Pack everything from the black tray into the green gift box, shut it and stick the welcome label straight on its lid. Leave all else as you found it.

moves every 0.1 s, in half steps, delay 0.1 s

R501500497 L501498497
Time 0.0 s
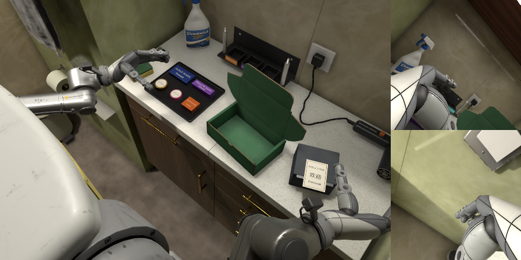C555 R577640313548515586586510450104t509490633i525612635m507613635r489613631e484670221 L462664420594510466465512407104t509510633i525388635m507387635r489387631e340641364

B499504500
B496514500
R497498497 B493528501
B489541502
B487551502
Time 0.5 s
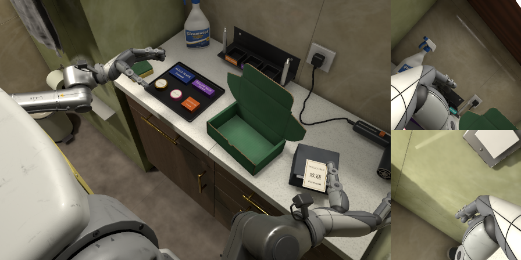C555 R569641317548515586586511450104t509490633i525612635m507613635r489613631e474669226 L454664424594510466465512407104t509510633i525388635m507387635r489387631e330641368

B485556502
B485557502
B486554502
B488546501
B491535501
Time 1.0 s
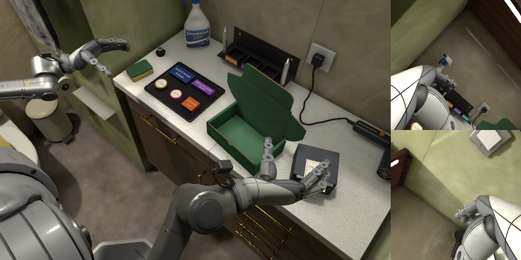C555 R540640332548515587586510451104t509490633i525612635m507613635r489613631e449669238 L424664438594509467466512407104t509510633i525388635m507387635r489387631e303641380

B495522501
L506496493
hold
hold
hold
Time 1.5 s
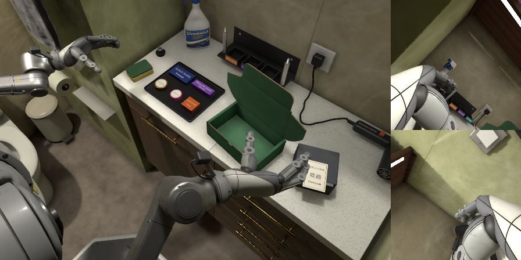C555 R537641334548515587586511451104t509490633i525612635m507613635r489613631e444669241 L421664439594510467466512407104t509510633i525388635m507387635r489387631e298641382

hold
hold
hold
hold
hold
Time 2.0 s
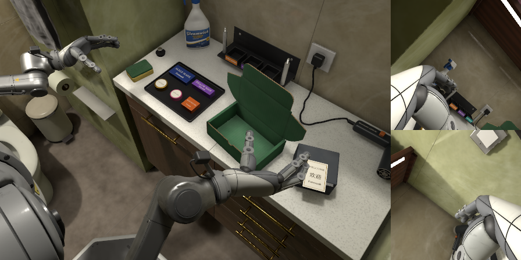C555 R536640334548515587586510451104t509490633i525612635m507613635r489613631e443669241 L419664440594509467466512407104t509510633i525388635m507387635r489387631e298641382

hold
R499500498497498499500
R498504501493496499500e502500499
R499510503488494497500e500500500
R498516505480490494500e501500497
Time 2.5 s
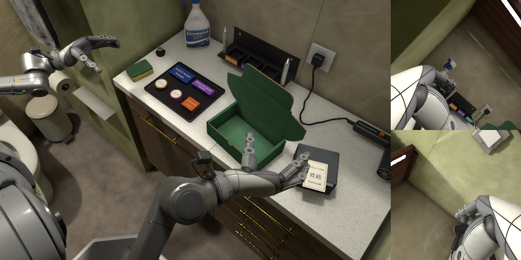C555 R536642335545520587588505453104t509490633i525612635m507613635r489613631e444669241 L420664440594510467466512407104t509510633i525388635m507387635r489387631e298641382

R499524507474484490500e504498494
R499528507469482490500e505498491
R497532508464478488500e507498490
R495534509460474483500e507498490
R497538508455472478500e508498488
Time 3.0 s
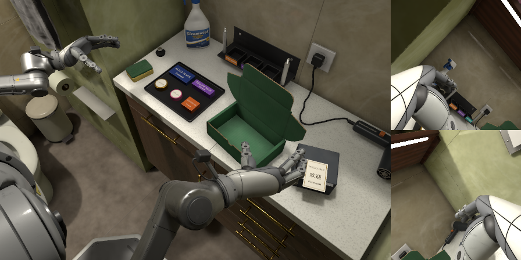C555 R534652338532544584595482474104t509490633i525612635m507613635r489613631e445669239 L420664440594510467466512407104t509510633i525388635m507387635r489387631e298641382

R496540506454470476500e510496487
R495542504453468473500e510496487
R495542502451466469500e507496486
R496542500452464467500e509496485
R498540496455464463500e511494484
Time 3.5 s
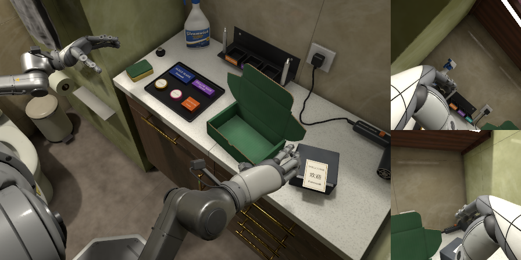C555 R533663339524568570589456512104t509490633i525612635m507613635r489613631e447668235 L420664440594510467466512407104t509510633i525388635m507387635r489387631e298641382

R499538494456464460500e511496484
R500536491458464460500e509496485
R504532489461466456500e509494485
R506528489464468455500e511494484
R508524488468470457500e510494487
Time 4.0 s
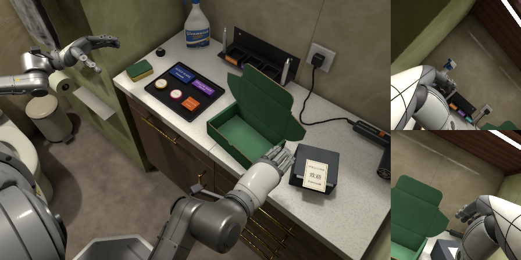C555 R534673337536580549554440559104t509490633i525612635m507613635r489613631e449666231 L420664440594510467466512407104t509510633i525388635m507387635r489387631e298641382

R510520489471472458500e510496487
R510516489475474459500e510494489
R510514489478478460500e508496488
R511512491482482464500e507496490
R511508491484484468500e508496492
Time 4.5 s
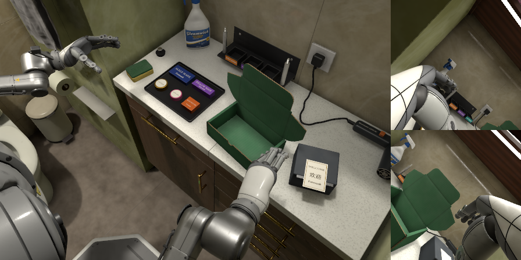C555 R537677334552574542521441578104t509490633i525612635m507613635r489613631e451665228 L420664440594510467466512407104t509510633i525388635m507387635r489387631e298641382

R511504491485488472500e506496493
R509504491488490477500e505498496
R506502495493492484500e503498497
R505500496495494489500e503498497
R502500495497498493500
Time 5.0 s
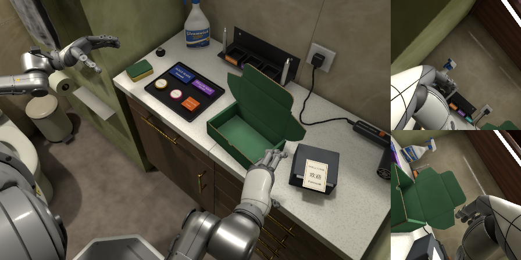C555 R540678333562567540503447585104t509490633i525612635m507613635r489613631e452664227 L420664440594510467466512407104t509510633i525388635m507387635r489387631e298641382

hold
R499500498
hold
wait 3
R498498496
hold
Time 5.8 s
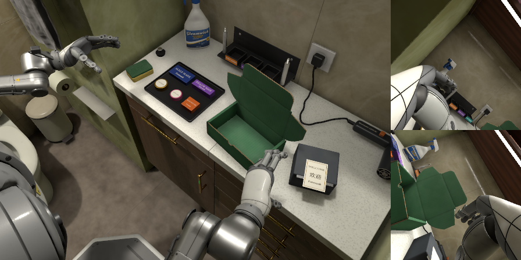C555 R540678333563567540502447585104t509490633i525612635m507613635r489613631e452664227 L420664440594510467466512407104t509510633i525388635m507387635r489387631e298641382

R498498496
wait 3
Li499500500m500502500
Li497500500m499521498r499511501
Li494500500m498547484r499545493
Li493500500m500559458r500564468
Lm501543453r501555443
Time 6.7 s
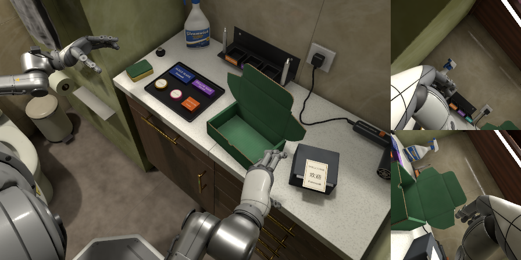C555 R540678333563567540502447585104t509490633i525612635m507613635r489613631e452664227 L420664440594510467466512407089t509510633i521388635m505422627r488416630e298641382

Li497500500m502519466r502526449
Lm501504486
Lm500501493
Lm500500495r500500497
Rt501505501i500504499m500501500
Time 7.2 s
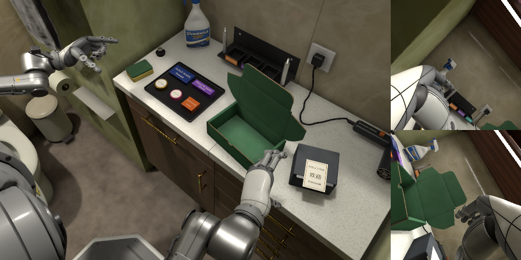C555 R540678333563567540502447585104t509490633i525612635m507613635r489613631e452664227 L420664440594510467466512407074t509510633i516388634m507453583r489456573e298641382

Rt504527505i501516493m500510499r500504499
Rt511565500i503531482m499525495r498513496
Rt517594480i504537473m499538487r495532484
Rt517587466m498540478r494532482
Ri501512488m499523485r494529479
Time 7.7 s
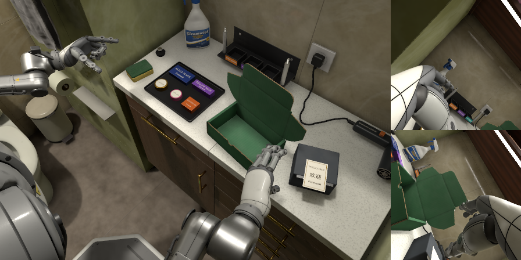C555 R540678333563567540502447585064t521565630i528645616m506645627r485635623e452664227 L420664440594510467466512407074t509510633i516388634m507453581r489456571e298641382

Ri500506494m499511490r497510492
Rt502508492i501503496m500503497
Rt500500499i502495504m500471518r501484512
Rt499493500i503485513m500410515r504434520
Rt498485501i503480515m501385472r507395488
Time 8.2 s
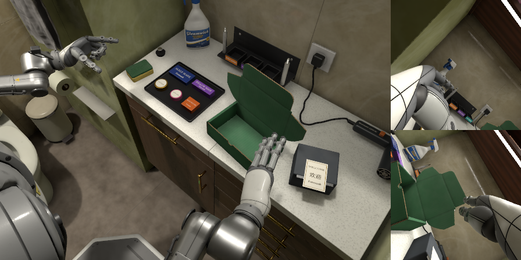C555 R540678333563567540502447585028t530602604i529646615m505647626r482644617e452664227 L420664440594510467466512407074t509510633i516388634m507453581r489456571e298641382

Rt498487499i502479512m501414440r507407444
Rt498487502i500484507r504453435
Rt499494499m500496476r501492461
Rt500497498i500496500
Rt500499499i500500499r500501497
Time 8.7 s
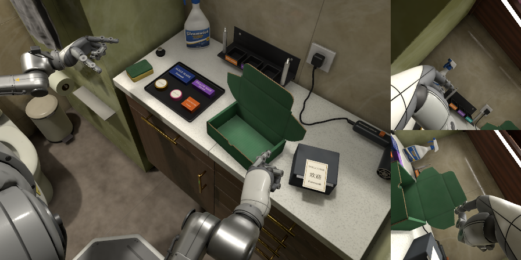C555 R540678333563567540502447585000t527586603i531618631m505542576r489540566e452664227 L420664440594510467466512407074t509510633i516388634m507453581r489456571e298641382

Rt500499499
Rt500499501i500501500m501500497
Rr500500499 L502500499502500504500t501495501i500507501
L511502504507500510500t501492501i500510501
Rm500500497 L521502508511502519500t502489501i500512501
L530504513514502527500t502489500i500511500
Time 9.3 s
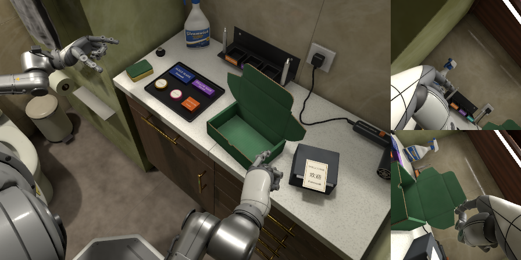C555 R540678333563567540502447585000t527586602i531619631m506542575r489541563e452664227 L421665441593515467465513407063t510504634i516396635m507453581r489456571e299640385

L534508513516502532500t502491500i500510500
L535508515519502533500t502491500i500504500
Rm500500497 L535506515519502533500t501497500i500503500
L535508515519502533500t501497500i500502500
L535508515519502533500t500497500i500506500m500500499
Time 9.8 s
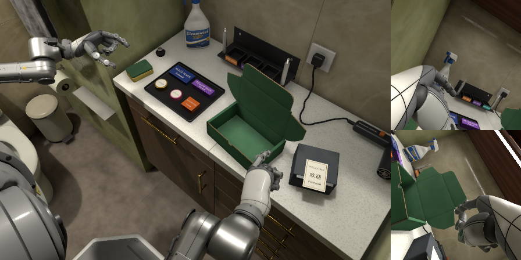C555 R540678333563567540502447585000t527586602i531619631m505543573r489541563e452664227 L430669445584545470459517410046t512492634i516407635m507453581r489456571e304636396

Rm501500497 L537510514519502533500t500501500i500501500
L539510513519502533500t500501500i500501500
L537510514517502534500t500500499i500498500
L536510512516502532500t500499500m500500501
L536512512518502531500
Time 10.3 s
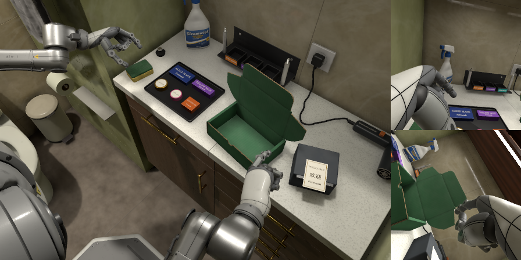C555 R540678333563567540502447585000t527586602i531619631m506543572r489541563e452664227 L440674450564574479451518415044t512490634i516409635m507453580r489456571e313631409

L539512513519504533500e555474554
L539514513519504533500e559474555
L539514513519502533500
L538516512517502534500
L538516512517502534500
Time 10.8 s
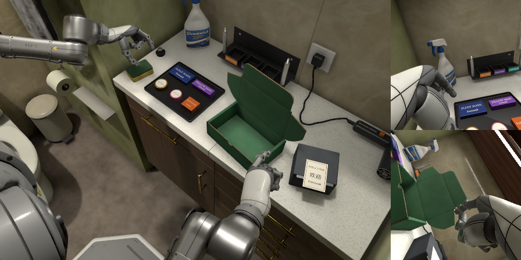C555 R540678333563567540502447585000t527586602i531619631m506543572r489541563e452665227 L448679454541591491445517419044t512490634i516408635m507453581r489456571e329627421

L539518513519502533500
L539518513519502533500
L539518513519502533500
L538520512518502531500
L540522511518502531500e589494513
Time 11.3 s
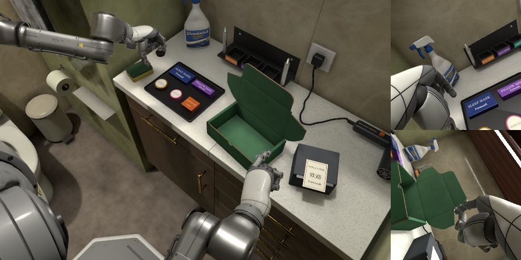C555 R540678333563567540502447585000t527586602i531619631m506543572r489541563e452665227 L458685459513599507438513422044t512490634i516408636m507453581r489456571e350626426

L538524512519502533500
L539524513519502533500
L538528512517502534500
L539528513519502533500
R499498498 L538528512518502531500
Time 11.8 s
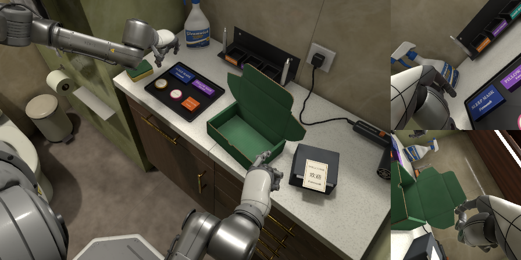C555 R540678333563567540502447585000t527586602i531619631m506543572r489541563e451664226 L467692464483596523434506425044t512490634i516408635m507453581r489456571e374625426

L538530512518502531500
L534528511517502529500
L526520508514502522500
L515512504508502514500
hold
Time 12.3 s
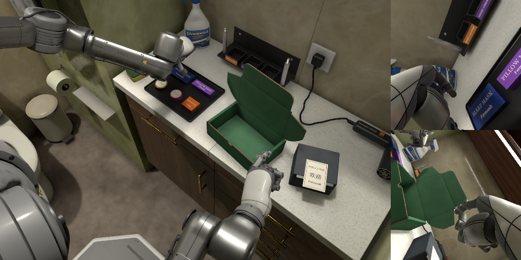C555 R541678333563567540502447585000t527586602i531619631m506543572r489541563e451664226 L475698467461585536432500427044t512490634i516408635m507453581r489456571e394627419

L498500501
L496498502502500499500
hold
hold
hold
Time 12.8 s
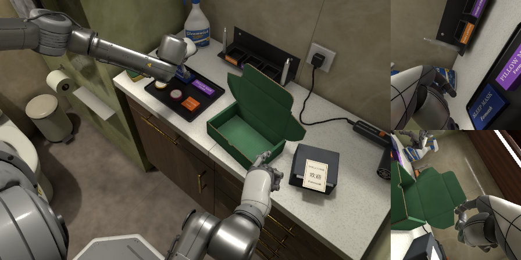C555 R540678333563567540502447585000t527586602i531619631m506543572r489541563e452664226 L475699468460584538432500427044t512490634i516408635m507453581r489456571e394627419

hold
L495496498
R496498500
hold
hold
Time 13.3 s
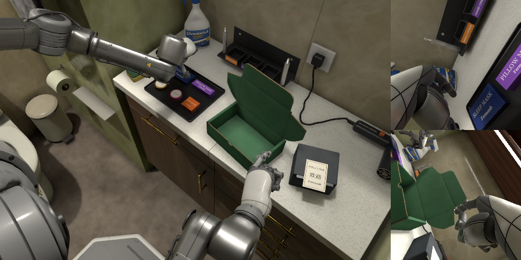C555 R540678333563567540502447585000t527586602i531619631m506543572r489541563e451664226 L475699468460584538432500427044t512490634i516408636m507453581r489456571e394627419

hold
L501518497i500501500e514504492
L505542496i500503500m500500499e524514480
L505556496t500491500i500511500m500500498r500500498e530522469
L504558494t500499500i500501500m500500499r501500500
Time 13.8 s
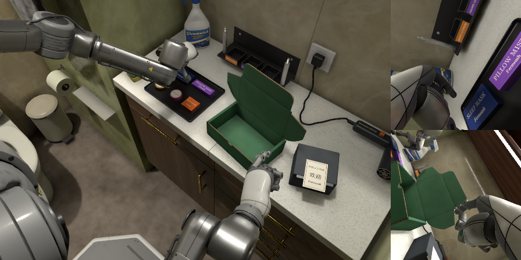C555 R540678333563567540502447585000t527586602i531619631m506543572r489541563e451665226 L476706467460584537432500427041t512489634i516412636m507453580r489456571e398629416

L501550497t500498500i500502500
R497498499 L498540496t500503500i500494500m500500501r500500501
L497520499
L497506499
hold
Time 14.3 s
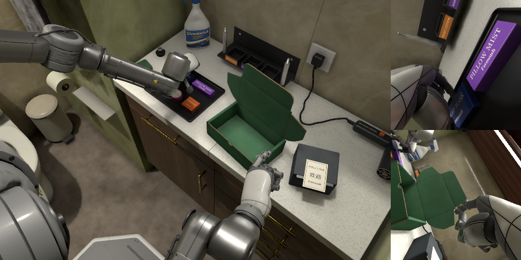C555 R540678333563567540502447585000t527586602i531619631m506543572r489541563e451664226 L476715467460584537432500427041t512488634i516410636m507453580r489457571e402633410

hold
Lt500499500i500501500
Lt501496500i500504500
hold
Li500505500
Li500505500
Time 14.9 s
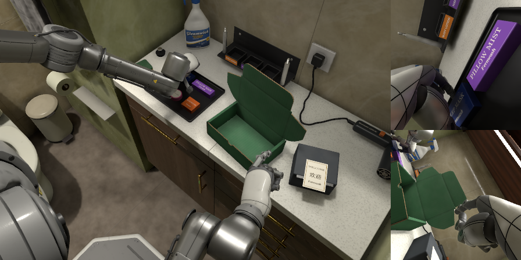C555 R540678333563567540502447585000t527586602i531619631m506543572r489541563e451664226 L476715467460584537432500427036t513485634i516414636m507453580r489457571e401633410

Lt500499500i500505500
Lt500499500i500505500
Lt501498500i500505500
Lt500499499i500503499
Lt500494499i500507499m500500498r500500498
Lt501489499i501510498m500500496r500500497
Lt501488499r500500497
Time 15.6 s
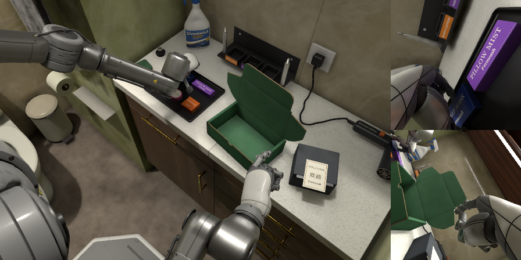C555 R540678333563567540502447585000t527586602i531619631m506543572r489541563e451664226 L476715467460584537432500427033t513485634i516420635m507453579r489456570e401633410

L497494499t501487498i501511498m500500497r500500497
L497472499t501488498i501512498m500500497r500500497
L498448496t501488498m500500497r500500497
L502430486500508500500t500488499m500500497r500500497
L509424470500516500500t500488499m500500497r500499497e469466542
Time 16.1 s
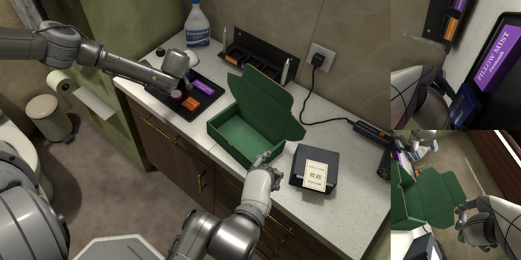C555 R540678333563567540502447585000t527586602i531619631m506543572r489541563e451664226 L477708467460584538431500427031t513483634i516420635m507453574r489456566e397630415

L516440451500526500500t500488499m500500497r500499497
L521464438498534501500t500488499m500500497r500499497
L523480433498538501500t500488498m500500497r500499498
L522484431498538501500t500488498m500499497r500499498
L522486431500538500500t500488498r500498499
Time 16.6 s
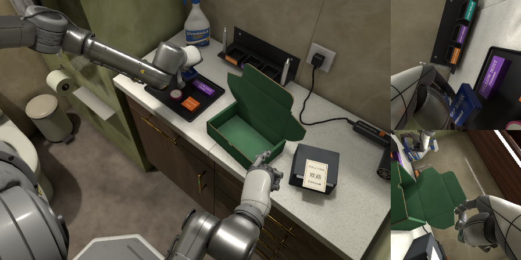C555 R540678333563567540502447585000t527586602i531619631m506543572r489541563e451664226 L482697453472584547414500449031t513483634i516420635m507452569r489455561e390626422

L521486434500538500500t500488499e492486512
L522486436500540500500t500488499
L524484435498540501500t500488499
L524486435498538501500t500488498
L524486437498538501500t500488498
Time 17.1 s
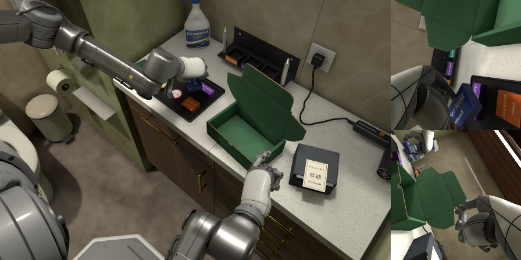C555 R540678333563567540502447585000t527586602i531619631m506543572r489541563e451664226 L489693436490583554402500482032t513483634i516420635m507452568r489453560e388622424

L527490438500538500500t500488498
L530492440499538498500t500488499e513484505
L533496441497538499500t500488499
L537498444498538501500t500488499
L540500447500540500500t500488498
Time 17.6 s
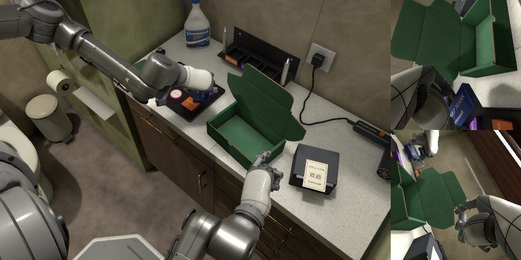C555 R540678333563567540502447585000t527586602i531619631m506543572r489541563e451665227 L500691419511584554402499520032t513483634i516420635m507452568r489453560e392619425

L542502451499540498500t500488498
L545504454497538499500t500488498
L548506455498538501500t500488499
L548508455500538500500t500488499
L546508455499538498500t500488499
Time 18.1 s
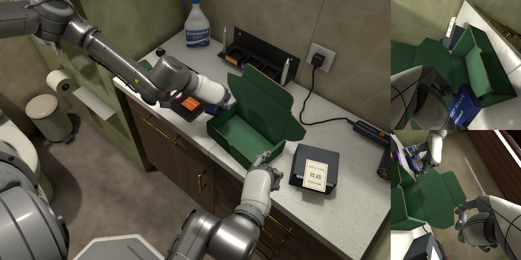C555 R540678333563567540502447585000t527586602i531619631m506543572r489541563e451665227 L513693406528584547415499553032t513483634i516420635m507452568r489453560e402616422

L546506455499540498500t500488498
L544506456498538501500t500488498
L537504464498530501500t500488498
L528502474499522498500t500488499
L514500487499512498500t500488499
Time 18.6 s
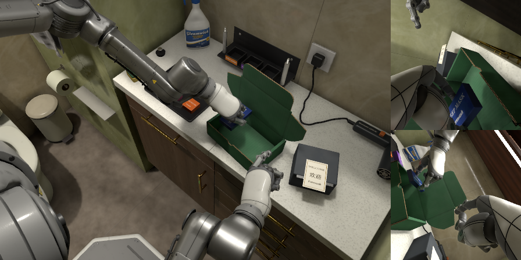C555 R540678333563567540502447585000t527586602i531619631m506543572r489541563e451665227 L524695396540584537433500574032t513483634i516420635m507452568r489453560e414610417

Lt500488499
Lt500488498
Lt500488498
Lt500488498
Lt500488499
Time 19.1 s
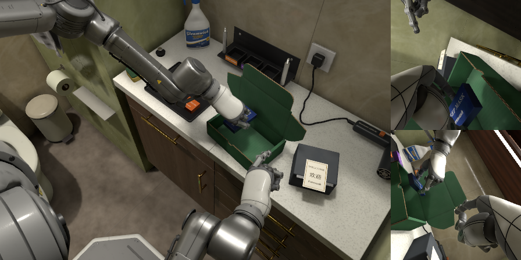C555 R540678333563567540502447585000t527586602i531619631m506543572r489541563e451664226 L525695395542584535436500577032t513483634i516420635m507452568r489453560e415610417

L498506496t500488499
L501520493500498500500t500488499
L503538492t500488498
L499552494t500488498
L497558499t500488498
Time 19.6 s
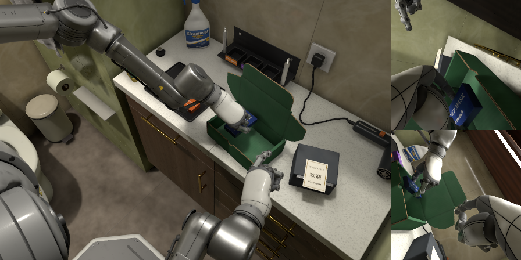C555 R540678333563567540502447585000t527586602i531619631m506543572r489541563e451664226 L526703394542584535435500576032t513483634i516420635m507452568r489453560e416617412

L497558499t500488499
L497550499t500488499
L495536498t499488499
L496520500t500488498
L496508500t500488498
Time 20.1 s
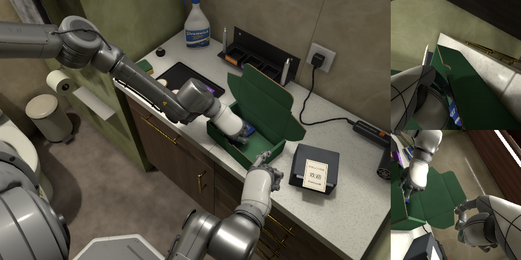C555 R540678333563567540502447585000t527586602i531619631m506543572r489541563e451664227 L526715394542584535435500576032t513483634i516420635m507452568r489453560e416626405

L497500499t499488498
Lt499488499
Lt499488499
Lt500494499i501506499
Lt500500499i500499500
hold
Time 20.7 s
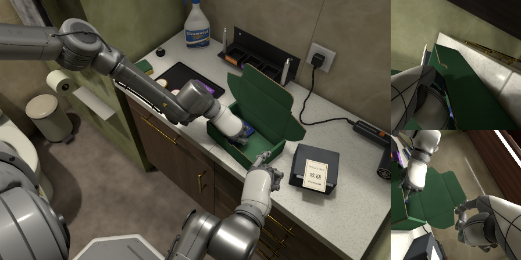C555 R540678333563567540502447585000t527586602i531619631m506543572r489541563e451664227 L526715394542584535435500576033t513485633i517419635m507452568r489453560e416626404

Lt500501500i500499500
hold
Lt500501500i500499500
Lt499504500i500495500m500500501
Li500493500m500501506r500502505
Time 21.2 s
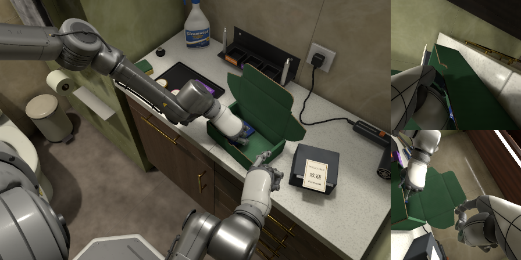C555 R540678333563567540502447585000t527586602i531619631m506543572r489541563e451664227 L526715394542584535435500576038t512487633i517415635m507452568r489453561e416626404

Lm500502508r500503507
Lt500500501m500502508r500503507
L497486499t500498500m500500506r500501506
L497466499m500499505
L498440501t500499500r500500503
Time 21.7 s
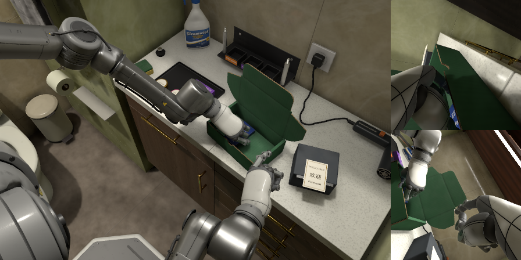C555 R540678333563567540502447585000t527586602i531619631m506543572r489541563e451664227 L526712394542584535435500576039t512488634i517411635m507453578r489456570e416624406

L496416502m500500502
L483410510
L463422525498498501500
L443446543499496503500
L427474557499494503500
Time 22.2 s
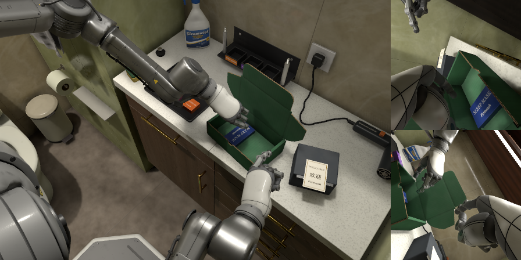C555 R540678333563567540502447585000t527586602i531619631m506543572r489541563e451664226 L520693399541584536434500575040t512488634i517411635m507453580r489457571e410608421

L419498564498494501500
L417508563498494501500
L418514563498494501500
L422522561498494501500
L424528560499494503500
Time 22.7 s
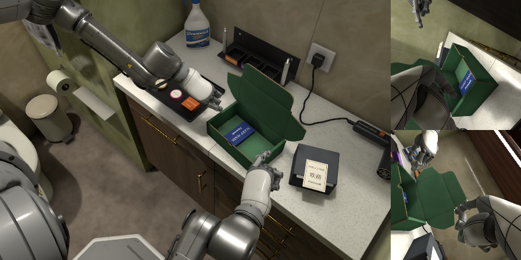C555 R540678333563567540502447585000t527586602i531619631m506543572r489541563e452664226 L499696416538585537430500571040t512488634i517411635m507453580r489457571e389609431

L427530557499494503500
L436530548498494501500
L451524537498494501500
L470514522
L488504508
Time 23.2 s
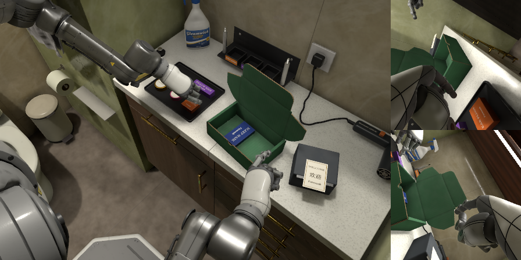C555 R540678333563567540502447585000t527586602i531619631m506543572r489541563e452664226 L485702427535586538427500568040t512488634i517411635m507453580r489457571e377612433

hold
hold
hold
L497514497505500496500
L497530497508500494500
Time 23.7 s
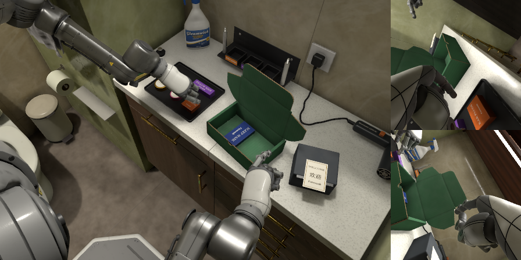C555 R540678333563567540502447585000t527586602i531619631m506543572r489541563e451664226 L485703427536585539427500568040t512488634i517411635m507453580r489457571e375614432

L497540497506500495500
L498540496
L499536498
L499528498
L497512499502500499500
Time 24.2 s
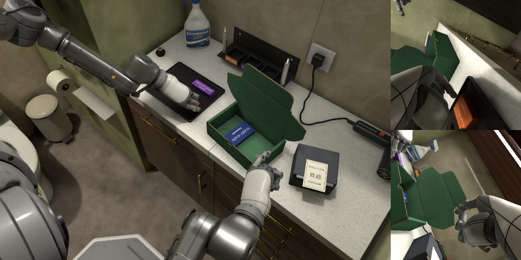C555 R540678333563567540502447585000t527586602i531619631m506543572r489541563e451664227 L485713427538583541427500568040t512488634i517411635m507453580r489457571e375625427

L497504497
hold
L499498498
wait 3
L500496500
hold
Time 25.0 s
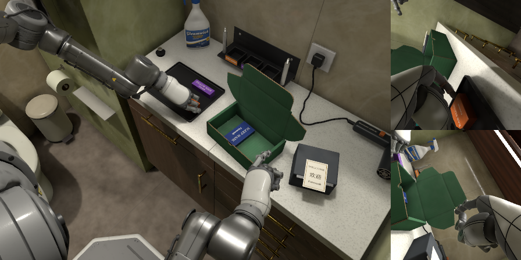C555 R540678333563567540502447585000t527586602i531619631m506543572r489541563e451664227 L484714427538583541427500568040t512488634i517411635m507453580r489457571e374625426

L499498498
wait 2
L499498498t500499500i499504500
Lt501497500i500505500
Li500505500
Li500505500
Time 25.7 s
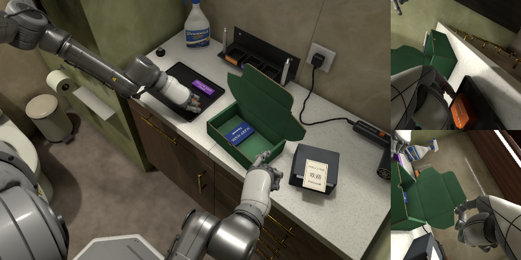C555 R540678333563567540502447585000t527586602i531619631m506543572r489541563e451664227 L485714427538583541427500568036t513486634i516415635m507453580r489457571e375625426

Lt500498500i500505500
Li500505500
Lt500501500i500501500
Lt500496500i500504500m500500499r500500499
Lt500491499i501508499m500500496r500500497
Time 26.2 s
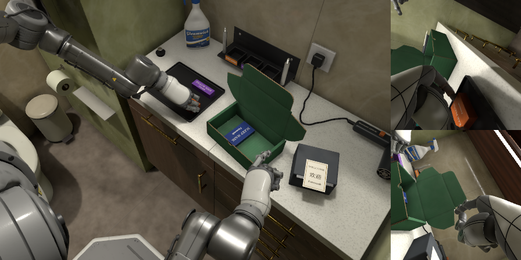C555 R540678333563567540502447585000t527586602i531619631m506543572r489541563e451664227 L485714427538583541427500568033t513485634i516419636m507453580r489457571e375625426

Lt501489499i501510498
L497486499t500490499m500500496r500500497
L497466499t501487499i501512498m500500497r500500497
L503442497t501487498m500500497r500500497
L509426490500502500500t501487498m500500497r500500497
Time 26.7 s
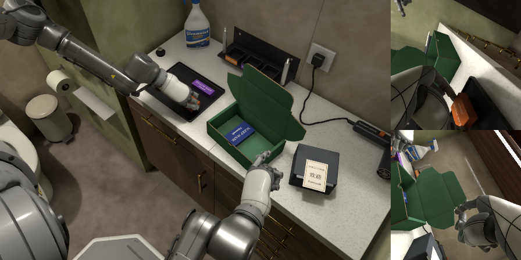C555 R540678333563567540502447585000t527586602i531619631m506543572r489541563e451664227 L485708427538583541427500568031t513484634i516420635m507453574r489456566e374621429

L526426475t501488498m500500497r500499497
L548440457500504500500t500489499m500500497r500499497e554450513
L567456439500504500500t500489499m500500497r500499497
L574466434500506500500t500488499m500500497
L577476431500506500500t501488499m500499498r500499498
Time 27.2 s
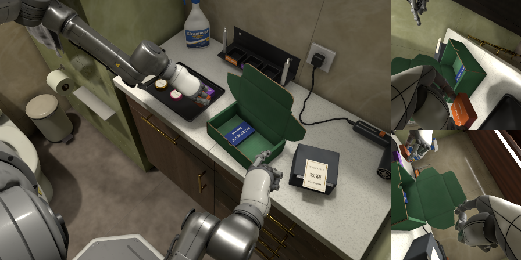C555 R540678333563567540502447585000t527586602i531619631m506543572r489541563e451665227 L498694415540583540429500571031t513484634i516420635m507453570r489455562e387610431

L575484432500506500500t501488498m500499498
L574494430t501488498m500498499r500498499
L575498432500504500500t501488498m500499499
L577502431500506500500t501488499
L577504431499506498500t501488499
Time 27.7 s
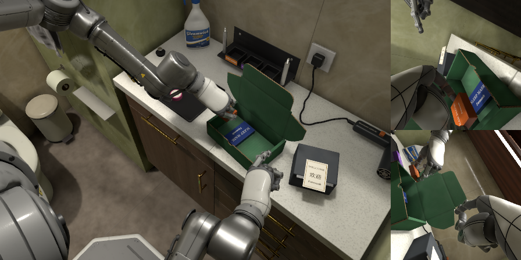C555 R540678333563567540502447585000t527586602i531619631m506543572r489541563e451665227 L519693397541583538433499574032t513484634i516420635m507451568r489453560e409610421

L574504430499504498500t501488499
L571502433500504500500t501488499
L562502442502504499500t501488499
L546500455501504497500t501488499
L525500473t501488498
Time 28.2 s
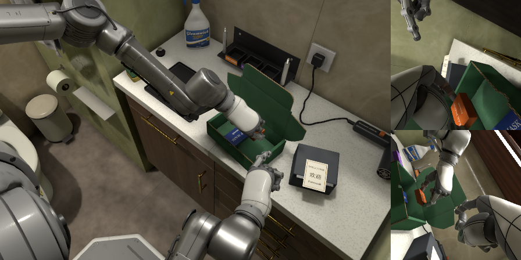C555 R540678332563567540502447585000t527586602i531619631m506543572r489541563e451665227 L537694381543583537435500576032t513484634i516420635m507451567r489453560e426611406

L507498490t501488498
Lt501488498
Lt501488499
Lt501488499
Lt501488499
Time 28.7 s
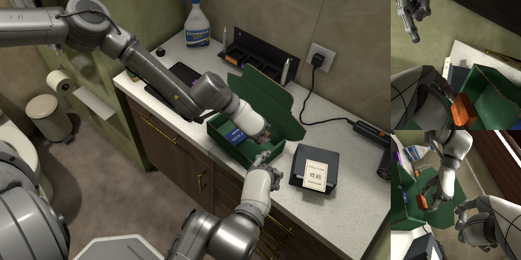C555 R540678333563567540502447585000t527586602i531619631m506543572r489541563e451665227 L538694380543583536436500577032t513484634i516420635m507451567r489453560e427612405

Lt501488499
Lt501488499
Lt501488499
L496498500t501488499
Lt501488498
Lt501488498
L497500497t501488498
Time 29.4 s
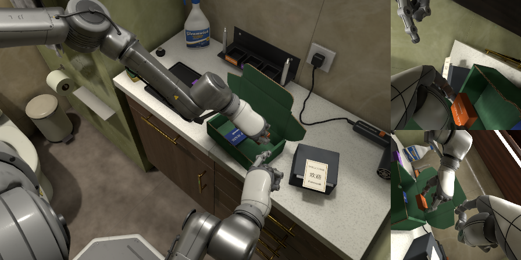C555 R540678333563567540502447585000t527586602i531619631m506543572r489541563e451665227 L538694380543583536436500577032t513484634i516420635m507451567r489453560e427612405

L497512493t501488499
L497528488t501488499
L496544491t501488499
L497556497t501488499
L497560499t501488499
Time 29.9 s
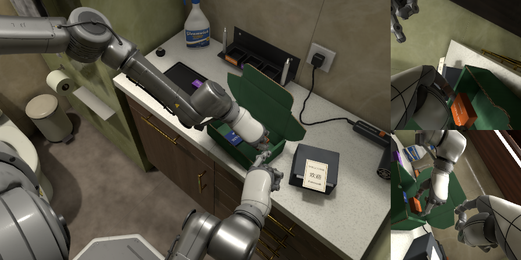C555 R540678333563567540502447585000t527586602i531619631m506543572r489541563e451665227 L538703378543583536436500577032t513484634i516420635m507451567r489453560e427620399

L496556500500500500500t501488499
L496542500t501488498
L497528497t501488498
L497514499t501488498
Lt501488499
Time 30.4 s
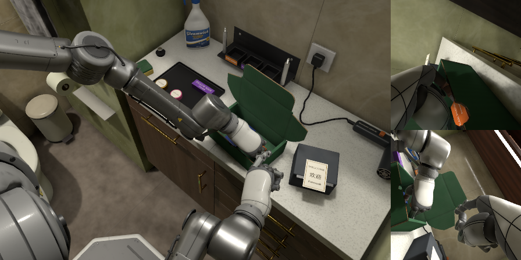C555 R540678333563567540502447585000t527586602i531619631m506543572r489541563e451665227 L538714378543583536436500577032t513484634i516420635m507451567r489453560e427627391

Lt501488499
Lt501488499
Lt501488499
Lt501488499
Lt500494499i500506499
Lt500500499i500501500
Lt500501500i500499500
hold
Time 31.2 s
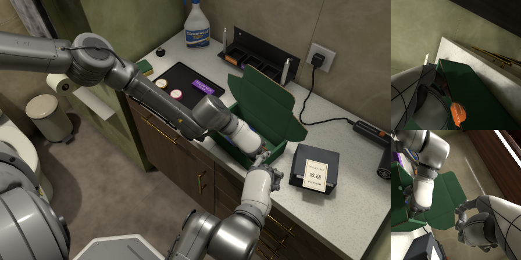C555 R540678333563567540502447585000t527586602i531619631m506543572r489541563e451665227 L538714378543583536436500577035t513486634i516419635m507451567r489453560e427627391

Lt500500501i500499500
Lt500501500i500499500
Lt499504500i500494500m500500501
Li500491500m500501506r500502505
Lt500502500r500503507
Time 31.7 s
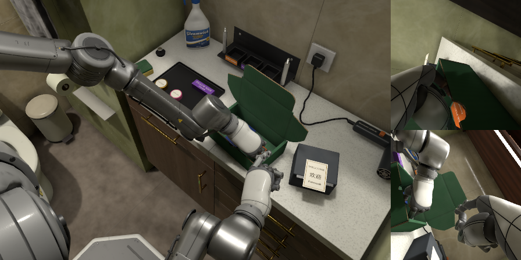C555 R540678333563567540502447585000t527586602i531619631m506543572r489541563e451665227 L538714378543583536436500577040t512489634i516414635m507452569r489454561e427627391

Li500497500m500500506r500503507
L496486500t500499500m500500506r500501506
L496464500t500498500i500501500m500500506
L496436502m500501505r500500503
L495410502500498500500
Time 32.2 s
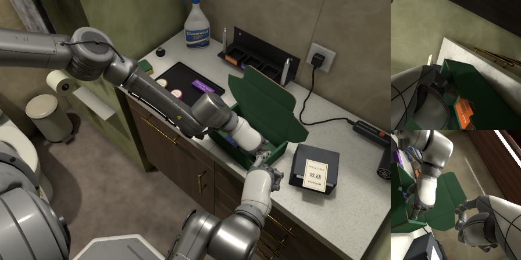C555 R540678333563567540502447585000t527586602i531619631m506543572r489541563e451665227 L538705378543583536436500577040t512488634i516411635m507453580r489456571e427623397

L483412512500490500500
L467432528500476500500e474464555
L456458539502468499500e462490543
L452478545503464501500e458514529
L452492543503464501500e459524521
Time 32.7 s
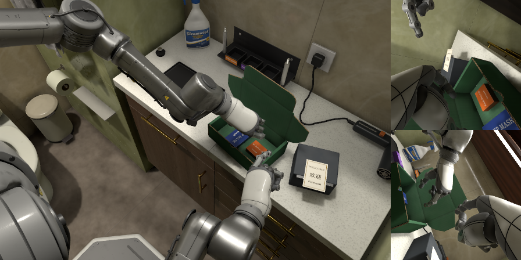C555 R540678333563567540502447585000t527586602i531619631m506543572r489541563e451664226 L530692386534582545421499561039t512487634i516411635m507453580r489457571e419616410

L452498543503464501500e463524516
L454498545502462499500e468522512
L453498543504462498500
L453496543504464500500
L455496542503464501500
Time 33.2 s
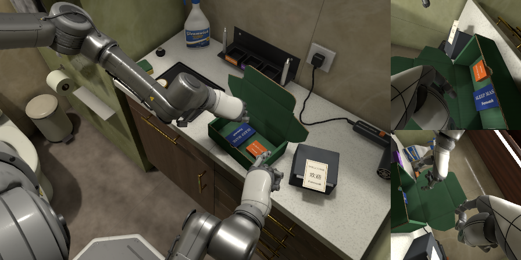C555 R540678333563567540502447585000t527586602i531619631m506543572r489541563e452665226 L518691398517581556405498532039t512487634i516411635m507453580r489457571e409621414

L456496544503462501500
L454496545504464500500e484512503
L454496545504464500500e484510503
L454496545503464501500e485512500
L458500547503462501500e488512499
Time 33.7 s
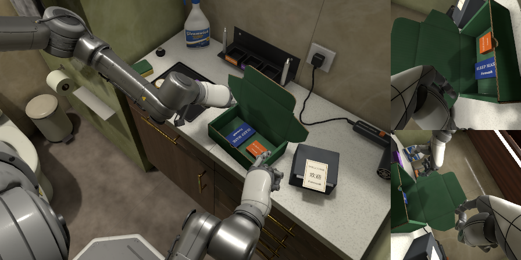C555 R540678333563567540502447585000t527586602i531619631m506543572r489541563e452664226 L504691412496580559400498496039t512487634i516411635m507453580r489457571e404625415

L461502550503462501500e494512496
L468504551504462500500e500512491
L474508551504464500500e505510487
L482512552503464501500e514510483
L486516557503464501500e521510478
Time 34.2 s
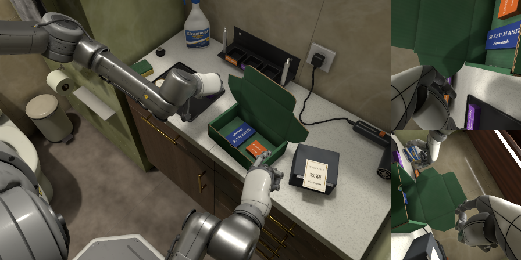C555 R540678333563567540502447585000t527586602i531619631m506543572r489541563e451664227 L497693424477579557406498466039t512487634i516411635m507453580r489457571e403628413

L493520558504464498500e529512472
L499522557504464498500e539508465
L505526559502464499500e549506458
L507524560503464501500
L506522552504468500500
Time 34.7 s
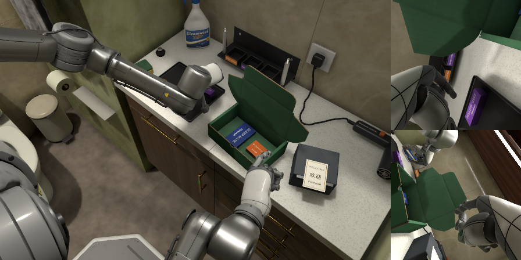C555 R540678333563567540502447585000t527586602i531619631m506543572r489541563e451664227 L497699440459578547423498436039t512487634i516411635m507453580r489457571e414630404

L505516540504476498500
L502508525501486497500
L499502512
L497498503502500499500
hold
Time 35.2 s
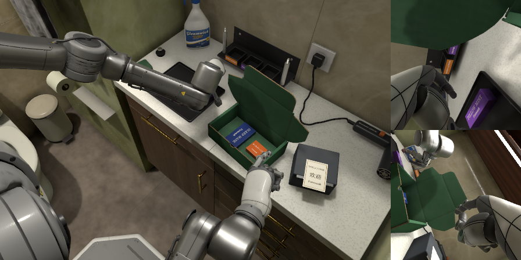C555 R540678333563567540502447585000t527586602i531619631m506543572r489541563e451664227 L497702446454578543432500427039t512487634i516411635m507453580r489457571e421630397

hold
L499506498t500499500i500503500
L497518499t501496500i500507500
L496530500t501492500i500505500
L496538502500498500500t501491500i500505500
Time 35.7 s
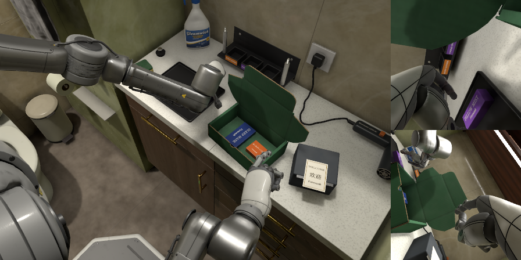C555 R540678333563567540502447585000t527586602i531619631m506543572r489541563e451664226 L498706446454577543431500427033t513484634i516416635m507453580r489457571e422631393

L497540499t499502500i500501500e534506439
L497534497t499500500i500507500m500500499r500500499e532506440
L496518500t500502500i500501500m500500501r500500501e521504458
Lt501496500i500503500e510502478
L496496500t501495500m500500501r500500501
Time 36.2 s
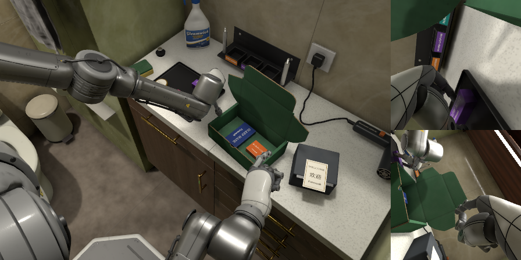C555 R540678332563567540502447585000t527586602i531619631m506543572r489541563e451665227 L498714446453577543432500427029t513482634i516420636m507453580r489457572e429632381

Li500506499m500500499r500500499
Lt500499500i500501500m500500499r500500499
Lt500499500
Lm500500501
Lt501497500i500503500
Lt501495500i500505500
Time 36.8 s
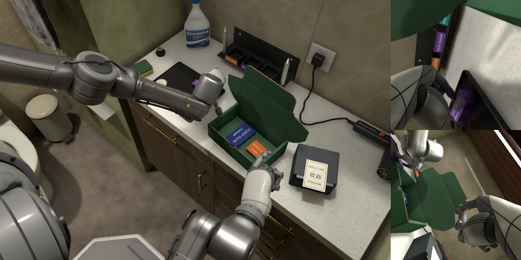C555 R540678333563567540502447585000t527586602i531619631m506543572r489541563e451665227 L498714446453577543432500427023t514477634i516422636m507453580r489457571e429632380

Lt501495500i500505500
Lt501496500i500505500
Lt501496500i500505500
Lt501496500i500505500
Lt500501500i500501500
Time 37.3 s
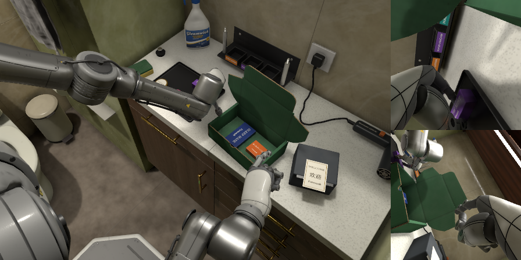C555 R540678333563567540502447585000t527586602i531619631m506543572r489541563e451665227 L498714446453577543432500427015t515472634i517428636m507453580r489457571e429632380

Lt500496499i500505498m500500499
Lt501492498i501509497m500500497r500500497
Lt501488497i501511497m500500496
L495484498t501488497r500500497
L495460498t501488497m500500497r500500497e466480576
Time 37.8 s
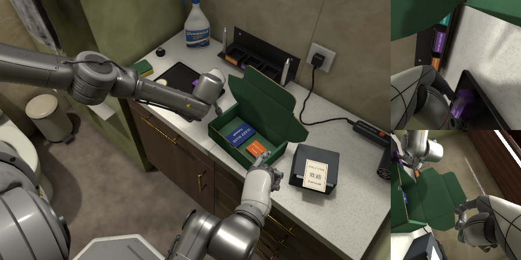C555 R540678333563567540502447585000t527586602i531619631m506543572r489541563e451665227 L498713446453577543432500427013t515471634i516430635m507453577r489457568e428632383

L493436494500504500500t501489497m500500497r500500497
L490418483500512500500t501489497i502511497m500500497r500500497
L490422463500522500500t500490498m500500497r500499497
L489440446500530500500t500490498m500500497r500499497
L489460435498536501500t500490498m500500497r500499497
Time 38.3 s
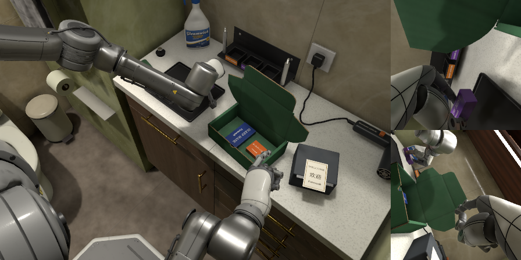C555 R540678333563567540502447585000t527586602i531619631m506543572r489541563e451664226 L497696439461577550422501438013t515471634i517430635m507453572r489456563e413626407

L490470432498538501500t500489497m500500497e460486542
L492476433498538501500t500489497m500500497r500499498
L498480437500538500500t500489497m500499498
L507484438500538500500t500489497m500499498r500498499
L515488441499538503500t500489497m500498499
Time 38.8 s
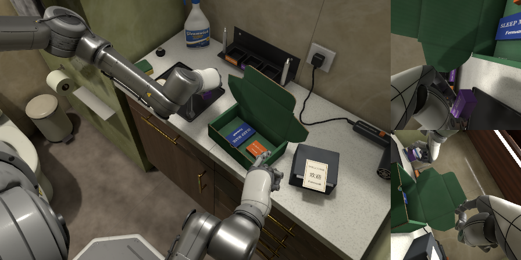C555 R540678333563567540502447585000t527586602i531619631m506543572r489541563e452664226 L498690423480577560405501468013t515471634i517430635m507452568r489454560e405623416

L522492442499538503500t500489497m500499499e504484509
L530496445500538500500t500489498e509484505
L534502450499538498500t500489498e511488500
L539504450497540499500t500489498
L541504453498540501500t500489497
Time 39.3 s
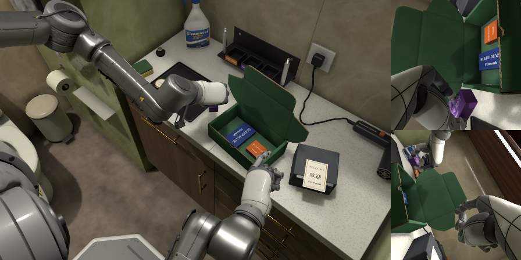C555 R540678333563567540502447585000t527586602i531619631m506543572r489541563e451664227 L507690409502577564400500503014t515471634i517430635m507451568r489453560e407620416

L541504453500538500500t500489497
L541504453499538498500t500489497
L542504453497540499500t500489497e523488492
L541504455497540499500t500489497e525484493
L541504455497540499500t500489497
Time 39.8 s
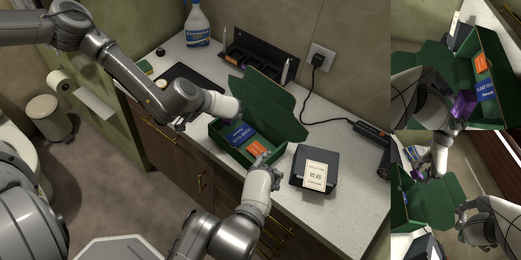C555 R540678333563567540502447585000t527586602i531619631m506543572r489541563e451664227 L520691396523577559407500537014t515470634i517430635m507451568r489453560e413617414

L541504455500538500500t500489497
L541504455500538500500t500489497
L543504454497538499500t500489497
L543504454497540499500t500489497
L539502459499536498500t500489498
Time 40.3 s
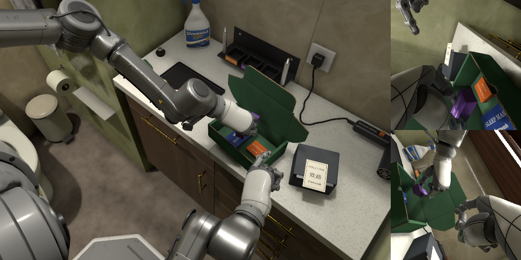C555 R540678333563567540502447585000t527586602i531619631m506543572r489541563e451664227 L532693384542578547426500567014t515470634i517430635m507451568r489453560e421616409

L530500469500528500500t500489498
L518500481500516500500t500489498
L507498490t500489497
Lt500489497
Lt500489497
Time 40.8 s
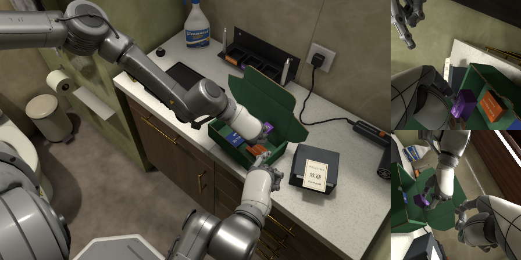C555 R540678333563567540502447585000t527586602i531619631m506543572r489541563e451664227 L538694379548577541435499576014t515471634i517430635m507451568r489453560e425614405

Lt500489497
Lt500489497
L497500497t500489497
L500514489t500489497
L503532481500498500500t500489497
L502550484t500489497
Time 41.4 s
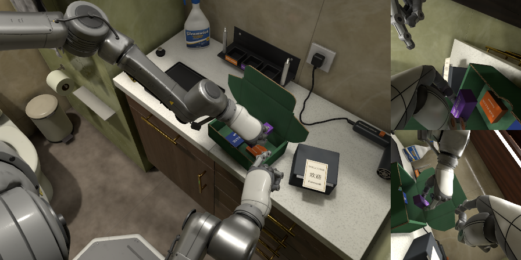C555 R540678333563567540502447585000t527586602i531619631m506543572r489541563e451664227 L538696377548578541435500576014t515470634i517430635m507451568r489453560e425618402

L499560492t500489497
L497554497t500489498
L496538500t500489498
L496518502t500489498
Lt500489497
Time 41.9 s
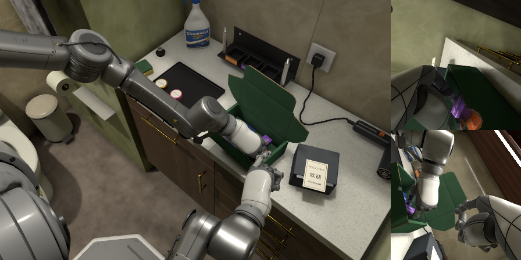C555 R540678333563567540502447585000t527586602i531619631m506543572r489541563e451665227 L538709376547578541435500576014t515471634i517430635m507451568r489453560e424629393

Lt500489497
Lt500489497
Lt500489497
Lt500489497
Lt500489497
L496496502t500489497
Lt500489497
Lt500489497
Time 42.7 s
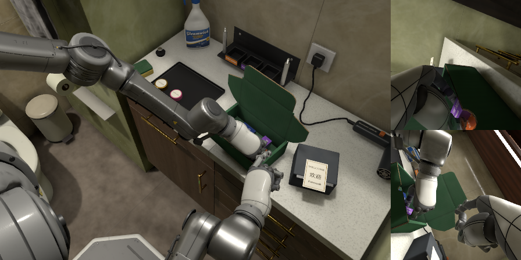C555 R540678333563567540502447585000t527586602i531619631m506543572r489541563e451664227 L538709376548578541435500576014t515470634i517430635m507451568r489453560e424629393

Lt500489497
Lt500489498
Lt500495499i500505499
Lt500499500i500501500
Lt500501500i500499500
hold
Lt500501500i500499500
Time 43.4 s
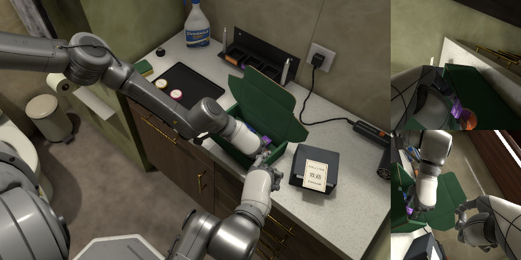C555 R540678333563567540502447585000t527586602i531619631m506543572r489541563e451664227 L538709376548578541435500576016t515472634i517429635m507451568r489453560e424629393

Li500499500
Lt499505500i500495500m500500501
Lt499508500i500491500m500501506r500502505
Lt498511500i500488500r500503507
Lt499510500i500489500m500500506r500503507
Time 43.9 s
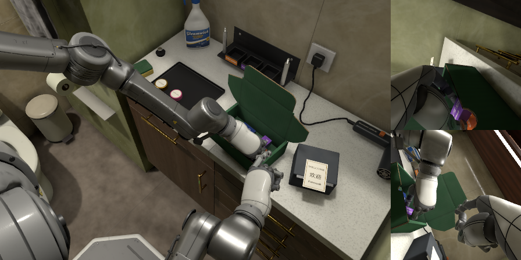C555 R540678333563567540502447585000t527586602i531619631m506543572r489541563e451664227 L538709376548578541435500576025t514478634i517422635m507452571r489454563e424629393

Lt499506500i499491500m500500506r500501506
Li499494500m500500506
Li500496500m500501505r500500503
Li500498500
L497486499
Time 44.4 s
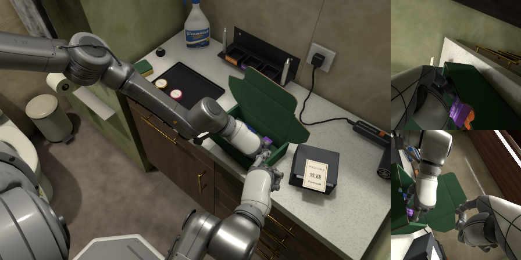C555 R540678333563567540502447585000t527586602i531619631m506543572r489541563e451664227 L538709376548578541435500576038t513486634i516411636m507453580r489456571e424629393

L497462499
L490438507500498500500i500501500
L477420517500494500500i500502500e497428567
L459428536498488501500e480434573
L438458556498482501500i500502500e453466567
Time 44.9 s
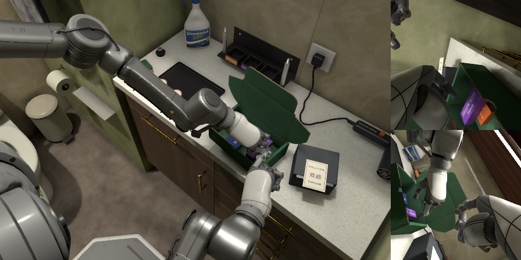C555 R540678333563567540502447585000t527586602i531619631m506543572r489541563e451665227 L536696379547577543432500574037t513486634i516411636m507453580r489457571e422616407

L423484569498476501500e436494559
L419496573500476500500e430504553
L419500573500476500500e429504547
L419500573498476501500e429504542
L420502571498474501500e429504536
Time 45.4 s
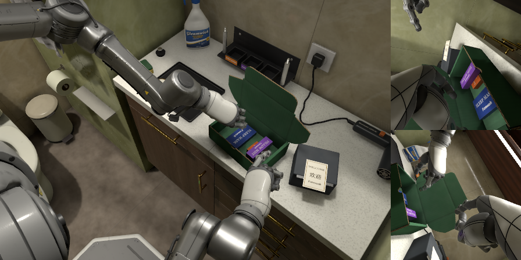C555 R540678333563567540502447585000t527586602i531619631m506543572r489541563e452664226 L514693399535578551417500556037t513486634i516413636m507453580r489457571e404615421

L420504571500476500500e429504532
L421506573500476500500
L421510573500476500500
L421514573498476501500
L421518573499476503500e437506515
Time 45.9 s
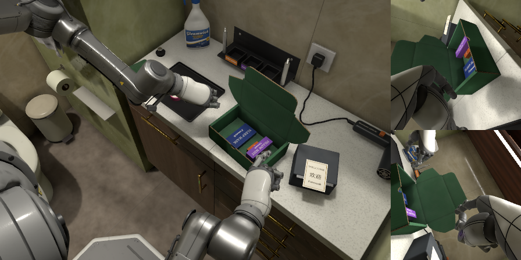C555 R540678333563567540502447585000t527586602i531619631m506543572r489541563e452664226 L495695417525579556408501539037t513486634i516413636m507453580r489457571e384617428

L422518572501474502500e440502513
L422516570500474500500e441504509
L422516570500476500500e439506505
L422518572500476500500e441504505
L422518572500476500500
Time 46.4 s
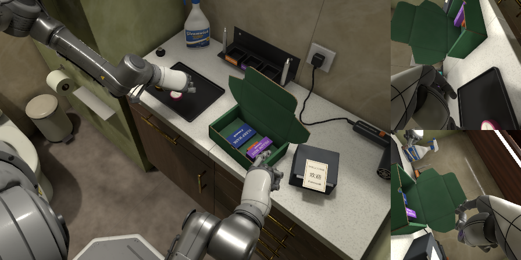C555 R540678333563567540502447585000t527586602i531619631m506543572r489541563e452664226 L472700438510580559401501515037t513486634i516413636m507453580r489457571e367618431

L424516571499476503500
L433514561499478503500
L450510546500484500500
L468506527502490499500
L487500510
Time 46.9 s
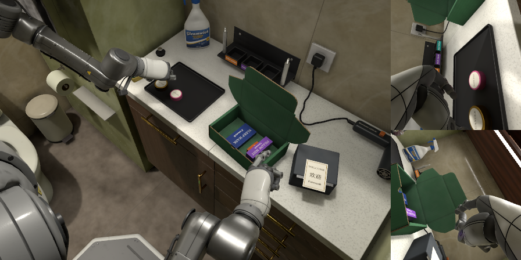C555 R540678333563567540502447585000t527586602i531619631m506543572r489541563e452665226 L457704452500580560400500499037t513486634i516413636m507453580r489457571e356619431

L496500500
hold
hold
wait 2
L500498496
hold
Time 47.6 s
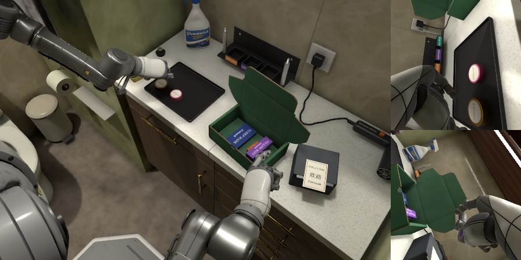C555 R540678333563567540502447585000t527586602i531619631m506543572r489541563e452665227 L456704453499580560400500498037t513486634i516413636m507453580r489457571e356619431

L501498497
hold
hold
L496512502t500501500i500499500e506502499
L495524502e508512494
L496532502
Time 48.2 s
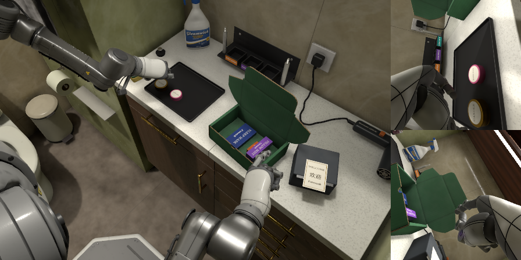C555 R540678333563567540502447585000t527586602i531619631m506543572r489541563e452665227 L456706453499580560400500498037t513486634i516412636m507453580r489457571e357620430

L497534499
L499530498
L499524498
L499512498
hold
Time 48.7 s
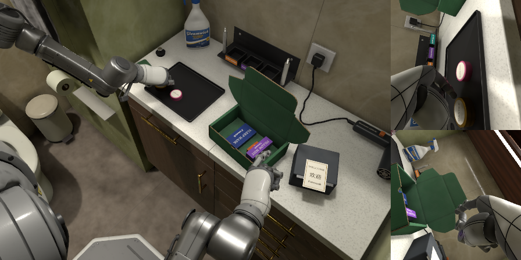C555 R540678333563567540502447585000t527586602i531619631m506543572r489541563e452665227 L456714453499580560400500498038t512487634i516412636m507453580r489457571e358626427

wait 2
Lt500498500i500503500
Lt500497500i500505500
hold
Lt500498500i500505500
Lt500498500i500505500
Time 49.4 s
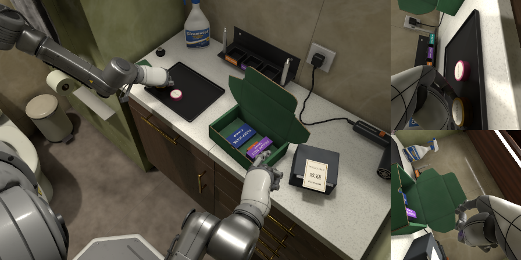C555 R540678333563567540502447585000t527586602i531619631m506543572r489541563e452665227 L456714453499580560400500498033t513484634i516417636m507453580r489457571e358626427

Lt500498500i500506500
Lt500497500i500502500
Li500504499
Lt500493499i501508498m500500497r500500498
Lt500489499i501512498r500500497
L499486498t500489498m500500496r500500497
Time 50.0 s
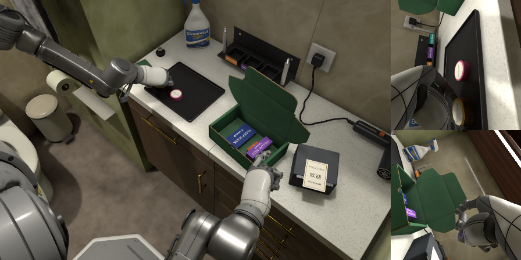C555 R540678333563567540502447585000t527586602i531619631m506543572r489541563e452665227 L456714453499580560400500498030t513483634i516421635m507453579r489456570e358626427

L499464498t501487498i501511498m500500497r500500497
L504442494500502500500t501487498m500500497r500500497
L514426487500504500500t501488498m500500497r500500497e506448528
L532432473500510500500t500488498i501512498m500500497r500500497
L557454455500520500500t500488498m500500497r500499497
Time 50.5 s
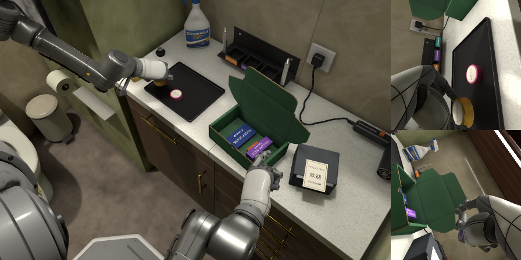C555 R540678333563566540502447585000t527586602i531619631m506543572r489541563e452664227 L460700451502580560400500502030t513483634i516421635m507453573r489456565e358616432

L572474441501526502500t500488499m500500497r500499497
L579482436500526500500t501488499i502512498m500500497r500499497e564492502
L581484436500528500500t500488499m500500497r500499498
L581486436500528500500t501488498m500499498
L579486436500528500500t500488498r500498499
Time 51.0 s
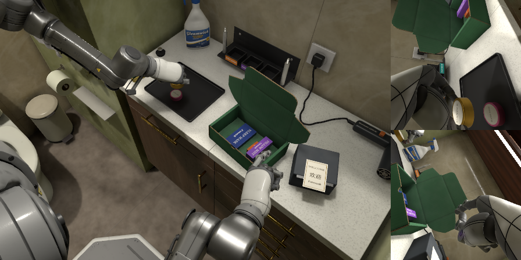C555 R540678333563567540502447585000t527586602i531619631m506543572r489541563e451665227 L478696437514580559403500524030t513483634i517421635m507453569r489455561e373614432

L579486436500528500500t500488498m500499499
L579486436497528499500t500488499m500499499e574486489
L580486438497528499500t500488499
L580488438500528500500t500488499
L579492436500528500500t501488498
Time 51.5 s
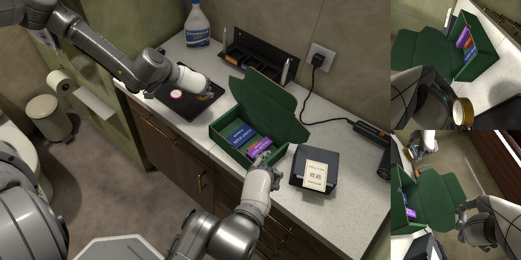C555 R540678333563567540502447585000t527586602i531619631m506543572r489541563e451665227 L500693420528580553412500547030t513483634i517421635m507451568r489453560e392611429

L579496436499528498500t501488498
L580498438499526498500t501488498
L578502439500526500500t501488498
L576506440500526500500t501488499
L566506447499524498500t501488499
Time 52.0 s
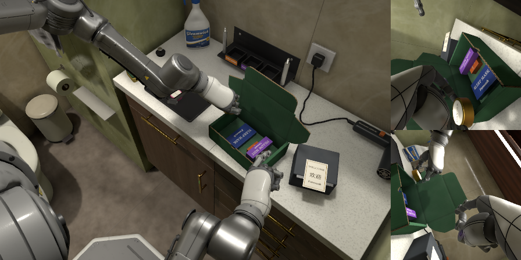C555 R540678333563567540502447585000t527586602i531619631m506543572r489541563e451665227 L522693403540580545426499567030t513483634i517421635m507451567r489453560e413611418

L548502461499518498500t501488499
L527500477500510500500t501488498
L509498491500504500500t501488498
Lt501488498
Lt501488499
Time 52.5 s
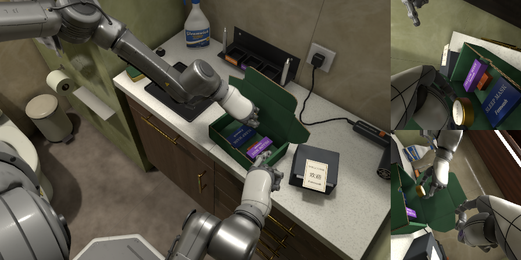C555 R540678333563567540502447585000t527586602i531619631m506543572r489541563e451665227 L532694395545580540434500575030t513483634i517421635m507451567r489453560e420611412

Lt501488499
Lt501488499
Lt501488498
L494498501t501488498
Lt501488498
Lt501488498
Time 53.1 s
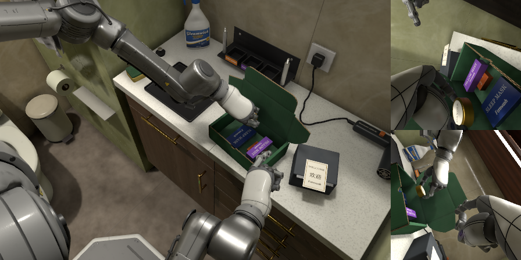C555 R540678333563567540502447585000t527586602i531619631m506543572r489541563e451665226 L532694396545580540434500575030t513483634i517421635m507451567r489453560e419611413

Lt501488499
Lt501488499
L499500498
L501516493
L503534488
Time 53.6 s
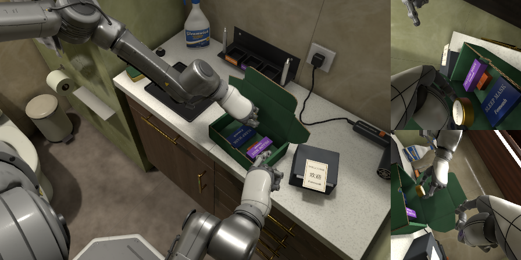C555 R540678333563567540502447585000t527586602i531619631m506543572r489541563e451665226 L532696395545580540434500575030t513483634i517421635m507451567r489453560e420612411

L502552490
L500560496
L497554497
L496538500
L496518500
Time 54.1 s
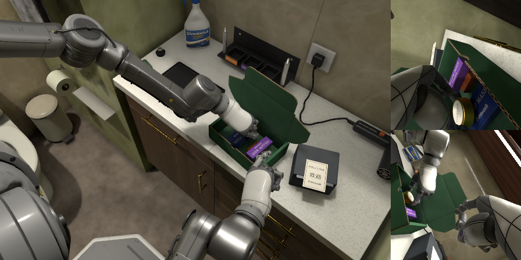C555 R540678333563567540502447585000t527586602i531619631m506543572r489541563e451665226 L533709394545580539434500575030t513483634i517421635m507451567r489453560e420624402

L497504499
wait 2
Lt501494499i501506499
Lt500499500i500500501
Lt500501500i500499500
Li500499500
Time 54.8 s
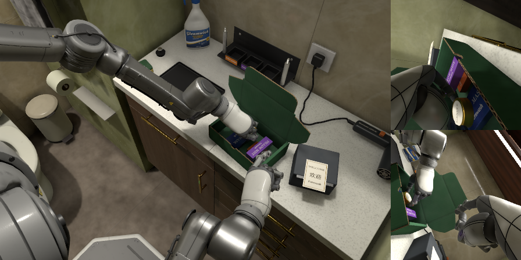C555 R540678333563567540502447585000t527586602i531619631m506543572r489541563e451665227 L533710394545580540434500575032t513484634i516420636m507451567r489453560e420625401

Lt500501500i500499499
Lt500501500
Lt499505500i500495500m500500501
Lt499503500i500494500m500501506r500502505
Lt500502500r500503507
Lt500498500m500500506r500502508
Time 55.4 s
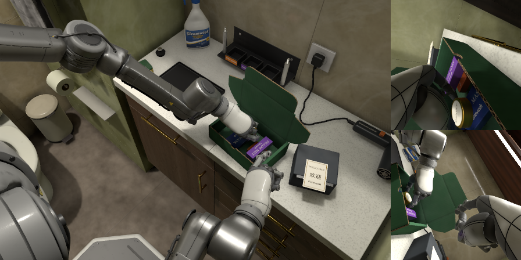C555 R540678333563567540502447585000t527586602i531619631m506543572r489541563e451665227 L533710394545580540434500575039t512488634i516414635m507452572r489455564e420625401

L497484499m500500506r500501506
L497462499m500500506
L491436504500498500500t500499500m500501505r500501502
L478416514498496501500r500500501
L457424530496494502500r500500501
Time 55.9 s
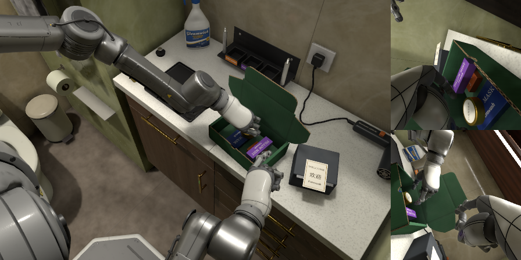C555 R540678333563567540502447585000t527586602i531619631m506543572r489541563e451665227 L532699395544580540433500574037t513486634i516413635m507453580r489457570e419615411

L432454548495490504500
L417482559494486505500e438468558
L410498564492484506500e433478552
L408506565492484506500
L408510565494486505500
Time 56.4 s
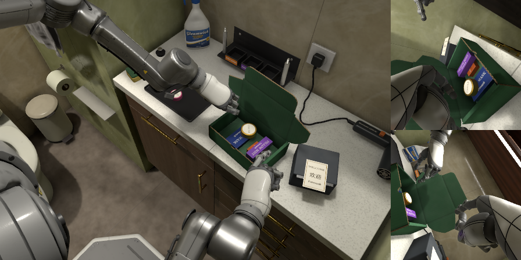C555 R540678333563567540502447585000t527586602i531619631m506543572r489541563e451664226 L511693410536584540425501566037t513486634i516413635m507453580r489456571e402607426

L410514564494486505500
L412518563492484506500
L412522563492484506500
L413524561494484505500
L413522561494486505500
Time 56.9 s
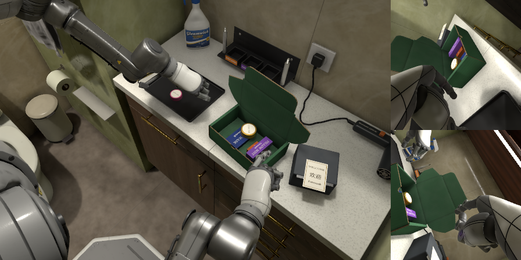C555 R540678333563567540502447585000t527586602i531619631m506543572r489541563e452664226 L486699429526589539415501553037t513486634i516413635m507453580r489456571e381608434

L415522560494486505500
L425520553495486504500
L444516540497490503500
L465508524497494503500
hold
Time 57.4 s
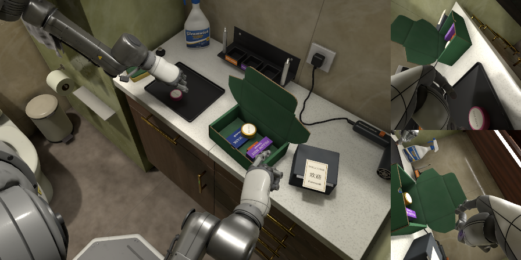C555 R540678333563567540502447585000t527586602i531619631m506543572r489541563e452664226 L471704439520591537411500546037t513486634i516413635m507453580r489456571e368608435

L496498502
L499498498
hold
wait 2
L501498497
hold
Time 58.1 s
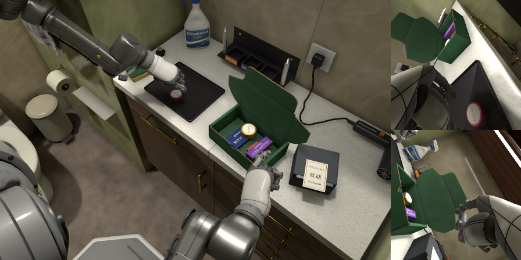C555 R540678333563567540502447585000t527586602i531619631m506543572r489541563e451664226 L471704440519591537411500546037t513486634i516413635m507453580r489456571e368608436

hold
hold
L499512498
L500528500
L499540498
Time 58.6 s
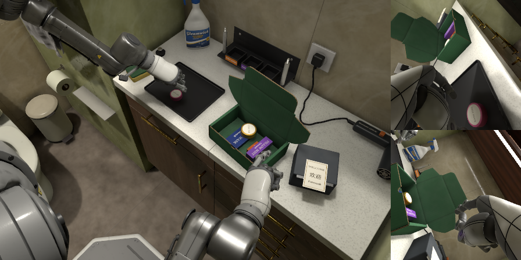C555 R540678333563567540502447585000t527586602i531619631m506543572r489541563e451664226 L471706440519591537411500546037t513486634i516413635m507453580r489456571e369610435

L499540498
L497536499
L499526498
hold
L499502498
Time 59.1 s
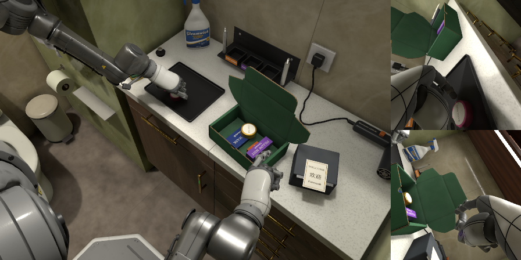C555 R540678333563567540502447585000t527586602i531619631m506543572r489541563e451664226 L471715440519591537411500546037t513486634i516413635m507453580r489456571e369618431

hold
hold
Lt500501500i500502500
Lt501497500i500505500
hold
L497498499i500505500
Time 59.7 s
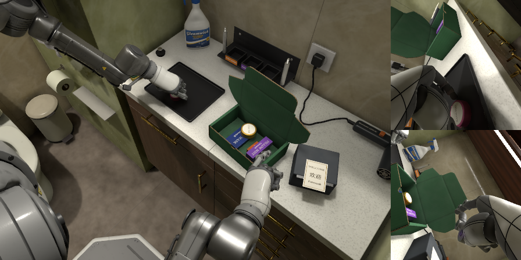C555 R540678333563567540502447585000t527586602i531619631m506543572r489541563e451664226 L471715440519591537411500546033t513484634i516417635m507453580r489456571e369618431

Lt500498500i500504500
Lt500498500i500504500
Lt501497500i500504500
Lt501496500i500504500
Lt501496500i500504500
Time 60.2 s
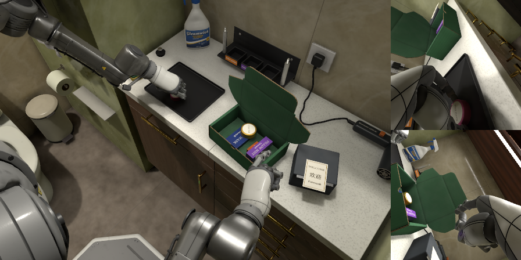C555 R540678333563567540502447585000t527586602i531619631m506543572r489541563e451664226 L471715440519591537411500546027t513481634i516422635m507453580r489456571e369618431

Lt500499500i500501500
Lt500495499i500505499m500500499r500500499
Lt500491498i501509498m500500496r500500497
L499494498t500489498i501511498
L499476498t500489498m500500496r500500497
L501452497t500489499i501512498m500500497r500500497
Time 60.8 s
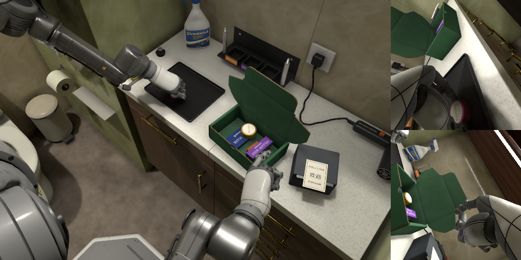C555 R540678333563567540502447585000t527586602i531619631m506543572r489541563e451664226 L471714440519591537411500546025t514479634i516424635m507453576r489456568e369616432

L507430490t500488499m500500497r500500497
L518424477500504500500t500488499m500500497r500500497
L540438456500510500500t501488498i502511498m500500497r500499497
L562460437500514500500t501488498m500500497r500499497
L572474426500514500500t500488498m500500497r500499497
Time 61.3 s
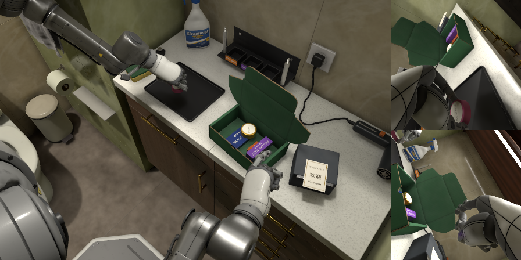C555 R540678333563566540502447585000t527586602i531619631m506543572r489541563e451665227 L477699433521591536413500550025t514479634i516424635m507453572r489456564e376604436

L573480424500514500500t500489498m500499497
L572480422500516500500t500489498r500499498e591478483
L571482423500516500500t500489498m500499498e591476479
L571484424500516500500t500489498r499498499e586484473
L571490424500516500500t500489498
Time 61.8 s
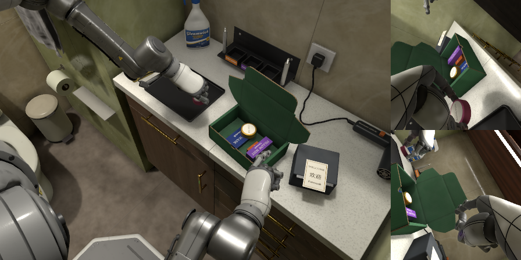C555 R540678333563567540502447585000t527586602i531619631m506543572r489541563e451664227 L499694411526591533422500562025t514479634i517424636m507452568r489454560e397599431

L573494424500516500500t500489498
L571500423500516500500t500489498
L571502424500516500500t500489498
L567506429500514500500t500489498
L554504443499510498500t500489498
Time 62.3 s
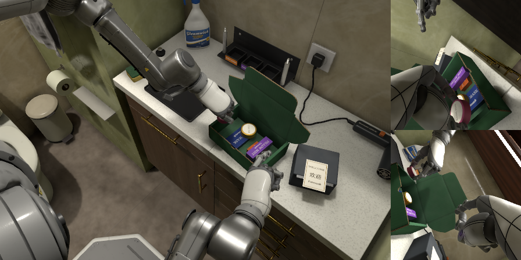C555 R540678333563567540502447585000t527586602i531619631m506543572r489541563e451664227 L517694393530591529431499572025t514479634i517424636m507452567r488453560e419598419

L535502460499508498500t500489498
L515498480t500489498
Lt500489498
Lt500489498
Lt500489498
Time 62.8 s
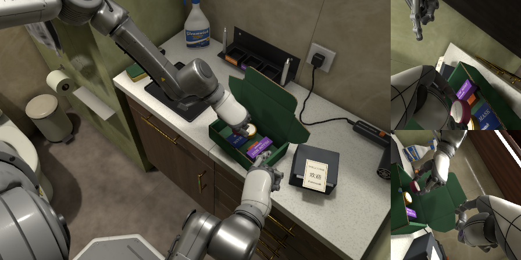C555 R540678333563567540502447585000t527586602i531619631m506543572r489541563e451664227 L524695386531591528434500575025t514479634i517424636m507452567r488453560e424599414

Lt500489498
Lt500489498
L497508499t500489498
L497528499t500489498
L497546499t501489498
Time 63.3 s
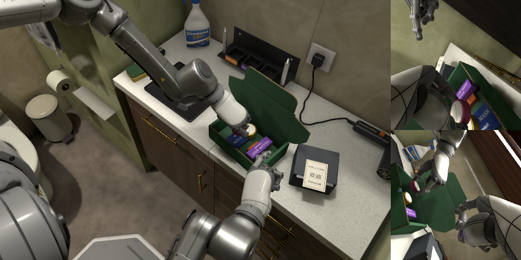C555 R540678333563567540502447585000t527586602i531619631m506543572r489541563e451664226 L524697386531591527434500575025t514479634i517424636m507452567r488453560e424602413

L499558498t501489498
L498556496t501489498
L499544498t501489498
L497526499t501489498
Lt501489498
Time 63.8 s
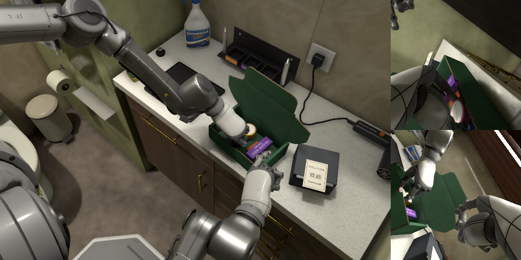C555 R540678333563567540502447585000t527586602i531619631m506543572r489541563e451664226 L524711386531591527434500575025t514479634i517424636m507452567r488453560e424613407

L496500500t501489498
Lt501489498
Lt500489498
Lt500494500i500506499
Lt500500501i500500501
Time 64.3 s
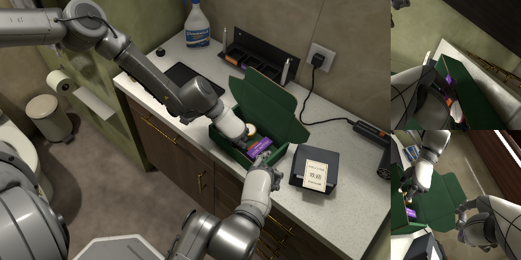C555 R540678333563567540502447585000t527586602i531619631m506543572r489541563e451664227 L524711386531591527434500575025t514479634i517424636m507452567r488453560e424614407

Lt500501500i500499500
hold
Lt500501499i500499499
hold
Lt499505500i500495500m500500501
Lt499507500i500491500m500501506r500502505
Lt499505500m500502508r500501505
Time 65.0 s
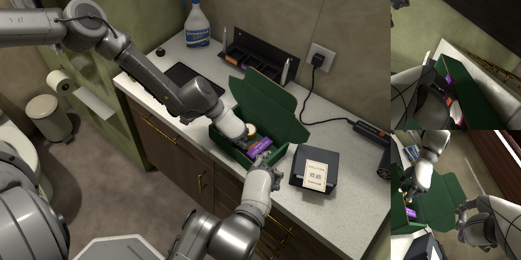C555 R540678333563567540502447585000t527586602i531619631m506543572r489541563e451664227 L524711386531591528434500575034t513485634i516417636m507452569r488453561e424614407

Lt500501500m499501509r500501506
Li500499500m499500507r501501506
hold
L497486499r501502504
L497464499m500500501r500501502
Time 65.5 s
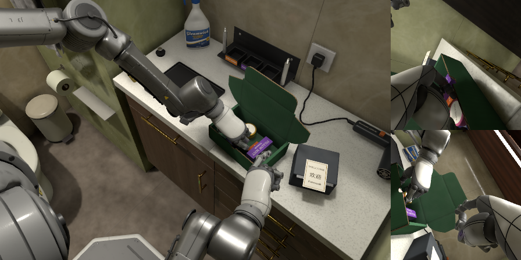C555 R540678333563567540502447585000t527586602i531619631m506543572r489541563e451664226 L524710386531591528434500575037t513486634i516413635m506453579r489456570e424613407

L498436501
L496412500500498500500
L493404499497490497500
L490410498490480493500
L488424497485472491500
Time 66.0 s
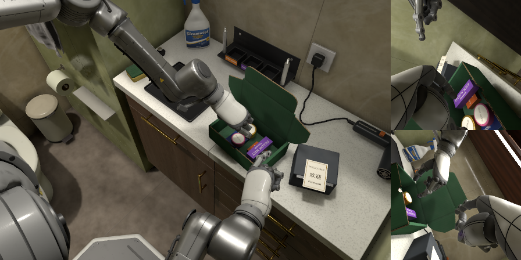C555 R540678333563567540502447585000t527586602i531619631m506543572r489541563e451664226 L523690385532591527429504570037t513486634i516413635m506453580r489456571e421599417

L486436498485470491500
L486446498485468491500
L486450498486468489500e460526518
L488458499487472490500e466524513
L490466498490478491500e477520508
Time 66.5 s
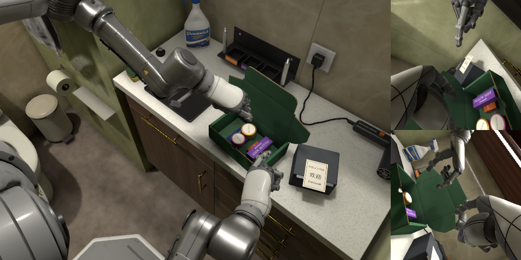C555 R540678333563567540502447585000t527586602i531619631m506543572r489541563e451664226 L520675385532592524413519545037t513486634i516413635m506453580r489456571e410602423

L493478499493486494500e486514504
Le494508501
hold
hold
L496498500
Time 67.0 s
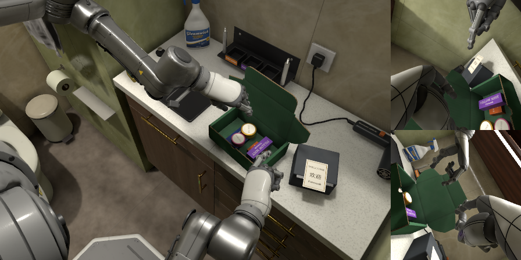C555 R540678333563567540502447585000t527586602i531619631m506543572r489541563e451664226 L520673385533592523411521541037t513486634i516413635m506453580r489456571e408604424

Lt500501500i500498500m500500501
Lt499506501i502492501m500499512r500501506
Lt498514501i504485501m499489534r499498528
Lt497519500i506479499m499459550r498477552
Lt497518499i506486500m500438542r497438553
Lt498512498m501445521r500438533
Li503496499m501474503r501453508
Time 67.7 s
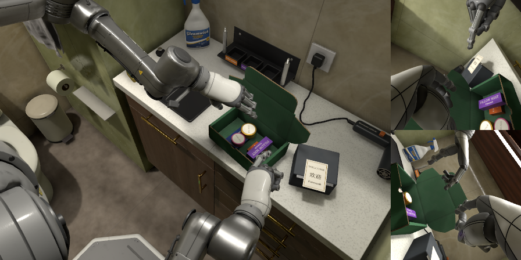C555 R540678333563567540502447585000t527586602i531619631m506543572r489541563e451664226 L520673385533592523411521541093t509507634i523391636m506406635r487420631e408604424

Lm501490499r502481498
Lr501491499
R497500503500498500500 L498492501497496499500t501495501i500504501m500504501r500503500
R496506511497496499500 L503482503494488496500t501491501i500509501m500509501r500509500
R493512518495494498500 L508470508490480493500t502489501i500512501m500513501r500511500
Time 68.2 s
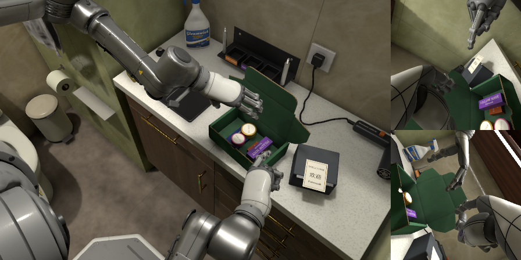C555 R540678333563567540501447585000t527586602i531619631m506543572r489541563e453664226 L520672385533592523410522538101t509508634i525390635m507391635r489390632e408605424

R489516525494490496500 L511458510488472492500t502489500i500511500m500511500r500510500
R491518528494488496500 L511454510487468490500t502490500i500510500m500511500r500510500
R491520528494490496500 L513454510486468489500t502490500i500510500m500511500r500511500
R491520528493490499500 L513454510486468489500t502490500i500511500m500511500r500511500
R490518531493488499500 L511452510486468489500t502490500i500510500m500511500r500511500
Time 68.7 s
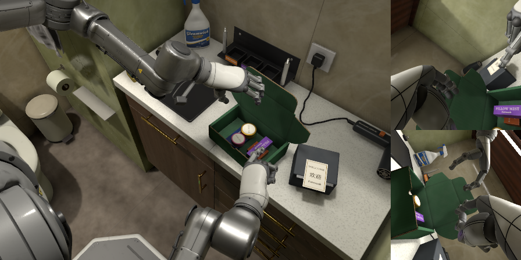C555 R539683340561567542493452588000t527586602i531619631m506543572r489541563e459665228 L524661388534592520406532511066t512491634i525408636m507409636r489408632e407610422

R491520528492488497500 L511452510486466489500t502490500i500510500m500506500r500511500e511514486
R489518529494490496500 L513454510487466490500t501491500i500505500m500506500r500505500
R491520528494490496500 L516458511487468490500t500497500i500505500m500504500r500505500
R490518531492488497500 L518462512486468489500t500497500
R491520528492488497500 L521468517486468489500i500503499m500502499
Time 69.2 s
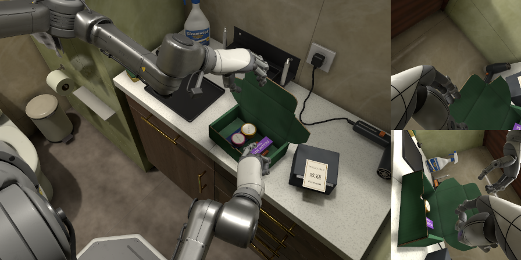C555 R537690349559569543482459589000t527586602i531619631m506543572r489541563e467664231 L529649391537591518412540475043t514479634i525420636m506421636r489420632e410614418

R490520531493490499500 L527476516486468489500t500493499i500505499m500503499
R491520528493490499500 L531486521486468489500t500499500i500500499m500501500e533516466
R490518531495488498500 L537494523486468489500i500499500e538512463
R492516526495490498500 L537498523487470490500m500499500
R494512520495492498500m500500497 L528502518490476493500t500501500m500499500
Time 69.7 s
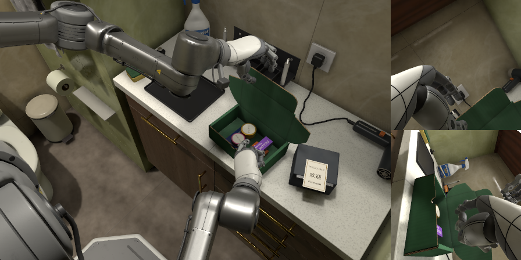C555 R535695356556570545473464589000t527586602i531619631m506543572r489541563e475664235 L538646396540590517426542448039t514477634i525422635m506422636r489421632e418618409

R492508512 L516502511496486495500
R494500505499498498500 L504500505
Rm500500498
hold
hold
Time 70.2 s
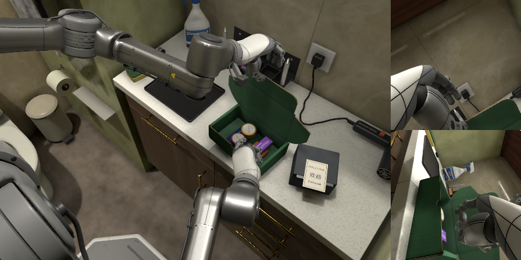C555 R534697358556570545470467590000t527586602i531619631m505543570r489541563e477664236 L541647398540590518432542440040t514477634i525422635m506421635r489421632e420619406

hold
R497510499 L497514499t500498500i500501500m500502500r500502500
R496520500 L497530499t501495500i500504500m500505500r500506500
R496528500 L495542498501500497500m500505500
R496528500 L495542498t501496500i500504500m500505500r500506500
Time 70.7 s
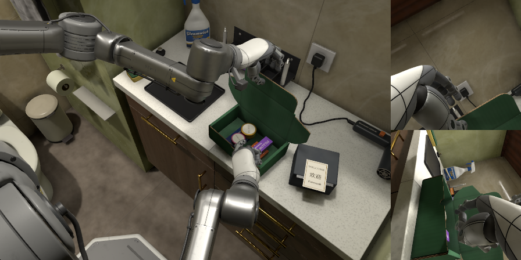C555 R534701358555570545470467589000t527586602i531619631m505543570r489541563e476664236 L541652398541590518432543441032t515473634i525425635m506425635r489426632e420622405

R495526498 L495538498503500497500t501497500i500504500m500505500r500506500e495516489
R495522498 L495528498504500494500t501497500i500504500m500505500r500506500e497512493
R494516496 L493518499506500493500t501497500i500504500m500505500r500506500
R495508498 L492510497506500493500t501496500i500504500m500505500r500506500
R495504498 L494502496506500493500i500504500m500505500r500506500
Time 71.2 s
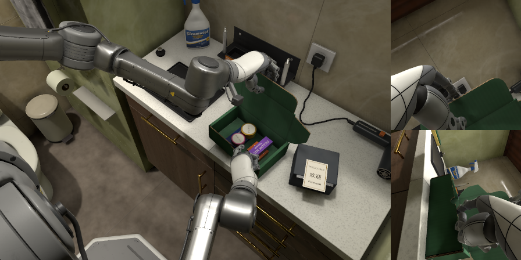C555 R533706358555570545470467589000t527586602i531619631m505543570r489541563e475665237 L541659397545586522434549443020t515468634i525431635m506433636r489435632e418626403

R497504499 L494502496506500493500t501496500i500504500m500505500r500506500
R497502499 L490504493507500490500t501496500i500504500m500505500r500506500
L485504491511500486500i500504500m500505499r500506499
L482504488516500482500t501496500i500504500m500506499r500505499
Ri500499500 L481506487519500478500t501496500i500504500m500505500r500501499
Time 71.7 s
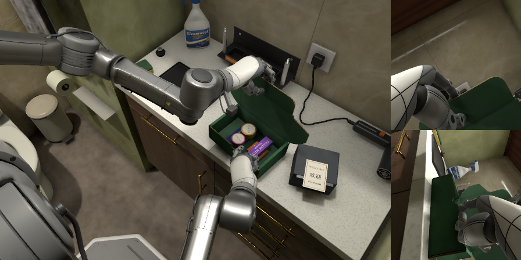C555 R533707358555570545470467589000t527586602i531619631m505543570r489541563e475665237 L539660396553579529440560447009t516464634i525436635m506441635r489442632e415631402

L484510488520500476500i500504500m500504500
L487514490520500476500t500501500i500504500m500503500e494518487
L491516495521500478500t500497499i499502499m500501499
Ri501499501 L495520498523500477500t501486496i498509497m500504498r500502499
L497526499520500476500t502476491i497515494m499506497r500503499
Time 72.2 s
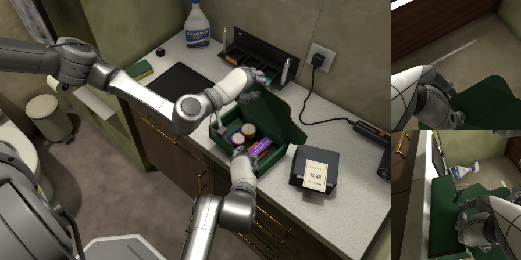C555 R533707358555570545470467589000t527586602i531619631m505543570r489541563e475665237 L537662394568560542455580460004t517460633i525437636m507443635r489442631e413636398

L498534501520500476500t502476490i497518493m499508496r500504498
L502542504521500478500t502478491i498518493m499510495r500505498
L504548505520500480500t501482493i498515494m500512494r500507497
L505552506513500485500t501481492i498515494m500511495r500505498
L505546506509500490500t502480491
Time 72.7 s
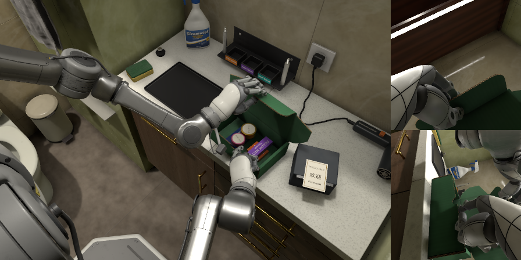C555 R533707358555570545470467589000t527586602i531619631m505543570r489541563e475665237 L538670395578537551472593476000t518456633i524442635m507440636r488441631e417639389

Ri501499500 L503530503504500494500t502477489i498511495r500503499
L500520500t502478489i498513494
Lt502479490
Lt502479490
Lt502479490
Lt502479490
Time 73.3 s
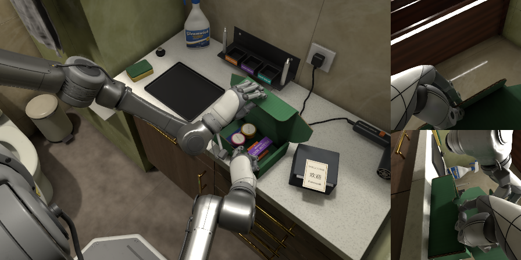C555 R533707358555570545470467589000t527586602i531618631m505543570r489541563e475665237 L538671395579531552476595479000t518455633i525440635m507438637r488439632e419640385

Lt502479490
Lt502479490
Lt502479490
R501500502i501500500 Lt502479490
Lt502479490
Lt502479490
R500498500 L497508499494500505500t501489496i499507498m499507498r500503499
R500496500 L493498494489500509500t500501500i500501500m500501500r500501500
R501494502 L490486491487502515500i500499500m500499500r500499500
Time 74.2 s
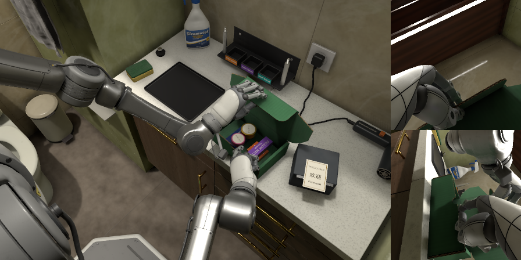C555 R533707358555570545470467589000t527586602i532619631m505543570r489541563e475665237 L538671395578534552474594477001t518456633i525439635m507437637r488438632e418640387

R501492502i499500500 L490476491485502515500r500499500
R499490503i499500500 L488468492485500515500t500500499i500499500m500499500r500499500e479490536
R498488501 L486462489483500516500t500501500i500499500m500498500r500499500e482490532
R497476499 L477456482485500515500t499505500i500495499m500495499r500495500e477494532
R499458498 L462452473487500515500t498510501i500491500m500492499r500491499
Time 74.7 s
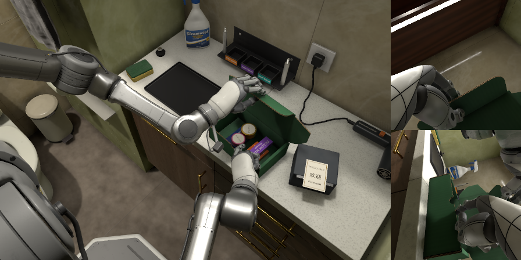C555 R534703358555570545470467589000t527586602i531618631m505543570r489541563e476664237 L533663391571554545459584464008t517459633i525435635m507433636r488434632e411639397

R504458494503504507500 L448464492489504516500t498514501i500488500m500491499
R512474482505512517500 L440488533492510517500t497515501i500488500m500490499r501491499
R516494473507518525500 L437516570494514516500t498514501i500489501m500490500r501489500e427474576
R520506471508520527500 L439528589496516515500t498512501i500490501m500490500r500488500e426462579
R521512469508522527500 L444532595497518517500e427458572
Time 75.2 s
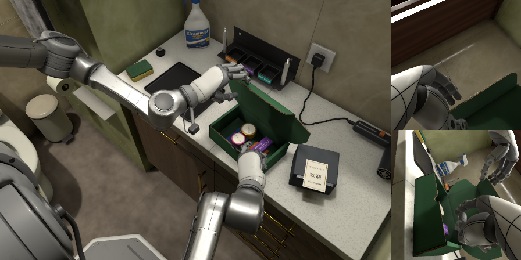C555 R537699353548577543486459590000t527586602i531618631m505543570r489541563e474664235 L520663401567565535445576464042t514478634i525419636m507420636r489420631e394635413

R521514464509522529500 L446534594497518517500i500498500r500496500e429456562
R519512465509522529500 L444532591497516517500e433454556
R519512465509522529500 L442532591497516517500e438456547
R519514465508522527500 L445532592495516518500e441460539
R520512467508522527500 L447530592495516518500e448466530
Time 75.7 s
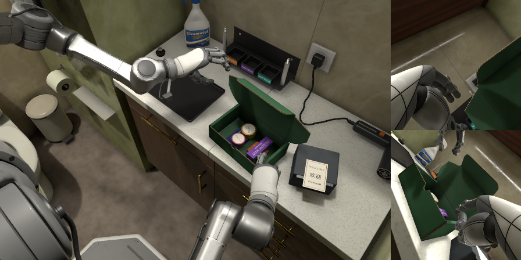C555 R543703344535584541516452586000t527586602i531618631m505543570r489541563e469665234 L506673425560576523429565472049t513482635i525417636m507416636r489416631e377623427

R518510472506518524500 L453528580496514515500e458478519
R514508478504514518500 L463522560498512510500e469492509
R509506485503508512500 L477512537499508507500e481500502
L489504514
R500498496500502500500 L496498502
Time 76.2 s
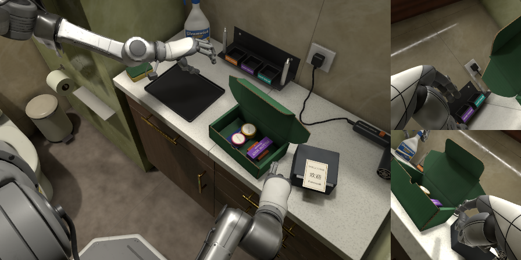C555 R546706340526587541532452582000t527586602i531618631m505543570r489541563e467665234 L498678439555582516421557477049t513482635i525417636m507416636r489416631e369621430

hold
R497498499
hold
hold
hold
hold
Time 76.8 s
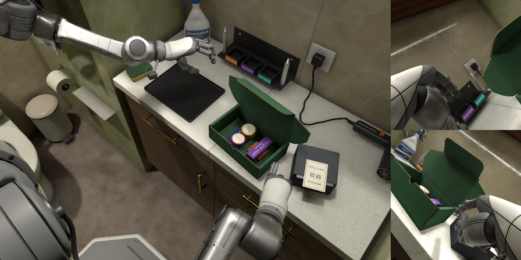C555 R546706339527587541533452582000t527586602i531618631m505543570r489541563e466666234 L498678439555582516421557477049t513482635i525417636m507416636r489416631e369621430

hold
Lt500498500i500496500
Lt503479500i501476498m500488502r500495501
Lt509450492i502455489m499461501r499481501
Lt514427475i503440474m498437489r495449490
Lt514435468i503453473m498435475r493443482
Lt509458472m498458475r494456480
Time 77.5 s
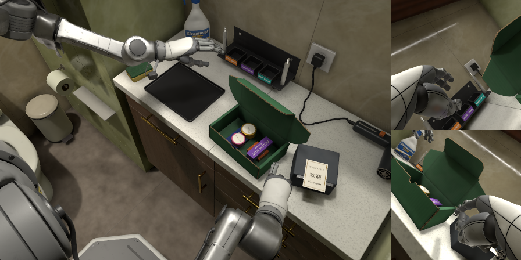C555 R546706339527587541533452582000t527586602i531618631m505543570r489541563e466666234 L498678439555582516421557477043t526414617i528355615m505355628r485370625e369621430

Lt504482485i501490490m499481484
Lt501495495i500498498m500496496
Lt500502501i501508507m500527518r500509506
Lt499508501i502520517m500587519r503558518
Lt498514500i502526520m501615477r507602490
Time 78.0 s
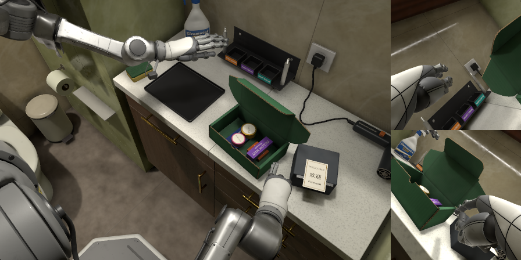C555 R546706339527587541533452582000t527586602i531618631m505543570r489541563e466666234 L498678439555582516421557477021t530399603i530355614m505369633r482367623e369621430

Lt498514500i502521514m501588437r507595448
Lt498511501m501537439r506552438
Lt499506500i500510505
hold
Lr500499494
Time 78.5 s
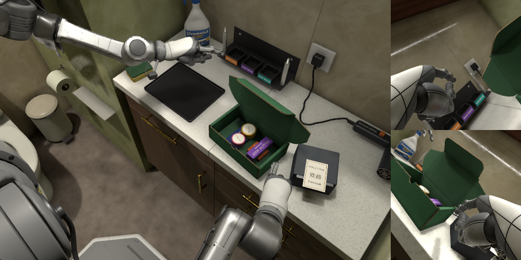C555 R546706339527587541533452582000t527586602i531618631m505543570r489541563e466666234 L498678439555582516421557477000t527413602i531379630m505457572r490461568e369621430

R498504501 L503508492m500500497r500499495
R503514507 L512528482t500501500
R507524515 L521548469e531542471
R508532518 L530562460e540550462
R504530520 L533554457
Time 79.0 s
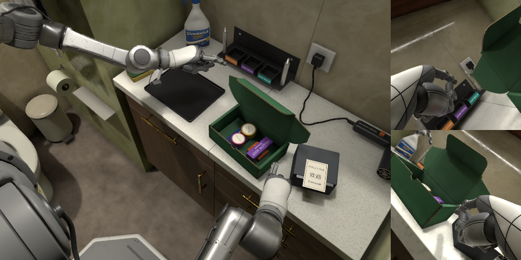C555 R547710342527587541532452582000t527586602i531618631m505543570r489541563e468666237 L502687434555582516421557477000t527414602i531381631m505457570r490460563e374628424

R496518519 L528532459
R490502513 L513508461
R490498507 L492498458
L479498452
L478502451e491502500
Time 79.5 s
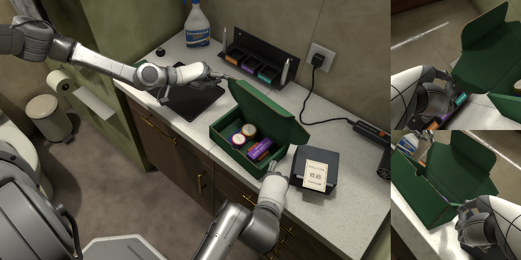C555 R546713345527587541533452581000t527586602i529617632m505543570r489541563e467668241 L503692422555582517422558477000t527414602i529381631m505457570r490460563e377633421

R497500499500498500500 L485506447500500500500
Ri503502499 L497508444i503501500
R498500501i504503499 L503510444i504501500
L509508446
Ri504503499 L512510449e526510484
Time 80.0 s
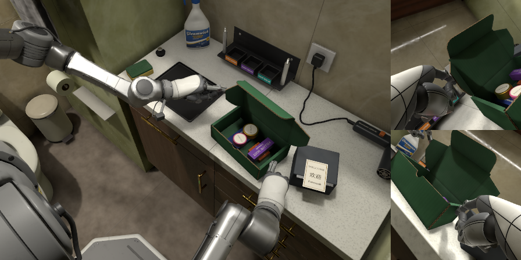C555 R547713345527587541532452581000t527586602i530618631m505543570r489541563e468667240 L503694410555582516422558476000t527414602i531381631m505457570r490460563e377636418

L519510454
R497494497i504503499 L511504471
R496486491 L491496495
R496476482e497500488 L467488519i502500500
R496470476e496496482 L448482536
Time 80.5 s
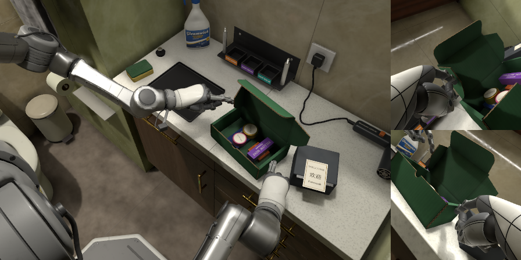C555 R546711343526587541532452582000t527586602i533620631m505543570r489541563e467667238 L503695406555582517422557476000t527414602i532382631m505457570r490460563e378637417

R512462477503500501500i499500500e516490477 L439488536501500502500
R537454484505500502500i498498500 L438502523502500505500i500499500
R566448495510498502500 L450522500505500511500i499499500
R588448505514498502500 L467538480506498513500i498500500e496500500
R595452521515498504500i499500500 L484550470504498514500
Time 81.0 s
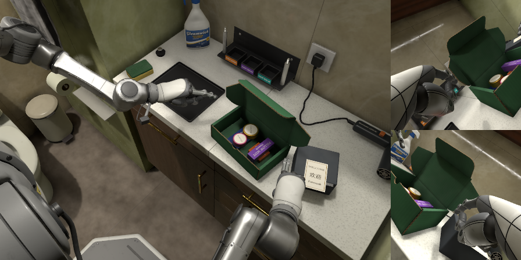C555 R558699341525585547532447579000t527586602i532618631m505543570r489541563e481661233 L489698409550585519418553478000t527414602i532381631m505457570r490460563e368634421

R591458536512498503500 L500562471504498514500
R569466546510500502500 L512564482504498509500
R540478546504500500500 L521552493e538526472
R514490536 L517532499501500502500e531514482
R501496517 L507512501
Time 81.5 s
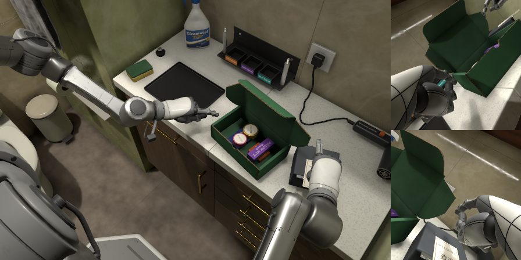C555 R574693352522582553533443575000t527586602i531619631m505543570r489541563e498655240 L493712406543587522415548478000t527414602i531382631m505457570r490460563e376640415

hold
hold
hold
hold
hold
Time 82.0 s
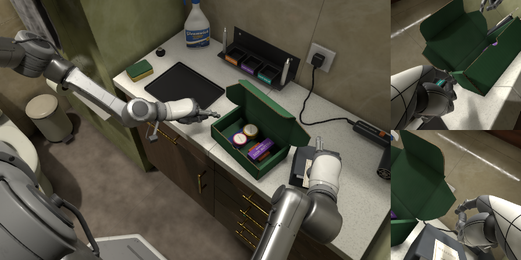C555 R574693352523582553533443575000t527586602i531619631m505543570r489541563e498655241 L493713406543588522415548478000t527414602i531382631m505457570r490460563e376640414

L498498501
L498498501
hold
hold
R481496497500506500500 L510498498500506500500
R466498493500510500500 L522498495500510500500
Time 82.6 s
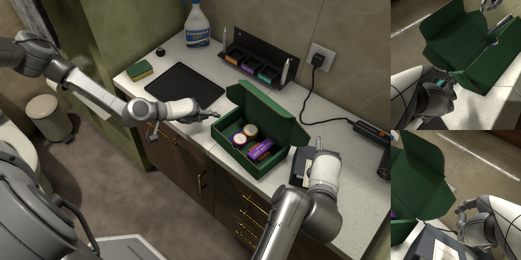C555 R574692352524582552534443575000t527586602i531619631m505543570r489541563e496657241 L494713406543588521414547479000t527414602i531382631m505457570r490460563e377640414

R456500489500508500500 L517498495499508498500
R454498485 L505496498
R450500487
R448504490 Li501498499
R446508502500500500500i503500500 Li502497499
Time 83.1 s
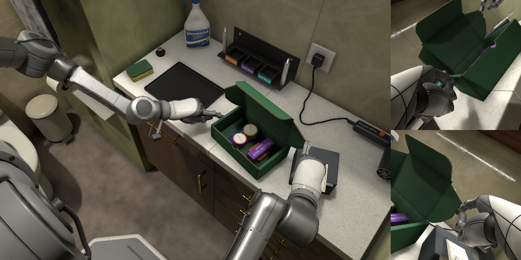C555 R562693348526582552537442573000t527586602i528619631m505543570r489541563e481664240 L496712405545587519414548482000t527414602i529384632m505457570r490460563e378640414

R447510508 Li503496498
R447510515i504500501 Li504495498
R449510518i504499501 Li504495498
R454510525 L500498496
R461508526i503500500 L500496496i504495498
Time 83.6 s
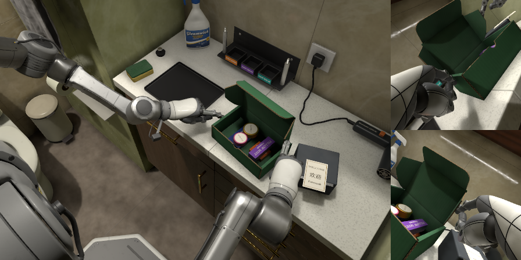C555 R550696352526582552537442573000t527586602i531619631m505543570r489541563e469668244 L496713405545587519414548482000t527414602i530383631m505457570r490460563e378640414

R476504515499498498500 L495492498
R492498497498498495500i502500500 L489486500
R511490466497498493500i501501499 L479478503
R526484445496498491500e521484453 L472468506e479476527
R531480436495498489500i500501499 L473456512498500501500i499501501e479464536
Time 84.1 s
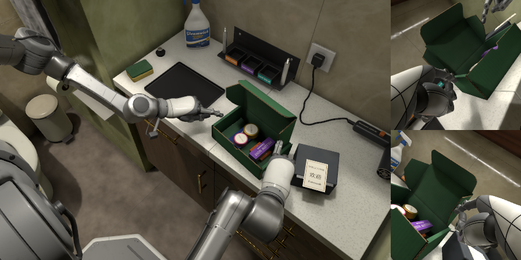C555 R550695348529582550534442574000t527586602i533620631m505543570r489541563e469667240 L493709406545587519414548482000t527414602i534378630m505457570r490460563e375638417

R528482439495498489500i500499500 L482442519492500501500i497503501e482454539
R518488461i499498501 L498424529484500503500e492440545
R508496483i498499501 L517408538477500503500e507424550
R501498497 L525402541476498504500e516414550
Ri499500500 L526404539476498504500e518412545
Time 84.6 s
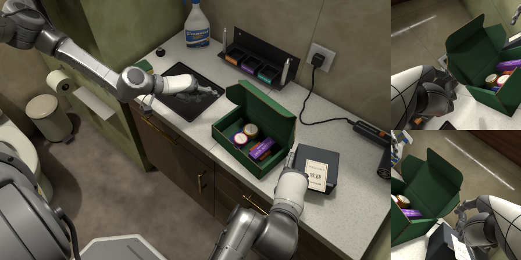C555 R555693340532581548530443576000t527586602i531619631m505543570r489541563e472663232 L494689413542590506413542475000t527414602i531381631m505457570r490460563e374620429

L519422529479500503500e515426533
L513442518486500502500
L504468509
hold
hold
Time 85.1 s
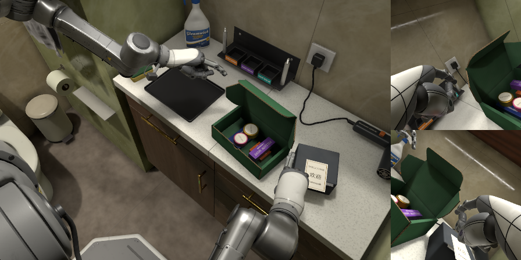C555 R554693340532581548530443576000t527586602i531619631m505543570r489541563e472663232 L497676418540591496412538470000t527414602i531381631m505457570r490460563e376608434

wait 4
L497500497
hold
hold
hold
Lt499502503i500500501m501500500
Lt496515516i498502502m500502510r500502505
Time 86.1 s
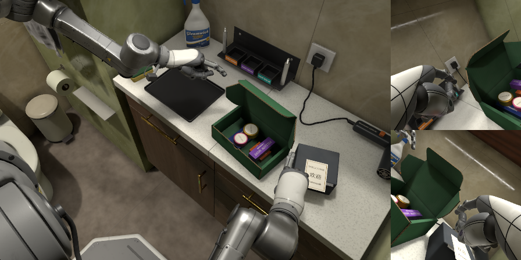C555 R554693340532581548530443576000t527586602i531619631m505543570r489541563e472663232 L497677418540591497412538470000t527415602i531381631m505457570r490460563e376609434

Lt489550533i496505503m500489542r499502528
Lt484578531i495507504m500455562r498479559
Lt487573518i496505503m501432554r498441562
Lt491553500m501447525r500424539
Lt496527495m501475503
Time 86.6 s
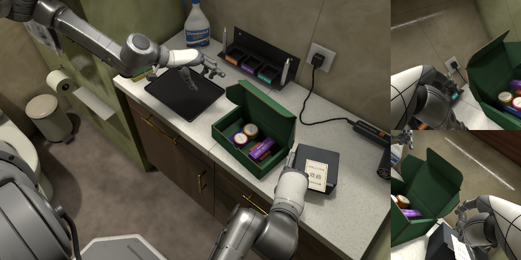C555 R554693340532581548530443576000t527586602i531619631m505543570r489541563e472663232 L497677418540591496412538470088t510498636i525388635m506400636r488412633e376609434

Lm501487499
hold
R503498501499500494500 L503498503496498500500t500498500i500501500m500505500r500503499
R510496507497498488500 L510498509487498501500t501494501i500504500m500512500r500508500
R517494510495498483500 L519500513479498503500t501491501i500507500r500511500
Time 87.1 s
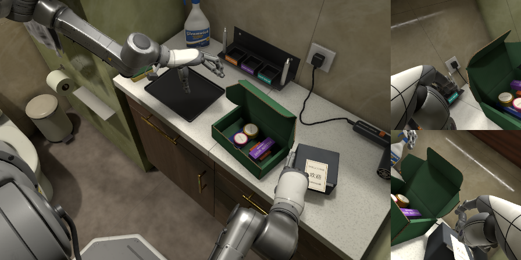C555 R556692341536580548527442577000t527586602i531619631m505543570r489541563e473664233 L499677418540591491412535467092t509506634i525396637m507399635r489393631e377609434

R523494512493496479500 L523500518475498502500t502490501i500505499m500508500r500511500
R524494514492496477500 L524502520475498502500t502489500i500503498m500508500r500511500
R524494514492496477500 L524500520475498502500t502490500i500504499m500510500r500511500
R524494514492496477500 L526500519473496503500t502491500i500507500m500511500r500511500
R525492513492496477500 L526500519473496503500t501491500i500510500m500511500r500511500
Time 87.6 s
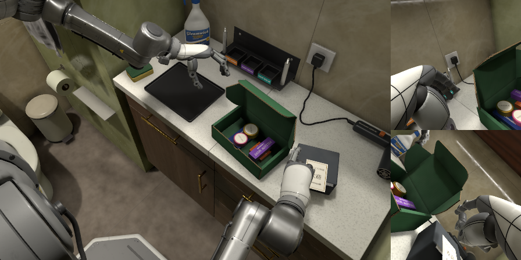C555 R563691344549575544514444582000t527586602i531619631m505543570r489541563e478663236 L506678423537588472412524459069t512492634i525402636m507411635r489408631e383607433

R525492513491496475500 L526502519473496503500t502490500i500510500m500511500r500511500
R525494513491498475500 L525502517475498502500t502490500i500510500m500505500r500511500
R526494515491496475500 L524504515475498502500t502490500i500510500m500505500r500505500
R526494515491496475500 L525504511475496502500t501492500i500511500r500504500
R526494515491496475500 L523506507475496502500t500497500i500506500
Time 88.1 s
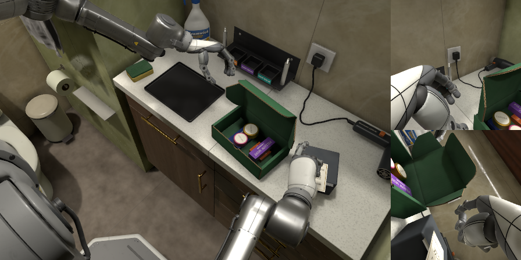C555 R571690347563566540499450586000t527586602i531619631m505543570r489541563e483663240 L513679426536580452413510452041t514477634i525419636m507422635r489421631e393606431

R525494513491496475500 L521506504475496502500t500501500i500502500
R525494511492496477500 L520506500477498503500t500496499i500503499m500502499
R524492514492496477500 L518508496479498503500t500499500i500502500m500501500
R523494512493498479500 L515508495481498502500t500497500i500503500
R517496510495498483500 L511506495484498503500t500501500i500500501m500499500
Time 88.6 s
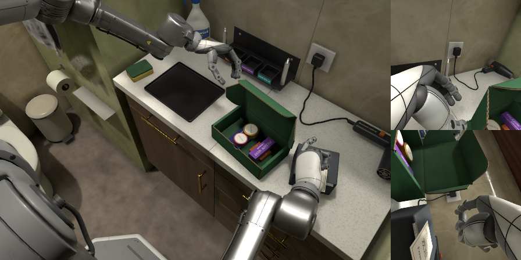C555 R579688351575555537486458590000t527586602i531619631m505543570r489541563e488662244 L519681425535569437413498450035t514475634i525424636m507424635r489423631e403607425

R510496507497498488500 L507502497489498500500i500500499
L501500497496498500500i500499500
hold
R497496499
hold
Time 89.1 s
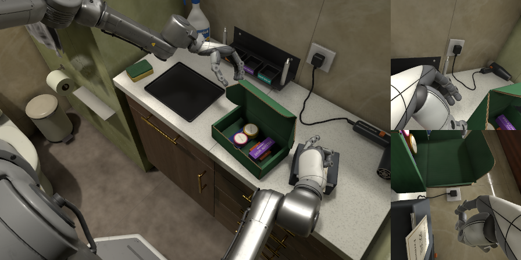C555 R581688352577552537483460590000t527586602i531619631m505543570r489541563e489661245 L520681425535566434414495449037t514476634i525423636m507423635r489423631e406607424

hold
hold
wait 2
R489496509 L506496484
R482498519 L519496470
R478498525 L522498462
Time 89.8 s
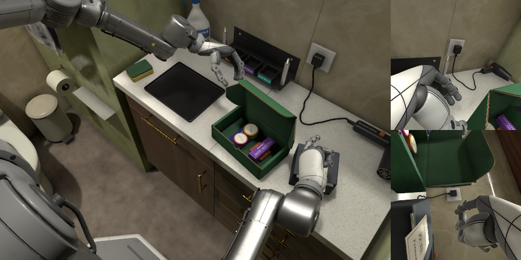C555 R580688354577552537483460590000t527586602i531619631m505543570r489541563e488662247 L523681422535566434414495449037t514476634i525423636m507423635r489423631e407608423

R476498526 L518498461
R475496527 L510498463
R472496526 L504498465
R475496522 L503500468t500499501
R478498521 L508498468
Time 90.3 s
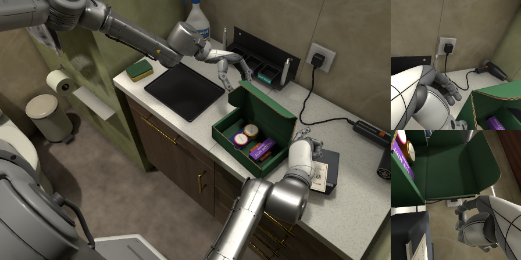C555 R574688360577552537484460590000t527586602i531619631m505543570r489541563e483666253 L526681414535566434414495449037t514476634i525423636m507423635r489423631e409609422

R485498515 L513498470
R489498509 L516498473
R493498503499500498500 L518498477
R495498502i502502499 L518498481
Lt500499499
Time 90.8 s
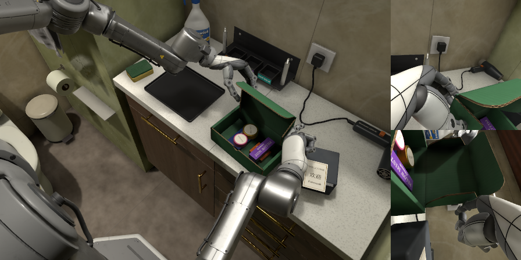C555 R572688363577552537483460590000t527586602i530617632m505543570r489541563e481667255 L530682408535566434414495449037t514476635i525423636m507423635r489423631e413609419

hold
Ri502502499
hold
R496498500i502501499 L497498499
hold
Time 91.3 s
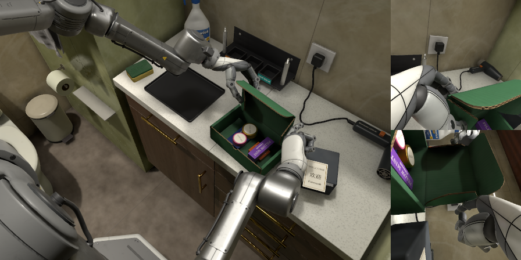C555 R572688363577552537483460590000t527586602i531619631m505543570r489541563e481667256 L531682407535566434414495449037t514476634i525423636m507423635r489423631e413609418

L498496496t500499500i500504499m500502500r500503500
L502496495t500501500i500506499m500504500r500505500
L506496493i500506500m500504500r500505500
L508498492m500504500r500505500
Ri501502499 L508498492i500504500m500504500r500505500
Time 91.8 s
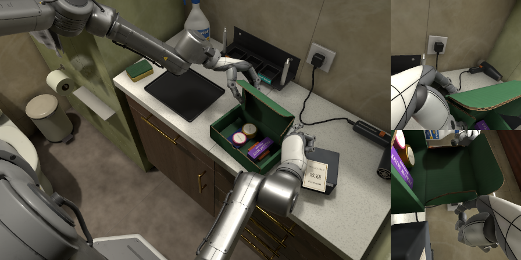C555 R572688363577552537483460590000t527586602i532618631m505543570r489541563e481667256 L533681406535566434414495449034t514478634i525429636m507427635r489428631e415609417

L508496494i500505500m500504500r500505500
L507496497i500505500m500504500r500505500
Ri500501500 L505496498i500505500m500504500r500505500
L503496497i500505500m500504500r500505500
Li500505500m500504500r500505500
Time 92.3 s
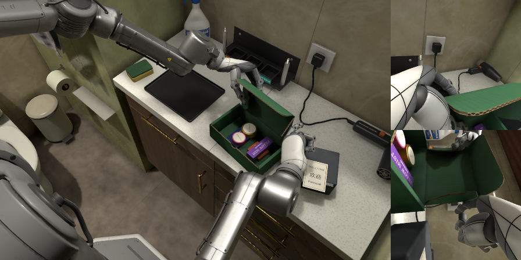C555 R572688363577552537483460590000t527586602i531620630m505543570r489541563e481667256 L535681405535566434414495449028t514478634i525435635m507433635r489435632e417609415

Li500505500m500504500r500505500
Ri501500500 L497498499i500501500m500504500r500506500
Lm500505500r500506500
Lm500505500r500502500
Ri501500500 Lm500505500r500500499
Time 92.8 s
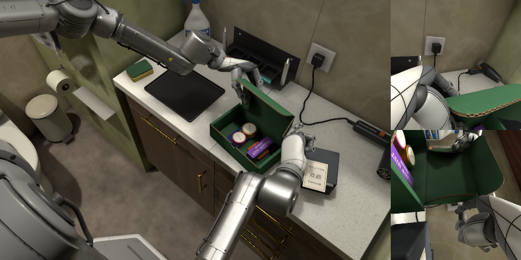C555 R572688363577552537483460590000t527586602i531619631m505543570r489541563e481667255 L536681405535566434414495449024t514479634i525438636m507440635r489442632e417609415

Lt501495500i500502500m499500500r500502499
Lt501488498i499505498m500501499
R492498501 L494498496502500499500t502481497i499509497m500503498r500502499
R482498504500502500500i501500500 L493498494503500497500t502480496i498510496m500505497r500504498
R474498501499502498500 L490500491506500493500t500487497m500506497r500504498
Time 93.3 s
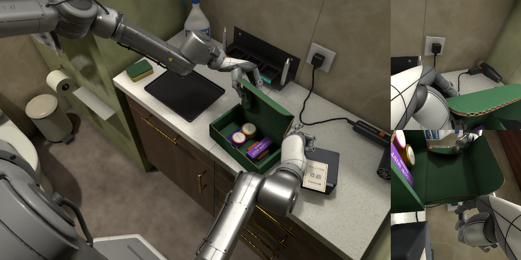C555 R571688363577552537484460590000t527586602i531619631m505543570r489541563e480667256 L535681405536567434414496449012t515469633i525441635m507441635r489443631e416610416

R473500494500502496500i501500500 L483502486511500486500t499490498i498512496m499508497r500501500
R476500491i501501499 L480502480515500485500t499491498
R481502491503500497500i502502499 L481502482513500485500t498491498i498512496
R486500493i502503498 L487502486509500490500t498490498i498511496m500506498r500501500
R492500497i502505498 L494504492505500496500t498490497
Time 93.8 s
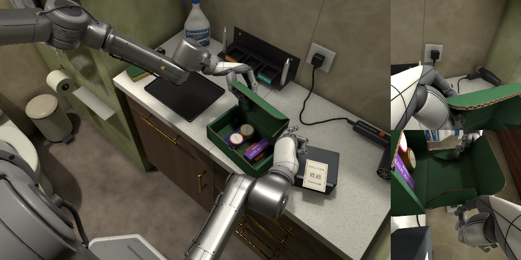C555 R566688361578550537484459590000t527586602i530616632m505543570r489541563e474669254 L532681403544567441415512449006t516466633i524444635m506445634r489445631e406622416

Ri502505498 Lt498489497
Lt498489497r500501500
Ri502504498 Lt497489497
Lt497489497
R491498500i503504498 L497504493504500498500t497489497r500501500
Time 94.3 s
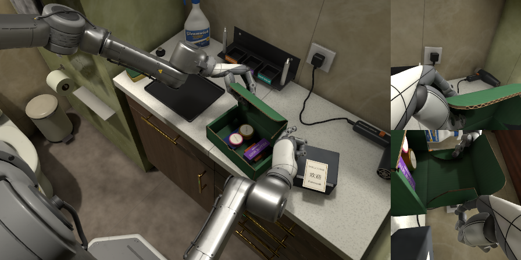C555 R566689360578550537484458590000t527586602i530617631m505543570r489541563e474669254 L532681403545568441415513449006t516467633i525444635m506445634r489446631e405622416

R482496495i503505498 L490504487509500491500t497489497
R475498489499500498500 L483506481515500485500t496489497m500504498
R472500486500500496500 L479510477518500481500t496489497r500501500
R472504486502500495500 L478512475521500478500t496489497
R474506485502498495500i503505497 L479514477522500475500t495489497r500502499
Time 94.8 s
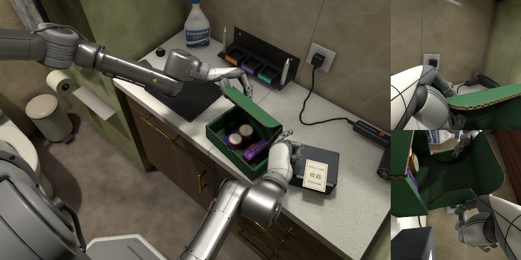C555 R562690357579548537484458589000t527586602i531617632m505543570r489541563e469669251 L528682400554567449417530452006t516466633i525444635m507445634r489447631e396637410

R475510487 L479516477522498475500t495489497
R477510488501500497500i503506497 L481518478521498478500t495489497
R486508482 L482522480521498478500t495489497
R502502471 L485522481519498478500t494489497
R508488459502500505500i502505498 L486522484517498484500t494489497
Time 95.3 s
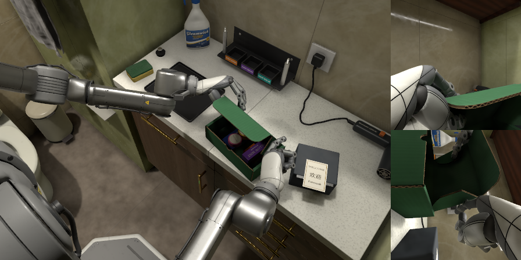C555 R559692352580547538483458589000t527586602i533622629m505543570r489541563e466669247 L524685396568561460427555460006t516466633i525444635m507445635r489447631e388655391

R497472449508504518500i499499501 Lt494489497
R482460445513508529500i498496502 L498512495t494490497
R471456445515508533500 Lt493490497
R469454446515508533500e466494458 Lt493490497
R470454448514508531500 Lt493490496
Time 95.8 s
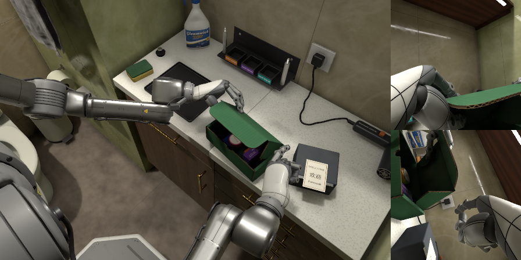C555 R554683338569561539499446584000t527586602i532619631m505543570r489541563e461667234 L523686395571560463429560462006t516466633i525444635m507445635r489447631e387658387

R472452447516508530500 Lt493490496
R472454447516508532500 Lt493490496
R474458450513508529500 Lt493490497i498509496
R480468461510506522500 Lt493490497
R487478475507504515500 Lt493489497
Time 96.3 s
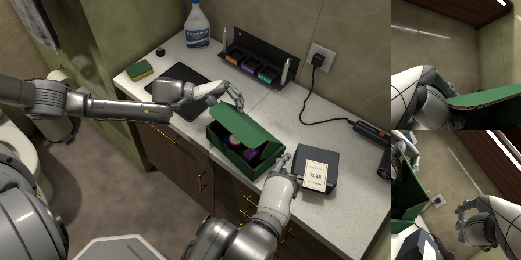C555 R547673325555572544520438576000t527586602i532619631m505543570r489541563e453664225 L523686395571560463429559462006t516467633i524444635m507445634r489447631e387658387

R493490490 Lt493489497
R497496497501500502500 Lt493489497
R500500500 Lt493489497
Lt493490497
Rt500498502i499499501 Lt493490497
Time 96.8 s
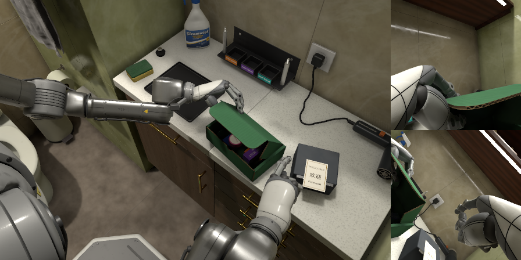C555 R546672324552573544523438575000t527585602i532619631m505543570r489541563e453663223 L523686395571560463429560462006t516467633i524444635m507445634r489447631e387658387

Rt497487513i496498501m501500500r500500501 Lt493490497r500503499
Rt490457531i490496503m501500502r500500503 Lt493490497
Rt485428533i490495503m501502505r500501505 Lt493490497
Rt485421519i491495502m500504508r500502506 Lt493489497
Rt491444503i494496501m500503508 Lt493489497
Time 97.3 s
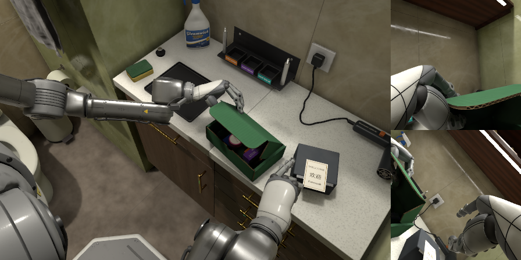C555 R546672324552573544522438575053t512510637i520613634m506546576r489542569e453663223 L523686395571560463429560462006t516467633i524444635m507445634r489447631e387658387

Rt496469495i496498500r500502504 Lt493489497
Rr500501502 Lt493489497i499508497
Lt493489497
Lt493489497
Lt493489497r500503498
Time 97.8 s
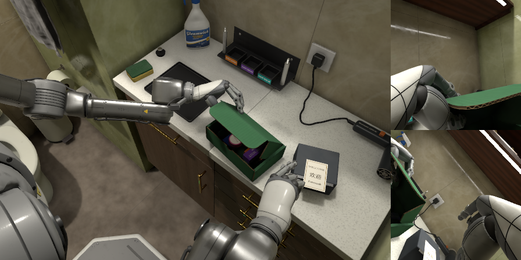C555 R546672324552573544522438575073t509490633i517612634m506547580r489544571e453663223 L523686395571560463429560462006t516466633i525444635m507445634r489447631e387658387

R493494510502502504500t501506501i500491501 Lt493489497
R487488525504502509500t502510501i500488501 Lt493489497
R479480542507504515500t502512501i500486501 Lt493489497
R475476553508504518500t502512500i500489500 Lt493489497r500502499
R472472556509506520500t502511500i500489500e495522563 Lt493489497
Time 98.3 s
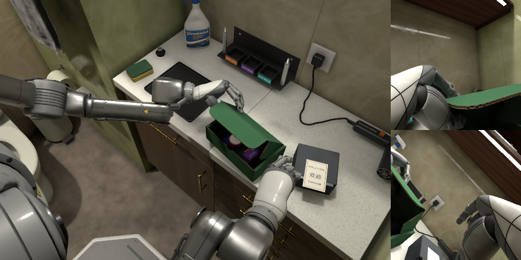C555 R542668334545576547532437571050t511505634i517595635m506547580r489544571e451667234 L523686395571560463429560462006t516466633i525444635m507445634r489447630e387658387

R473474558509506520500t502511500i500489500e509514549 Lt493489497
R474476555509504520500t502511500i500489500e515510539 Lt493489497
R474478555509504520500t502511500i500493500e520508535 Lt493489497
R474480555511504519500t501509500i499495500e521508532 Lt493489497
R474486555510504517500t500497500i499500500e523506531 Lt493489497
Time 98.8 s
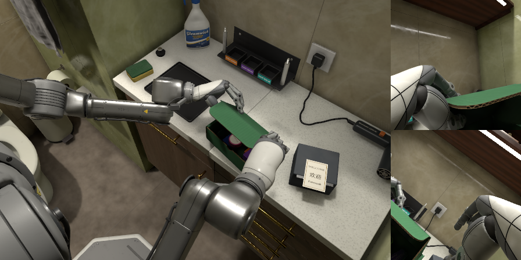C555 R535663347534579551545438565029t513519634i517583635m506547580r489544571e454670244 L523686395571560463429559462006t516466633i525444635m507445635r489446631e387658387

R474490555507504516500t499503499i500492499m500500499r500500499e524504529 Lt493489496
R473492553507504515500t499497500i500499500m500501500r500499500e524502529 Lt493489496
R475496553507504515500t500503500i500498500r500500501e519504529 Lt493489497
R475498553508502512500t500503500i500498500r500500501e516504532 Lt493489497
R475502553506502513500t501514498i502486498m500500498r500501498e511504535 Lt493489497
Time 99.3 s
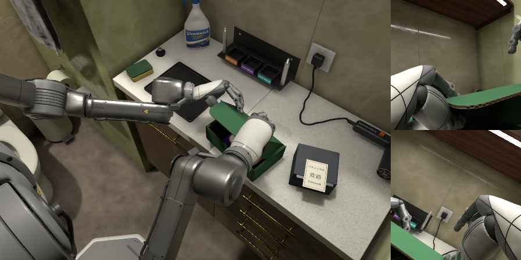C555 R528661363525579555556442559026t514520634i516579635m506547580r489543572e459671252 L523686395571560463429559462006t516466633i525444635m507445635r489446631e387658387

R474502551506502513500t500501500i500499500m500500501r500500499e509504535 Lt493489497
R474502551506502513500t500504500i500498500m500500501e509502535 Lt493489497
R476504550506502513500t499495501i499507501r500500501e510502533 Lt493489497m500504498
R479510542505502511500r500500501e512500523 Lt493489496
R485520524505502506500e512500503 Lt493489496
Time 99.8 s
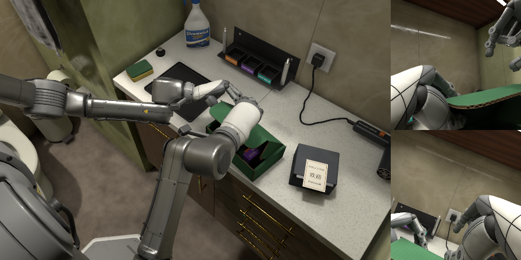C555 R523663375518579558563445555023t514523634i517578635m506547580r489544571e461672260 L523686395571560463429559462006t516466633i525444635m507445635r489446631e387658386

R489526509e514498487 Lt493489496i498508497
R494532501e517496479 Lt493489497
R497530497500500500500e515494480 Lt493489497
R496530495e508496483 Lt493489497
R498522495e504498489 Lt493489497
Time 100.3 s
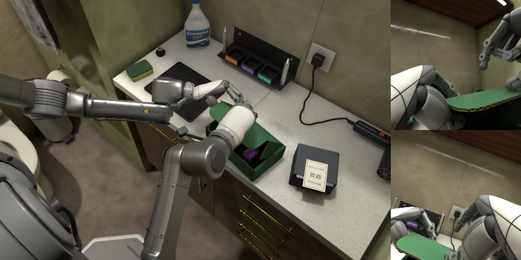C555 R521670376518579559564445554023t514523634i517579635m506547580r489543571e464671256 L523686395571560463429560462006t516466633i526444635m507445635r489446631e387658386

R499512498 Lt493489497
Lt493489497
R500502500t499497501 Lt493489497
Lt493489497
R499502498t499496501 Lt496494498i499504498m499502499r500501499
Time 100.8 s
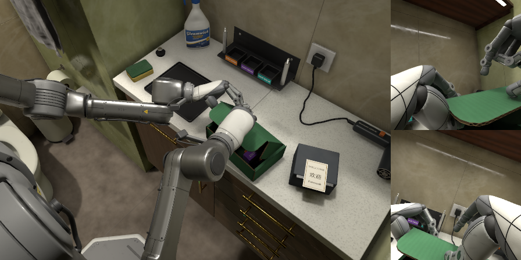C555 R521672376517579559564445554023t514524634i517579635m506547580r489543571e464671255 L523686395571560463430560462006t516466633i525444635m507445635r489446631e387658386

R499504498 Lt500500499i500501500m500501500r500501500
R499504498 L499508498t500501500i500499500m500499500r500499500
R499504498t499495500 Li500499500r500499500
R498504496 L498506496t500500501i500499500m500499500r500498500
Lt500501500i500499500m500499500
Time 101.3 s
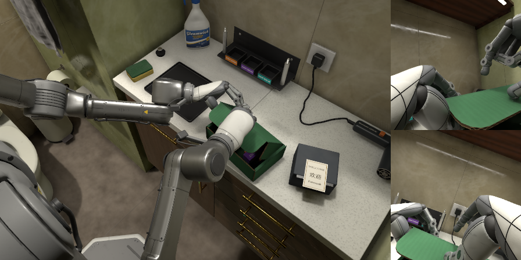C555 R521673376517579559564446554025t514521634i517579635m506547580r489543571e463671255 L523687395571560463429559462011t515469633i526442636m507443635r489444631e387658386

R497502497 L498502496t499504500i500495500m500495500r500495500
L497502497t499508500i500491499m500490500r500486500
R497502497 L497502497t498512500i499482499m499485499r500480500
R497502497502498499500 Lt498515500i499483500m499486500r500481500
R497502497t500499500 L498500496t497516499i499485500m499486500
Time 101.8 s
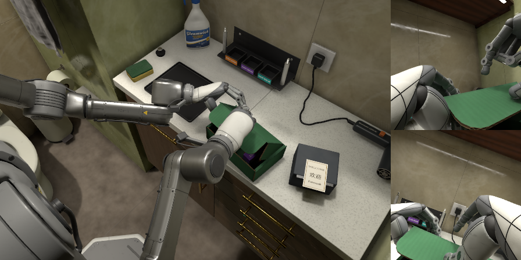C555 R520673376517579559564445554026t514520634i517579635m506547580r489543571e463671254 L523688395570561463429559462039t513482634i525425635m507428634r489425631e387658386

L497500497t497517499i500488501m500486501r500488500
R498502496 L497500497t498516498i500490500m500487500r500489501
R497504497 Lm500491500
L497500497t500498501r500496500
R497502499 Lt501492502
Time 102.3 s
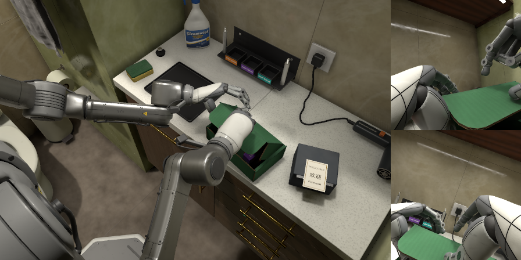C555 R520674375517578560564445554026t514521634i517579635m506547580r489543571e462671254 L522688394570561463429559461075t510502632i525412635m506411635r489411632e387659385

R497502499 L497500499t501491502
R497502497t500499501 L497500499t501493501
R497502497 Lt501494500
hold
L497498499t501496500
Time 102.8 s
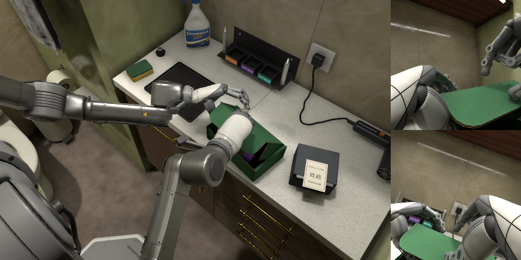C555 R520675375517578560564445554024t514523635i517579635m506547580r489543571e461671253 L522689394570561463429559461066t511493634i525411635m506411635r489411631e387659385

hold
hold
L492498506
L484498514499500503500
L480498518497502503500
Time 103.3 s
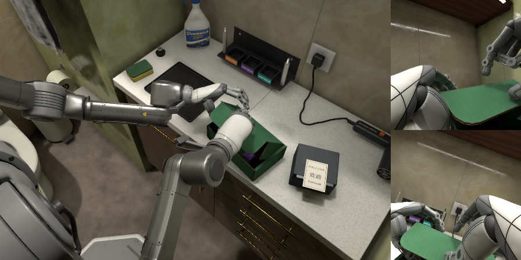C555 R520675375517578560564445554024t514523635i517579635m506547580r489543571e461671253 L520689396570562463428558461065t512492634i525411635m506411635r489411631e385659386

Rt500497499 L479498522495502504500
L475496533496500506500
L470494542496500506500
Rt500499500 L465494549496502506500t500500501
Rt500501500 L464490551499504507500t500501500
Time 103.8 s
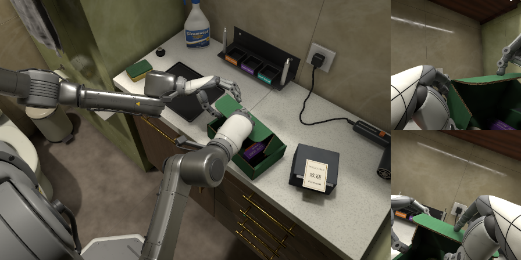C555 R520675375517578560564445554027t514520634i517579635m506547580r489543571e461671253 L513688406566564460425553460064t512491634i525411635m506411635r489411631e380654397

Rt500502500i499500500 L458484547507508510500t500500499
L455476537516514512500t500499499
L458472523524516514500t500498500
L464470512528518514500t500498500
L465472505529518511500t500497500
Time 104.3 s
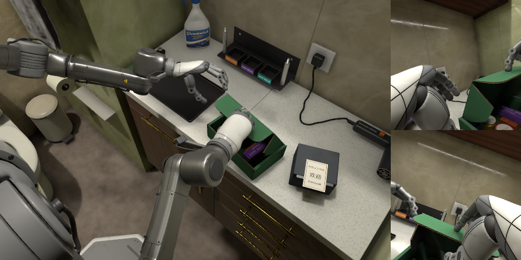C555 R520675375517578560564445554026t514521634i516580635m506547580r489543571e461671253 L504683414555576465416550476062t512490634i525411635m506411635r489411631e372639416

L465472505529518511500
L465472505527518512500
L468472506525518513500
L474478505522514510500
L481484502517510508500
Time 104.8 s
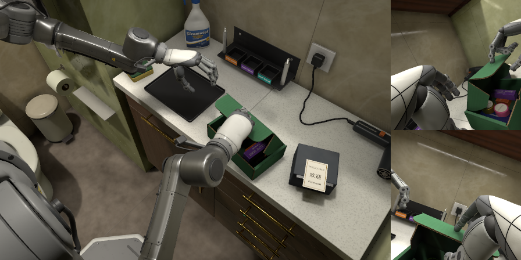C555 R520675375517578560564445554026t514521634i516580635m506547580r489543571e461671253 L495678416543588478410544500060t512488633i525411635m506411635r489411631e368620430

Ri500500501 L488490499
L496494500501504502500
L499498498
hold
hold
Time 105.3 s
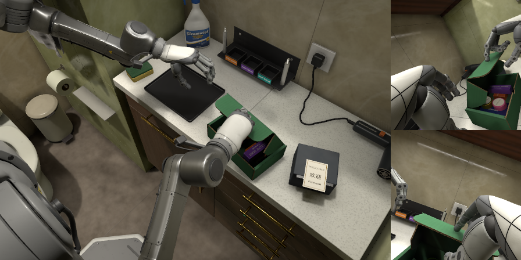C555 R520675375517578560564445554026t514522634i516580636m506547580r489543571e461671253 L493677417540589479409542505060t512488633i525411635m506411635r489411631e368616432

Ri501499499
L501498497
L503498497
Ri500498500
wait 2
Lt500496501i500496500
Ri499498499 Lt503481502i501482499m500487502r500495501
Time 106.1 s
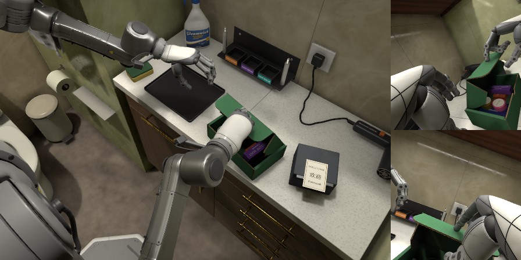C555 R520675375517578560564445554026t514522634i517580636m506547580r489543571e461671253 L494677416540589479409542505060t512487634i525411635m506411635r489411631e369616432

Lt508451496i502461490m500460499r498477499
Lt513428481i503449479m499438486r496457492
Ri500498500 Lt514430470i503454473m498444479r494449482
Lt511451470r495462481
Lt506477481i501488489m499488490
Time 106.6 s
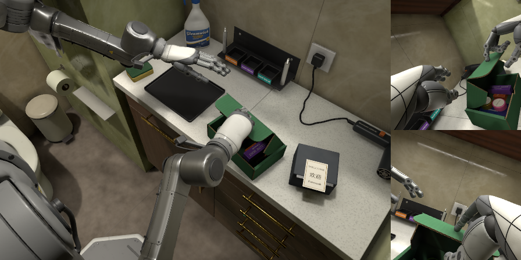C555 R520675375517578560564445554026t514522634i516580635m506547580r489543571e461671253 L494677416540589479409542505043t528405611i529350610m505343619r483356617e369616432

Lt502492492i500498498m500499498r498494495
Lt501498497i501508508m500522513r500509507
Lt499507501i502516514m500582515r502554519
Lt498513501i502527520m501612475r506600493
Lt497515501i502523515m501588438r507595450
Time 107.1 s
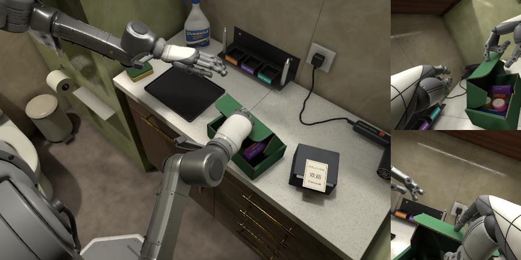C555 R520675375517578560564445554026t514522634i516580635m506547580r489543571e461671253 L494677416540589479409542505000t529402603i531362621m505419631r488405630e369616432

Lt498514502r501554434
Lt499506500i500510504r500514459
Lt500502499r502500488
Lt500501498r501499495
L502494495505500502500t500501500m501500498
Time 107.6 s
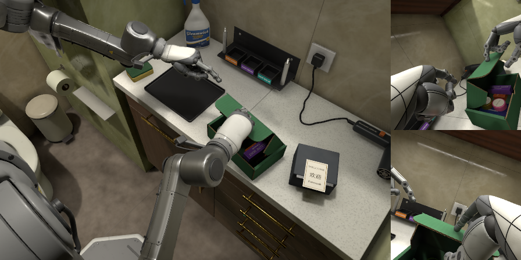C555 R520675375517578560564445554026t514522634i516580635m506547580r489543571e461671253 L494677416540589479409542505000t527413602i531381631m505457571r489460567e369616432

L506482489512502503500
Ri500498501 L512470482522506505500t500501500
L515462476529508507500
L518460472535510509500
L521466469535510509500e581380514
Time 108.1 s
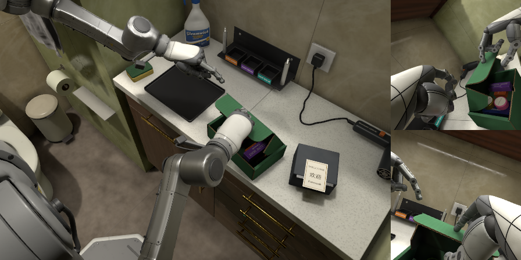C555 R520675375517578560564445554025t514522634i516579636m506547580r489543571e461671253 L497670413536593496408536518000t527414601i531382631m506457571r490459563e378599437

Ri500498499 L525476467533510510500e592384501
L528486464534510511500e603394485
L527496462534508511500e603406471
L526504460533508510500e607420459
L521516469527508507500e587454459
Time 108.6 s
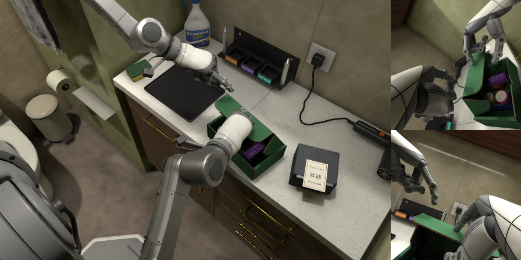C555 R520675375517578560564445554025t514522634i516579635m506547580r489543571e461671253 L504668404529593524408519535000t527414601i531382631m506457571r490459563e403573433

Ri500499500 L512528482518504505500e551496473
R494492496 L500530491e521520488
R483482490 L493522494
R476468486i499500500 L490512493
R477456484i500501500 L486512489i500501501
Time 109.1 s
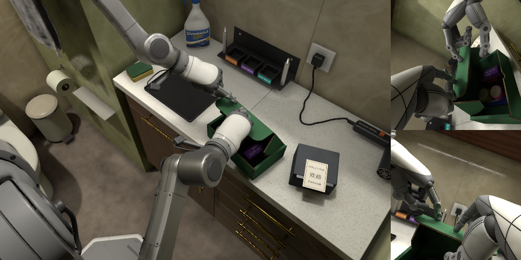C555 R517672373517578560564445554025t514522634i516578636m506547580r489543571e460671252 L505674402527592528408516537000t527414601i531381630m506457571r490459563e410574429

R486462489 L483518486
R492488497499502498500i500501500 L477524482
R496512502501504497500e494502505 L477530482
R498524505502504499500e499500498 L477532482
R500528504500504500500e504500498 L477532484
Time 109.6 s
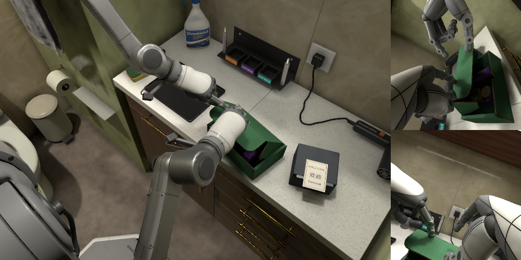C555 R516670372519578560564444552025t514522634i516580636m506547580r489543571e460671251 L499680398528592528408517537000t527414601i531381631m506457571r490459563e408579430

R499526503e501500502 L482530484i501502501
R498518501500502500500e498500501 L486524489
R498508501e499500503
Re502500504
hold
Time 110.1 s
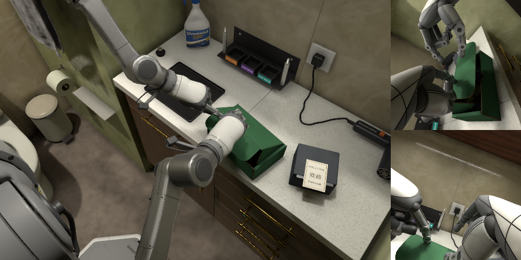C555 R516674373520578559565444551025t514522634i516580636m506547580r489543571e459671251 L497684396528592528408517537000t527414601i532381631m506457571r490459563e408583430

hold
R503512501
R506524504
R509532505
R510532507e511500504
R509530505499500503500 Li499501500
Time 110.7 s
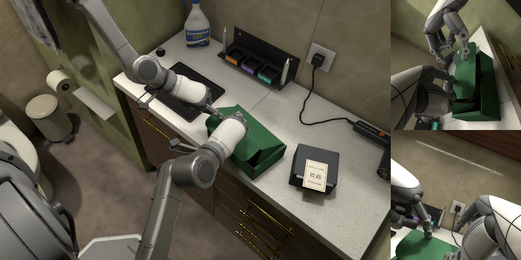C555 R517679374520578559565444551025t514522634i516580636m506547580r489543571e459671252 L497684396528592528408516537000t527414601i532381631m506457571r490459563e408583430

R506526504 L499500498
R506522504497500503500t500500501 Li499501500
R507518506t500499501 Li500499500
R503510503498500501500
hold
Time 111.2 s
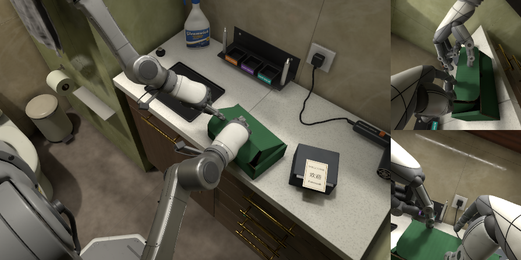C555 R519686376518580558566447552025t514522634i516580636m506547580r489543571e461671253 L497685396527592529408516536000t527414601i531382631m506457571r490459563e408583429

hold
R500500500 L510482507501504502500
L528468518502508505500
Rt500499500 L555472535506510508500
L578488546507512510500
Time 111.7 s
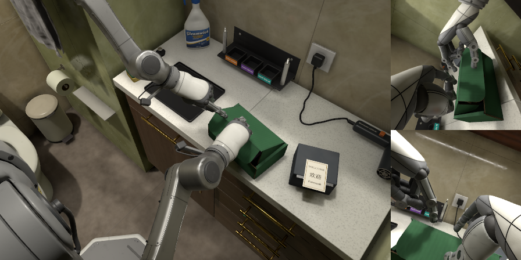C555 R519686376518580557566447553025t514522634i516580636m506547580r489543571e461671253 L501681399526592529409513540000t527414601i531381631m506457571r490459563e411578428

L592498553506514513500
L595504552506514513500
L594518539508514512500
L590532521508514512500
L578548503507514510500
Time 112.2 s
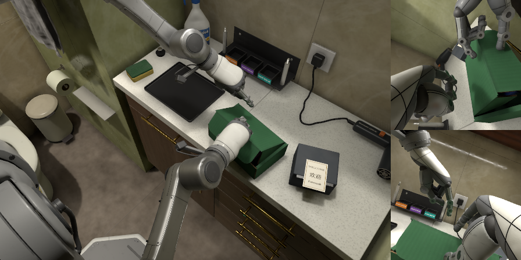C555 R520686376518580557567447553026t514521634i516580636m506547580r489543571e461671253 L525684411519593531415500552000t527414601i531381631m506457571r490459563e427587415

L559560491505510506500
R497498499 L527562488505506502500
R496496502502498499500 L502556490
R496496502505498496500 L491550495
R500496504508498492500 L489540494
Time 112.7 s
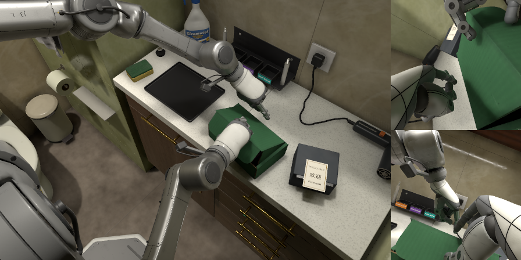C555 R520686376518579558566446553026t514521634i516580636m506547580r489543571e460671253 L535698410516593533418494557000t527414601i531381631m506457571r490459563e433608399

R507500506511500486500 L488524492
R510504509515500480500 L487510490
R511508510515500480500t501502499 L488506492500500500500i502500500
R509512509512500484500 L489506494
R502508505 Li504501500
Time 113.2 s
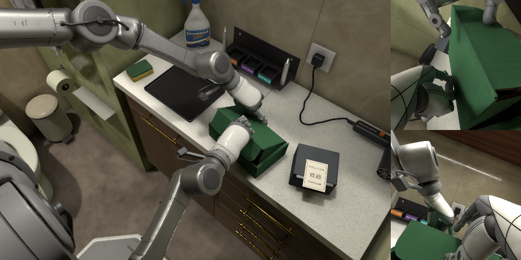C555 R522686378528570566558433547028t513520634i516580636m506547580r489543571e446673261 L534703409517593533418495556000t527414601i528380631m506457571r490459563e432610400

Rt501503500 Li504501500
Li505502500
Li505503501
R501500502
R501510502t501503500 L492502492i506503501
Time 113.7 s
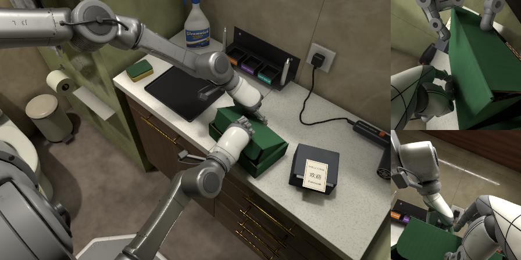C555 R522687378529568567556431546026t514521634i516580636m506547580r489543571e444673263 L534703409517593533417496556000t527414601i527380630m506457571r490459563e432610400

R500520500
R497526499497500503500 Li507503501
R497526499492500508500e530502489 Li507503501
R501518502489500514500t500500501e577500466 Li508503501
R503514503485500520500t500499501e608496458 Li508504501
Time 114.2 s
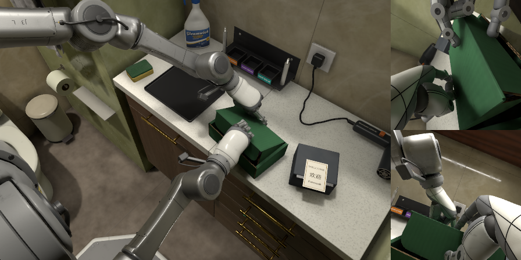C555 R522693378526571565559435548024t514523634i516580636m506547580r489543571e448673260 L534703409517593533417496556000t527414601i529380631m506457571r490459563e432610400

R506512504485500520500
R503510503488500516500 Li508505501
R503506501491498510500 Li508504501
Rm500501503
R501502502t501504499 Li508504501
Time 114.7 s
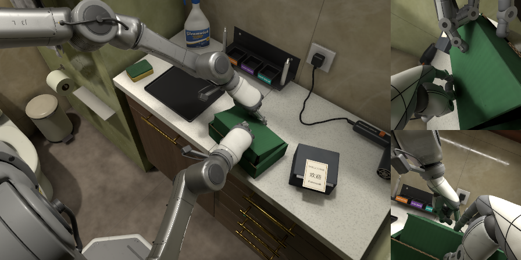C555 R522695378517580557567448554027t514520635i516580636m507547578r489543571e464671255 L534703409517593533417496555000t527414601i531381631m506457571r490459563e432610400

R501502502500500500500r500500501
Rm500501504
hold
R497500499t501504499r500500501
R490492491m500501504
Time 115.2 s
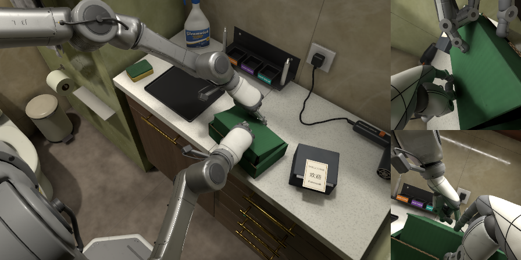C555 R522695378517580557567448554026t514521634i516580636m507547579r489543571e464671255 L534703409517593533417496555000t527414601i531381631m506457571r490459563e432610400

R479482483i500499500
R470480476502500499500 L489504494
R465488476503502497500t500500501m500500499 Li504503501
R473510484t500498501m500499498 Li501503501
R486530493 L493504499
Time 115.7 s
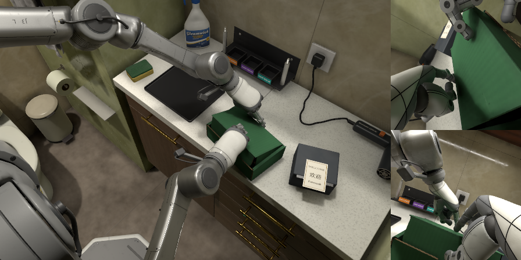C555 R516693373518580558567447552024t514523634i516580636m507547582r489543572e456671250 L533703408517593532418496556000t527414601i537382631m506457571r490459563e432609401

R496542500i500499500e481502511 Li499502501
R498544501t500499500e481502515 Li499502501
R500540500 Li500502501
R500532500 Li500502501
R497524499 Li500502501
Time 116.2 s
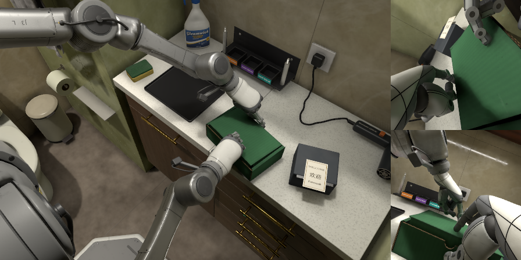C555 R516702373518580558566447552025t514522634i517579636m507547581r489543572e450672254 L533703408517593532418495557000t527414601i534382631m506457571r490459563e432610400

R497518499 Li499502500
R497510499 Li499502500
Li498501500
Ri499498499
Ri499497499
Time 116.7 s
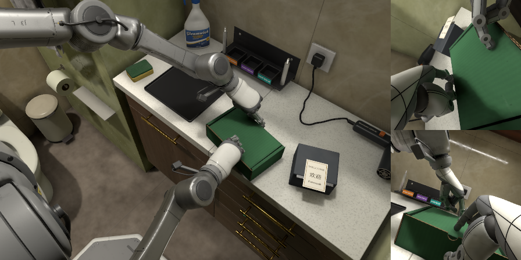C555 R515704373519579558566446552026t514522634i516582636m507547581r489543572e447672255 L533703408517593533418495557000t527414601i531382631m506457571r490459563e432610400

R500504500t500502500i499499500 L498494501
R500486500t501505500i500501500 L498478501
R502466499 L498460501
R506448489501500497500t501505500i500501500 L497446499498498501500i500499500
R514446472503498492500t501504500 L492442492496494500500i500498500
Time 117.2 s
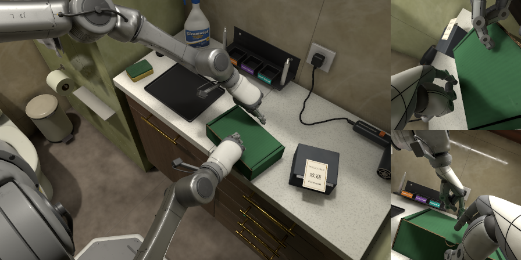C555 R516699372519579558566446552021t515527634i516583635m507547581r489543572e452672251 L533697408516593533418494557000t527414601i531383631m506457571r490459563e432602404

R529462448504498485500t501504500 L483448486491488500500
R544482426508496479500t500499500i500499500r500500499 L473458479486484502500
R553496417510496474500t500506498i501491499m500500498r500500498 L470466476483480501500
R557500416510496474500t500499500i500499500m500501500r500500499 L467468475483478501500
R561504420510496474500t500502500i500497500 L465472476483478501500
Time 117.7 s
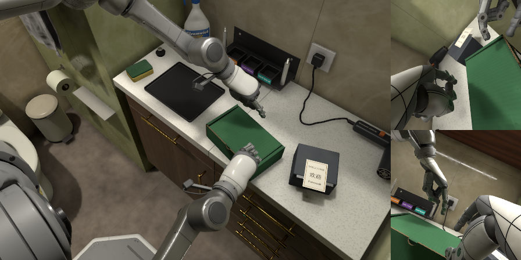C555 R529693354531571564553432550014t516532633i517578635m507547580r489543570e446670243 L527687403512596524410500544000t527414601i531381631m506457571r490459563e431585412

R566508427510496474500i500497501m500500501r500500501 L466472478481478502500
R572512435509496472500i500492500 L473478479486482502500
R580516443509498472500i500495500 L480482485490486502500
R585520449510498474500i500494499 L487490490
R584520454508496474500t501508498i501491498m500500499r500500499e564506540 L494494496498498501500
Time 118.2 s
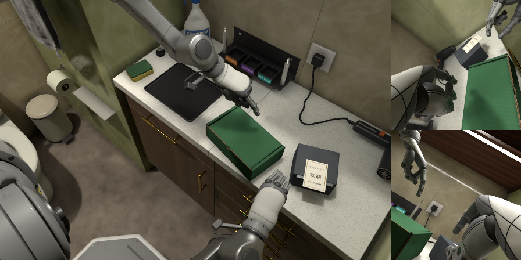C555 R549697338544555571532417545012t515531634i517573635m507547580r489543571e448671250 L521682398508599515405503530000t527414601i531381631m506457571r490459563e429577415

R584520458508496474500t500499500i500499500m499500500r500501500e577502536
R579520461507498477500t499500500i500499500r500501500
R563514470505498482500t500507498i501493498m500500498r500500498
R543508479503498488500t499498501i499501501m500501500r500499500 L496498500
R519502489501500493500t500502500i500499500
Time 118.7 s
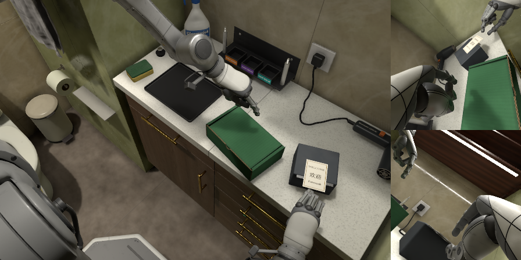C555 R569701328551541576514409540005t516536633i517567635m507547579r489543570e467671256 L521682398507599515405503530000t527414601i531381631m506457571r490459563e429576415

Rt499494502i499505502m500500501
hold
R497498499
Rt500499500
R499498503
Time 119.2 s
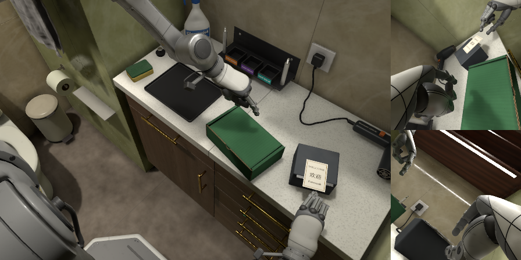C555 R569701328551541575514409540010t515532635i517570636m507547580r489543571e468670256 L521682398507599515405503530000t527414601i531381631m506457571r490459563e429576415

R500498515
R504498529
R507496534500498500500
R508496532
R507496525500500500500
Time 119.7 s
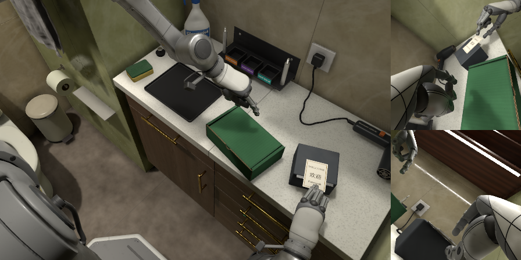C555 R571701335551541576513409540010t515532634i517570636m507547580r489543571e471670260 L521682398507599515405503530000t527414601i531381631m506457571r490459563e429576415

R505498522
R501498513
hold
R496496500
hold
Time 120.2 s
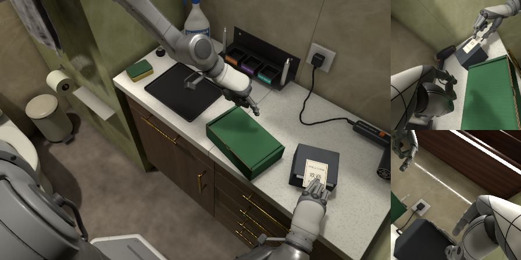C555 R572701338551541576514409540010t515532634i517570636m507547580r489543571e472670262 L521682398507599515405503530000t527414601i531381631m506457571r490459563e429576415

Rt500502500i500497500
Rt501505500i500494500
Rt501505500i500493500
Rt501505500i501493500
Rt501505500i501493500
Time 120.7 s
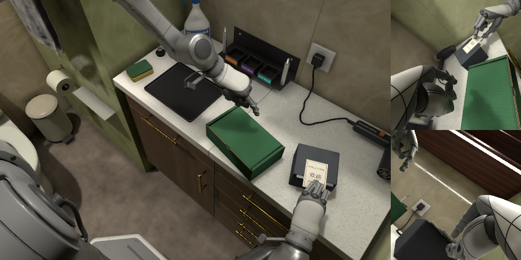C555 R572701338551541576514409540002t516537634i517563636m507547580r489543571e472670262 L521682398507599515405503530000t527414601i531381631m506457571r490459563e429576415

Rt501504500i501493500
Rt501504500i501494499
Rt501504500i500498499
Rt501504500
R498498501t500501500i500496499e513496485
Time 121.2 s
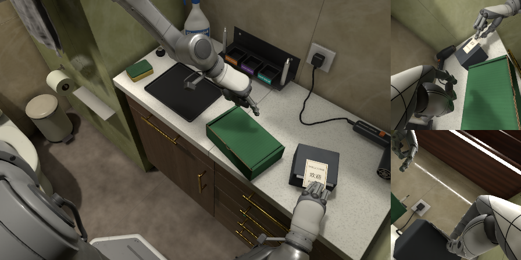C555 R572701338551541576514409540000t517542635i517560636m507547580r489543571e472670262 L521682398507599515405503530000t527414601i531381631m506457571r490459563e429576415

Rt500504498i501491497e523492463
Rt500508497i502487496m500500497r500500497e529488452
Rt501511496i503486495e532486453
Rt500510496m500500496r500500497e533484452
Rt500510496i502487495m500500497r500500497e537480455
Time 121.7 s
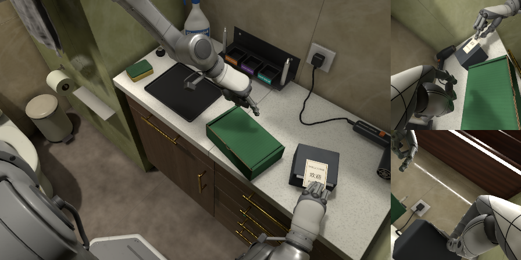C555 R572701338551541576513409540000t517544634i519558636m507547576r489543568e478667251 L521682398507599515405503530000t527414601i531381631m506457571r490459563e429576415

Rt500509497m500500497r500500497e540478458
Rt500509497m500500497r500500497e544474461
Rt500509497m500500497r500501497e547472464
Rt500509497m500500497r500501497e551468466
Rt500509497m500500497r500501497e555466471
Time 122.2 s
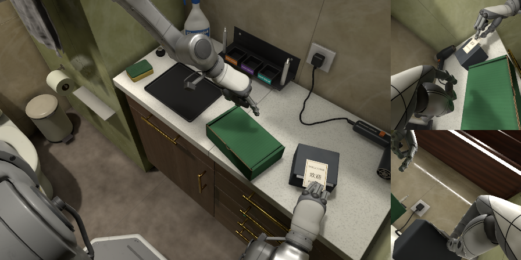C555 R572701338551540576513409539000t517543634i518557636m507547572r489544563e488660240 L521682398507599515405503530000t527414601i531381631m506457571r490459563e429576415

Rt500509497m500500497r500501498e559462476
Rt500509497m500501497r500501498e562458481
Rt500509497r500501499e567454488
R496498500t500509497m500501498r500502499e571450497
Rt500509497m500501499e570448506
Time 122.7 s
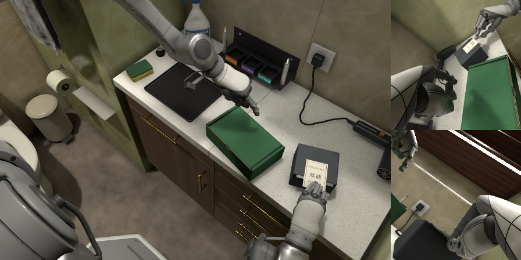C555 R572701338551540576513409540000t517543634i518558636m507548568r489546561e504649234 L521682398507599515405503530000t527414601i531381631m506457571r490459563e429576415

R498492501t500509497e555456506
R498478501t500509497e529474496
R497462503t500509497
R498450505t500508497
R498440505t500509497
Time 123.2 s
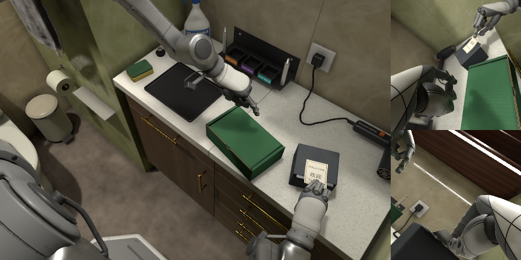C555 R572695338551542575514410540000t518544634i518556635m507549568r489547560e511641231 L521682398507599515405503530000t527414601i531381631m506457571r490459563e429576415

R499432507t500508497
R489438516502504499500t500508497
R467452534502510499500t500508497e483512492
R443472549500518500500t500509497e464538507
R428488560500522500500t500509497e448560525
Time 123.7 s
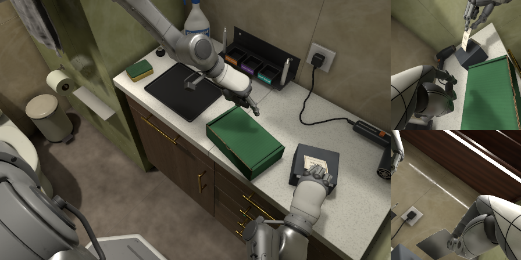C555 R567683345556541572517409539000t518544633i518556635m507549568r489547560e508642226 L521682398507599515405503530000t527414601i531381631m506457571r490459563e429576415

R424500565500526500500t500509497e438572543
R422504565501526497500t500509497e437572554
R422506565499526498500t500509497e435568566
R422506565500526500500t499509497e434562573
R423504567500526500500t499509497e433558580
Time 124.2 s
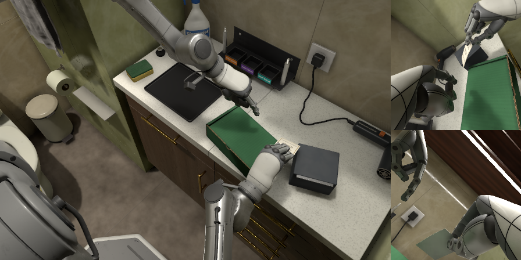C555 R548684362572541556525409534000t518544633i518556635m507549568r489547560e491659240 L521682398507599515405503530000t527414601i531381631m506457571r490459563e429576415

R420506566500526500500t499509497e430552588
R422506565500526500500t499509497
R422504565499526498500t499509497
R430504560499524498500t499509497e443524593
R446502546500518500500t499509497e467510574
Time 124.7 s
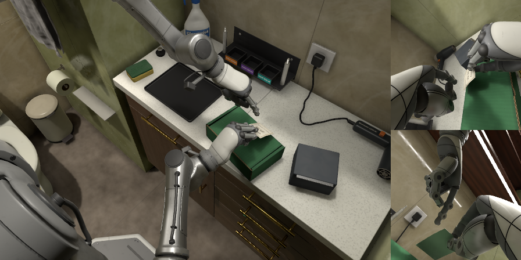C555 R529686378583541538532409527000t518544633i518556635m507549568r489547560e472670264 L521682398507599515405503530000t527414601i531381631m506457571r490459563e429576415

R467500528500510500500t499509497e483504549
R485500511t499509497e491500524
Rt499509497e500500509
Rt499509497
Rt499509497
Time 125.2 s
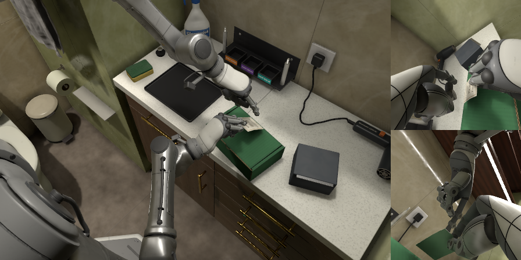C555 R525686382585541534533409525000t518544633i518556635m507549568r489547560e470671269 L521682398507599515405503530000t527414601i531381631m506457571r490459563e429576415

R497504497t499506498i502491497 L495504498
R495516494t498504499i501493498 L491520495
R492522492t499503499i501494498m500499501r500499501 L490530493
R493518494t498503499i500495498m500499502r500499502 L492528492
R494514496t499502499i501496499m500499503r500499503 L493524494
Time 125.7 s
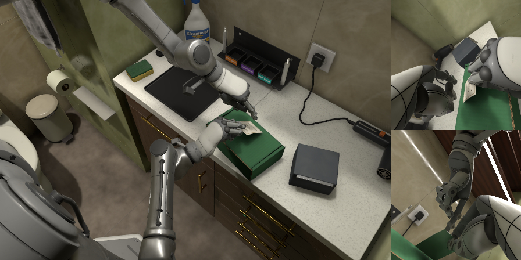C555 R524690381585541534533409526000t517543634i518555635m507548568r489546561e469671269 L520687397507599515405503530000t527414601i531381631m506457571r490459563e428581415

R494514496t499502499i501497499m500500504r500499503 L494524496
R494514496t499502500 L491526495
R490518493t499502500i500498499m500500503r500499502 L491528495
R488520492t499502499 L491532495
R489518494t499502499m500499502r500500502 L493532494
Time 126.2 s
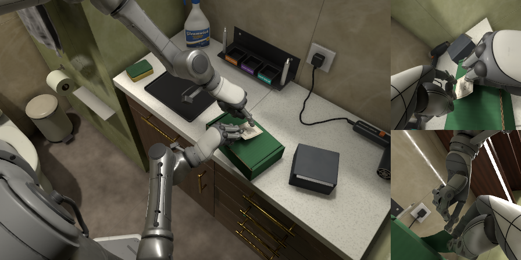C555 R523695380585541534533409525000t517542634i518556635m507548573r489544565e467671269 L519695396507599515405503530000t527414601i531381631m506457571r490459563e427588414

R493512494t499502499 L493530494
Rt499502500r500500501 L495526498
Rt499502500m500500501 L496524500
Rt499502499 L495518502
Rt499502499r500500501 L493518503i500500499
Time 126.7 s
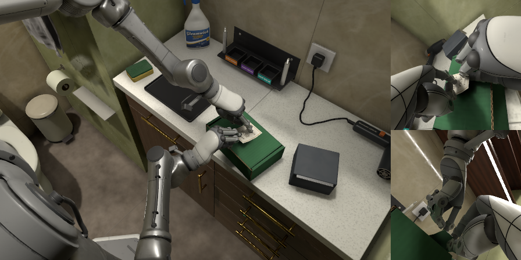C555 R522697379585541534533409525000t517542634i518556635m507547575r489545566e467671269 L518701396508599514405504530000t527414601i531379631m506457571r490459563e426596414

Rt499502499 Li500501500
Rt499503499 L497512499i500503501
Rt499503499 L499510498502500504500
Rt499503499 Li499505502
Rt499503499 Li499506502
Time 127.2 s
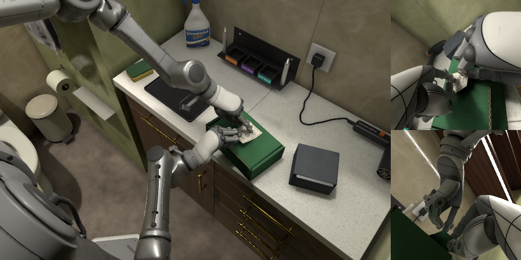C555 R522697379585541534533409526000t517542634i518556635m507547575r489545567e467671270 L518702396511599513405506531000t527414601i532378629m506457571r490459563e423599415

Rt499502500i500499500
Rt500501500i500499500
Rt500499500i500501500
R500496500 Li499506503
Rt500498500i500502500
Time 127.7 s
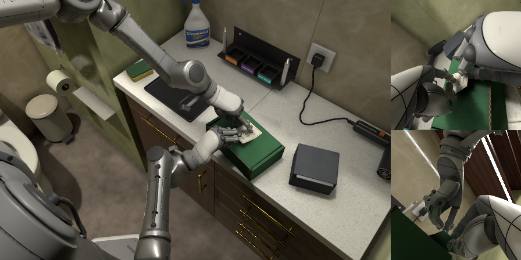C555 R522696379585541534533409526000t517541634i518556635m507547575r489545567e467671270 L518702396511599513405506531000t527414601i531378629m506457571r490459563e423599415

Rt500498500 Li499507503
R499496498t499495500i499505500 Li499509503
Rt499491500i499510500m500500502r500499502
Rt498490499i498510500m500500504r500499503 Li499510504
R499498498t499491499i499508500m500500502r500499503 Li499510504
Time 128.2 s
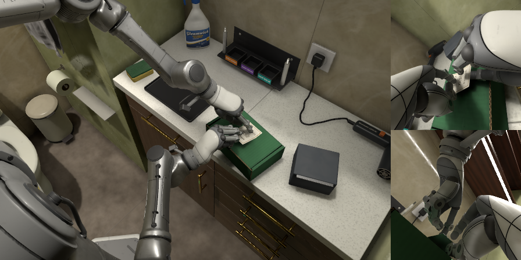C555 R522696379585541534533409526008t515532634i517565635m507547577r489544569e467671269 L518701396511599513405506531000t527414601i531379630m506457571r490459563e423599415

Rt499494499m500500502r500500502 Li499510504
Rm500500502 Li499510504
Rt499495500r500500501
hold
R493500494t499495501 Li498511503
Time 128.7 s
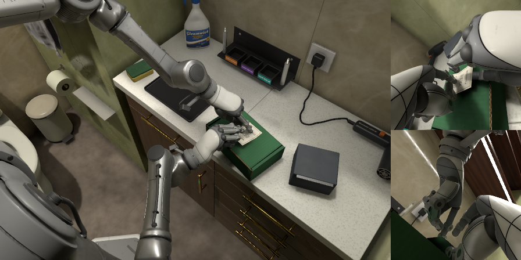C555 R522696379585541534533409525011t515530633i516569635m507547580r489544571e467671270 L518701396511599513405507531000t527414601i532380631m506457571r490459563e423599415

R484500488
R474498481t499496501e494502481
R466496473e490502474
R460494470
R448488462t500499500 Li495507502
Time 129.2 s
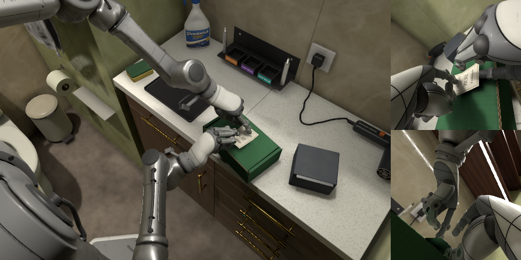C555 R516695374585540535533409525015t515527635i516569635m507547580r489543571e465672265 L518701396511599512405507532000t527414601i534383631m506457571r490459563e423599415

R443484460
R451482463t501503500 Li494507502
R470488476t501505500
R487496490t501505500 Li495509503
hold
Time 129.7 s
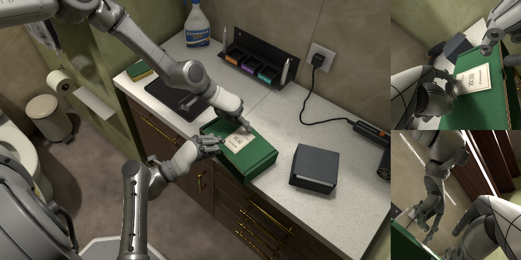C555 R507692368585541534533409526011t515531634i516569635m507547580r489543571e458672257 L518701395511599513405507531000t527414601i530381630m506457571r490459563e423599415

hold
R500498500
R498500496499496503500t500497500i500504500 L496506500i499510504
R498504495498490505500t499493500i500507500 L496494500503496507500
R494510492499484507500t499490500i500510500e528492470 L493482494503494507500
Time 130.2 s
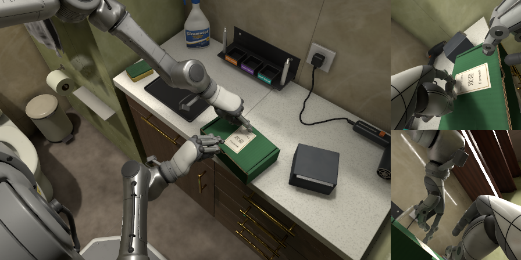C555 R507692368583543537534410527013t515530634i517572635m507547580r489543571e459672255 L518701396510599513405506530000t527414601i529382632m506457571r490459563e424598415

R491514491499478512500t498489500i499511500e536488462 L484472483502492505500i500508503e529436491
R491514489498474514500t498489500i499512500 L468472468i501501500
R490512487498474514500t499490500i500510500 L451482454i502494498
R490514487499474512500 L441494445i502492497
R490516491499474512500 L442504449
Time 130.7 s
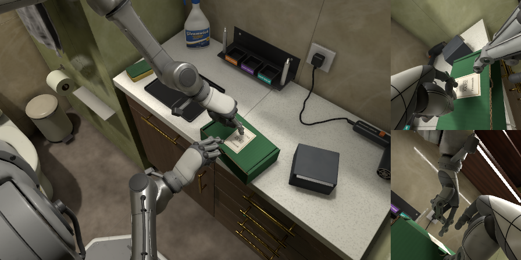C555 R504697366568552552537415537037t513514634i516588635m507547580r489543571e468668244 L509696387508599514404504527000t527414601i530385633m506457571r490459563e427585416

R492516492497474512500 L455512463i501496498
R492514492497474512500 L475520483
R494510492498480510500 L491520495
R496506495499488507500 L495514502
R497502499 L494506505
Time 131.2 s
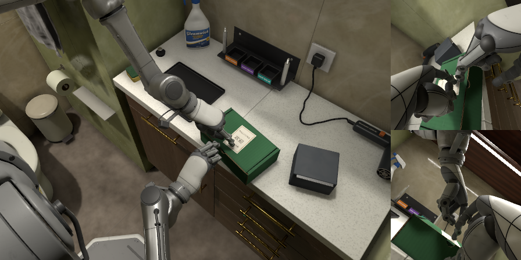C555 R502701364552559562537419545038t512513634i516588635m507547580r489543571e477664237 L503701383507599514404503527000t527414601i531381631m506457571r490459563e426587416

R497500499500498500500 L491500509
L492498506
L495500502
hold
L497498499
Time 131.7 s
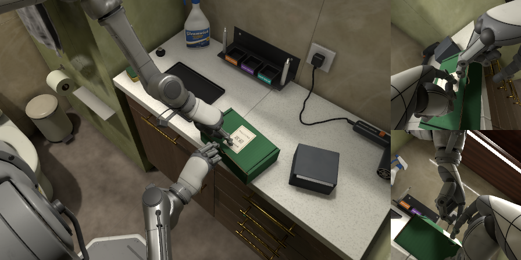C555 R502701364551559563537419546038t512513634i516588635m507547580r489543571e477664236 L502701384507599514404503527000t527414601i531381631m506457571r490459563e424588417

hold
L496500500i500501501
L494504501500498500500e505502496
L492506501
L493506503
R498498501 L492506506
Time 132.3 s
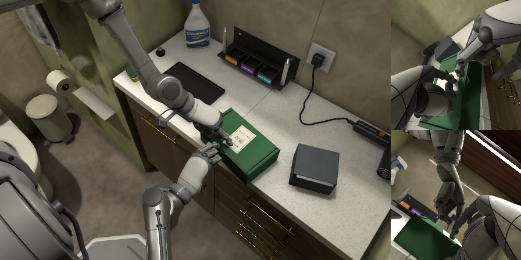C555 R502701364551559563537419546038t512513634i516588635m507547580r489543571e477664236 L501701384508599514404504526000t527414601i531378630m506457571r490459563e424588417

L492506506i500503501
L492506506
Li499506502
Li499507503
Li498508503
Li498509503
L498496501i498510504
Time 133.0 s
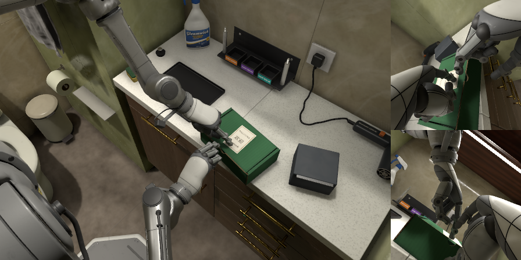C555 R502701364551559563537419546038t512513634i516588635m507547580r489543571e477664237 L500702385508599514404504527000t527414601i532376629m506457571r490459563e423589418

L503482497i498510504
L514472498i499509503
L530470509i500503501
L533484516i501497499
L525506517i501495498
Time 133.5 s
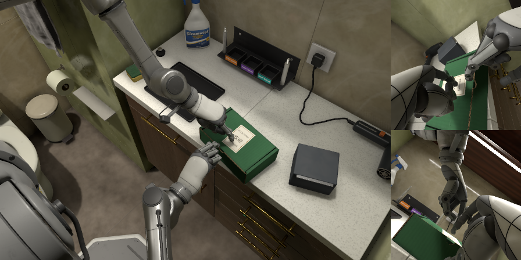C555 R502701364551559563537419546038t512513634i516588635m507547580r489543571e477664236 L506697386507599514404503526000t527414601i530386632m506457571r490459563e426584416

L513522514
L501526508i500498499
L496522502
Li500501501
L497504499
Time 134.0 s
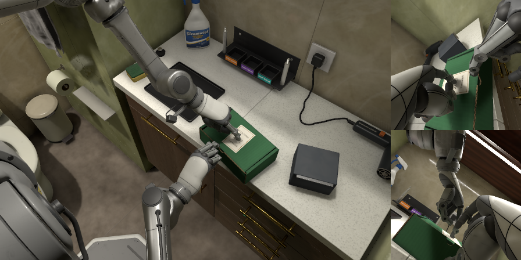C555 R502701364551559563537419546038t512513634i516588635m507547580r489543571e477664236 L507701388509599514404505526000t527414601i530380630m506457571r490459563e424591416

L500486500
L509474505
L523472516
L528484523i500499500
L520504520
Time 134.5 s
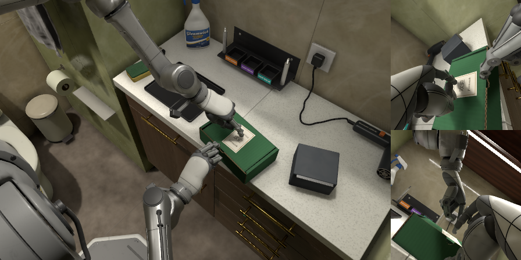C555 R502701364551559563537419546038t512513634i516588635m507547580r489543571e477664236 L512697391507599514404503526000t527414601i531382631m506457571r490459563e426587415

L508520514
L501526508
L497520503
L496512500
L497500499i500502500
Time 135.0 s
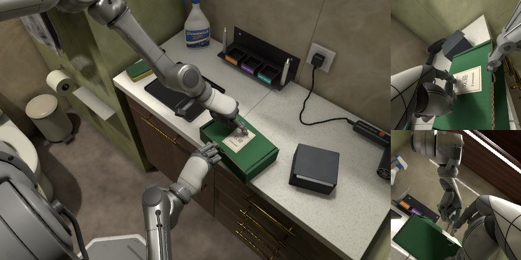C555 R502701364551559563537419546038t512513634i516588635m507547580r489543571e477664236 L513701393508599514404505526000t527414601i531378630m506457571r490459563e425594415

L499480498
R503500501 L495458502503500501500i501503501
R503498503 L479440512505498496500e492438521
R508496508 L455438522507496490500e468442536
R513496514 L437446535506494484500e441462550
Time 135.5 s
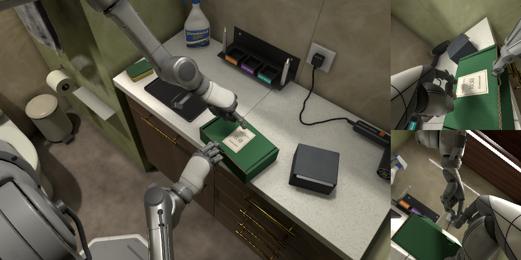C555 R504701366551559563537419545038t512513634i516588635m507547580r489543571e478664237 L508689396512598518403508525000t527414601i532382631m506457571r490459563e423582420

R517498519 L426456544507494482500i499500500e421482559
R517500519e518506520 L421460548508494479500e412490557
R518498516 L429462542507492482500
R514496511 L447468533505494487500
R509500505 L464484518503496492500
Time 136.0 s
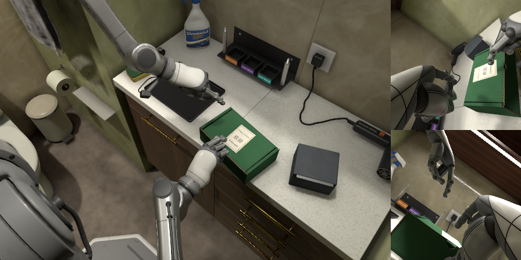C555 R509701370551559563537419546038t512513634i516588635m507547580r489543571e481664241 L492680407526593524404522520000t527414601i531382631m506457571r490459563e403577433

L484492507
L494498501502500499500
hold
hold
R497498499
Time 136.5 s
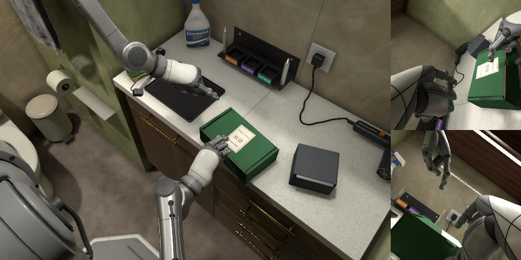C555 R509701370551559563537419546038t512513634i516588635m507547580r489543571e482664242 L491679408527593525405522520000t527414601i531382631m506457571r490459563e400577434

hold
L497498499
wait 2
R503498507
R510498517
R515498519
R515500515
R515498513
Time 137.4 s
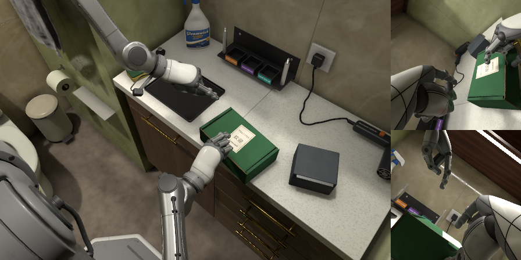C555 R512701373551559563537419546038t512513634i516588635m507547580r489543571e483664245 L491679408527593525405522520000t527414601i531382631m506457571r490459563e400577434

R517498514 L497498499
R517498514
R517498514
R517498514
R515500513
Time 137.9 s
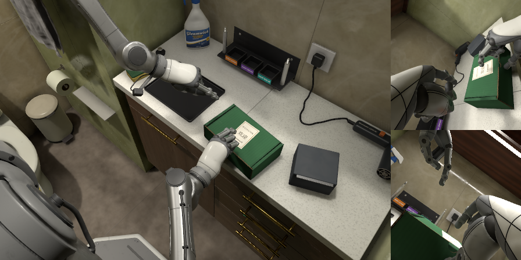C555 R516701377551559563537419546039t512513634i516588635m507547580r489543571e486664249 L491679408527593525405522520000t527414601i531382631m506457571r490459563e400577434

R508500508
hold
hold
hold
R483490486t500498499i500503500
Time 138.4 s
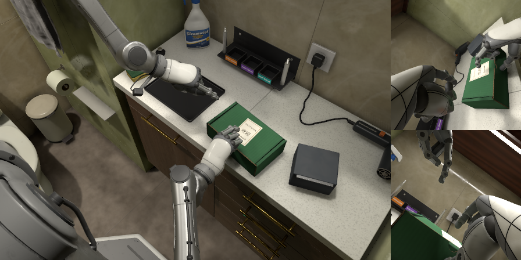C555 R518701378551559563537419546039t512513634i516588635m507547580r489543571e486664250 L491679408527593525405522520000t527414601i531382631m506457571r490459563e400577434

R470480472498500501500t499493499i500506500
R467460456495502504500t499490500i500509500
R472440447491504509500t498490500i500510500
R480426445487504510500
R488422448487502510500
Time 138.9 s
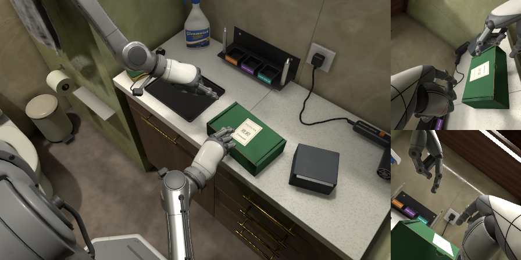C555 R511689367549565558542424550055t511502634i516600635m507547580r489543571e488660238 L491679408527593525405522520000t527414601i531382631m506457571r490459563e400577434

R493436459489500509500
R494454472491500509500
R498474486
hold
R497498499
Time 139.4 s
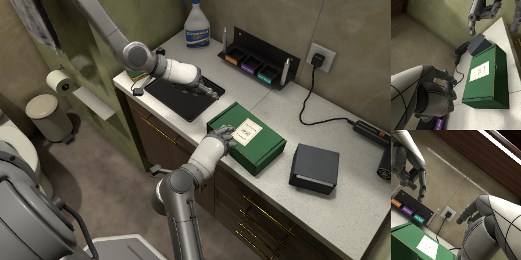C555 R510680361545572553547430554056t511501634i516601635m507547580r489543571e495654233 L491680408527593525405522520000t527414601i531382631m506457571r490459563e400577434

hold
Lt500501501
Lt498507509m500501503r500501501
Lt493529526i497502502m500499525r499504515
Lt487558534i495505503m500473555r498491548
Lt485577525i495506503m501438560r498451565
Lt488568509m501440540r498432552
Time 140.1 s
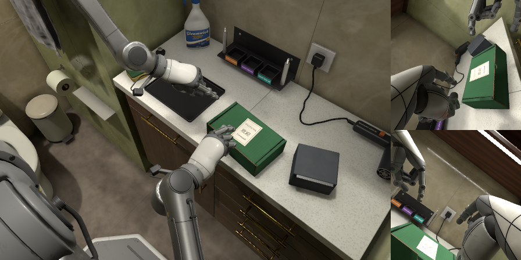C555 R510680361545572553547430554056t511501634i516601635m507547580r489543571e495654233 L491679408527593525405522520019t518451631i527384633m505449611r489461595e400577434

Lt493544498m501461512r499437521
Lt497521496m500480500r502467501
Lm500488500r501486498
hold
hold
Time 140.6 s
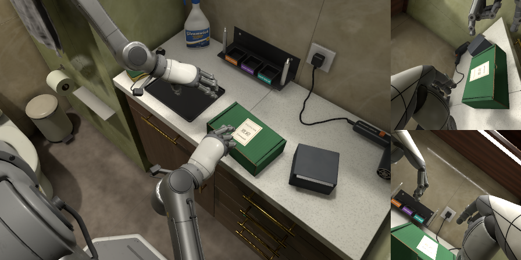C555 R510680361545572553547430554056t511501634i516601635m507547580r489543571e495654233 L491679408527593525405522520104t509510633i525387634m506388636r488388632e400577434

hold
hold
hold
hold
hold
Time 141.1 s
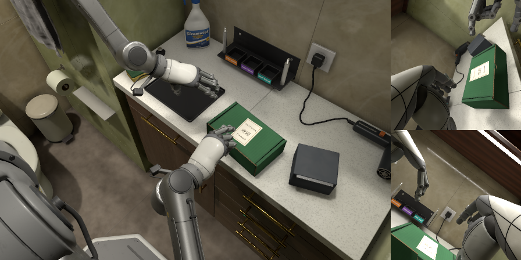C555 R510680361545572553547430554056t511501634i516601635m507547580r489543571e495654233 L491679408527593525405522520104t509510633i525387634m506387636r488387631e400577434

hold
hold
hold
hold
hold
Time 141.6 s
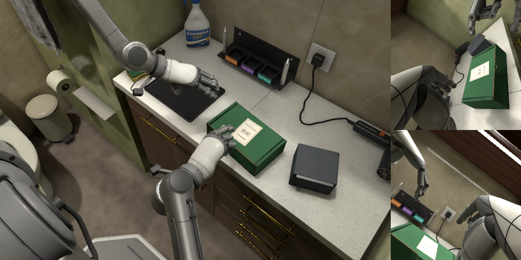C555 R510680361545572553547430554056t511501634i516601635m507547580r489543571e495654233 L491679408527593525405522520104t509510633i525387634m506387636r488387631e400577434

done
